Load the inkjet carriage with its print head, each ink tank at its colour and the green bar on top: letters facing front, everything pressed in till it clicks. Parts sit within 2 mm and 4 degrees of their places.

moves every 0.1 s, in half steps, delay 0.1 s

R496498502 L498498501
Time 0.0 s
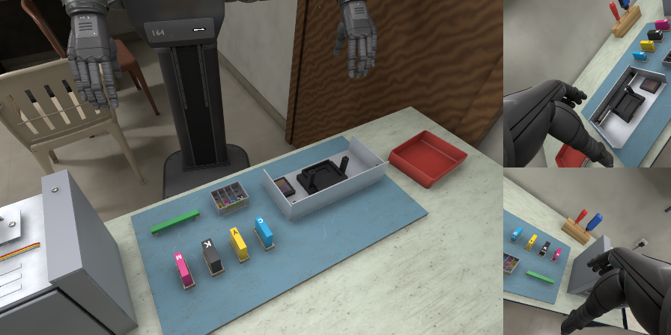C546 R435571364500600500518500402080t513490603i518589604m503590605r489590602l476588586e360519414 L548581404500600500482500598081t513510603i518411604m503410605r489410602l476412586e570557495

R498498501 B501502505
B502506519
B504512537
B505518553
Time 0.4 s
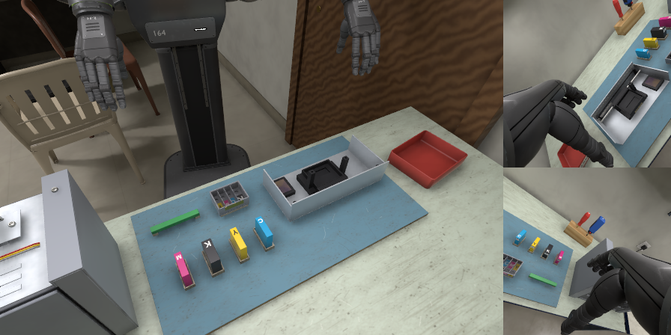C546 R441571364500600500522500402080t513490603i518589604m503590605r489590602l476588586e362519412 L552580407500600500478500598081t513510603i518411604m503410605r489410602l476412586e571557497

B506522563
B506522566
B505520561
B504517551
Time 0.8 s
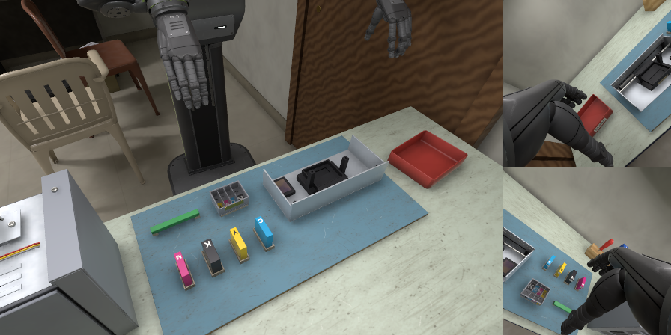C546 R475571366499600500539500408080t513490603i518589604m503590605r489590602l476588586e387519399 L577581429499600500461500592081t513510603i518411604m503410605r489410602l476412586e578557519

B503512535
B502506517
hold
hold
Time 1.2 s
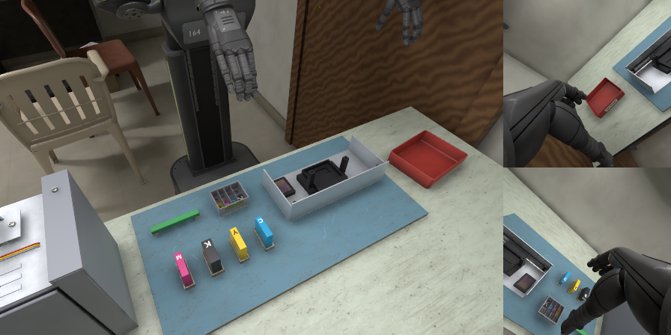C546 R491571370499600500547500412080t513490603i518589604m503590605r489590602l476588586e403519394 L586581441500600500453500588081t513510603i518411604m503410605r489410602l476412586e580557534

hold
hold
L500500504
hold
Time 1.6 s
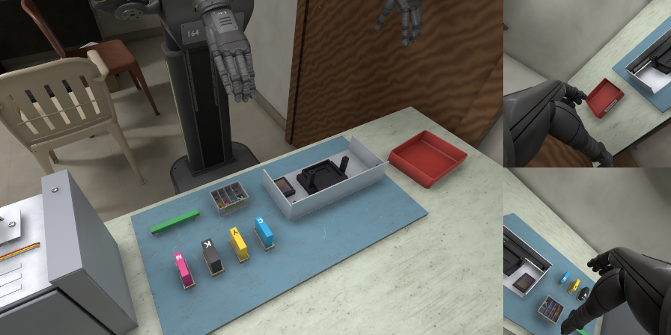C546 R490571369500600500546500411080t513490603i518589604m503590605r489590602l476588586e403519394 L586581441500600500453500589081t513510603i518411604m503410605r489410602l476412586e580557534

hold
hold
hold
Rr500495501l500499500
Ri501500500m501500500r500472498l501485506
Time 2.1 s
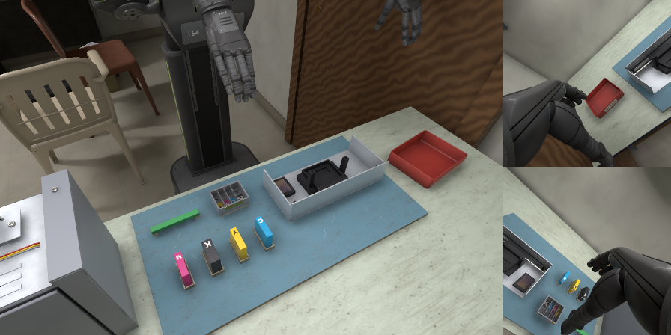C546 R490571369500600500546500411080t513490603i518589604m503590605r489590602l476588586e403519394 L586581441500600500453500589081t513510603i518411604m503410605r489410602l476412586e580557534

Ri502500500m502500500r501448478l504459500
Rr502453460l506447479
Rr501474458l504463462
Rr501493477l501486466
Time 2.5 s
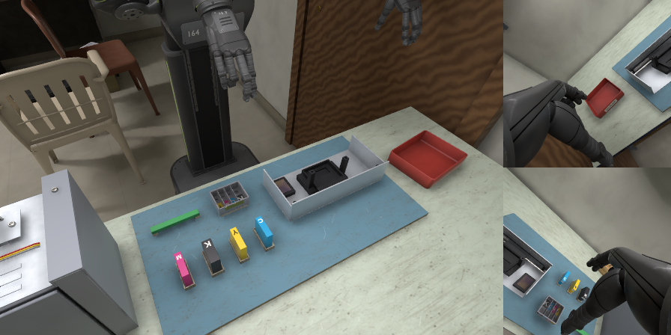C546 R490571369500600500546500411080t513490603i519589604m505590605r491540582l481547586e403519394 L586581441500600500453500589081t513510603i518411604m503410605r489410602l476412586e580557534

Rr500499493l501499484
Rr500500496l501500495
R497506499t500505501i500493501m500495500l501500497
R493524495
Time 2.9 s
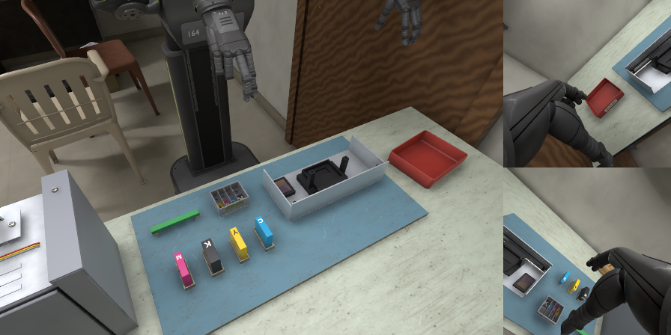C546 R490571369500600500546500411080t513489603i520589604m505590605r491533559l482532553e403519394 L586581441500600500453500589081t513510603i518411604m503410605r489410602l476412586e580557534

R489550488m500495500
R484582479t500504501m500499500
R480610472t500515502i500494501m500494500r500501498l500500498e497546474
R478628469t500503500i500499500m500499500r500501500l500501500e498554471
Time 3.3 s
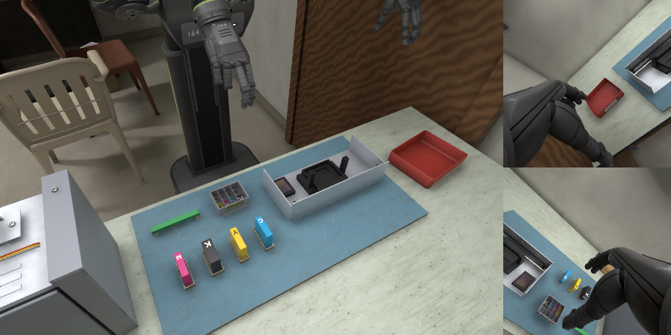C546 R489577368500600500546500411076t513495604i520582605m505584605r491533556l482533550e403522392 L586581441500600500453500589081t513510603i518411604m503410605r489410602l476412586e580557534

R477636467t500510501i500495501m500494500r500500499l500500499e501560470
R475640468t500494499i500503500m500501500r500500501l500500501e501566470
R475644468e501580468
R476646470i500503499m500502500e501594468
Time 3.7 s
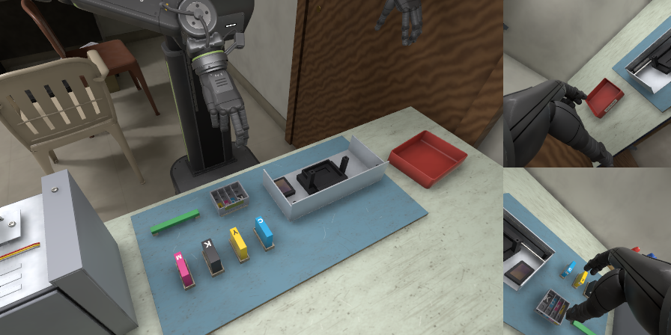C546 R486600362500600500546500411066t513502605i520580606m505581605r492534555l482533550e403534387 L586581441500600500453500589081t513510603i518411604m503410605r489410602l476412586e580557534

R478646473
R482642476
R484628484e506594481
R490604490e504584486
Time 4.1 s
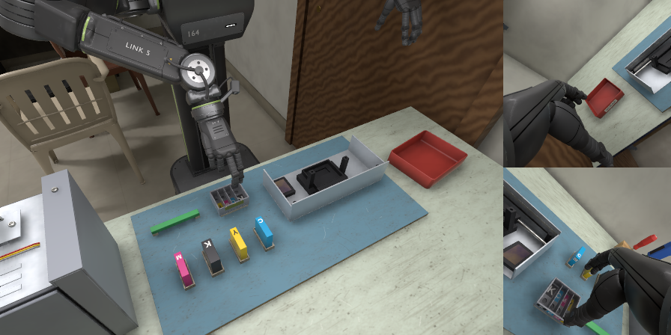C546 R483622357499600501546501411071t513497605i520581605m505582605r492534556l482533550e403548382 L586581441500600500453500589081t513510603i518411604m503410605r489410602l476412586e580557534

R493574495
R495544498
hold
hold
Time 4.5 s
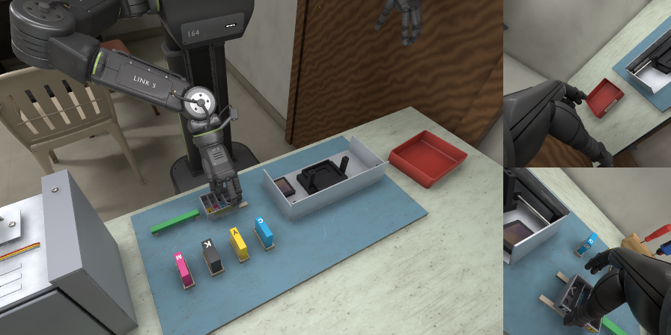C546 R482634356500600500546500411072t513497605i520581605m505582605r492534556l482533550e403556381 L586581441500600500453500589081t513510603i518411604m503410605r489410602l476412586e580557534

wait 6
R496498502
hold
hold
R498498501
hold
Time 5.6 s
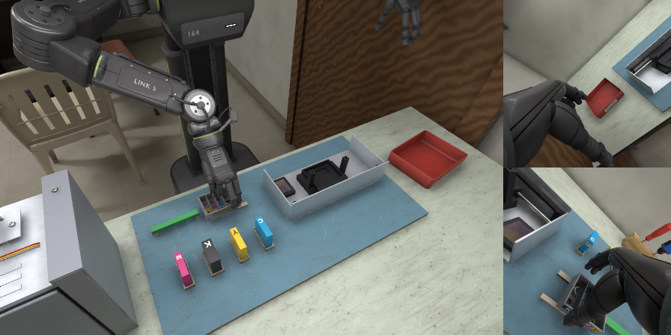C546 R482635356500600500546500411072t513497605i520581605m505582605r492534556l482533550e403556381 L586581441500600500453500589081t513510603i518411604m503410605r489410602l476412586e580557534

hold
R498482501
R498464501
R492438498
R483426494500502500500
R468454483e466476509
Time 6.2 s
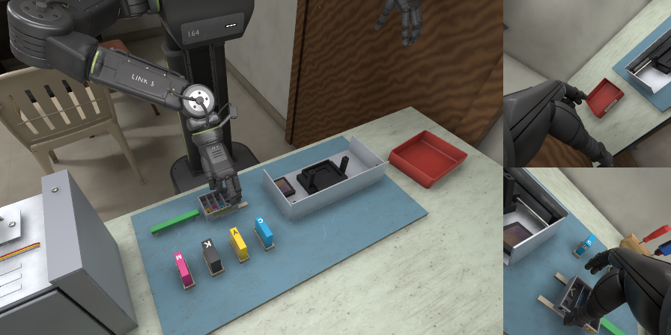C546 R482629356500600500546500411072t513497605i520581605m505582605r492534556l482533550e401553382 L586581441500600500453500589081t513510603i518411604m503410605r489410602l476412586e580557534

R457498476e470494507
R462536480
R474548487
R487536493
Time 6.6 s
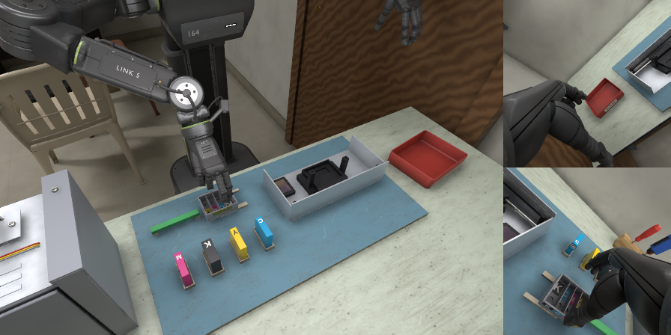C546 R477627353500600500546500411072t513497605i520581605m505582605r492534556l482533550e397552383 L586581441500600500453500589081t513510603i518411604m503410605r489410602l476412586e580557534

hold
hold
hold
hold
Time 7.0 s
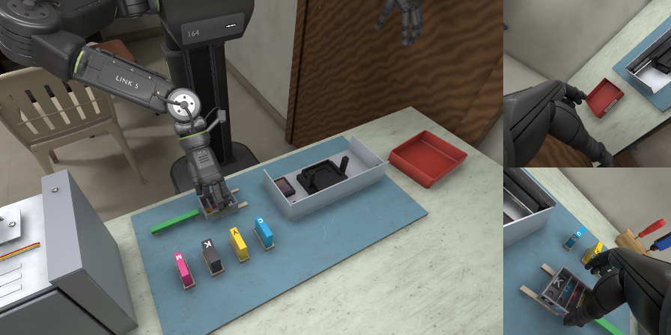C546 R476631352500600500546500411072t513497605i520581605m505582605r492534556l482533550e397554383 L586581441500600500453500589081t513510603i518411604m503410605r489410602l476412586e580557534

R498502501
R498504501
R499510503
R499512503
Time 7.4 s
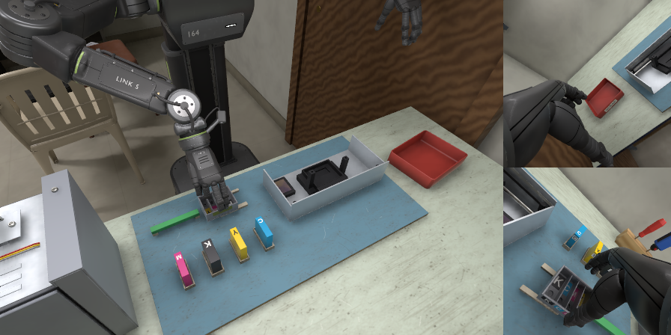C546 R476632352500600500546500411072t513497605i520581605m505582605r492534556l482533550e397554383 L586581441500600500453500589081t513510603i518411604m503410605r489410602l476412586e580557534

R499514503
R498514501
R498514501500502500500
R500516500
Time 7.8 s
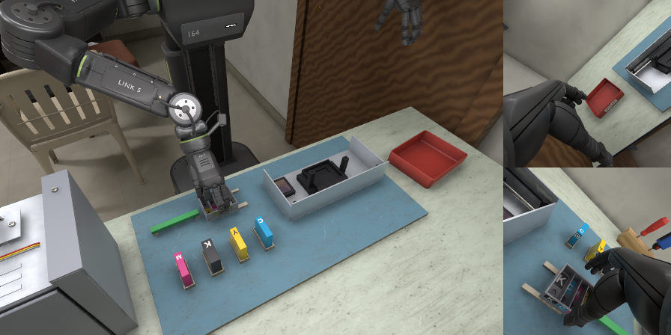C546 R476634352500600500546500411072t513497605i520581605m505582605r492534556l482533550e398556383 L586581441500600500453500589081t513510603i518411604m503410605r489410602l476412586e580557534

R500516500
R499516503
R499514503
R499514503
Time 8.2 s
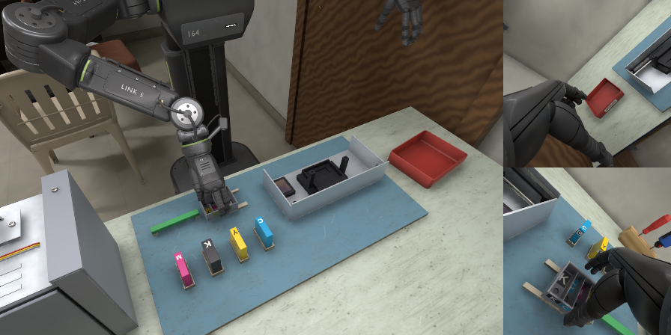C546 R476637352500600500545500411072t513497605i520581605m505582605r492534556l482533550e398557382 L586581441500600500453500589081t513510603i518411604m503410605r489410602l476412586e580557534

R498512501
hold
hold
hold
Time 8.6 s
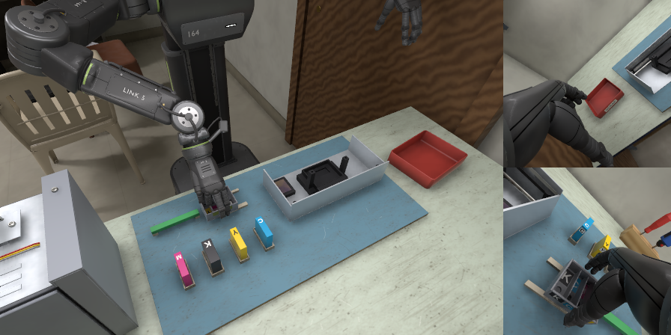C546 R476639352500600500545500411072t513497605i520581605m505582605r492534556l482533550e399559382 L586581441500600500453500589081t513510603i518411604m503410605r489410602l476412586e580557534

hold
Rt500502500i500496500m500497500
Rt500504500i500495500m500495500
Ri500495500m500495500
Rt500503500i500495500m500495500
Rt500503500i500494500m500495500
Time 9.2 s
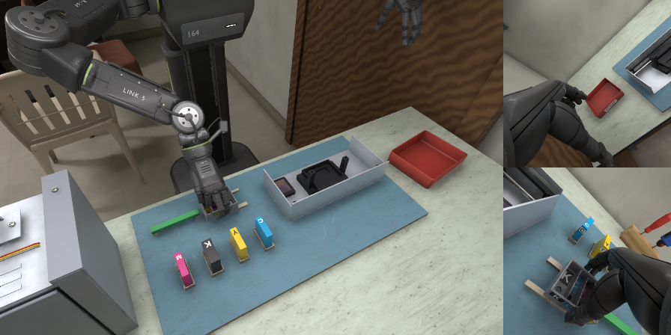C546 R476639352500600500545500411063t513501605i520576605m505577605r492534556l482533550e399559382 L586581441500600500453500589081t513510603i518411604m503410605r489410602l476412586e580557534

Rt500503500i500495500m500495500
Rt500503500i500495500m500495500
Rt500498500i500499500m500495500
Rt500501500m500499500
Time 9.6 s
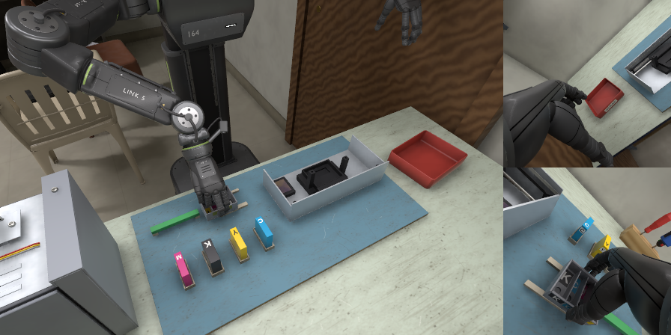C546 R476639352500600500545500411056t513502605i520571605m505572605r492534556l482533550e399559382 L586581441500600500453500589081t513510603i518411604m503410605r489410602l476412586e580557534

Rt501520499i500491500m500493499r500500498l500500499
Rt502538494i499482498m500485497l501500498
Rt503546488i498477496m500479494r500500497
R498496501l501500498
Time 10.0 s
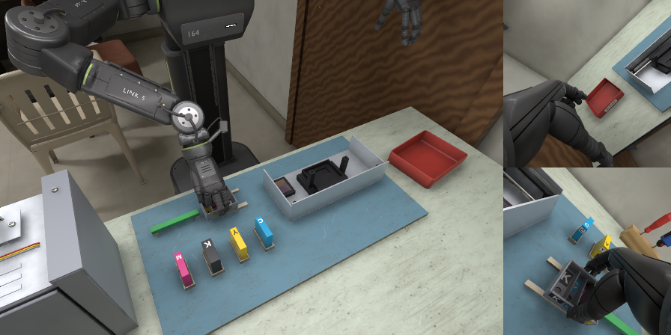C546 R476639352500600500545500411053t513505605i520571605m505571605r492534554l482533549e399559382 L586581441500600500453500589081t513510603i518411604m503410605r489410602l476412586e580557534

R498482501t504545487i498475495m499477493r500500498l501500498
R498462501r500500498
R498430501r500500498l500500498e485460506
R504404503e490446508
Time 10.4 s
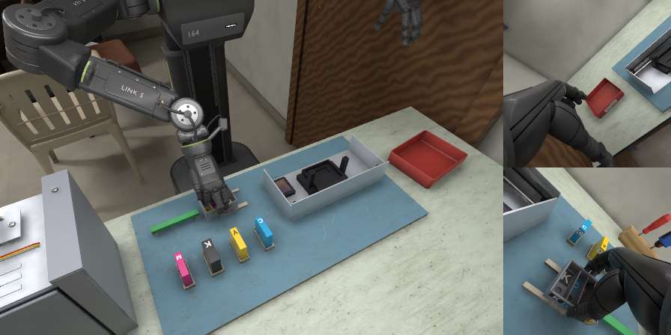C546 R476635352500600500545500411052t513506605i520570605m505571605r492534551l483533546e398556383 L586581441500600500453500589081t513510603i518411604m503410605r489410602l476412586e580557534

R521388509r500500498l500500498e499438507
R544392517e523440504
R580422529e563458495
R611456539r500501498l500501499e602474490
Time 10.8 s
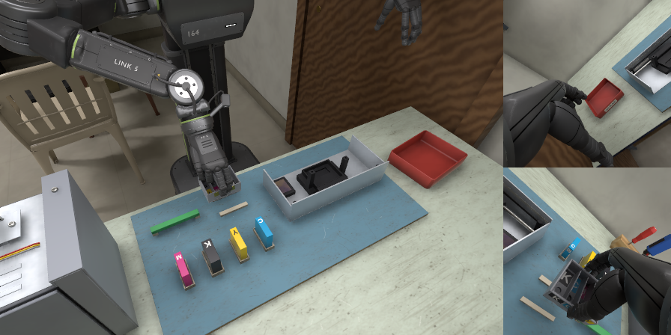C546 R481619354500600500545500411052t513506605i520570605m505571605r492534550l482533545e400548383 L586581441500600500453500589081t513510603i518411604m503410605r489410602l476412586e580557534

R631482547e627490490
R640492551500498500500e637498495
R644496553e642506504
R644496553e640508514
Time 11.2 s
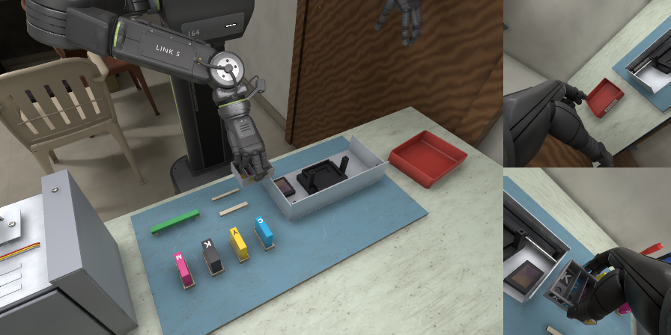C546 R502617361499600500545501411052t513506605i520570605m505571605r492534548l482534544e420546382 L586581441500600500453500588081t513510603i518411604m503410605r489410602l476412586e580557534

R644498553r500501499l500501499e641516523
R644500553e639520533
R640504551e634528540
R632510548e627528549
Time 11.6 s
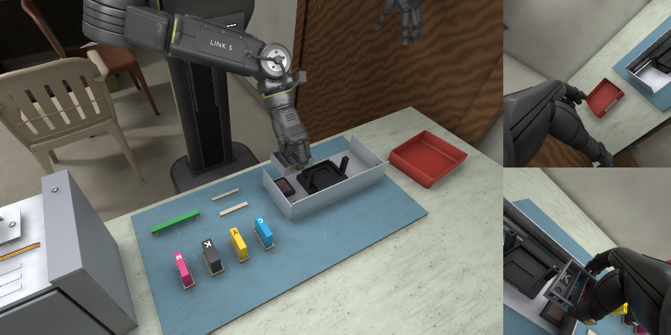C546 R522617367499600501545501411052t513506605i520570605m505571605r492535547l482535543e436548384 L586581441500600500453500588081t513510603i518411604m503410605r489410602l476412586e580557534

R607514541
R579516532
R547510520
hold
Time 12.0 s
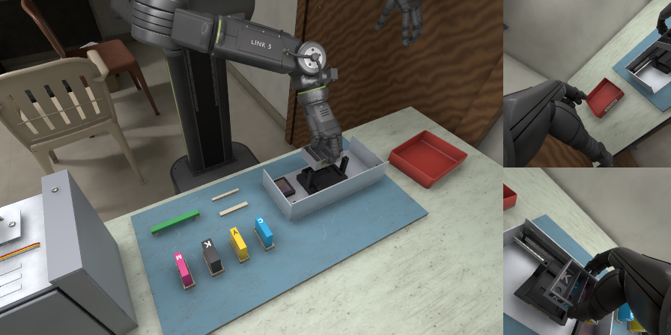C546 R538619374499600501545501411052t513506605i520570605m505571605r492535547l482535543e453552391 L586581441500600500453500588081t513510603i518411604m503410605r489410602l476412586e580557534

hold
hold
hold
R498500501
R499508498497500499500
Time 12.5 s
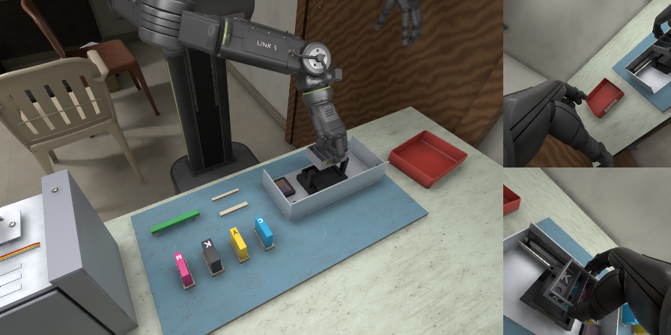C546 R540620374500600500546501411052t513506605i520570605m505571605r492535547l482535543e456553393 L586581441500600500453500589081t513510603i518411604m503410605r489410602l476412586e580557534

R501516497495500498500
R502526499491500500500
R501532502488500502500e516530507
R500538504486500503500e516538507
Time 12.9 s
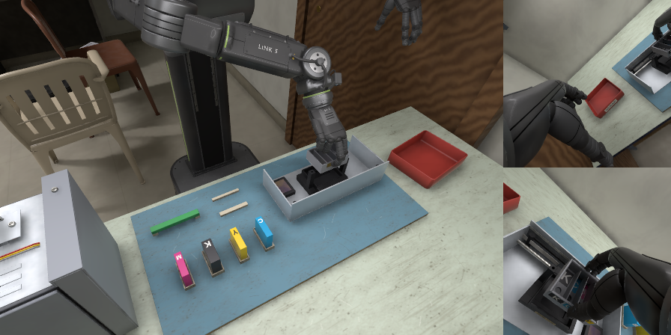C546 R541622374500600498546498411052t513506605i520570605m505571605r492535547l482535543e457554393 L586581441500600500453500589081t513510603i518411604m503410605r489410602l476412586e580557534

R498538505484500504500e515548506
R498538505489500504500e513550507
R497534504e507544505
R497528504e504542503
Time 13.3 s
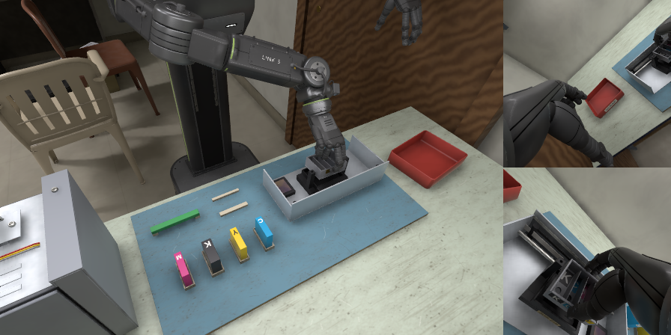C546 R541628374497600491546493411052t513506605i520570605m505571605r492535547l482535543e459561394 L586581441500600500453500589081t513510603i518411604m503410605r489410602l476412586e580557534

R496522502e498534501
R497514504e498530501
R500506504e499522503
R500506504502500499500e499518503
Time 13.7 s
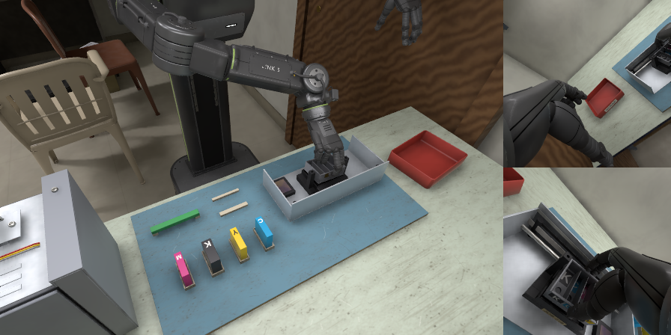C546 R541632374497599490546492411052t513506605i520570605m505571605r492535547l482535543e459566394 L586581441500600500453500589081t513510603i518411604m503410605r489410602l476412586e580557534

R499504503504500500500
R497508499510500497500
R496510497513500495500
R495510496517500493500
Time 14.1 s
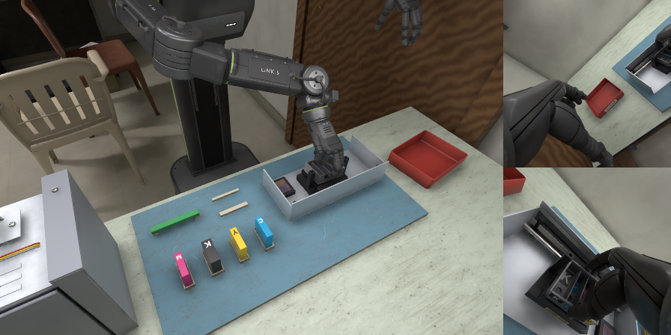C546 R541633375497600493546495411052t512506605i520570605m505571605r492535547l482535543e459568394 L586581441500600500453500589081t513510603i518411604m503410605r489410602l476412586e580556534

R494510494514500492500
R495506496511500494500
hold
hold
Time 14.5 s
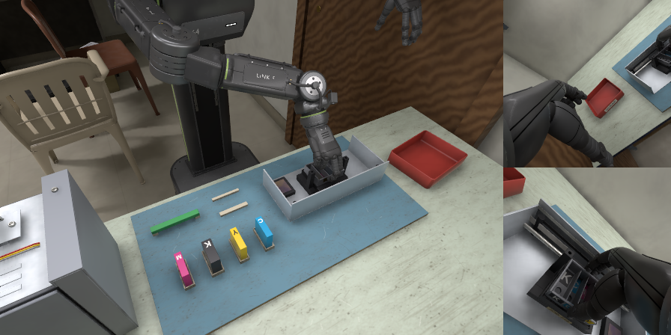C546 R541635374500600500545500411052t512506605i520570605m505571605r492535547l482535543e456570393 L586581441500600500453500589081t513510603i518411604m503410605r489410602l476412586e580557534

hold
R497506499t506548484i498473494m500476493r499501499
R497512499t506550482i498472493m500474492
R498520501
R498524501t505551481
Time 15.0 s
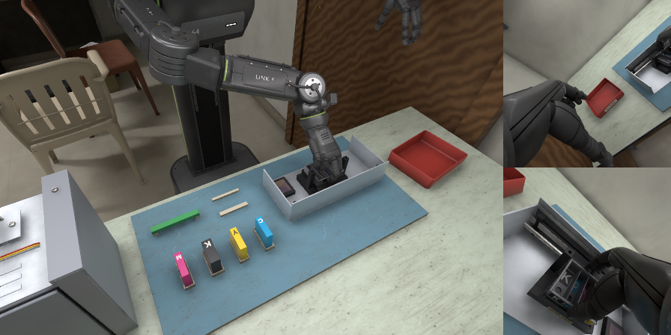C546 R541635374501600501546500411052t513505605i520570605m506570605r491536547l482535543e456571393 L586581441500600500453500589081t513510603i518411604m503410605r489410602l476412586e580556534

R498528501
R498530501
hold
hold
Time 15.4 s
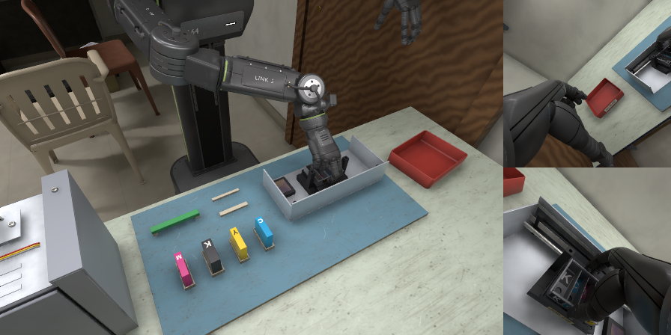C546 R541636374501600500545500411052t513505604i520569605m506570605r491536547l482535543e456572393 L586580441500600500453500589081t513510603i518411604m503410605r489410602l476412586e580556534

hold
R496512502t504549484i498475495m499477493
R496498502t503541490i499480497m499481496
R496496502t502533494i499484498m499485497r500501499l500501499
R496494502t501524498i499489499m499490499
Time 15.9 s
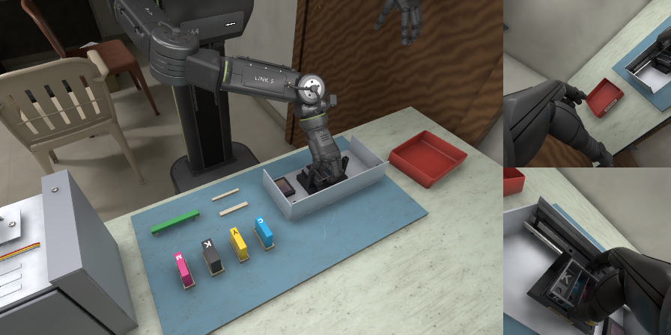C546 R541636374501600500545500411052t513505604i520569605m506569605r491536547l482535543e456572393 L586581441500600500453500589081t513510603i518411604m503410605r489410602l476412586e580556534

Rt501517499i499492499m500493499
R497494504t501514500i500493500m500494499
R496492502t501512500i500494500m500495499r500500501
R496490502t500510500i500495500m500496499l500499501
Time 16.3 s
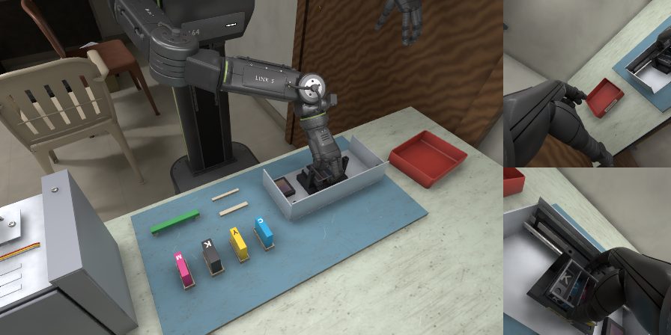C546 R541636374501600500545500411054t513504604i520570605m505570605r491537546l481536542e456571393 L586581441500600500453500589081t513510603i518411604m503410605r489410602l476412586e580557534

Rt500508500r500499501
Ri500495500r500499501l501499501
Rt500507500m500496500r500499501l501499501
Ri500496500r500499502l501499502 L496498502
Rt500506500
Rm500496499
R498492501t500504500i499497500m500497499
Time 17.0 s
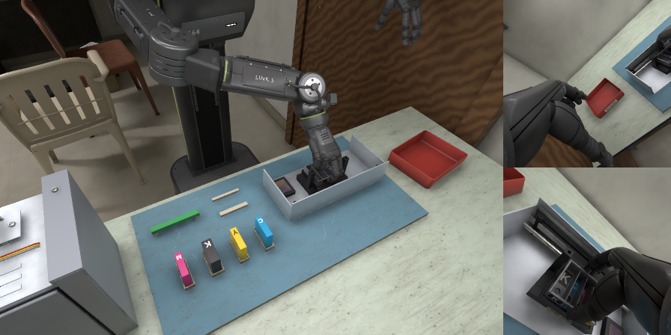C546 R541635374501600500545500411055t513503604i520571605m505571606r492535549l482534545e456571392 L586581441500600500453500589081t513510603i518411604m503410605r489410602l476412586e580557534

R498484501t500502500i500499500m500499500
R496470502t500499500i500501500m500501500l500500499
R496452502t500499500i500502500m500502500e500470496
R496440502t500497500i500504500m500504500l500500501
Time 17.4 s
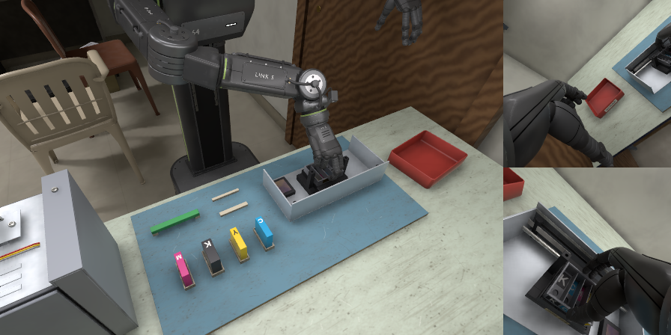C546 R541631374501600500546500411057t513502604i520572606m505572606r491535549l482534544e455569392 L586581441500600500453500589081t513510603i518411604m503410605r489410602l476412586e580557534

R498440501t500492500i500510500m500510500r500500502l500499503
R498446501t500491500i500512500m500512500
R498464501t500495500
R496480502r500500502l501500501
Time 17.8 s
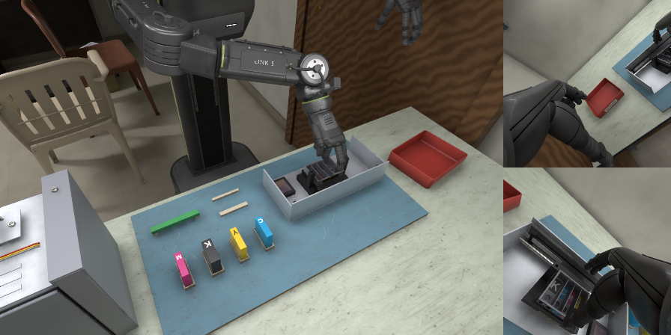C546 R541624374501600500546500411076t512494604i520583606m505583606r492535551l482533547e455565391 L586581441500600500453500589081t513510603i518411604m503410605r489410602l476412586e580557534

Rl501500501
Rl501500501
Rr500500502l500500501
Rl500500501
Rl500500501
Rt500499500i499500500m500494500
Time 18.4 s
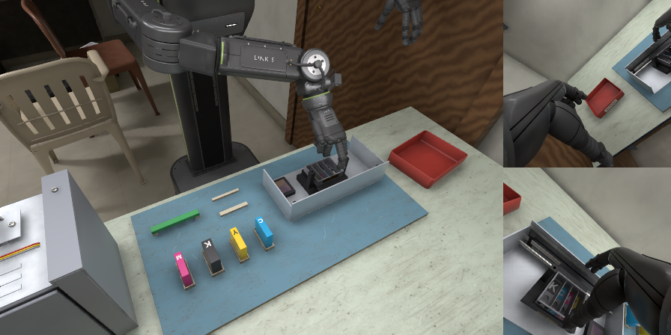C546 R541622374501600500546500411078t512494605i520585606m505585606r492535554l482533549e454563391 L586581441500600500453500589081t513510603i518411604m503410605r489410602l476412586e580557534

Rt500498499i497502499m499476494r500499501
Rt500497499i494503499m499457476l500500501
Rt500496499i494504499m500461464
Rm501478467r500500501
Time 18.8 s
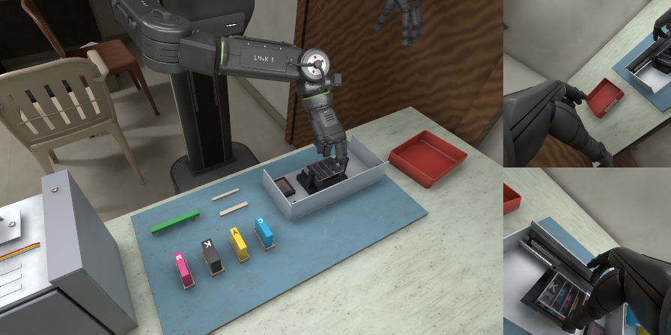C546 R541622374501600500546500411064t512492604i516588605m504550591r492534555l482533549e454563391 L586581441500600500453500589081t513510603i518411604m503410605r489410602l476412586e580557534

Rm501493482
hold
Rm500499495
R495498498t500502501i499497501
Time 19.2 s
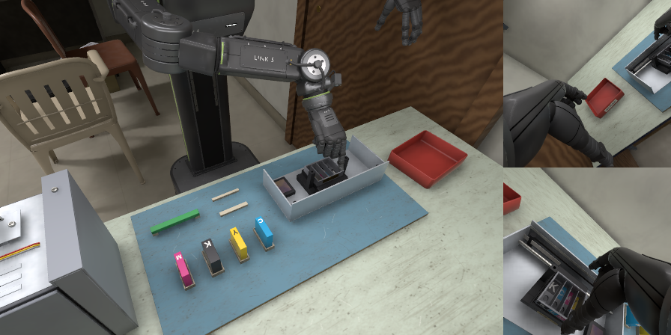C546 R541622374501600500546500411060t512489603i513587604m505537566r492534556l482533550e454563391 L586581441500600500453500589081t513510603i518411604m503410605r489410602l476412586e580557534

R484498488t500508501i499495501
R469498473t500511501i500495501
R445498450t500505501i500496500
R424498432i500496500e433492466
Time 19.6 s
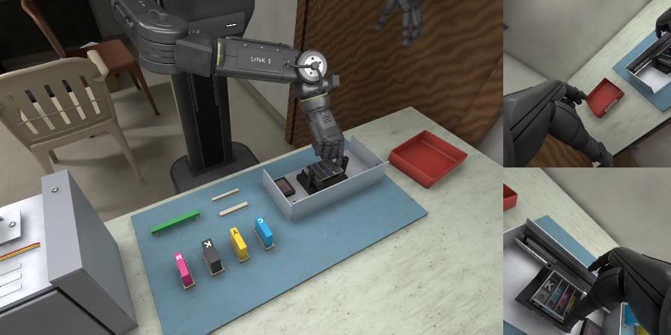C546 R538622371501600500546500411048t512498604i512581606m505536562r492534556l482533550e451563389 L586581441500600500453500589081t513510603i518411604m503410605r489410602l476412586e580557534

R405498415e418494463
R396498407i500498500e407492464
R391500402t500501499e403496469
R390500401t500503500e410496474
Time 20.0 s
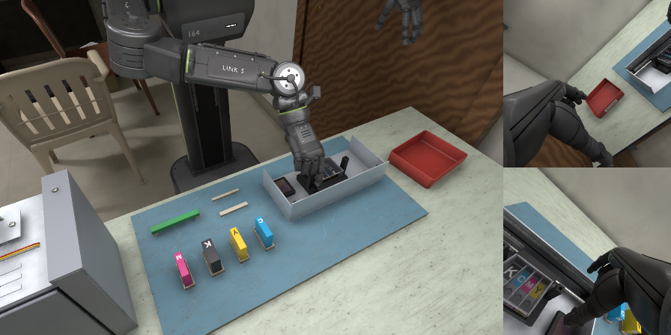C546 R525622359501600500546500411048t512497605i512578606m505536562r492534556l482533550e441562385 L586581441500600500453500589081t513510603i518411604m503410605r489410602l476412586e580557534

R389498399t500502500i500501500
R389498399t500504501i500495501r500500499
R389500399t500501500i501500500r500499500
R390504401499500503500t500503500i500497500
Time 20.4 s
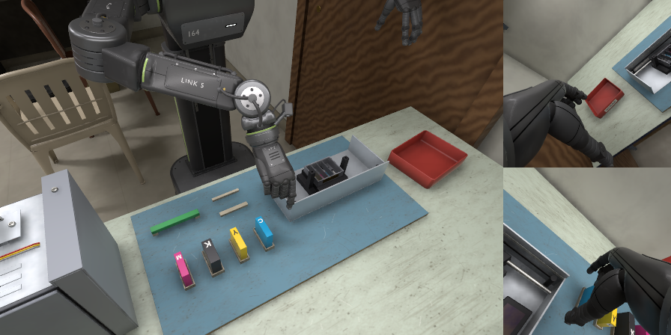C546 R509622343501600501546500411043t513501605i512576606m505536562r492534555l482533550e426562381 L586581441500600500453500589081t513510603i518411604m503410605r489410602l476412586e580557534

R394514403t500509500i500492500m500500498r500500498l501500498e439508497
R403526412t501517500i501483500m500500497e450514500
R425538434t500497499i500504499m500500501r500501500l500500501e470516500
R451542456i500510499r500500502
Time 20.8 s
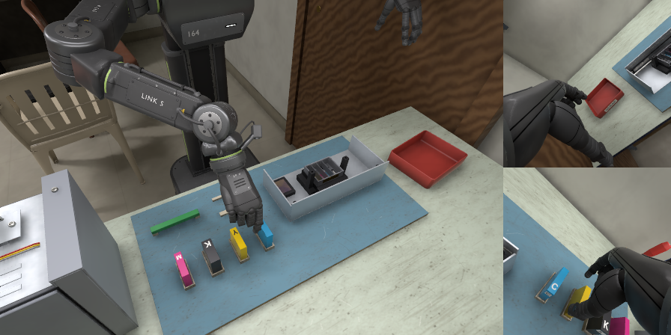C546 R492626327500600501546501411027t513511605i513566606m505536560r492534554l482533548e414564380 L586581441500600500453500589081t513510603i518411604m503410605r489410602l476412586e580557534

R471534477
hold
hold
hold
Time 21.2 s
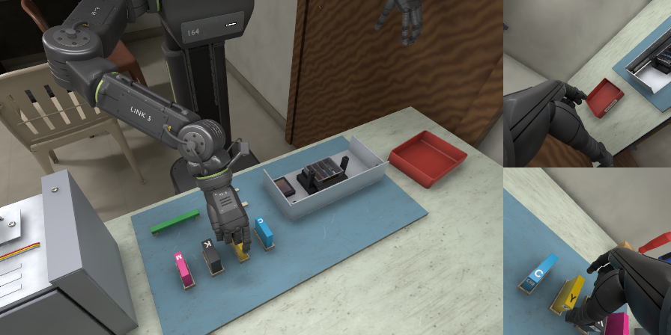C546 R489630324500600500546500411043t513501604i513578605m505536562r492534556l482533550e414566380 L586581441500600500453500589081t513510603i518411604m503410605r489410602l476412586e580556534

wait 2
R499500503
R499506503
R499510503
R500514500499498498500
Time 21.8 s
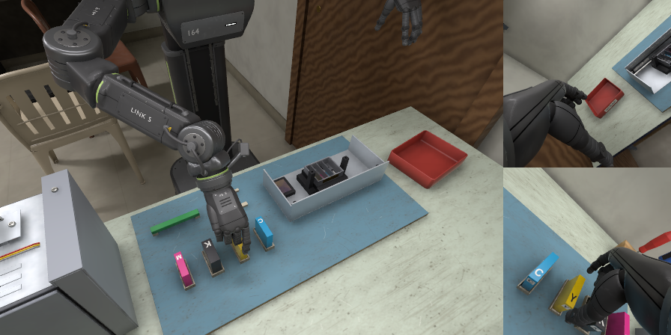C546 R489631325500600500546500411044t513501604i513578605m505536563r492534556l482533550e414566381 L586581441500600500453500589081t513510603i518411604m503410605r489410602l476412586e580556534

R500514500
R498514501
R498514501
R499514503
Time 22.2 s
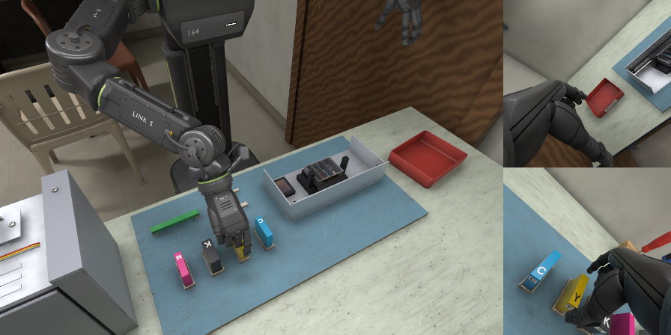C546 R489633324500600500546500411044t513501604i513578605m505536563r492534556l482533550e414567381 L586581441500600500453500589081t513510603i518411604m503410605r489410602l476412586e580556534

R499516503
R499514503
R498510501
R498506501
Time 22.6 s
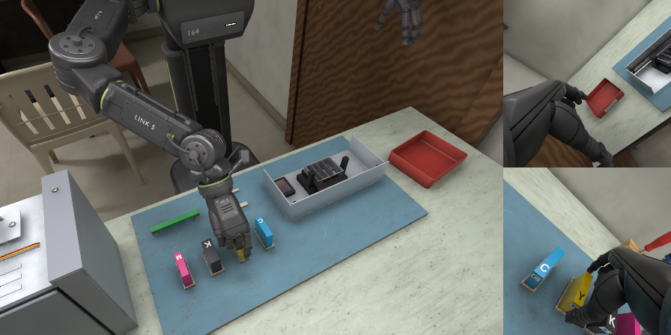C546 R489635325500600500546500411044t513501604i513578605m505536563r492534556l482533550e415569381 L586581441500600500453500589081t513510603i518411604m503410605r489410602l476412586e580556534

hold
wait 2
Rt500504500i500496500
Rt500506500i500494500
Rt500506500i500494500
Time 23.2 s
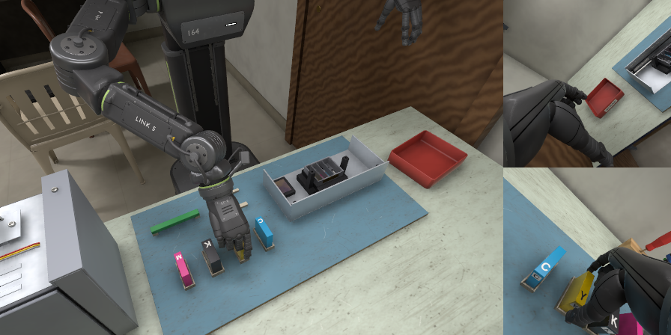C546 R489636324500600500546500411043t513501604i513577605m505536563r492534556l482533550e415569381 L586581441500600500453500589081t513510603i518411604m503410605r489410602l476412586e580556534

Rt500505500i500494500
Rt500504500i500494500
Rt500504500i500495500
Rt500501500i500498500
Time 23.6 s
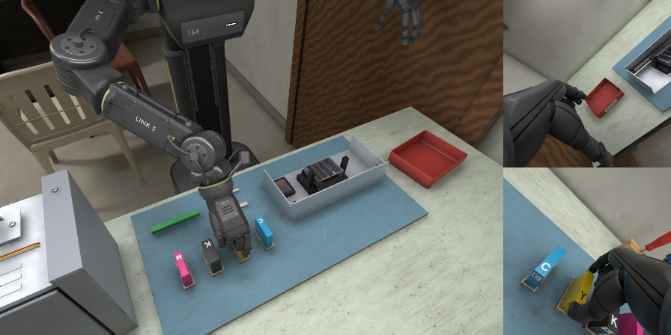C546 R489636324500600500546500411033t512507604i513569605m505536563r492534556l482533550e415569381 L586581441500600500453500589081t513510603i518411604m503410605r489410602l476412586e580556534

Rt500506500i500494500m500500498r500500498l501500499
R498496501t501509500i501491500m500500497l501500498
R498484501r500500497
R498468501t501510500i501490499m500500497l501500498
R499440503r500500498l501500498
R505416509m500500497r500500498
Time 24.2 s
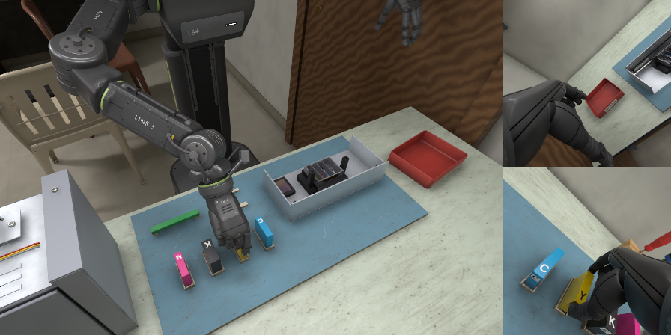C546 R489634324500600500546500411031t513508605i513568606m505536559r492534553l483533548e414568381 L586581441500600500453500589081t513510603i518411604m503410605r489410602l476412586e580556534

R520398523t500510499r500500498l500500498e498450496
R537394542e512444498
R558412564m500500497r500500498l500500498
R576438584
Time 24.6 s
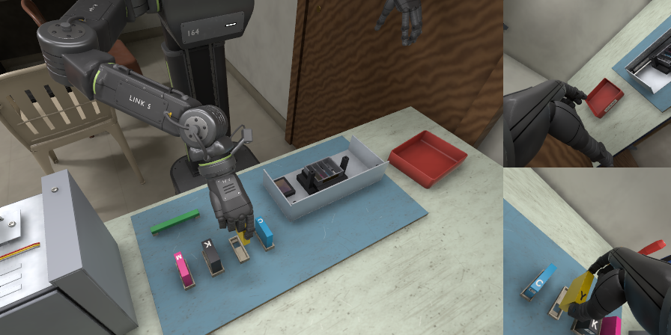C546 R492621327501600500546499411031t513508605i513568605m505536556r492533551l483533546e413562380 L586581441500600500453500589081t513510603i518411604m503410605r489410602l476412586e580557534

R589464595r500500498l500500498
R594482601m500501498r500501498l500501499
R596492604e576488509
R596496604
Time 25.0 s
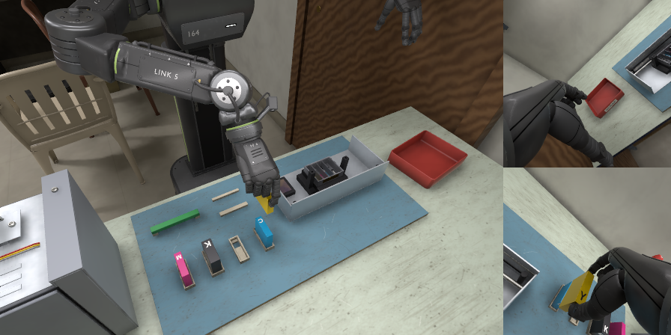C546 R506613342500600500546500411032t512508604i513568605m505537553r492534548l482533544e423557381 L586581441500600500453500589081t513510603i518411604m503410605r489410602l476412586e580557534

R596498604
R596500604r499501499l500501499
R593506602
R587510596e592504529
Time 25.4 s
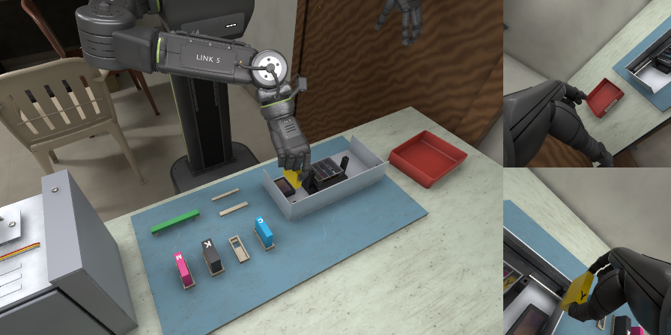C546 R520613356500600500546500411032t512508604i513568605m505537553r492534548l482534544e433557383 L586581441500600500453500588081t513510603i518411604m503410605r489410602l476412586e580557534

R571514580
R553516560
R532512537
hold
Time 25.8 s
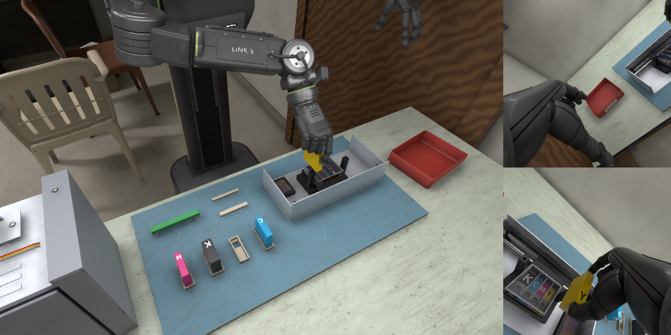C546 R532615368500600500546500411032t512508604i513568605m505537553r491535547l482535543e445557387 L586581441500600500453500588081t513510603i518411604m503410605r489410602l476412586e580557534

R505502509
hold
hold
hold
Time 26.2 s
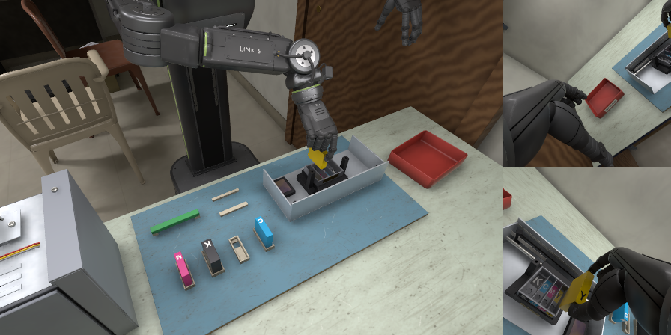C546 R534616371500600500546500411032t512508604i513568605m505537553r491535547l482535543e448558388 L586581441500600500453500589081t513510603i518411604m503410605r489410602l476412586e580557534

R498504501499502498500
R499510503
R499520503497502499500
R498526501
R498532501
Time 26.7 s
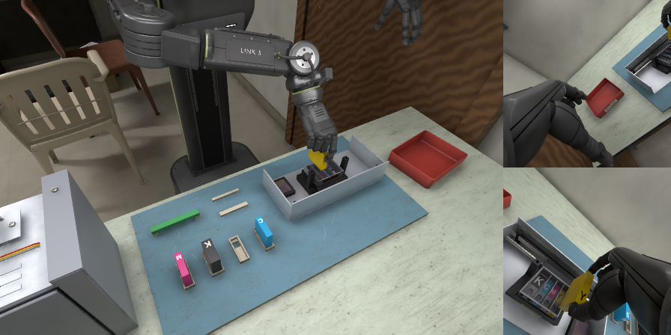C546 R535618371501600499546499411032t512508604i513568605m505537553r491535547l482535543e448559388 L586581441500600500453500589081t513510603i518411604m503410605r489410602l476412586e580557534

R498536501
R496538502
R496536502
R496532502
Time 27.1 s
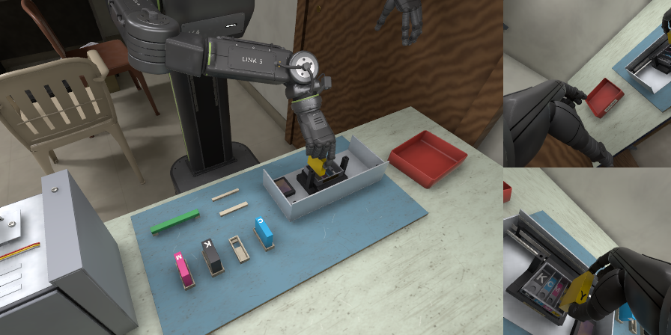C546 R535623371501600499545499411032t512508604i513568605m505537553r491535547l482535543e449562388 L586581441500600500453500589081t513510603i518411604m503410605r489410602l476412586e580557534

R496528502
R498518501
hold
hold
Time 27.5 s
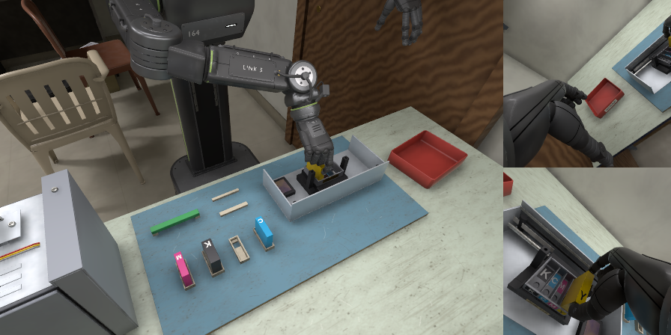C546 R535628371501600499545498411032t512508604i513568605m505537553r491535547l482535543e449565388 L586581441500600500453500589081t513510603i518411604m503410605r489410602l476412586e580557534

hold
hold
R498508501t502513499i501488499r500501500
R498516501t502521497i501480496m500500501
R496522502t502527495i502474494
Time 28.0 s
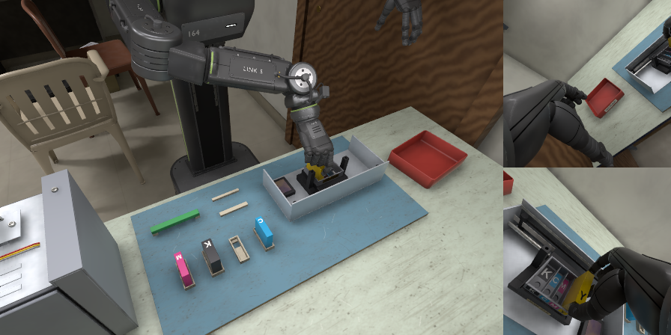C546 R535629371501600499545498411032t512508604i513568605m505537553r491535547l482535543e450566388 L586581441500600500453500589081t513510603i518411604m503410605r489410602l476412586e580557534

R496524500t502527495e509508504
R496520500t503528495i504473494e506508503
R497520499m500500499
R497520499
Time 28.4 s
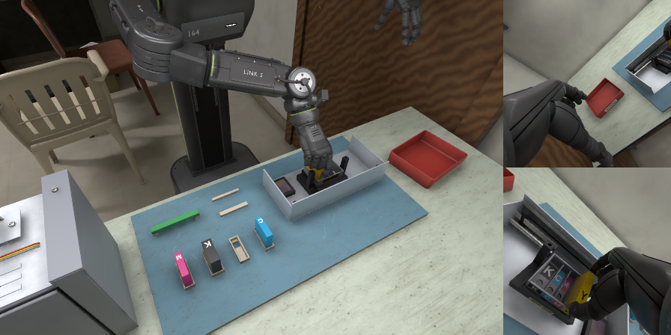C546 R535631371501600498546498411030t512509604i512568605m505537553r491536547l482535543e450567389 L586580441500600500453500589081t513510603i518411604m503410605r489410602l476412586e580557534

hold
R498518501
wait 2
R498506501t501520497i501479496r500501499
R498498501t501516498i500484497
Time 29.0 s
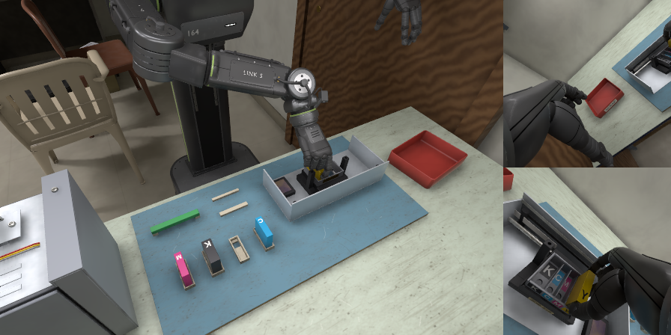C546 R535632371501600498545498411030t512509604i513568605m505537553r491536547l482535543e450567389 L586581441500600500453500589081t513510603i518411604m503410605r489410602l476412586e580557534

R498496501t501512499i501487499
R496494502t501510499i501490499
R496494502t501508500i501492500m500500501r500499500
R496492502t502507500i501493500m500500502r500499501l500500501
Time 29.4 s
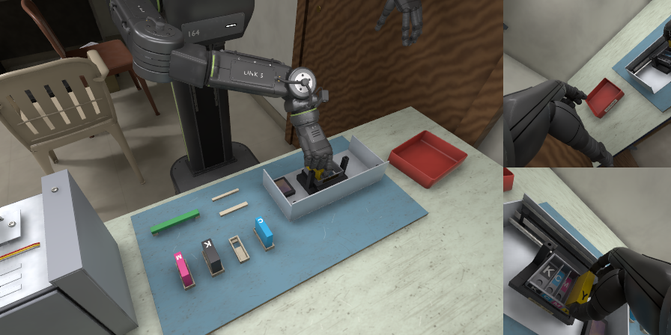C546 R535631371501600499545498411032t512509604i512569605m505537553r491536547l482535543e450567389 L586581441500600500453500589081t513510603i518411604m503410605r489410602l476412586e580557534

R496490502t501506500i501493500m500500503r500499502l500500502
R496490502t501505500i501494500r500499503l500499502
Rm500499503l501499502
R498492501t500504500r500499502l501499502
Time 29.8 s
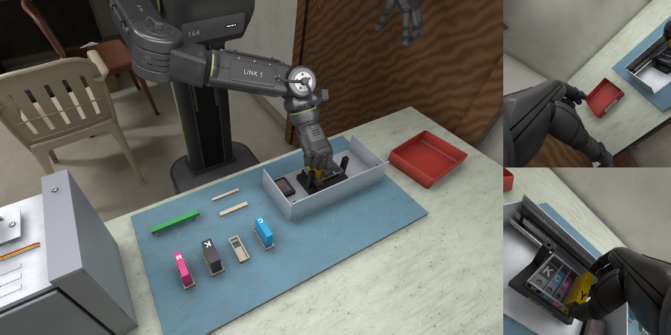C546 R535630371501600499545498411032t512508605i513569606m505537555r492535549l482534545e450566389 L586581441500600500453500589081t513510603i518411604m503410605r489410602l476412586e580557534

Ri500494500m500500502r500500502
Rm500500502r500500502
Ri500495500l500500501
Rt500504500
R496494502t500503500i500497500
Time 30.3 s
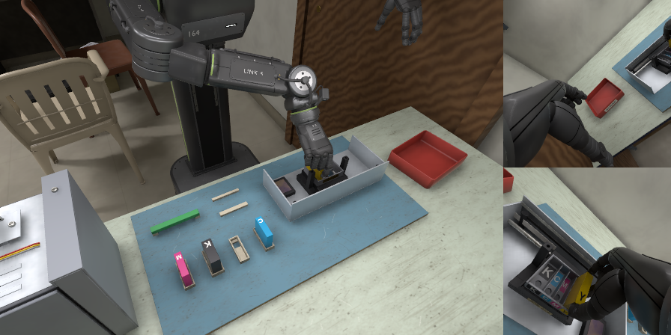C546 R535630371501600499545498411032t512508605i513569606m505537559r492535552l482533547e450566389 L586581441500600500453500589081t513510603i518411604m503410605r489410602l476412586e580557534

R496478502t500501500i500499500
R491460496t500499500i500501500l500500499
R467450477i500501500
R439452451t500498500i500502500e442468473
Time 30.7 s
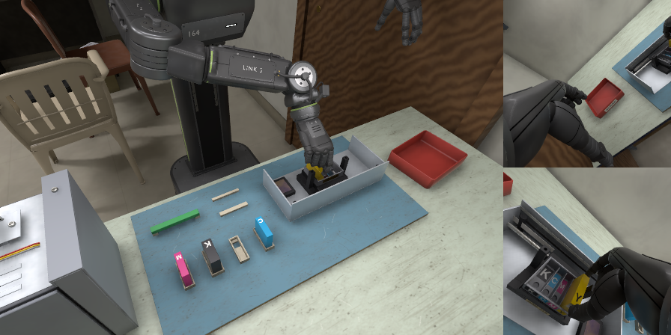C546 R534627371501600499545498411033t512507605i512570606m505537559r492535552l482533547e449565388 L586581441500600500453500589081t513510603i518411604m503410605r489410602l476412586e580557534

R410466428t500494500i500507500m500500501r500500501l500500501e418474467
R393482413i500507500m500500502r500500502l501499502e402482467
R383492404m500500503e395490471
R380498402t501498500l500499502e393496476
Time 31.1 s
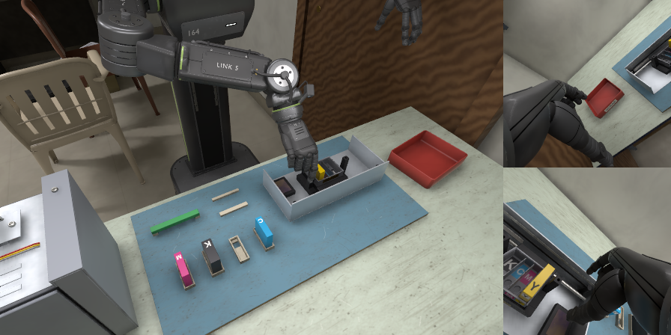C546 R520622358501600498546498411042t512502605i512577606m505536561r492535554l482533548e434560383 L586581441500600500453500589081t513510603i518411604m503410605r489410602l476412586e580557534

R377500401503500501500i500501499r500500501e393498484
R377500401l500500501e398496490
R377500401
R377500401r500499501l500501501
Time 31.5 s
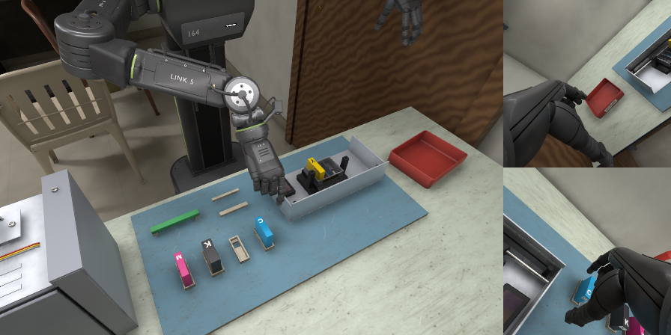C546 R504622345501600500546499411044t513501605i512578605m505536562r492535555l482532549e421560381 L586581441500600500453500589081t513510603i518411604m503410605r489410602l476412586e580557534

R377500401
R376502399
R376502399e436504508 Le503498496
R377504401e447506507
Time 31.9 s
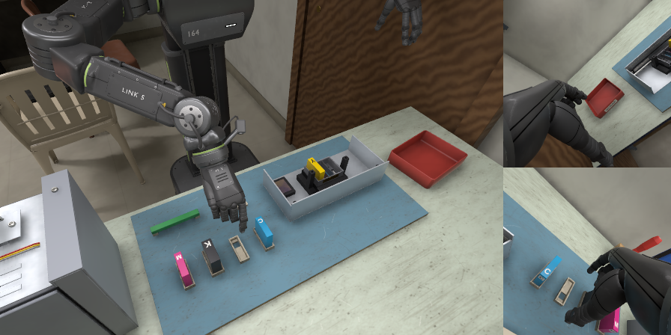C546 R483622327501600500546500411044t513501605i512578605m505537562r492534556l482533550e405561381 L586581441500600500453500589081t513510603i518411604m503410605r489410602l476412586e580557534

R382514405500498500500e456510508
R390526412
R415538433
R441544455498500501500
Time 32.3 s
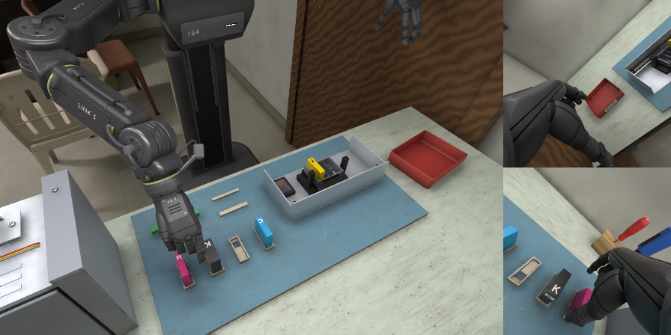C546 R467625315501600501547500412044t513501605i512578605m505537562r492534556l482533550e400562382 L586581441500600500453500589081t513510603i518411604m503410605r489410602l476412586e580557534

R469536476
hold
R495508498
hold
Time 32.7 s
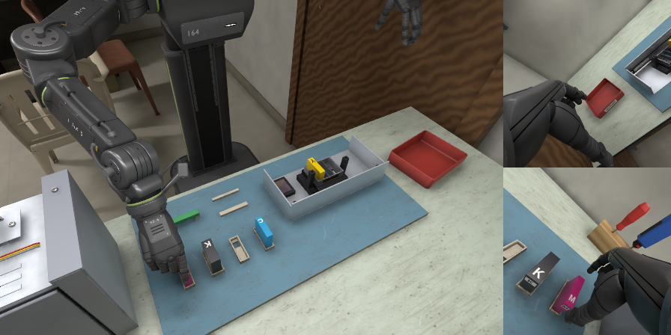C546 R462630310500600500547500412044t513501605i512578605m505537562r492534556l482533550e399566382 L586581441500600500453500589081t513510603i518411604m503410605r489410602l476412586e580557534

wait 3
R499500503
R499506503
R499510503
R501514502
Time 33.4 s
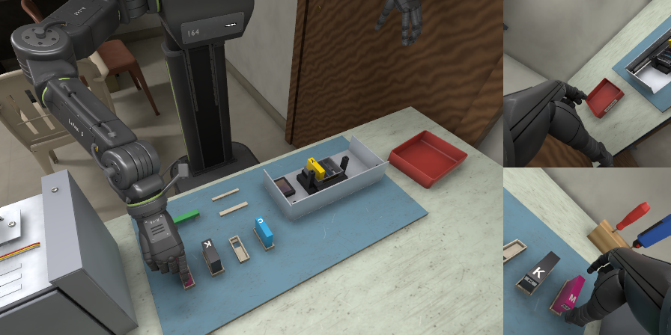C546 R462630311500600500547500411044t513501605i512578605m505537562r492534556l482533550e399566382 L586581441500600500453500589081t513510603i518411604m503410605r489410602l476412586e580557534

R501514502
R501516502
R498514501
R498514501
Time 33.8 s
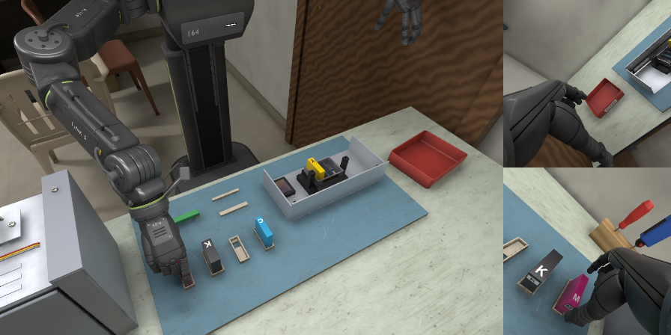C546 R462633311500600500547500412044t513501605i512578605m505537562r492534556l482533550e400567382 L586581441500600500453500589081t513510603i518411604m503410605r489410602l476412586e580557534

R498514501500502500500
R499514503
hold
hold
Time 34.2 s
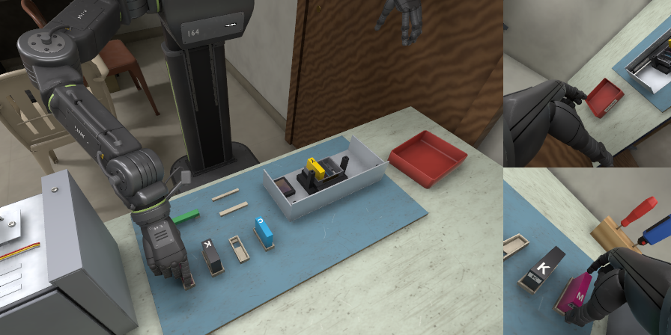C546 R462635311500600500546500411044t513501605i512578605m505537562r492534556l482533550e401568382 L586581441500600500453500589081t513510603i518411604m503410605r489410602l476412586e580557534

hold
hold
Ri500498500
Rt500504500i500494500
Ri500494500
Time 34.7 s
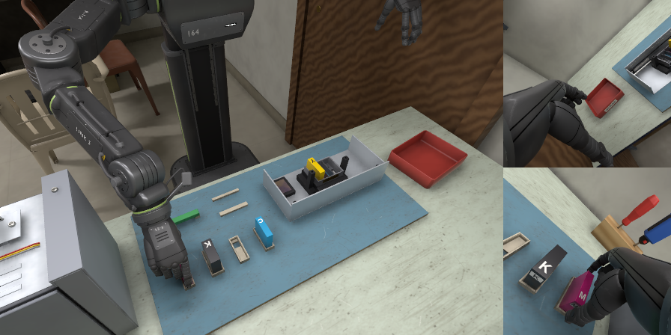C546 R462636311500600500546500411043t513501605i512577605m505537562r492534556l482533550e401569382 L586581441500600500453500589081t513510603i518411604m503410605r489410602l476412586e580557534

Rt500504500i500494500
Rt500503500i500494500
Rt500503500i500494500
Rt500503500i500495500
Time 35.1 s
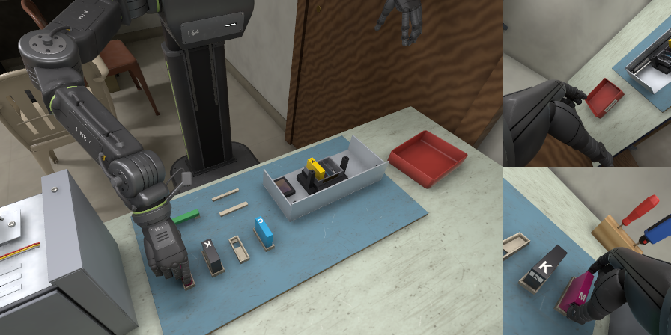C546 R463636311500600500546500411035t513505605i512569605m505537562r492534556l482533550e401569382 L586581441500600500453500589081t513510603i518411604m503410605r489410602l476412586e580557534

Rt500499500i500500501
Rt500503500i501495500
Rt500508500i501490499m500500498r500500498l501500498
Rm500500497
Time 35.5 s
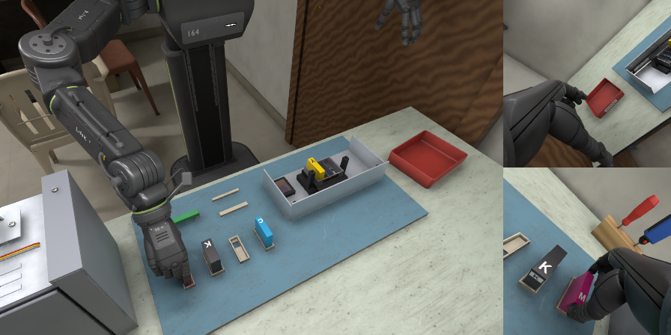C546 R463636311500600500546500411033t513506605i513568606m505537562r492534555l482533550e401569382 L586581441500600500453500589081t513510603i518411604m503410605r489410602l476412586e580557534

R498490501t501510500i501490499r500500497
R498474501m500500497l501500498
R501448502t500509499r500500498
R503422505m500500497r500500498l500500498e490464499
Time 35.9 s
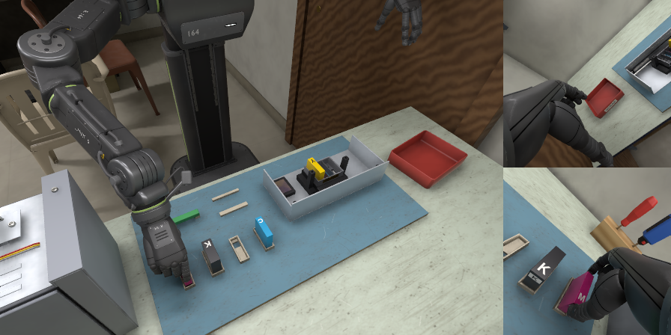C546 R463634311500600500546500411032t513507605i513567605m505537558r492534553l483533547e401568382 L586581441500600500453500589081t513510603i518411604m503410605r489410602l476412586e580557534

R516402516r500500498l500500498e490452499
R533394532e496446500
R558406552m500500498r500500498l500500498e508452498
R580430570e521458497
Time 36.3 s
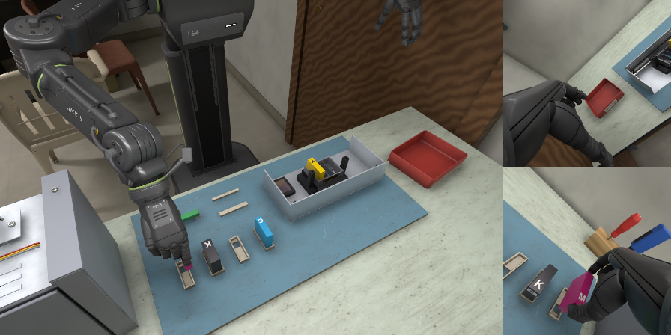C546 R466620313500600500546500411032t513506604i513567605m505537556r492533550l482533545e399562382 L586581441500600500453500589081t513510603i518411604m503410605r489410602l476412586e580557534

R595458582
R604478589t501510500m500501498r500501498l500501499
R606490592
R608494593
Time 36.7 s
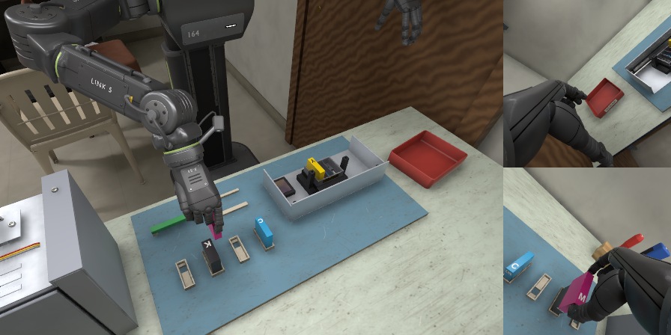C546 R480613325500600500546500411033t513507604i513567605m505537553r492534548l482534544e402556382 L586581441500600500453500589081t513510603i518411604m503410605r489410602l476412586e580557534

R608498593e572494494
R608498593e580492497
R609498595r499501499l500501499e587492500
R607498594e591492504
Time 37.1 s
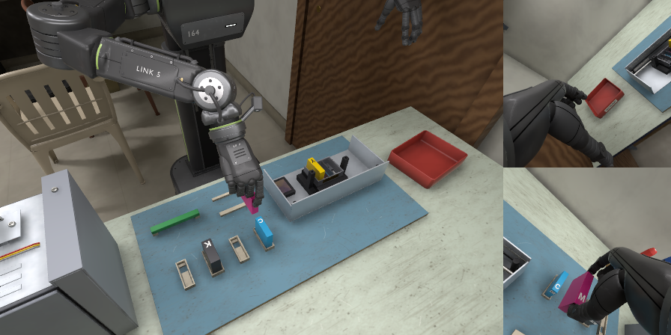C546 R499613341500600500546500411033t513507604i513567605m505538553r492534547l482534543e416555381 L586581441500600500453500589081t513510603i518411604m503410605r489410602l476412586e580557534

R607498594
R607498594
R608500593
R608500593
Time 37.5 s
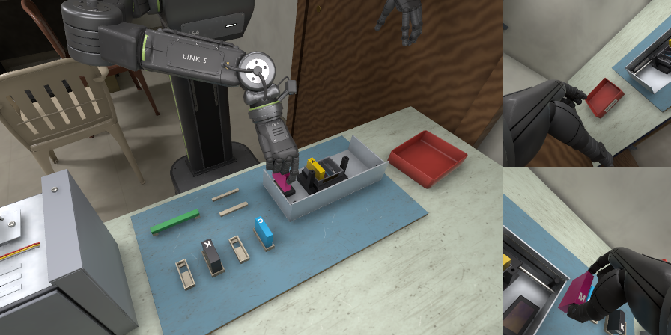C546 R514613353500600500546500411033t513507604i513567605m505538553r491535547l482535543e427554381 L586581441500600500453500588081t513510603i518411604m503410605r489410602l476412586e580557534

R605502591e609506532
R599508589e600506536
R585512576e591508537
R565516560
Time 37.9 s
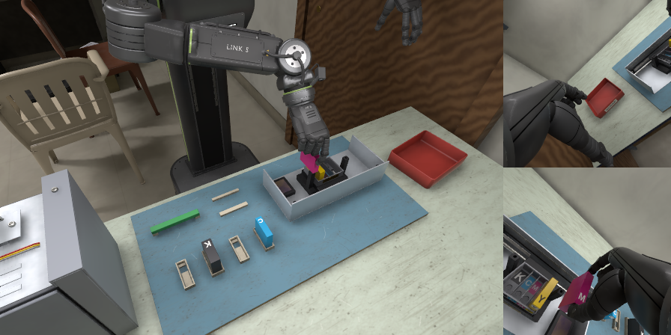C546 R532614368500600500546500411033t513507604i513567605m505538553r491535547l482535543e446555387 L586581441500600500453500588081t513510603i518411604m503410605r489410602l476412586e580557534

R542514539
R521508522
hold
hold
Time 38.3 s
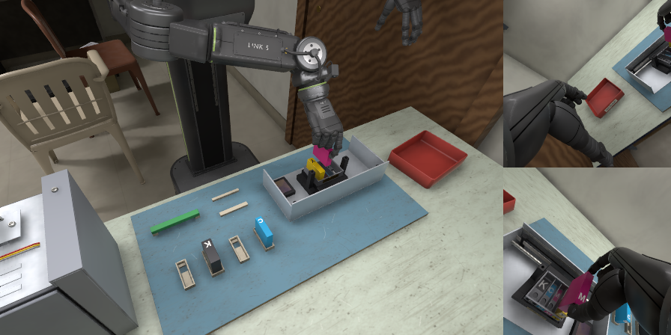C546 R538616373500600500546500411033t513507604i513567605m505538553r491535547l482535543e451557389 L586581441500600500453500589081t513510603i518411604m503410605r489410602l476412586e580557534

hold
hold
R499504498
R501512497500502500500
R501520497
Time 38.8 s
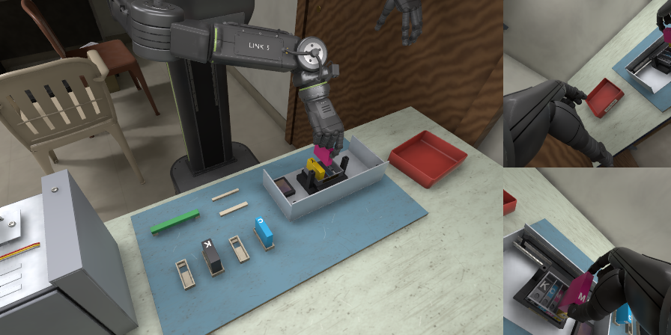C546 R538616373500600500546500411033t513507604i513567605m505538553r491535547l482535543e452557390 L586581441500600500453500589081t513510603i518411604m503410605r489410602l476412586e580557534

R500528500
R498534501
R498536501
R498536501497500499500
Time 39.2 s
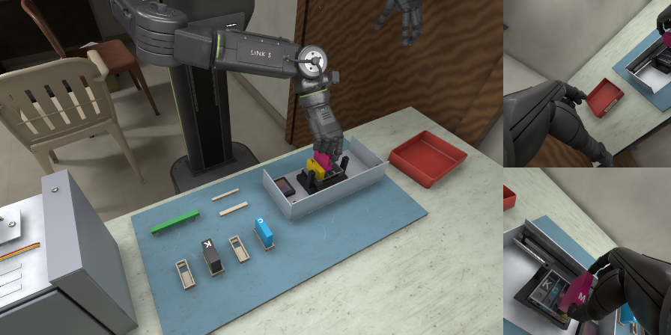C546 R539621373500600500545500411033t513507604i513567605m505538553r491535547l482535543e453559390 L586581441500600500453500589081t513510603i518411604m503410605r489410602l476412586e580557534

R498536501
R496532502
R496528502
hold
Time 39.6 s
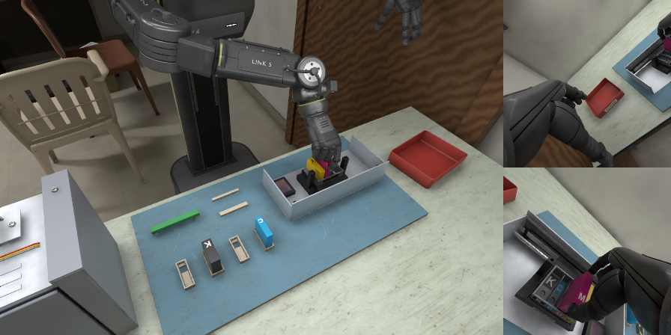C546 R539627372500600499545499411033t513507604i513567605m505538553r491535547l482535543e454563391 L586581441500600500453500589081t513510603i518411604m503410605r489410602l476412586e580557534

hold
R498502501
hold
hold
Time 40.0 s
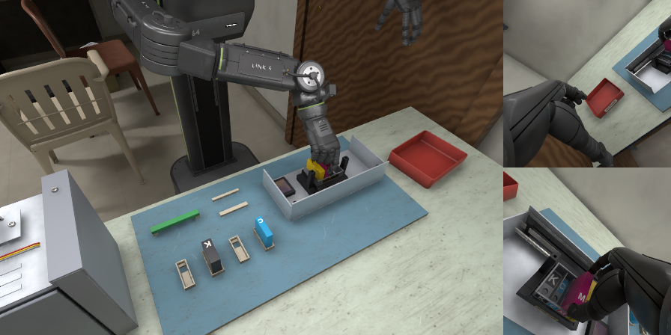C546 R539628373500600499545499411033t513507604i513567605m505538553r491535547l482535543e454564391 L586581441500600500453500589081t513510603i518411604m503410605r489410602l476412586e580557534

R497508499t502512499i501488498r500501500
R497516499t502521498i501480496m500500501r500501501l500500501
R497522499t502527496i502475494
R496524502e505510504
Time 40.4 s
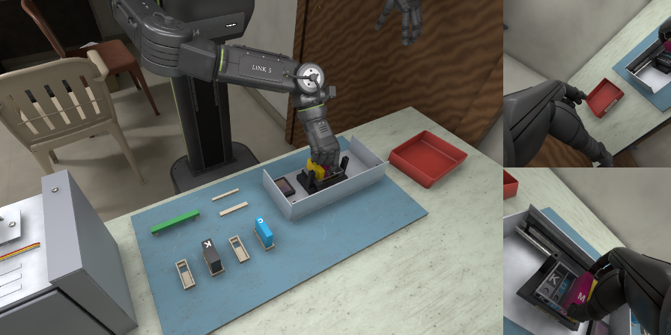C546 R539630372500600499545499411032t513507605i512566605m505538553r491536547l481535543e454565391 L586581441500600500453500589081t513510603i518411604m503410605r489410602l476412586e580557534

R496522502t503528495i504474494r500500499
R496522502t503528495m500500499l501500499
Ri504474493
hold
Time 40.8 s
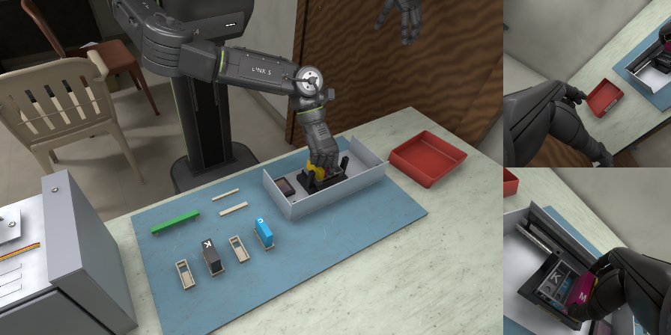C546 R539631372500600499545499411031t513508604i513566605m505538553r491536547l482535543e454566391 L586580441500600500453500589081t513510603i518411604m503410605r489410602l476412586e580557534

hold
hold
R498506501t501524497i502477495
R498498501t501518498i502482497
R498496501t500514499i501486498
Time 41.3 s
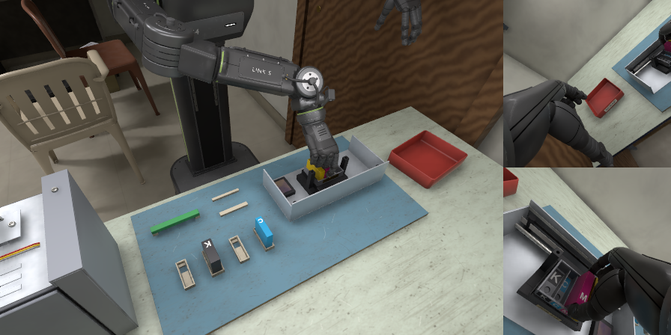C546 R539631372500600499545499411032t513507604i512566605m505538553r491536547l482535543e455566391 L586581441500600500453500589081t513510603i518411604m503410605r489410602l476412586e580557534

R496496502t500511500i501489499
R497494504t501509500i501492499
R497492504t501508500i501493500m500500501r500500501l500500501
R497492504t501507500i501494500m500500502r500500502l500499502
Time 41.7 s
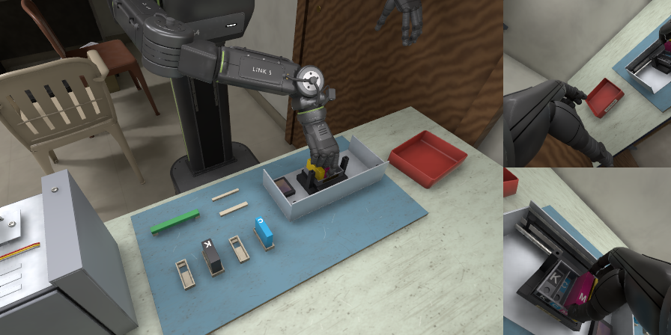C546 R539631372500600499545499411033t513506605i512566605m505538553r491536547l482535543e454565391 L586581441500600500453500589081t513510603i518411604m503410605r489410602l476412586e580557534

R496490502t500505500m500499503
Ri500494499m500499503r500499502l501499502
R498492501t500504500m500500503r500499502l501499502
Ri500495499r500499502
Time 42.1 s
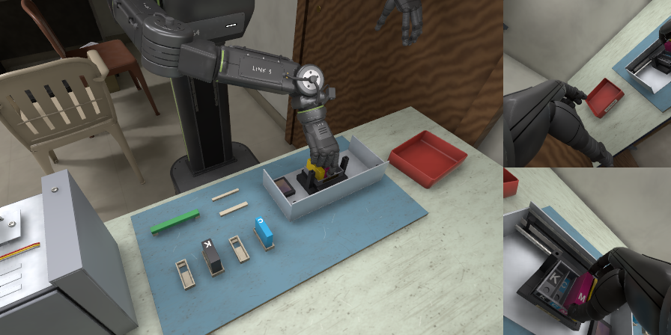C546 R539630372500600499545499411033t513506605i512567606m505537556r492535549l482534545e454565391 L586581441500600500453500589081t513510603i518411604m503410605r489410602l476412586e580557534

Ri501495500m500500502r500500502l500500502
Rt500504500r500500502
Rl500500501
R496494502t500503500i500496500
R496478502t500501500i500499500r500500499
R494462497t500499500i500501500l500500499
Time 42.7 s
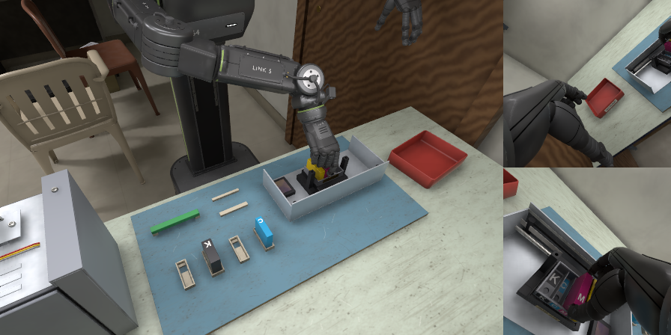C546 R539630372500600499545499411033t512506605i512567606m505537558r492535552l482533547e454565391 L586581441500600500453500589081t513510603i518411604m503410605r489410602l476412586e580557534

R475450475i500501500
R451452449t500498500i500502500e454468475 Le500498496
R427466421t500494500i500508500m500500501r500500501l500500501e432476467
R410482403t500494500i500510500m500500503r500499502e419484465
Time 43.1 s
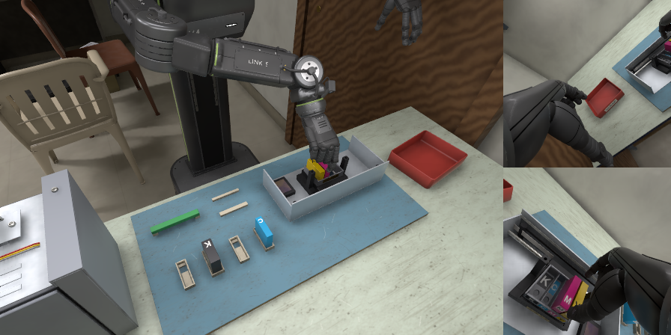C546 R536624370500600499545499411035t512505605i512569606m505537558r492535551l482533546e451562389 L586581441500600500453500589081t513510603i518411604m503410605r489410602l476412586e580557534

R403494394t500497500r500499503e414492468
R399498391m500500503l500500501
R398500389503498501500r500500502l500500501
R398504389l500500501
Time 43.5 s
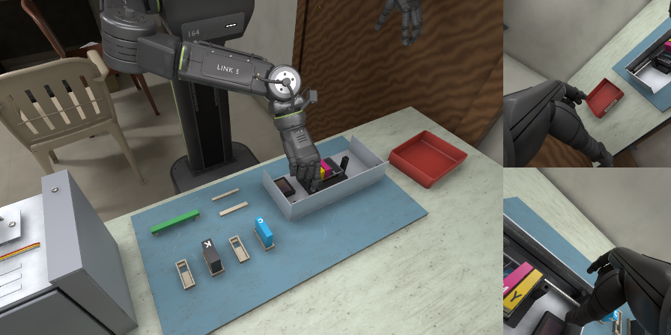C546 R523622354500600499545499411045t512500605i512578606m505537561r492534554l482533548e438559384 L586581441500600500453500589081t513510603i518411604m503410605r489410602l476412586e580557534

R403516394r500500501l501500501
R409528402e447518490
R429540425
R452546451l500500501
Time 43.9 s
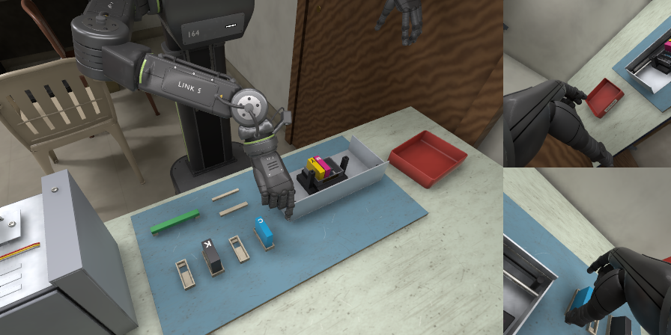C546 R508624338500600501546501411045t512500605i512579606m505537562r492534555l482533549e427561381 L586581441500600500453500589081t513510603i518411604m503410605r489410602l476412586e580557534

R475534475
R488520491
hold
R496502500
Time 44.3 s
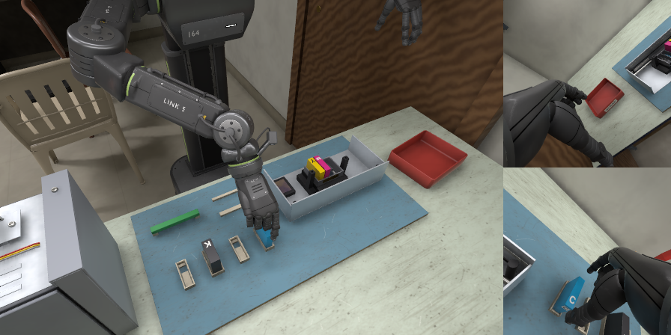C546 R502630331500600501546501411045t512500605i512579606m505537562r492534555l482533550e424564381 L586581441500600500453500589081t513510603i518411604m503410605r489410602l476412586e580557534

hold
hold
R498502501
R498506501
R499510503
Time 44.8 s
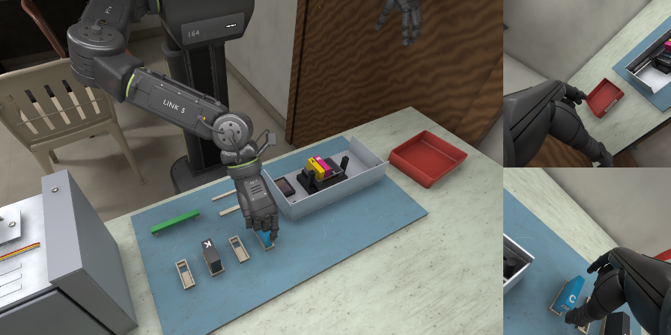C546 R502630331500600500546500411045t512500605i512579606m505537562r492534555l482533550e424565381 L586581441500600500453500589081t513510603i518411604m503410605r489410602l476412586e580557534

R498512501
R498514501
R498516501499500498500
R498516501
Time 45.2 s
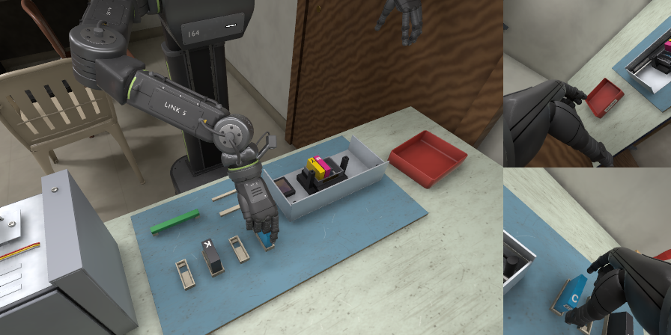C546 R502632331500600500546500411045t512500605i512579606m505537562r492534555l482533550e425566381 L586581441500600500453500589081t513510603i518411604m503410605r489410602l476412586e580557534

R498516501
R498514501
R498514501
hold
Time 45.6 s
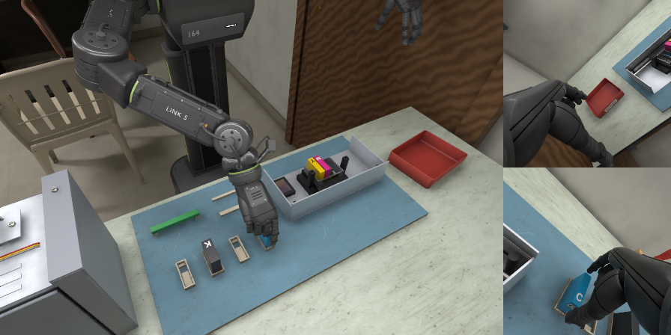C546 R502635331500600500546500411045t512500605i512579606m505537562r492534555l482533550e425567381 L586581441500600500453500589081t513510603i518411604m503410605r489410602l476412586e580557534

hold
hold
hold
hold
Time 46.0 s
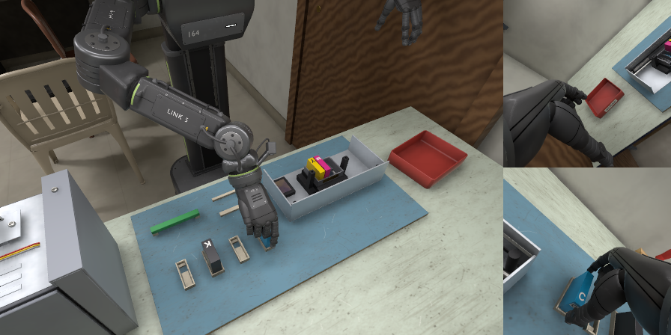C546 R502636331500600500546500411040t512503605i512576606m505537562r492534555l482533550e425568381 L586581441500600500453500589081t513510603i518411604m503410605r489410602l476412586e580557534

Rt500504500i500497500
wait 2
Rt500503500i500497500
Rt500503500
Rt500503500
Rt500503500i500497500
Rt500503500
Rt500503500i500497500
Rt500499500i500497500
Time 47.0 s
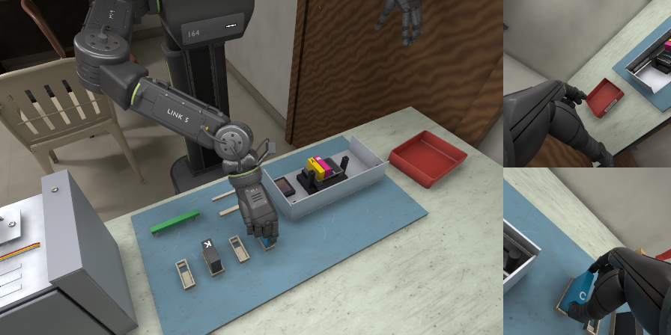C546 R502636331500600500546500411034t512507605i512571606m505537562r492534555l482533550e425568381 L586581441500600500453500589081t513510603i518411604m503410605r489410602l476412586e580557534

Ri500497500
Rt500499500i500501500
Rt501505500i501497500m500500499
Rt501511499i501492499m500500497r500500498l500500498
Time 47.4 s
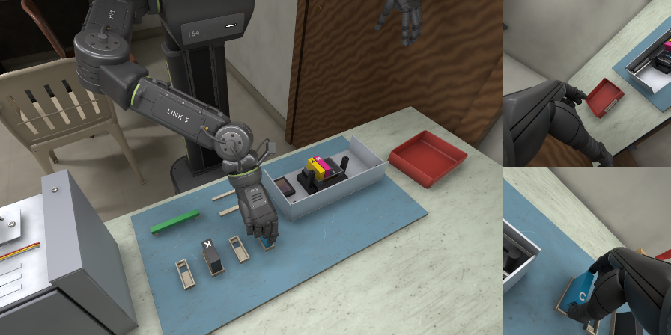C546 R502636331500600500546500411034t512506605i512570606m505537562r492534555l482533550e425568381 L586581441500600500453500589081t513510603i518411604m503410605r489410602l476412586e580557534

R498492501l501500498
R498476501t500510499i500491499m500500497r500500497
R499450503m500500497l501500498
R501420506r500500498e493454495
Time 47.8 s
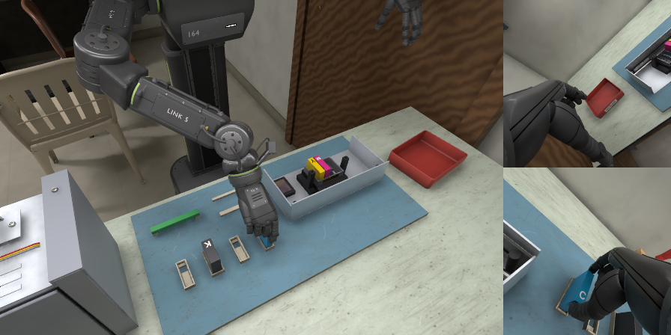C546 R503635331500600500546500411031t513509604i513569605m505537559r492533553l482533548e425568381 L586581441500600500453500589081t513510603i518411604m503410605r489410602l476412586e580557534

R512398518m500500497r500500498l500500498
R531390540
R554402564m500500498r500500498l500500498
R574430585m500500498r500500498
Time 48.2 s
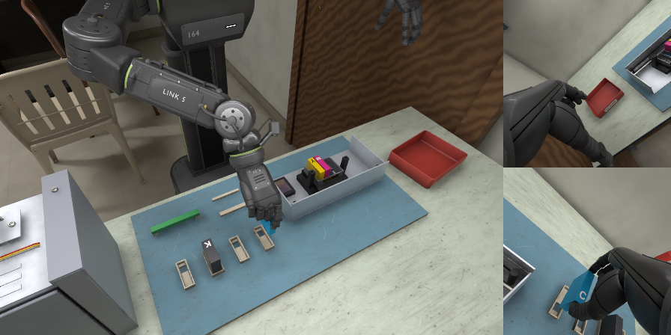C546 R505620334501600500546499411031t512509604i512569605m505537556r492533551l482533546e425558381 L586581441500600500453500589081t513510603i518411604m503410605r489410602l476412586e580557534

R587458600e567474513
R594480608m500501498r500501498l500501498e579482518
R597490613
R598496615
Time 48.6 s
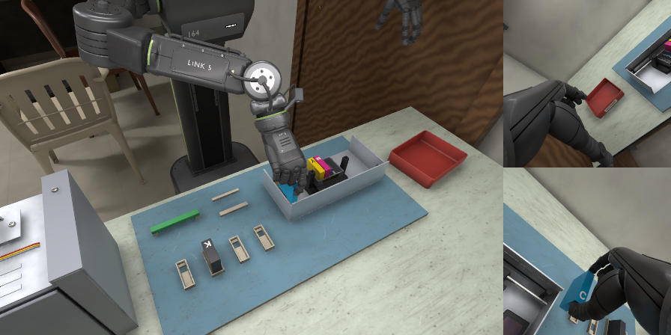C546 R517613347500600500546500411031t512509604i512569605m505537554r492533549l482534544e432555382 L586581441500600500453500589081t513510603i518411604m503410605r489410602l476412586e580557534

R597500613
R595506610r499501499l500501500e597506540
R584512598
R567516580
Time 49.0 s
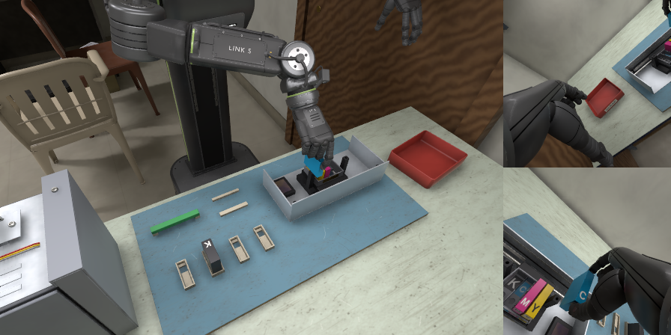C546 R532613364500600500546500411032t512509604i512569605m505538553r492534548l482535543e446555387 L586581441500600500453500588081t513510603i518411604m503410605r489410602l476412586e580557534

R544514556
Rr500501500
R508504514
hold
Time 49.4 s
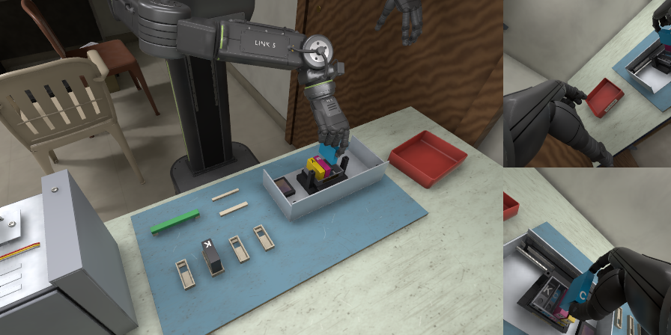C546 R541616374500600500546500411032t512509604i512569605m505538553r491535547l482535543e455557391 L586581441500600500453500589081t513510603i518411604m503410605r489410602l476412586e580557534

hold
hold
hold
R498506501501500497500
R499512503
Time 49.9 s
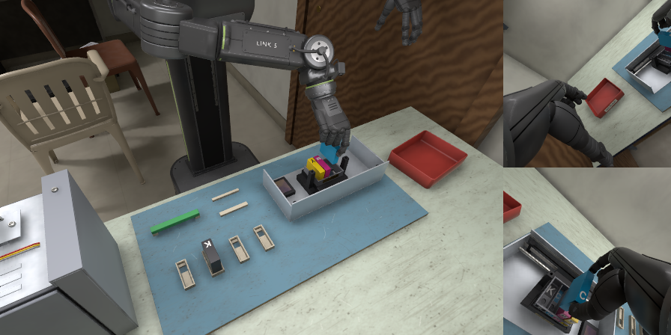C546 R542616375500600500546500411032t512509604i512569605m505538553r491536547l482535543e456557392 L586581441500600500453500589081t513510603i518411604m503410605r489410602l476412586e580557534

R499522503501498497500
R498528501
R496534502
R496538502
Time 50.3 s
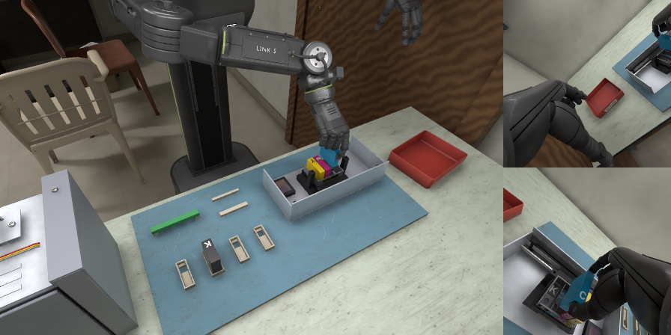C546 R542620375501600500546500411032t512509604i512569605m505538553r491536547l482535543e455559392 L586581441500600500453500589081t513510603i518411604m503410605r489410602l476412586e580557534

R496536502
R498536501
R498532501e510516506
R498528501
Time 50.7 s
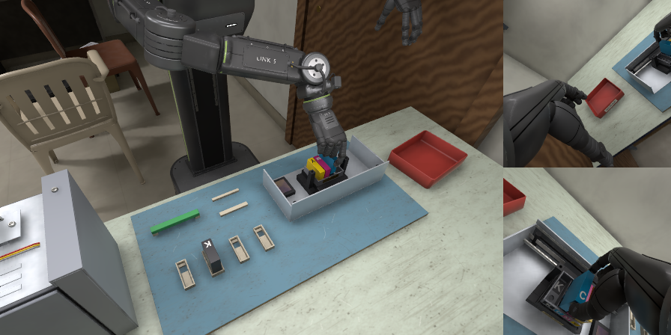C546 R542626375501600501547500411032t512509604i512569605m505538553r491536547l482535543e456563392 L586581441500600500453500589081t513510603i518411604m503410605r489410602l476412586e580557534

hold
hold
R496502500
hold
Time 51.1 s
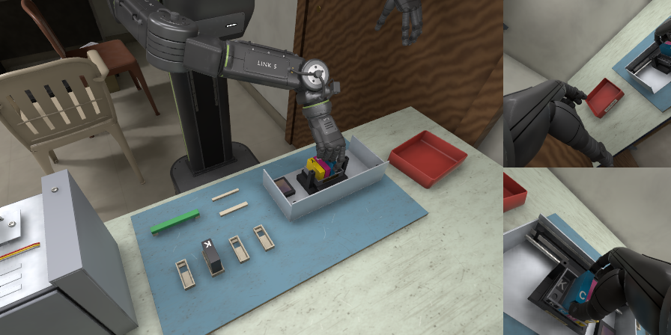C546 R542628375502600500547500412032t512509604i512569605m505538553r491536547l482535543e457564392 L586581441500600500453500589081t513510603i518411604m503410605r489410602l476412586e580557534

hold
hold
R498508501t499512499i502488499
R498516501t500520497i503480497m500500501
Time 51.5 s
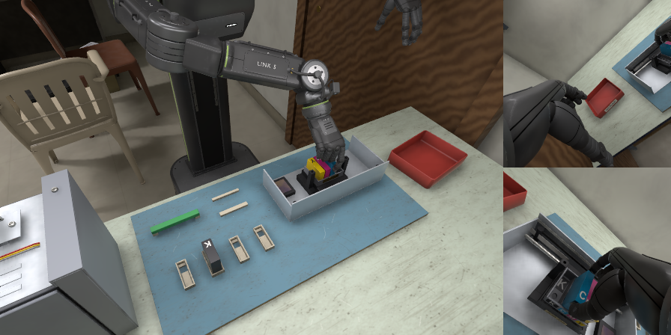C546 R542629375502600500547500412032t512509604i512569605m505538553r491536547l482535543e456564392 L586581441500600500453500589081t513510603i518411604m503410605r489410602l476412586e580557534

R498522501t501526495i503474495
R498524501t501526495
R498522501t501527495i502473494m500500499
R496522502t502528494
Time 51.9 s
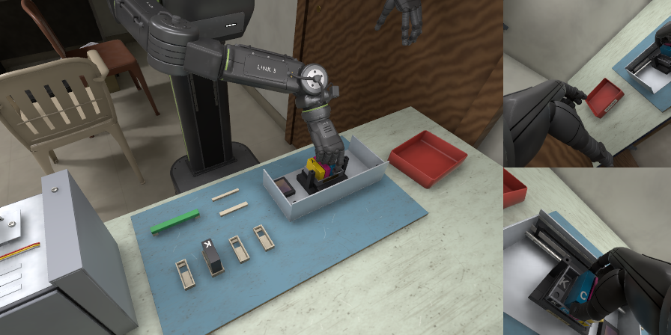C546 R542631375502600500546499411030t511510604i513568605m505538554r491536547l482535543e457566393 L586580441500600500453500589081t513510603i518411604m503410605r489410602l476412586e580557534

R498522501
hold
hold
hold
R496508502t503521497i502480497
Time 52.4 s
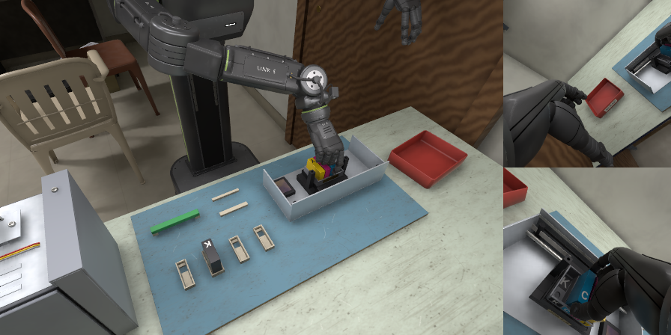C546 R542632375502600500546499411030t511510604i512568605m505538553r491536547l482535543e457566393 L586581441500600500453500589081t513510603i518411604m503410605r489410602l476412586e580557534

R496498502t503516498i502485498
R496496502t502512499i501488499
R498496501t501510499i501491499
R498494501t501508500i501493500m500500501
R496492502t501507500i501494500r500500501l500499501
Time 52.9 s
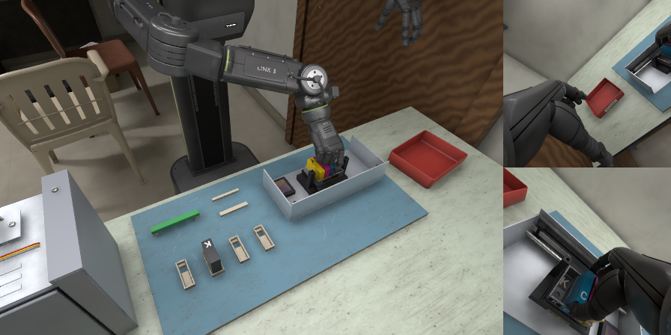C546 R542631375502600500547500411031t511509604i512569605m505538553r491536547l482535543e457566393 L586581441500600500453500589081t513510603i518411604m503410605r489410602l476412586e580557534

R496492502t501507500i500495500m500499502r500500502
R496490502t501506500i500495500m500499503r500499502l501499502
Rt501505500i500495500m500499503r500499502l501499502
Ri501496500m500500503r500499502l501499502
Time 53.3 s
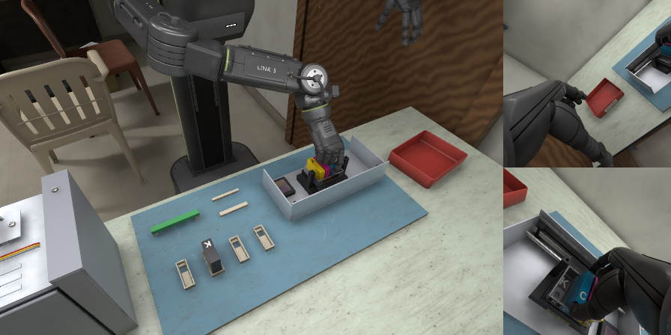C546 R542631375502600500547500412032t512509604i512570605m505537555r491535549l482534544e457565392 L586581441500600500453500589081t513510603i518411604m503410605r489410602l476412586e580557534

Rr500500502l500499502
Rt500504500m500500502r500500502
hold
R498496501l500500501
R498494501t500503500i500497500
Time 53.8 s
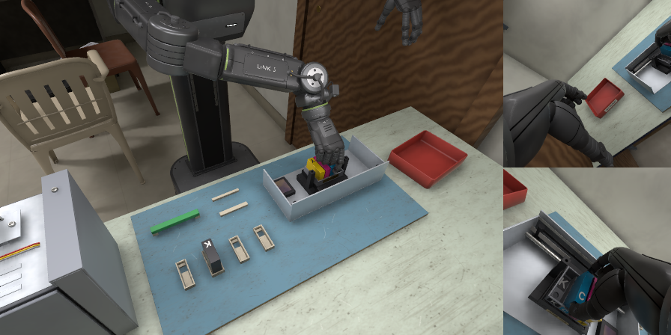C546 R542630375502600500547500412032t512509605i513570606m505537558r492534552l482533547e456565392 L586581441500600500453500589081t513510603i518411604m503410605r489410602l476412586e580557534

R498480501t500501500i500499500
R494462497t500499500i500501500l500500499e495474496
R472450479t500499500i500502500
R446450456t500498500i500502500
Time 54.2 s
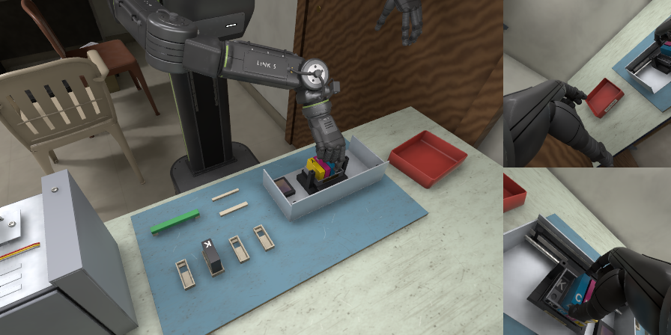C546 R542627375502600500547499412033t512508605i513571606m505537558r492535552l482533547e456564392 L586581441500600500453500589081t513510603i518411604m503410605r489410602l476412586e580557534

R419464432t500494500i500506500m500500501r500500501l500500501
R400480418t501493500i500506500m500500502r500500502e408484457
R391492409m500500503l501499502e398488460
R387498407l501500502e399488466
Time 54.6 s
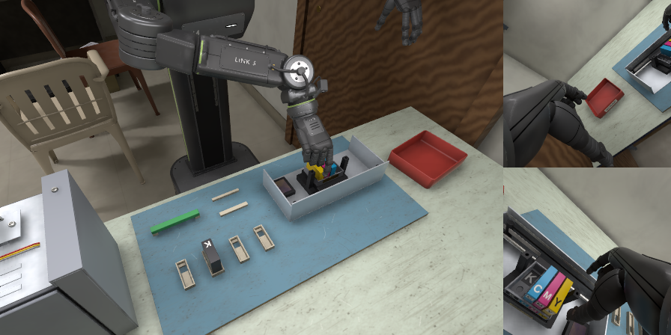C546 R530622365502600500547499412042t512502605i513577606m505536560r492534553l481533548e446559387 L586581441500600500453500589081t513510603i518411604m503410605r489410602l476412586e580557534

R386500405m500500502r500500501
R386500405l500500501
R386500405l500500501
R385500403r500499501
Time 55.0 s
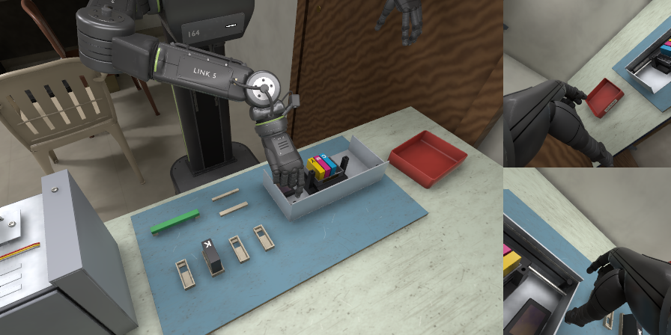C546 R511622348502600500547500412044t513500605i513578606m505536562r492534555l482533549e426558381 L586581441500600500453500589081t513510603i518411604m503410605r489410602l476412586e580557534

R383500404499500503500e416500493
R383502404e423500497
R386502405e429502500
R386504405e439506502
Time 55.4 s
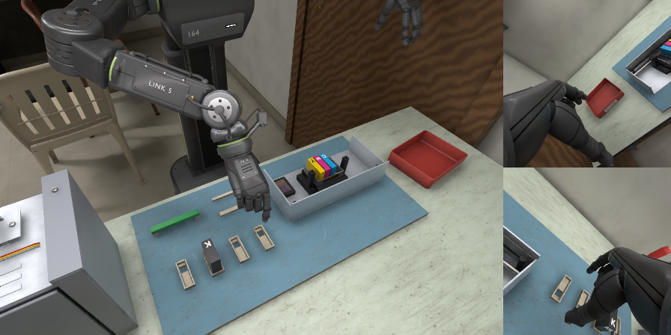C546 R496622335501600500547500412044t513500605i513578606m505536562r492534556l482533550e416558380 L586581441500600500453500589081t513510603i518411604m503410605r489410602l476412586e580557534

R391516409
R399528416
R424538437
R447544458
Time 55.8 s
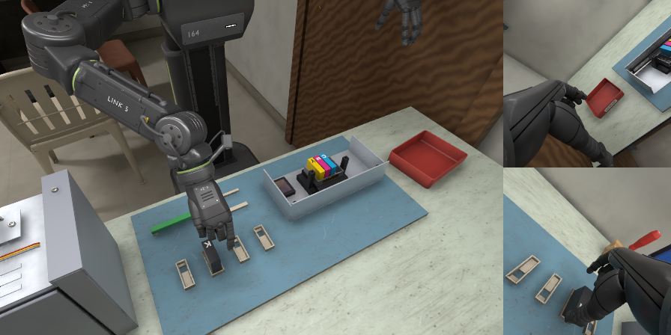C546 R480625321501600501547500412044t513500605i513578606m505536562r492534556l482533550e407560381 L586581441500600500453500589081t513510603i518411604m503410605r489410602l476412586e580557534

R472534479
hold
hold
hold
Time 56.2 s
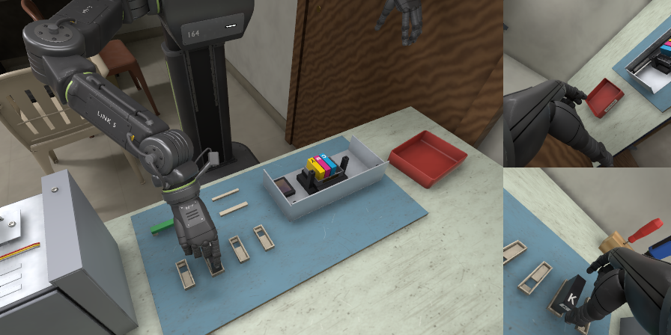C546 R475630317501600500547500412044t513500605i513578606m505536562r492534556l482533550e406564381 L586581441500600500453500589081t513510603i518411604m503410605r489410602l476412586e580557534

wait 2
R499504503
R499508503
R499512503
R498514501499502503500
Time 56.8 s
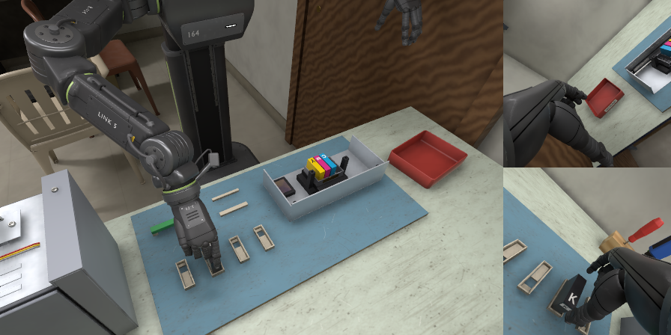C546 R475631318501600500547500412044t513500605i513578606m505536562r492534556l482533550e406564381 L586581441500600500453500589081t513510603i518411604m503410605r489410602l476412586e580557534

R500516500
R501516502
R501516502
R499514503
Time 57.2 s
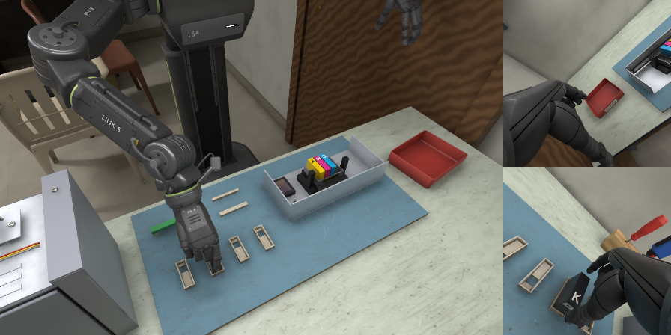C546 R476633317499600500546500411044t513500605i513578606m505536562r492534556l482533550e407565381 L586581441500600500453500589081t513510603i518411604m503410605r489410602l476412586e580557534

R498514501
R498512501
hold
hold
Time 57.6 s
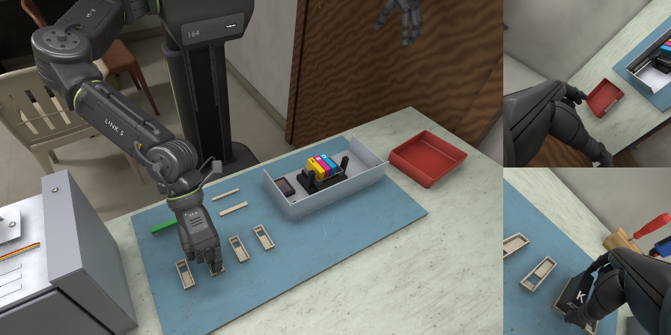C546 R476636317499600500546500411044t513500605i513578606m505536562r492534556l482533550e408567381 L586581441500600500453500589081t513510603i518411604m503410605r489410602l476412586e580557534

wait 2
Rt500504500i500496500
hold
Rt500504500
Rt500503500i500497500
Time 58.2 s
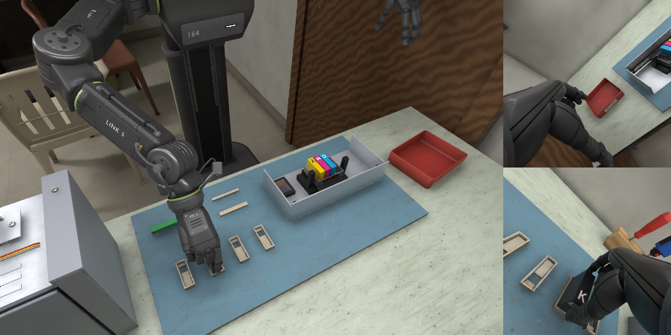C546 R476636317499600500546500411040t513503605i513575606m505536562r492534556l482533550e408567381 L586581441500600500453500589081t513510603i518411604m503410605r489410602l476412586e580557534

Rt500503500i500496500
Rt500503500
Rt500503500i500496500
Rt500503500i500496500
Rt500499500i500496500
Rt500503500
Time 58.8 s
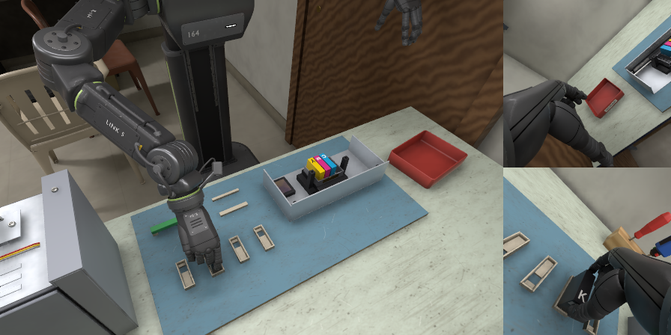C546 R476636317499600500546500411033t513507605i513570606m505536562r492534556l482533550e408567381 L586581441500600500453500589081t513510603i518411604m503410605r489410602l476412586e580557534

Rt500508499i500493499m500500498r500500498l500500498
Rt500510499m500500497l501500498
R498490501t501511499i501491499r500500497
R498476501i501490499m500500497l501501498
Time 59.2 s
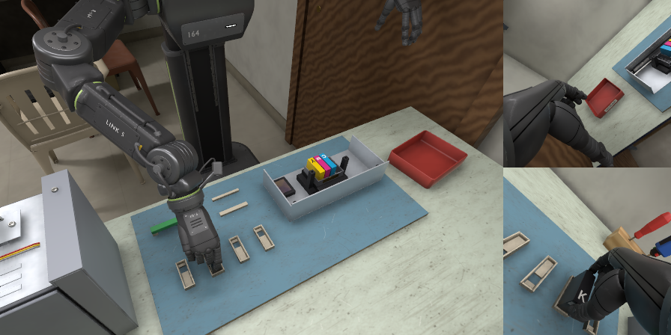C546 R476636317499600500546500411032t513508604i512568605m505536561r492534554l482533549e408567381 L586581441500600500453500589081t513510603i518411604m503410605r489410602l476412586e580557534

R499452503t500510500r500500498e494470501
R503424505m500500497r500500498l500500498
R514402517
R535392535m500500497r500500498l500500498
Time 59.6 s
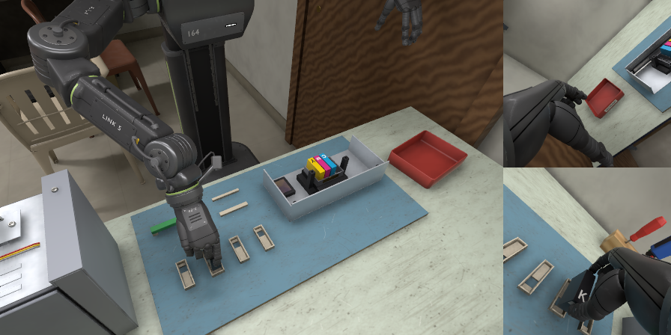C546 R476631317499600500546500411031t513508605i513568605m505537557r492534552l483534546e407563381 L586580441500600500453500589081t513510603i518411604m503410605r489410602l476412586e580556534

R559402554
R583428573m500500498r500500498l500501498e537456500
R598456587
R607478594m500501498r500501498
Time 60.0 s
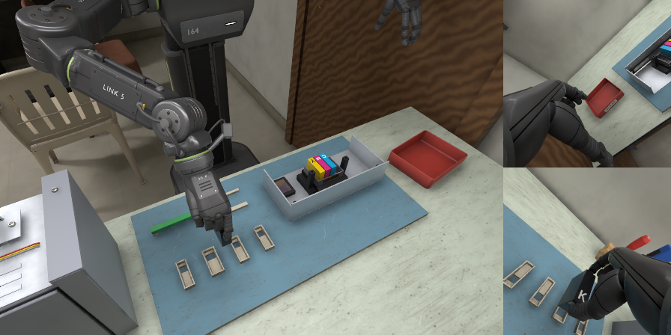C546 R484616324500600500546500411031t512508605i513568605m505537555r492533550l482534544e408556381 L586581441500600500453500589081t513510603i518411604m503410605r489410602l476412586e580556534

R610490597
R611496599e584494504
R611498599e589494508
R612498600e596494513
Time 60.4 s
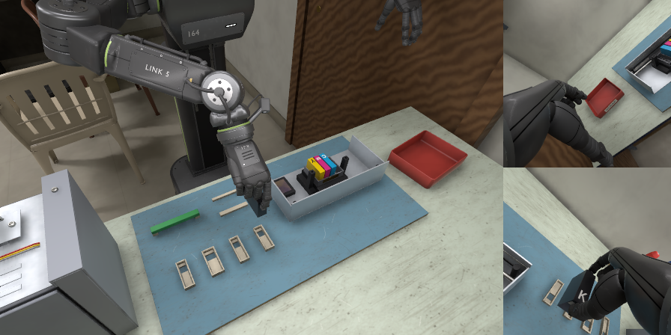C546 R503613340499600500546500411032t512508605i513568605m505538553r492534548l482534544e422553381 L586581441500600500453500589081t513510603i518411604m503410605r489410602l476412586e580557534

R612498600e604496518
R611498601e602500524
R610498599e608504530
R610498599e607506537
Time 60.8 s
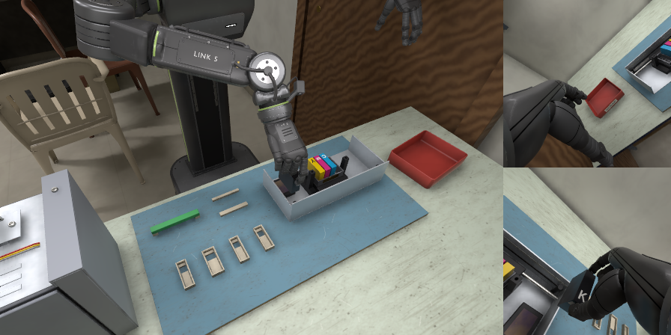C546 R518613353499600500546500411032t512508605i513568605m505538553r492534548l482534544e433552383 L586581441500600500453500588081t513510603i518411604m503410605r489410602l476412586e580557534

R609500598e608512543
R607506594e608516550
R595512585e597518552
R574516569e577526544
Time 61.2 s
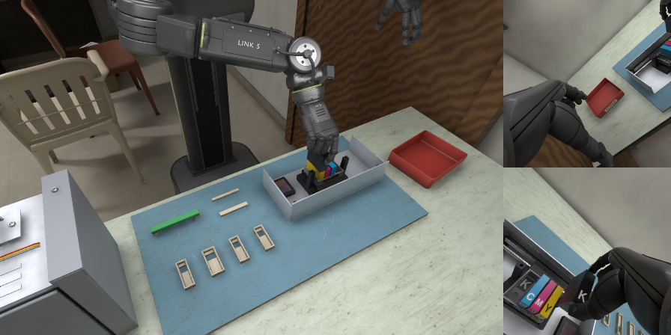C546 R535614368499600500546500411032t512508605i513568605m505538553r492534548l482534544e450554389 L586581441500600500453500588081t513510603i518411604m503410605r489410602l476412586e580557534

R549514548
R526508527
R509504513
hold
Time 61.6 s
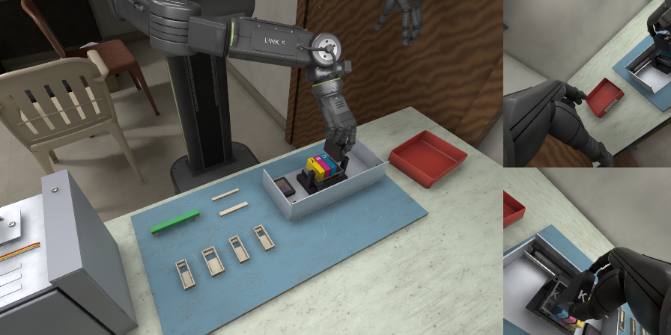C546 R546616377499600500546500411032t512508605i513568605m505538553r492534548l482534544e460557395 L586581441500600500453500588081t513510603i518411604m503410605r489410602l476412586e580557534

hold
hold
R499504503501500497500
R499510503e502522499
R499520503e502532499
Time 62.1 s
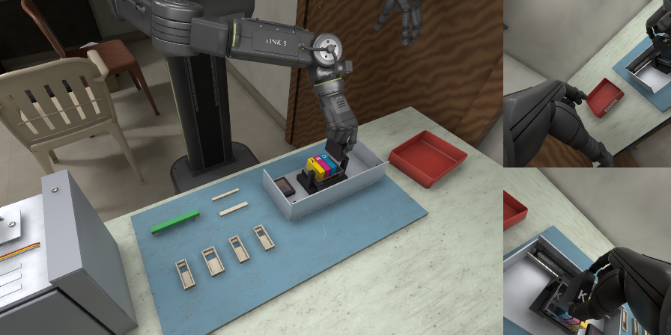C546 R546616377499600500546500411032t512508605i513568605m505538553r492534548l482534544e460557395 L586581441500600500453500589081t513510603i518411604m503410605r489410602l476412586e580557534

R498528501499502498500e503536501
R498534501e504544503
R498536501e499550503
R498536501e497550504
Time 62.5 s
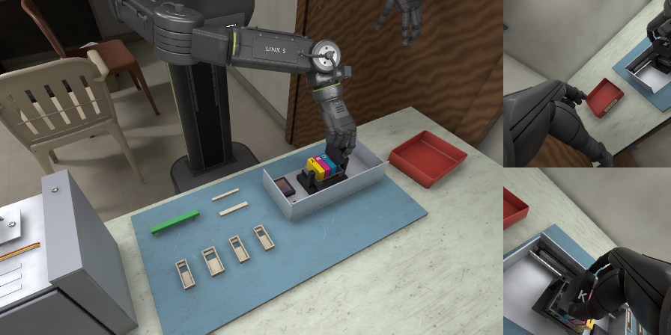C546 R547620377500600500546500411032t512508605i513568605m505538553r492534548l482534544e460562395 L586581441500600500453500588081t513510603i518411604m503410605r489410602l476412586e580557534

R496536500e497546504
R496534500e503540505
R496528500e500534504
R498518501
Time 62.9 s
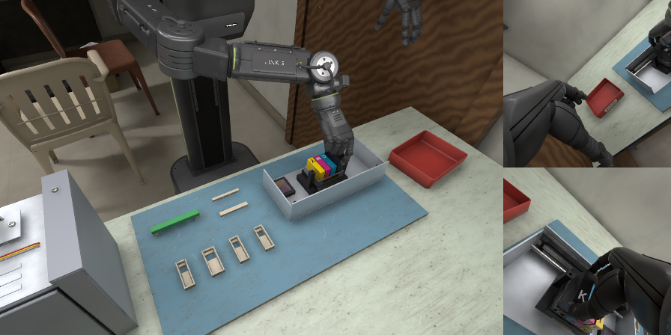C546 R547627377500600500545500411032t512508605i513568605m505538553r492534548l482534544e460570395 L586581441500600500453500589081t513510603i518411604m503410605r489410602l476412586e580557534

hold
hold
R496500502
hold
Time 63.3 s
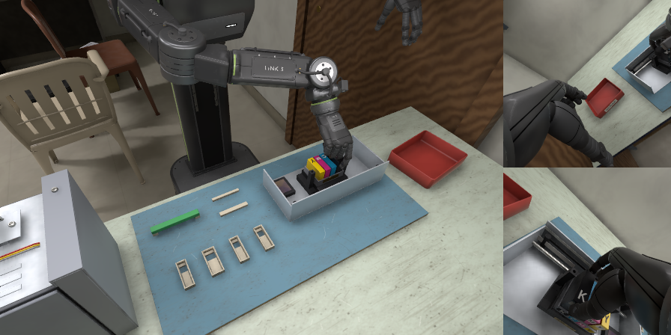C546 R547628377500600500545500411032t512508605i513568605m505538553r492534548l482534544e460572395 L586581441500600500453500589081t513510603i518411604m503410605r489410602l476412586e580557534

hold
hold
hold
R498506501t502517498i501483498m500500501r500501500l500501500
R498516501t502526495i502475495
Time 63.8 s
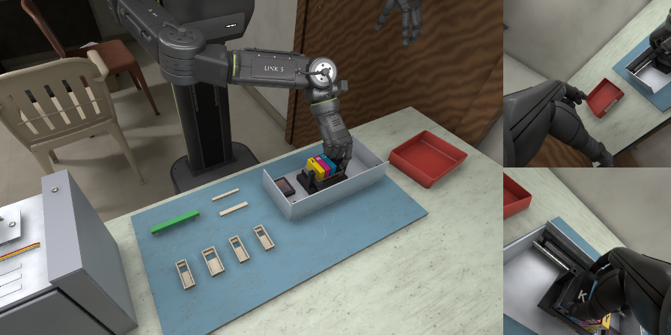C546 R547629377500600500545500411032t512508605i513568605m505538553r492534548l482534544e460572395 L586581441500600500453500589081t513510603i518411604m503410605r489410602l476412586e580557534

R498522501t503527494i503474494
R496524502t502528494i503473494r499501499e501524506
R496520500m500500499l500500499e501528506
R496522500e499530507
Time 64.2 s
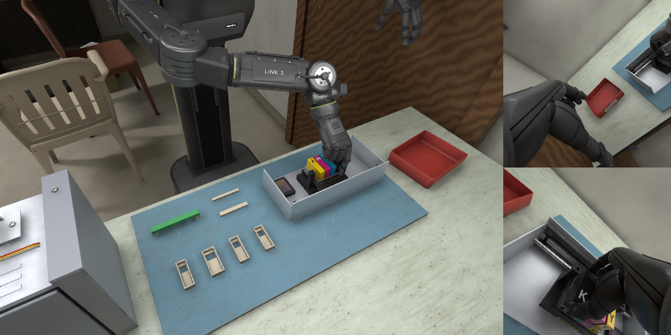C546 R547631377501600500545499411030t512510604i512568605m505538553r492535548l482535543e460573396 L586581441500600500453500589081t513510603i518411604m503410605r489410602l476412586e580557534

hold
hold
R498518501
hold
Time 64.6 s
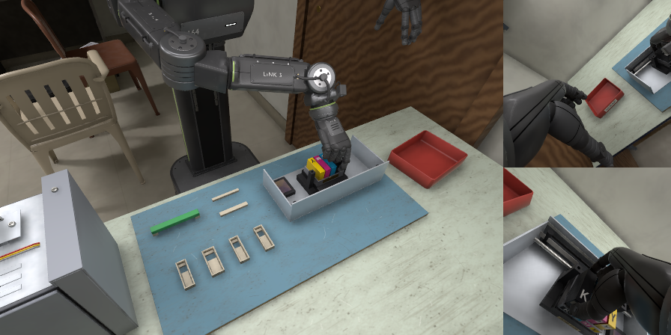C546 R547632377501600499545499411030t512510604i512568605m505538553r491536547l482535543e460576396 L586581441500600500453500589081t513510603i518411604m503410605r489410602l476412586e580557534

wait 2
R497506499t502520497i503479496
R496498500t502515499i503484498
R496496500t502512499i502487499
R496496502t501510499i501490499
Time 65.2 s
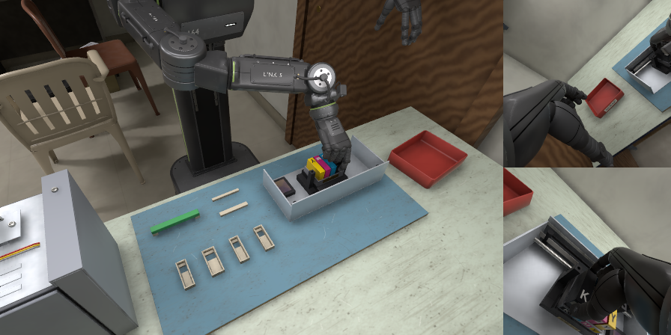C546 R547631377501600500545499411031t512509604i512568605m505538553r491536547l481535543e460576396 L586581441500600500453500589081t513510603i518411604m503410605r489410602l476412586e580557534

R496494502t501508500i501492500m500500501
R496492502t501507500i501494500m500500502r500500501l501500501
R496492502t501506500i501494500r500500502l501499502
R498490501t500505500i500494500m500500503r500499503
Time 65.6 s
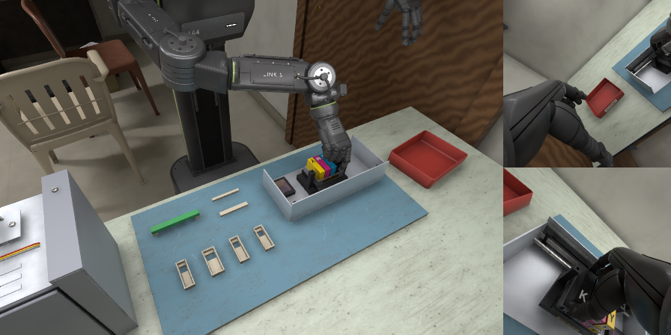C546 R547631377501600500545500411032t512508604i512569605m505537553r491536547l482535543e459576396 L586581441500600500453500589081t513510603i518411604m503410605r489410602l476412586e580557534

Ri500495500m500499503l500499502
Rt500504500r500499502l500499502
Rm500500502
Rr500500502l501500502
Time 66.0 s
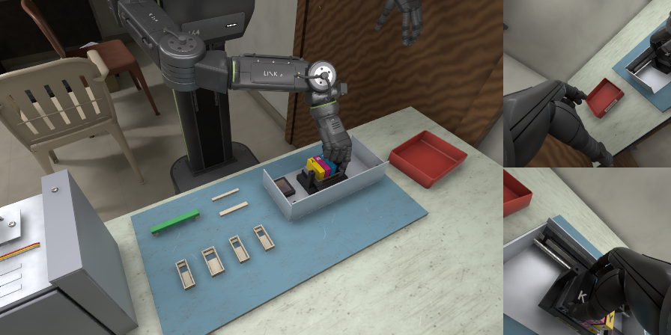C546 R547630377500600500545500411032t512508605i512569606m505537557r491535550l482534545e459575396 L586581441500600500453500589081t513510603i518411604m503410605r489410602l476412586e580557534

R496496502i501496500m500500502
hold
R496494502t500503500i500497500
R496482502t500501500i500499500m500500499
R496468502t500499500i499500500
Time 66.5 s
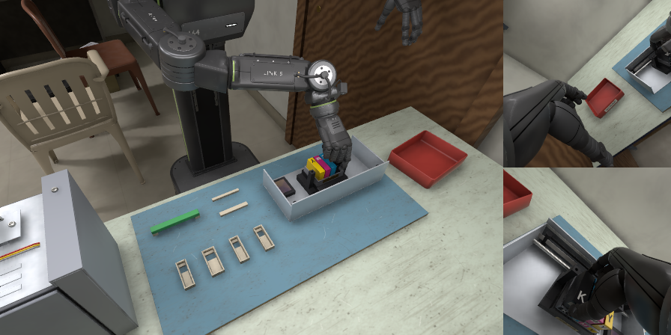C546 R547630377500600500545500411032t512508605i512569606m505537559r491535552l482534547e459575396 L586581441500600500453500589081t513510603i518411604m503410605r489410602l476412586e580557534

R496456502t500498500i500501500r500500499
R498454501t500498500i500502500
R498464501t500496500i500504500m500500501r500499500
Rt500491500i500510500m500500502r500500502l500500501
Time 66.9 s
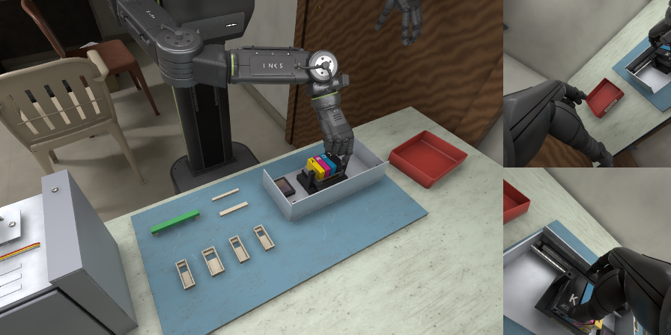C546 R547624377501600500545499411035t512506605i512571606m505537558r491535552l482534547e459573395 L586581441500600500453500589081t513510603i518411604m503410605r489410602l476412586e580557534

Rm500500503
Rm500500503r500500502l500500501
Rt501498500l500500501
Rr500500501
Rm500500501r500500501
Ri502502500m500500504
Rt500497499i504505499m499504519
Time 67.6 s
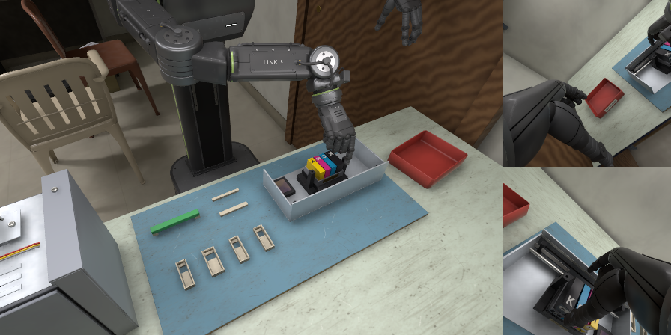C546 R547622377501600500545500411049t513497605i512580606m505537562r491534554l482534549e459572395 L586581441500600500453500589081t513510603i518411604m503410605r489410602l476412586e580557534

Rt500494499i506507499m499523537l500499501
Rt500493499i506507499m500544537
Ri502504499m501547523r500499501
Ri502501500m501530506
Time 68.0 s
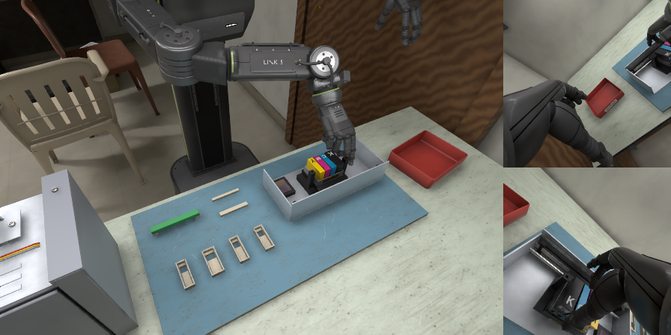C546 R547622377501600500545500411068t513492604i518588605m505556599r491534555l482533550e459572395 L586581441500600500453500589081t513510603i518411604m503410605r489410602l476412586e580557534

Rm501515500
hold
hold
R481498494t500507501i500498501m500496500e490486490
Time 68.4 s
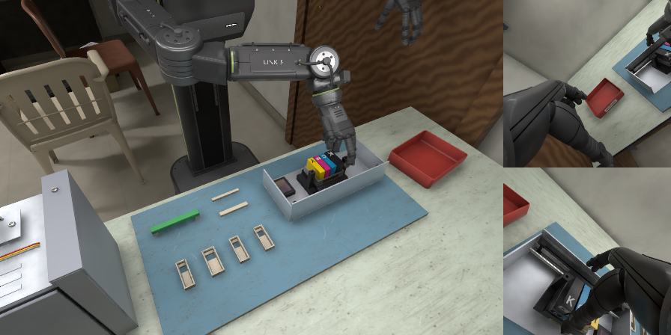C546 R547622377500600500545500411080t513490603i520589604m505589605r491533556l482533550e459572395 L586581441500600500453500589081t513510603i518411604m503410605r489410602l476412586e580557534

R460498485t500512501i500492501m500490500e466474475
R428498473t500515501i500488501m500488500e438456459
R399498462t500512500i500490500m500488500e412458448
R376500454t500512500m500488500e392466445
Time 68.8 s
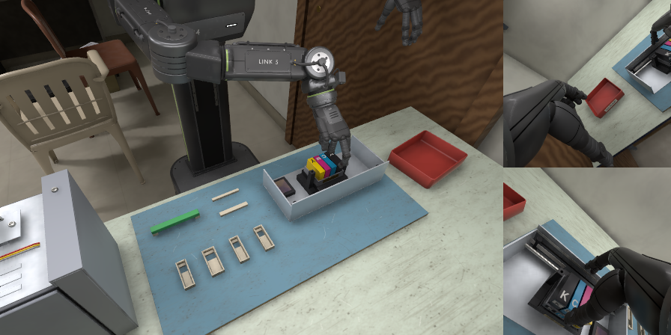C546 R542622375501600499545499411067t513501605i520581607m505580605r491533556l482533550e455569392 L586581441500600500453500589081t513510603i518411604m503410605r489410602l476412586e580557534

R366500451t500513500i500494499m500488500e378478448
R359500447t500508500i500490500m500488500e368486456
R359498447t500505500i500489500m500493500e364488465
R356498447t500503500i500489500m500495500
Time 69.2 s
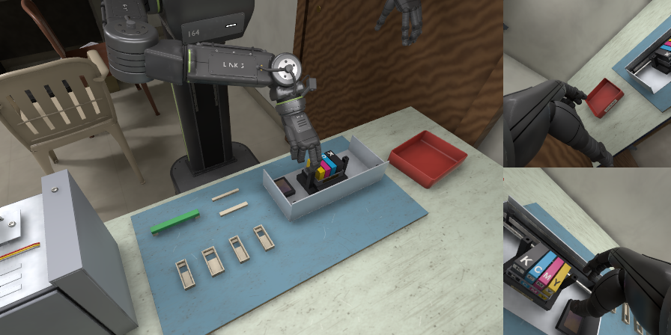C546 R524622368501600499545499411040t513515605i520571606m505566605r491533556l482533550e437564384 L586581441500600500453500589081t513510603i518411604m503410605r489410602l476412586e580557534

R356498447t500503500i500495500m500496500
R356500447501498502500t500501500m500499500
R356500447t500505499i500497499m500497499r500500499
R356500447t500502500i500498500m500499500
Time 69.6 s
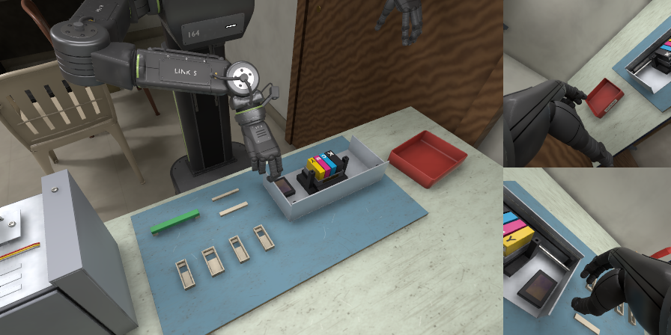C546 R502622360501600499546499411030t513518605i520562606m505560605r491533556l482533550e416563380 L586581441500600500453500589081t513510603i518411604m503410605r489410602l476412586e580557534

R356500447t500505499i500496499m500497499
R357498448t500499500i500499500m500500501
R359500447m500501500
R359508447e391494539
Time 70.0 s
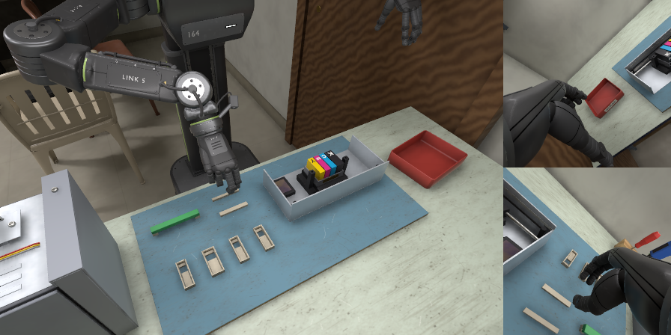C546 R481622352501600500546499411024t513522604i520558605m505558605r492533555l482533550e395564383 L586581441500600500453500589081t513510603i518411604m503410605r489410602l476412586e580557534

R365524449
R382550455
R406574465
R437580477
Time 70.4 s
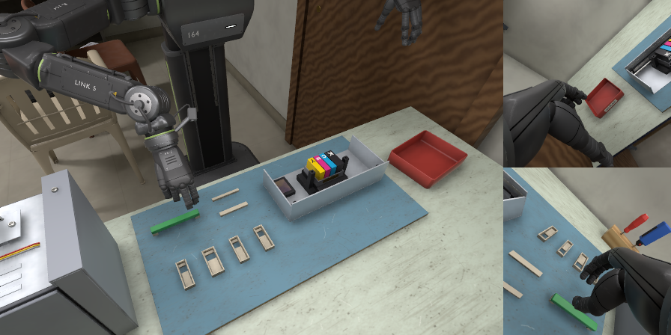C546 R458627343501600500546499411027t513520604i520559605m505559605r492533555l482533550e377565390 L586581441500600500453500589081t513510603i518411604m503410605r489410602l476412586e580557534

R463572486
R482548496
hold
R496510502
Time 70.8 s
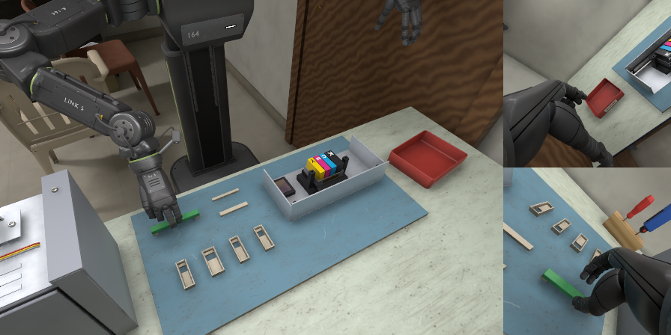C546 R452637341500600500546500411027t513519604i520559605m505559605r492533555l482533550e376568391 L586581441500600500453500589081t513510603i518411604m503410605r489410602l476412586e580557534

hold
hold
hold
hold
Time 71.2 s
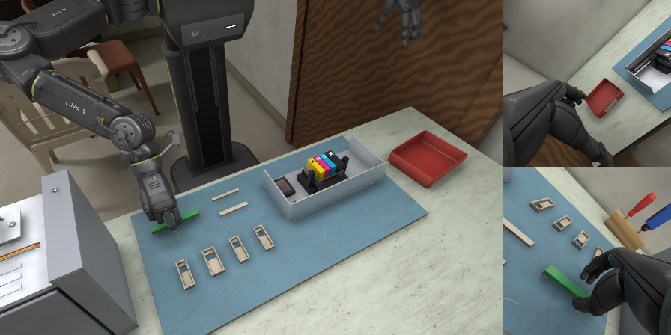C546 R452638341500600500546500411027t513519604i520559605m505559605r492533555l482533550e376568391 L586581441500600500453500589081t513510603i518411604m503410605r489410602l476412586e580557534

R501504502
R501508502
R501512502
R501514502
R501514502
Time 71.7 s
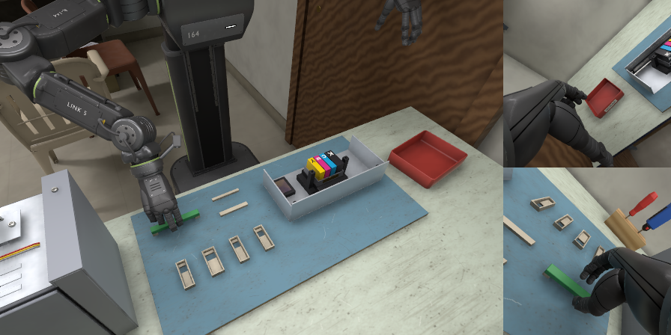C546 R452640341500600500546500411027t513519604i520559605m505559605r492533555l482533550e376569391 L586581441500600500453500589081t513510603i518411604m503410605r489410602l476412586e580557534

R501512502501500502500
R501508502
hold
R500502500500500500500
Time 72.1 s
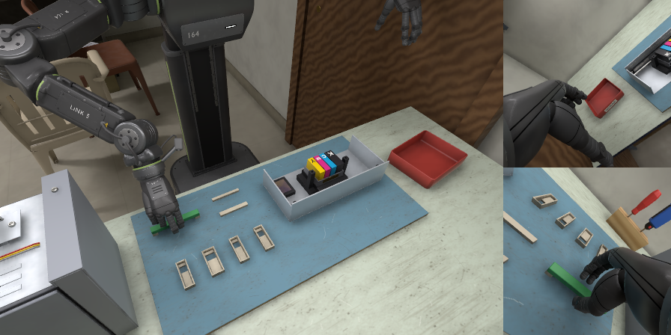C546 R453641341500600500546500411027t513519604i520559605m505559605r492533555l482533550e377570391 L586581441500600500453500589081t513510603i518411604m503410605r489410602l476412586e580557534

R498500501
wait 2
Rt500503500i500497500m500497500
Rt500504500i500496500m500496500
Rt500504500i500496500m500496500
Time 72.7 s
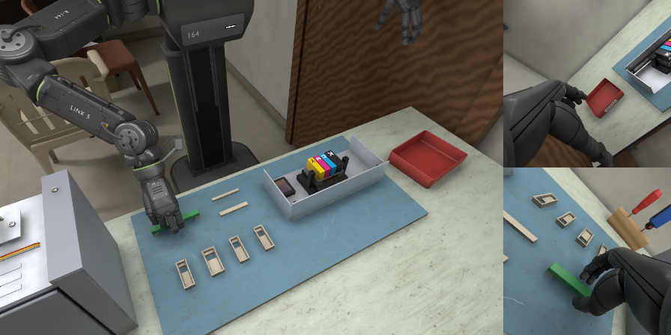C546 R453642341500600500546500411024t513521604i520557605m505558605r492533555l482533550e377570391 L586581441500600500453500589081t513510603i518411604m503410605r489410602l476412586e580557534

Rt500504500i500496500m500496500
Rt500503500i500496500m500496500
Rt500503500i500496500m500496500
Rt500503500i500495500m500496500
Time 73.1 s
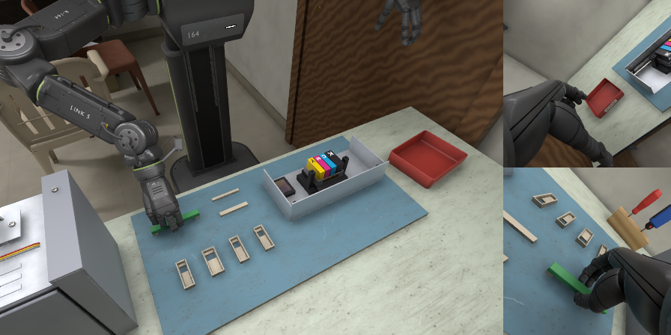C546 R452642341500600500546500411015t513525604i520552605m505553605r492533555l482533550e377570391 L586581441500600500453500589081t513510603i518411604m503410605r489410602l476412586e580557534

Rt500503500i500495500m500496500
Rt500499500i500500499m500495500
Rt500502500i500498500m500499500
Rt501510497i499496498m500497498l501500499
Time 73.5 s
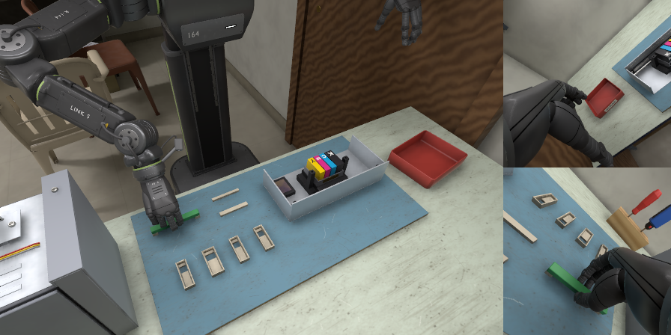C546 R453642341500600500546500411012t513525605i520550605m506549606r492533555l482533550e377570391 L586581441500600500453500589081t513510603i518411604m503410605r489410602l476412586e580557534

Rt501517495i499492498m499495497r500500498l501500498
R499494503t502519493i498491496m499493496
R499480503i498491497m499492497r500500497l501500498
R501458502i498490497l501500498
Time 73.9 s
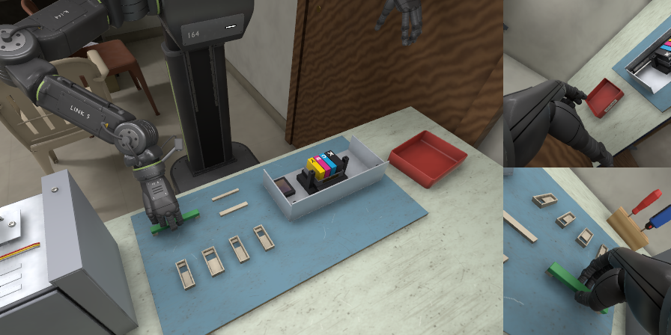C546 R452641341500600500546500411009t513528604i520549605m505549605r492533553l482533548e377570391 L586581441500600500453500589081t513510603i518411604m503410605r489410602l476412586e580557534

R504428503m500492496r500500498
R516404507t501516494r500500498l500500498e496462500
R540390515e513458491
R569396526i498490496r500500498l500500498e536458478
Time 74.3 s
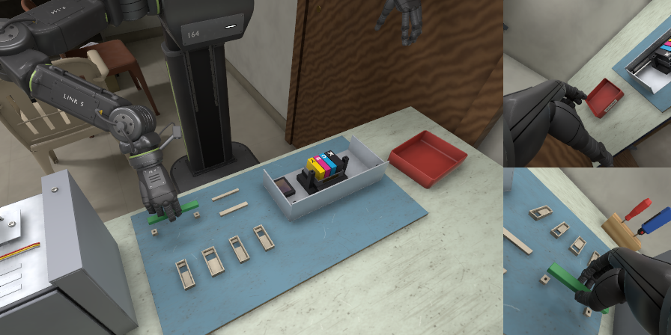C546 R454631341500600500546500411009t513528604i520549606m505549605r492533551l483533546e376567391 L586581441500600500453500589081t513510603i518411604m503410605r489410602l476412586e580557534

R600422536
R623450544
R636474548t502517494r500501498l500501499
R642488550
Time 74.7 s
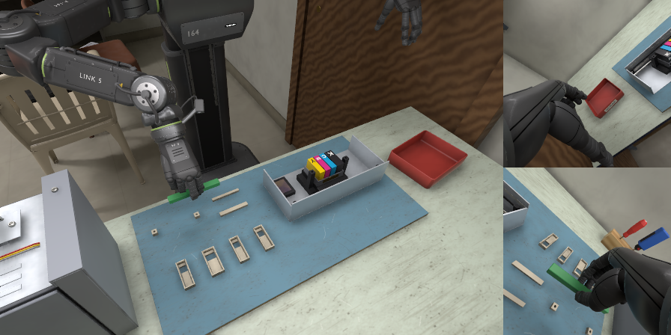C546 R469619346500600500546500411009t512527604i520549605m505549605r492533549l482533544e384562387 L586581441500600500453500588081t513510603i518411604m503410605r489410602l476412586e580557534

R643494552e629498465
R644496553e634498474
R644496553e641498482
R644498553e639504495
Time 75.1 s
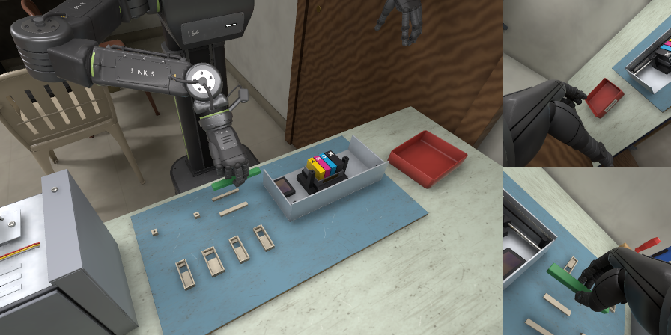C546 R491618353499600500546501411009t512527604i520549605m505549605r492534548l482534544e402561381 L586581441500600500453500588081t513510603i518411604m503410605r489410602l476412586e580557534

R644498553e643504503
R643498552
R643498552
R641500553
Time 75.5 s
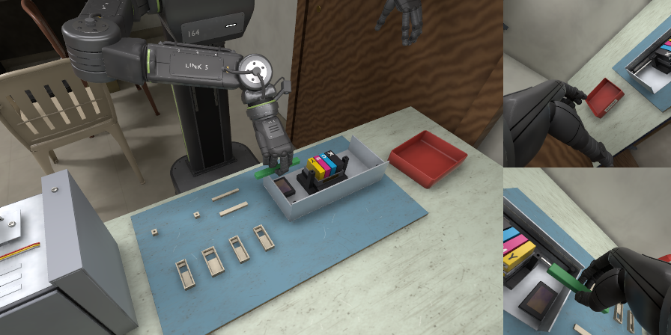C546 R513618361499600500546501411009t512527604i520549605m505549605r492534548l482534544e424562381 L586581441500600500453500588081t513510603i518411604m503410605r489410602l476412586e580557534

R638506552
R627510549e629514552
R604514539
R575516529
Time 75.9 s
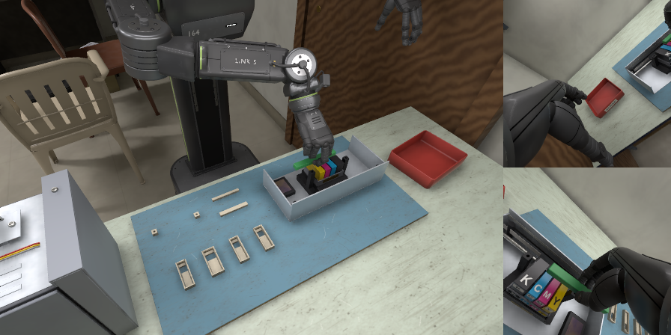C546 R535619368499600501546501411009t512527604i520549605m505549605r492534548l482534544e446564387 L586581441500600500453500588081t513510603i518411604m503410605r489410602l476412586e580557534

R544512517
hold
hold
hold
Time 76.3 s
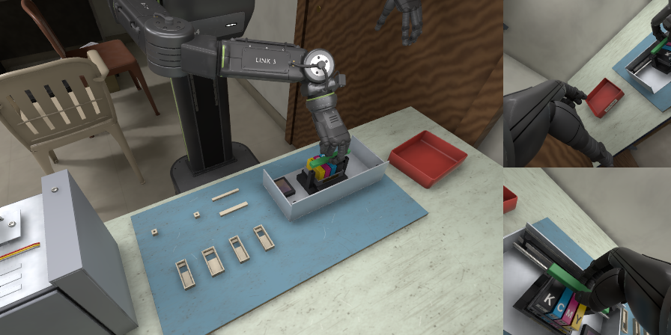C546 R542621371499600500546501411009t512527604i520549605m505549605r492534548l482534544e455566392 L586581441500600500453500589081t513510603i518411604m503410605r489410602l476412586e580557534

hold
R498504501499502494500
R497508499497504490500
R497512499
R497514499499504494500
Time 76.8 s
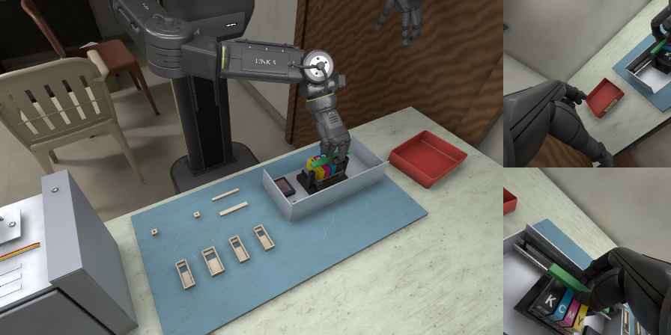C546 R543622371501600500546499411009t512527604i520549605m505549605r492534548l482534544e455566392 L586581441500600500453500589081t513510603i518411604m503410605r489410602l476412586e580557534

R498514501
R497514499
hold
hold
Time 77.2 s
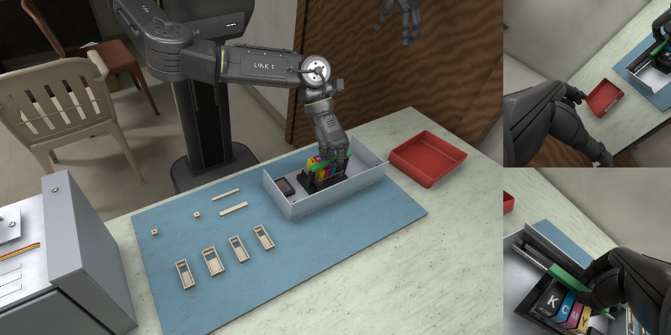C546 R543624371504600499544497410009t512527604i519548605m505549605r492534548l482534544e455568392 L586581441500600500453500589081t513510603i518411604m503410605r489410602l476412586e580557534

R498502501
hold
hold
R498506501t505528488i498486494m499488495r500502500l500501500
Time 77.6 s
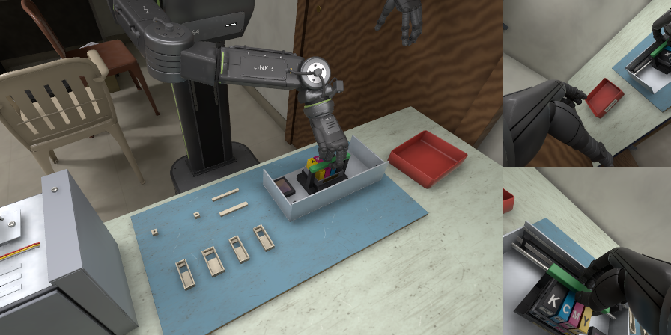C546 R543625371504600499544497410009t512527604i519548605m505549605r492534548l482534544e455568392 L586581441500600500453500589081t513510603i518411604m503410605r489410602l476412586e580557534

R498512501t507538477i496480490m499482490
R498518501t507539476i496479489
R498524501t507540475m499481489r499501499l500501499
R498528501t507539476
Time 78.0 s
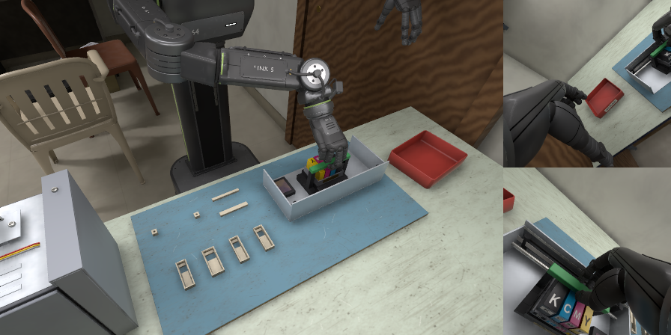C546 R543626371504600499544497410007t512528604i520548605m504549605r492536548l482535543e455569392 L586580441500600500453500589081t513510603i518411604m503410605r489410602l476412586e580557534

R497530499i496478489
R497530499
hold
hold
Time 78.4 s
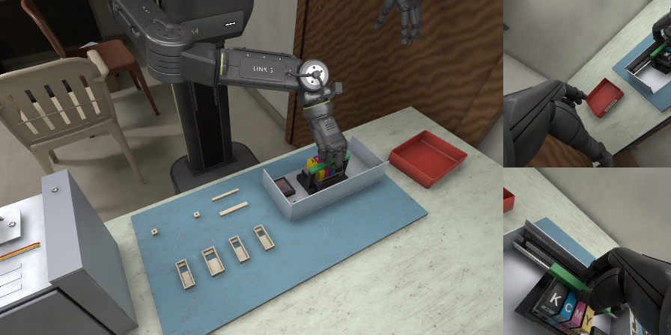C546 R543626371505600499544497410007t512528604i519548605m505548604r491536547l482535543e455570392 L586580441500600500453500589081t513510603i518411604m503410605r489410602l476412586e580556534

R499514498t506536479i497480490m499482490
R497500499t504530485i498484493m499486493
R497496499t503522491i499488495m500490495
R497496499t502517494i498491497m501492497
R498496501t502514496i498493498m502494498
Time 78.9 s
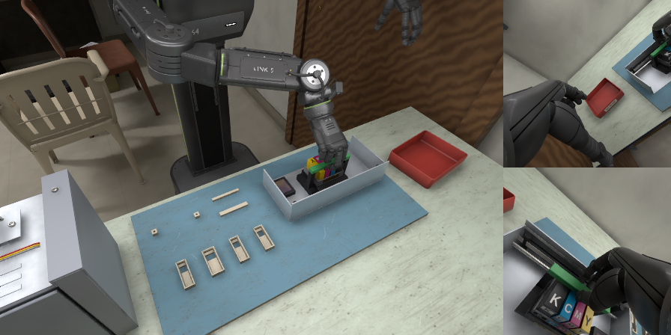C546 R543626371504600499544497410008t512527604i520548605m503548604r491536547l482535543e455569392 L586581441500600500453500589081t513510603i518411604m503410605r489410602l476412586e580556534

R498494501t502512497i498495499m500496499
R498494501t501511497
R496492502t501510498i500496499m500497499
Rt501509498
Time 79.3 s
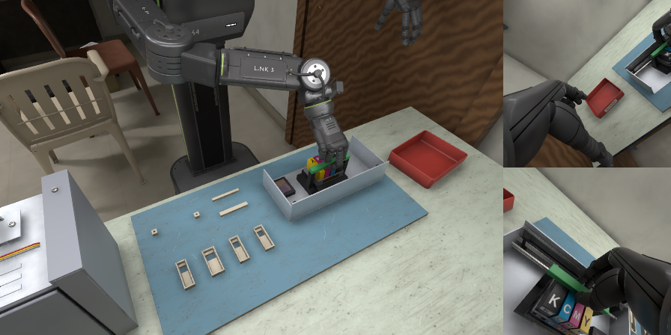C546 R543625371504600499544498410010t512526605i519548606m505549605r491536547l482535543e455569392 L586581441500600500453500589081t513510603i518411604m503410605r489410602l476412586e580557534

Rt501508498r500500501l501499501
Ri499496499
Rt501507498m500497499r500499502l501499502
Ri499497498
R498496501
Rr500500501l500500501
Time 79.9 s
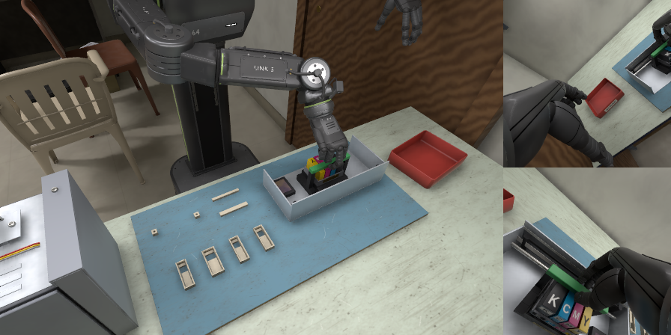C546 R543625371504600499544498410010t512526605i520549606m506549606r491535549l482534544e455569392 L586581441500600500453500589081t513510603i518411604m503410605r489410602l476412586e580557534

hold
R498494501t501505499i500498500m500498499
R496482502t500502500i500499500m500499500
R496462502t500499500i500501500m500501500r500500499l500500499e504476498
R496436505t500499500m500502500e500462496
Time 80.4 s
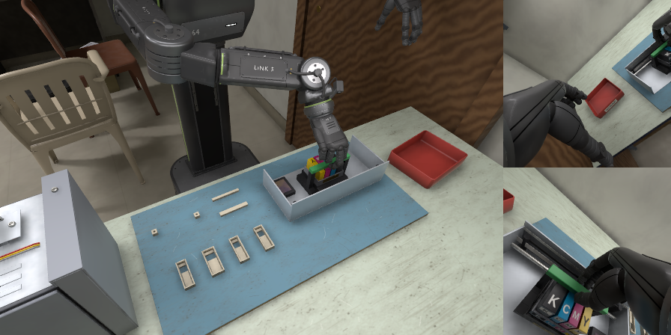C546 R543625371504600499544497410011t512525605i520549606m506549606r491535550l482534545e455569392 L586581441500600500453500589081t513510603i518411604m503410605r489410602l476412586e580557534

R493414508t500496500i500505500m500506500r500499501l500500501e494448494
R484398525t500492500i500510500m500510500r500498503l500500502e490418494
R474392544t500488499i500515500m500514499l500500503e485394497
R462404564t500485499i500517500m500516499r500499503l500500501e480382502
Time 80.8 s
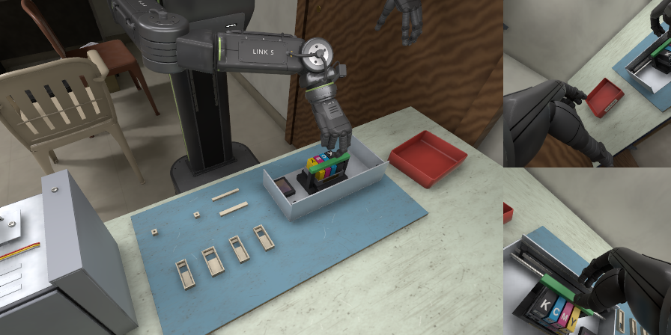C546 R542613372504600499544497410019t512522605i520553605m506555606r491534551l481534546e454561390 L586581441500600500453500589081t513510603i518411604m503410605r489410602l476412586e580557534

R456422574t500489500l500500501e480386509
R458442569t500494500r500500502l500500501e483400514
R465460556e489420517
R476476536r500500501e496448514
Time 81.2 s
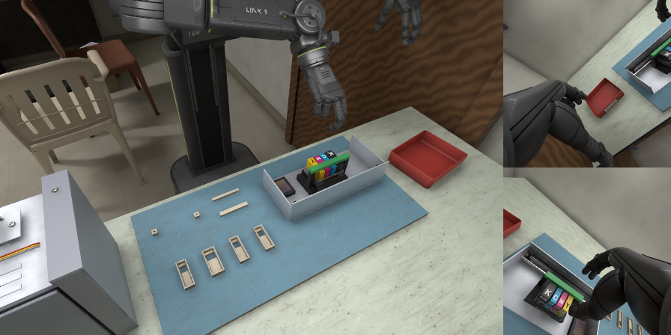C546 R537600382505600498544496410049t512508605i520570605m506570605r491533554l481534548e450544391 L586581441500600500453500589081t513510603i518411604m503410605r489410602l476412586e580557534

Rr500500501l501500501
R493496508501500502500l501499502
R496498505r500501501
hold
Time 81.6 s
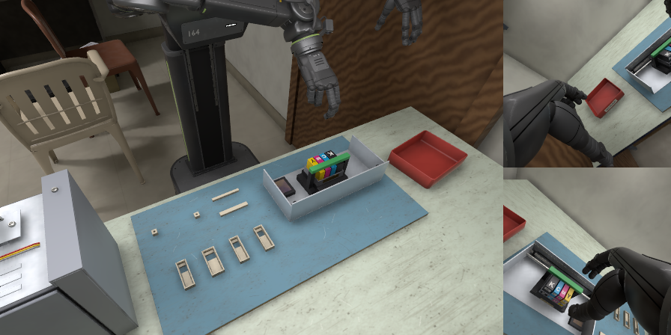C546 R535597386504600499544497410050t512508604i520570605m506571605r491533555l482534549e449537392 L586581441500600500453500589081t513510603i518411604m503410605r489410602l476412586e580557534

hold
hold
hold
hold
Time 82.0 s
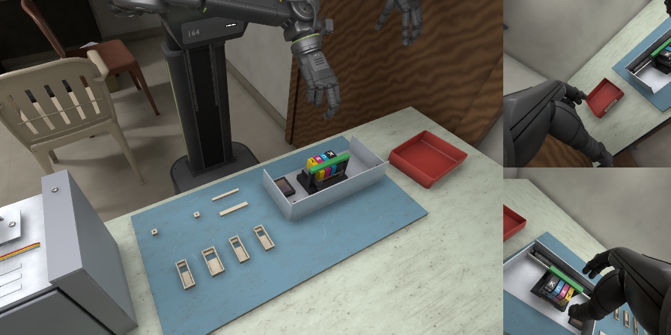C546 R535597386504600499544497410050t512508604i520570605m506571605r492534556l482533550e449537392 L586581441500600500453500589081t513510603i518411604m503410605r489410602l476412586e580557534

hold
hold
hold
hold
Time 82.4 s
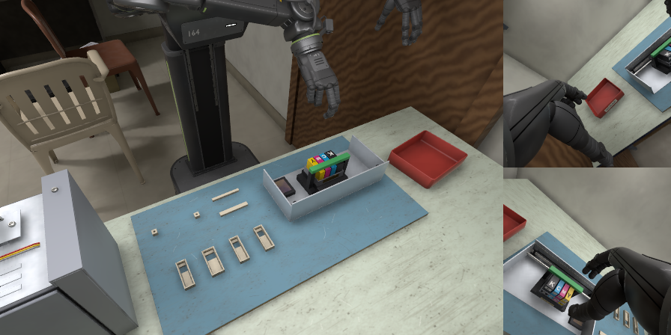C546 R535597386504600499544497410050t512508604i520570605m506571605r492534556l482533550e449537393 L586581441500600500453500589081t513510603i518411604m503410605r489410602l476412586e580557534

done
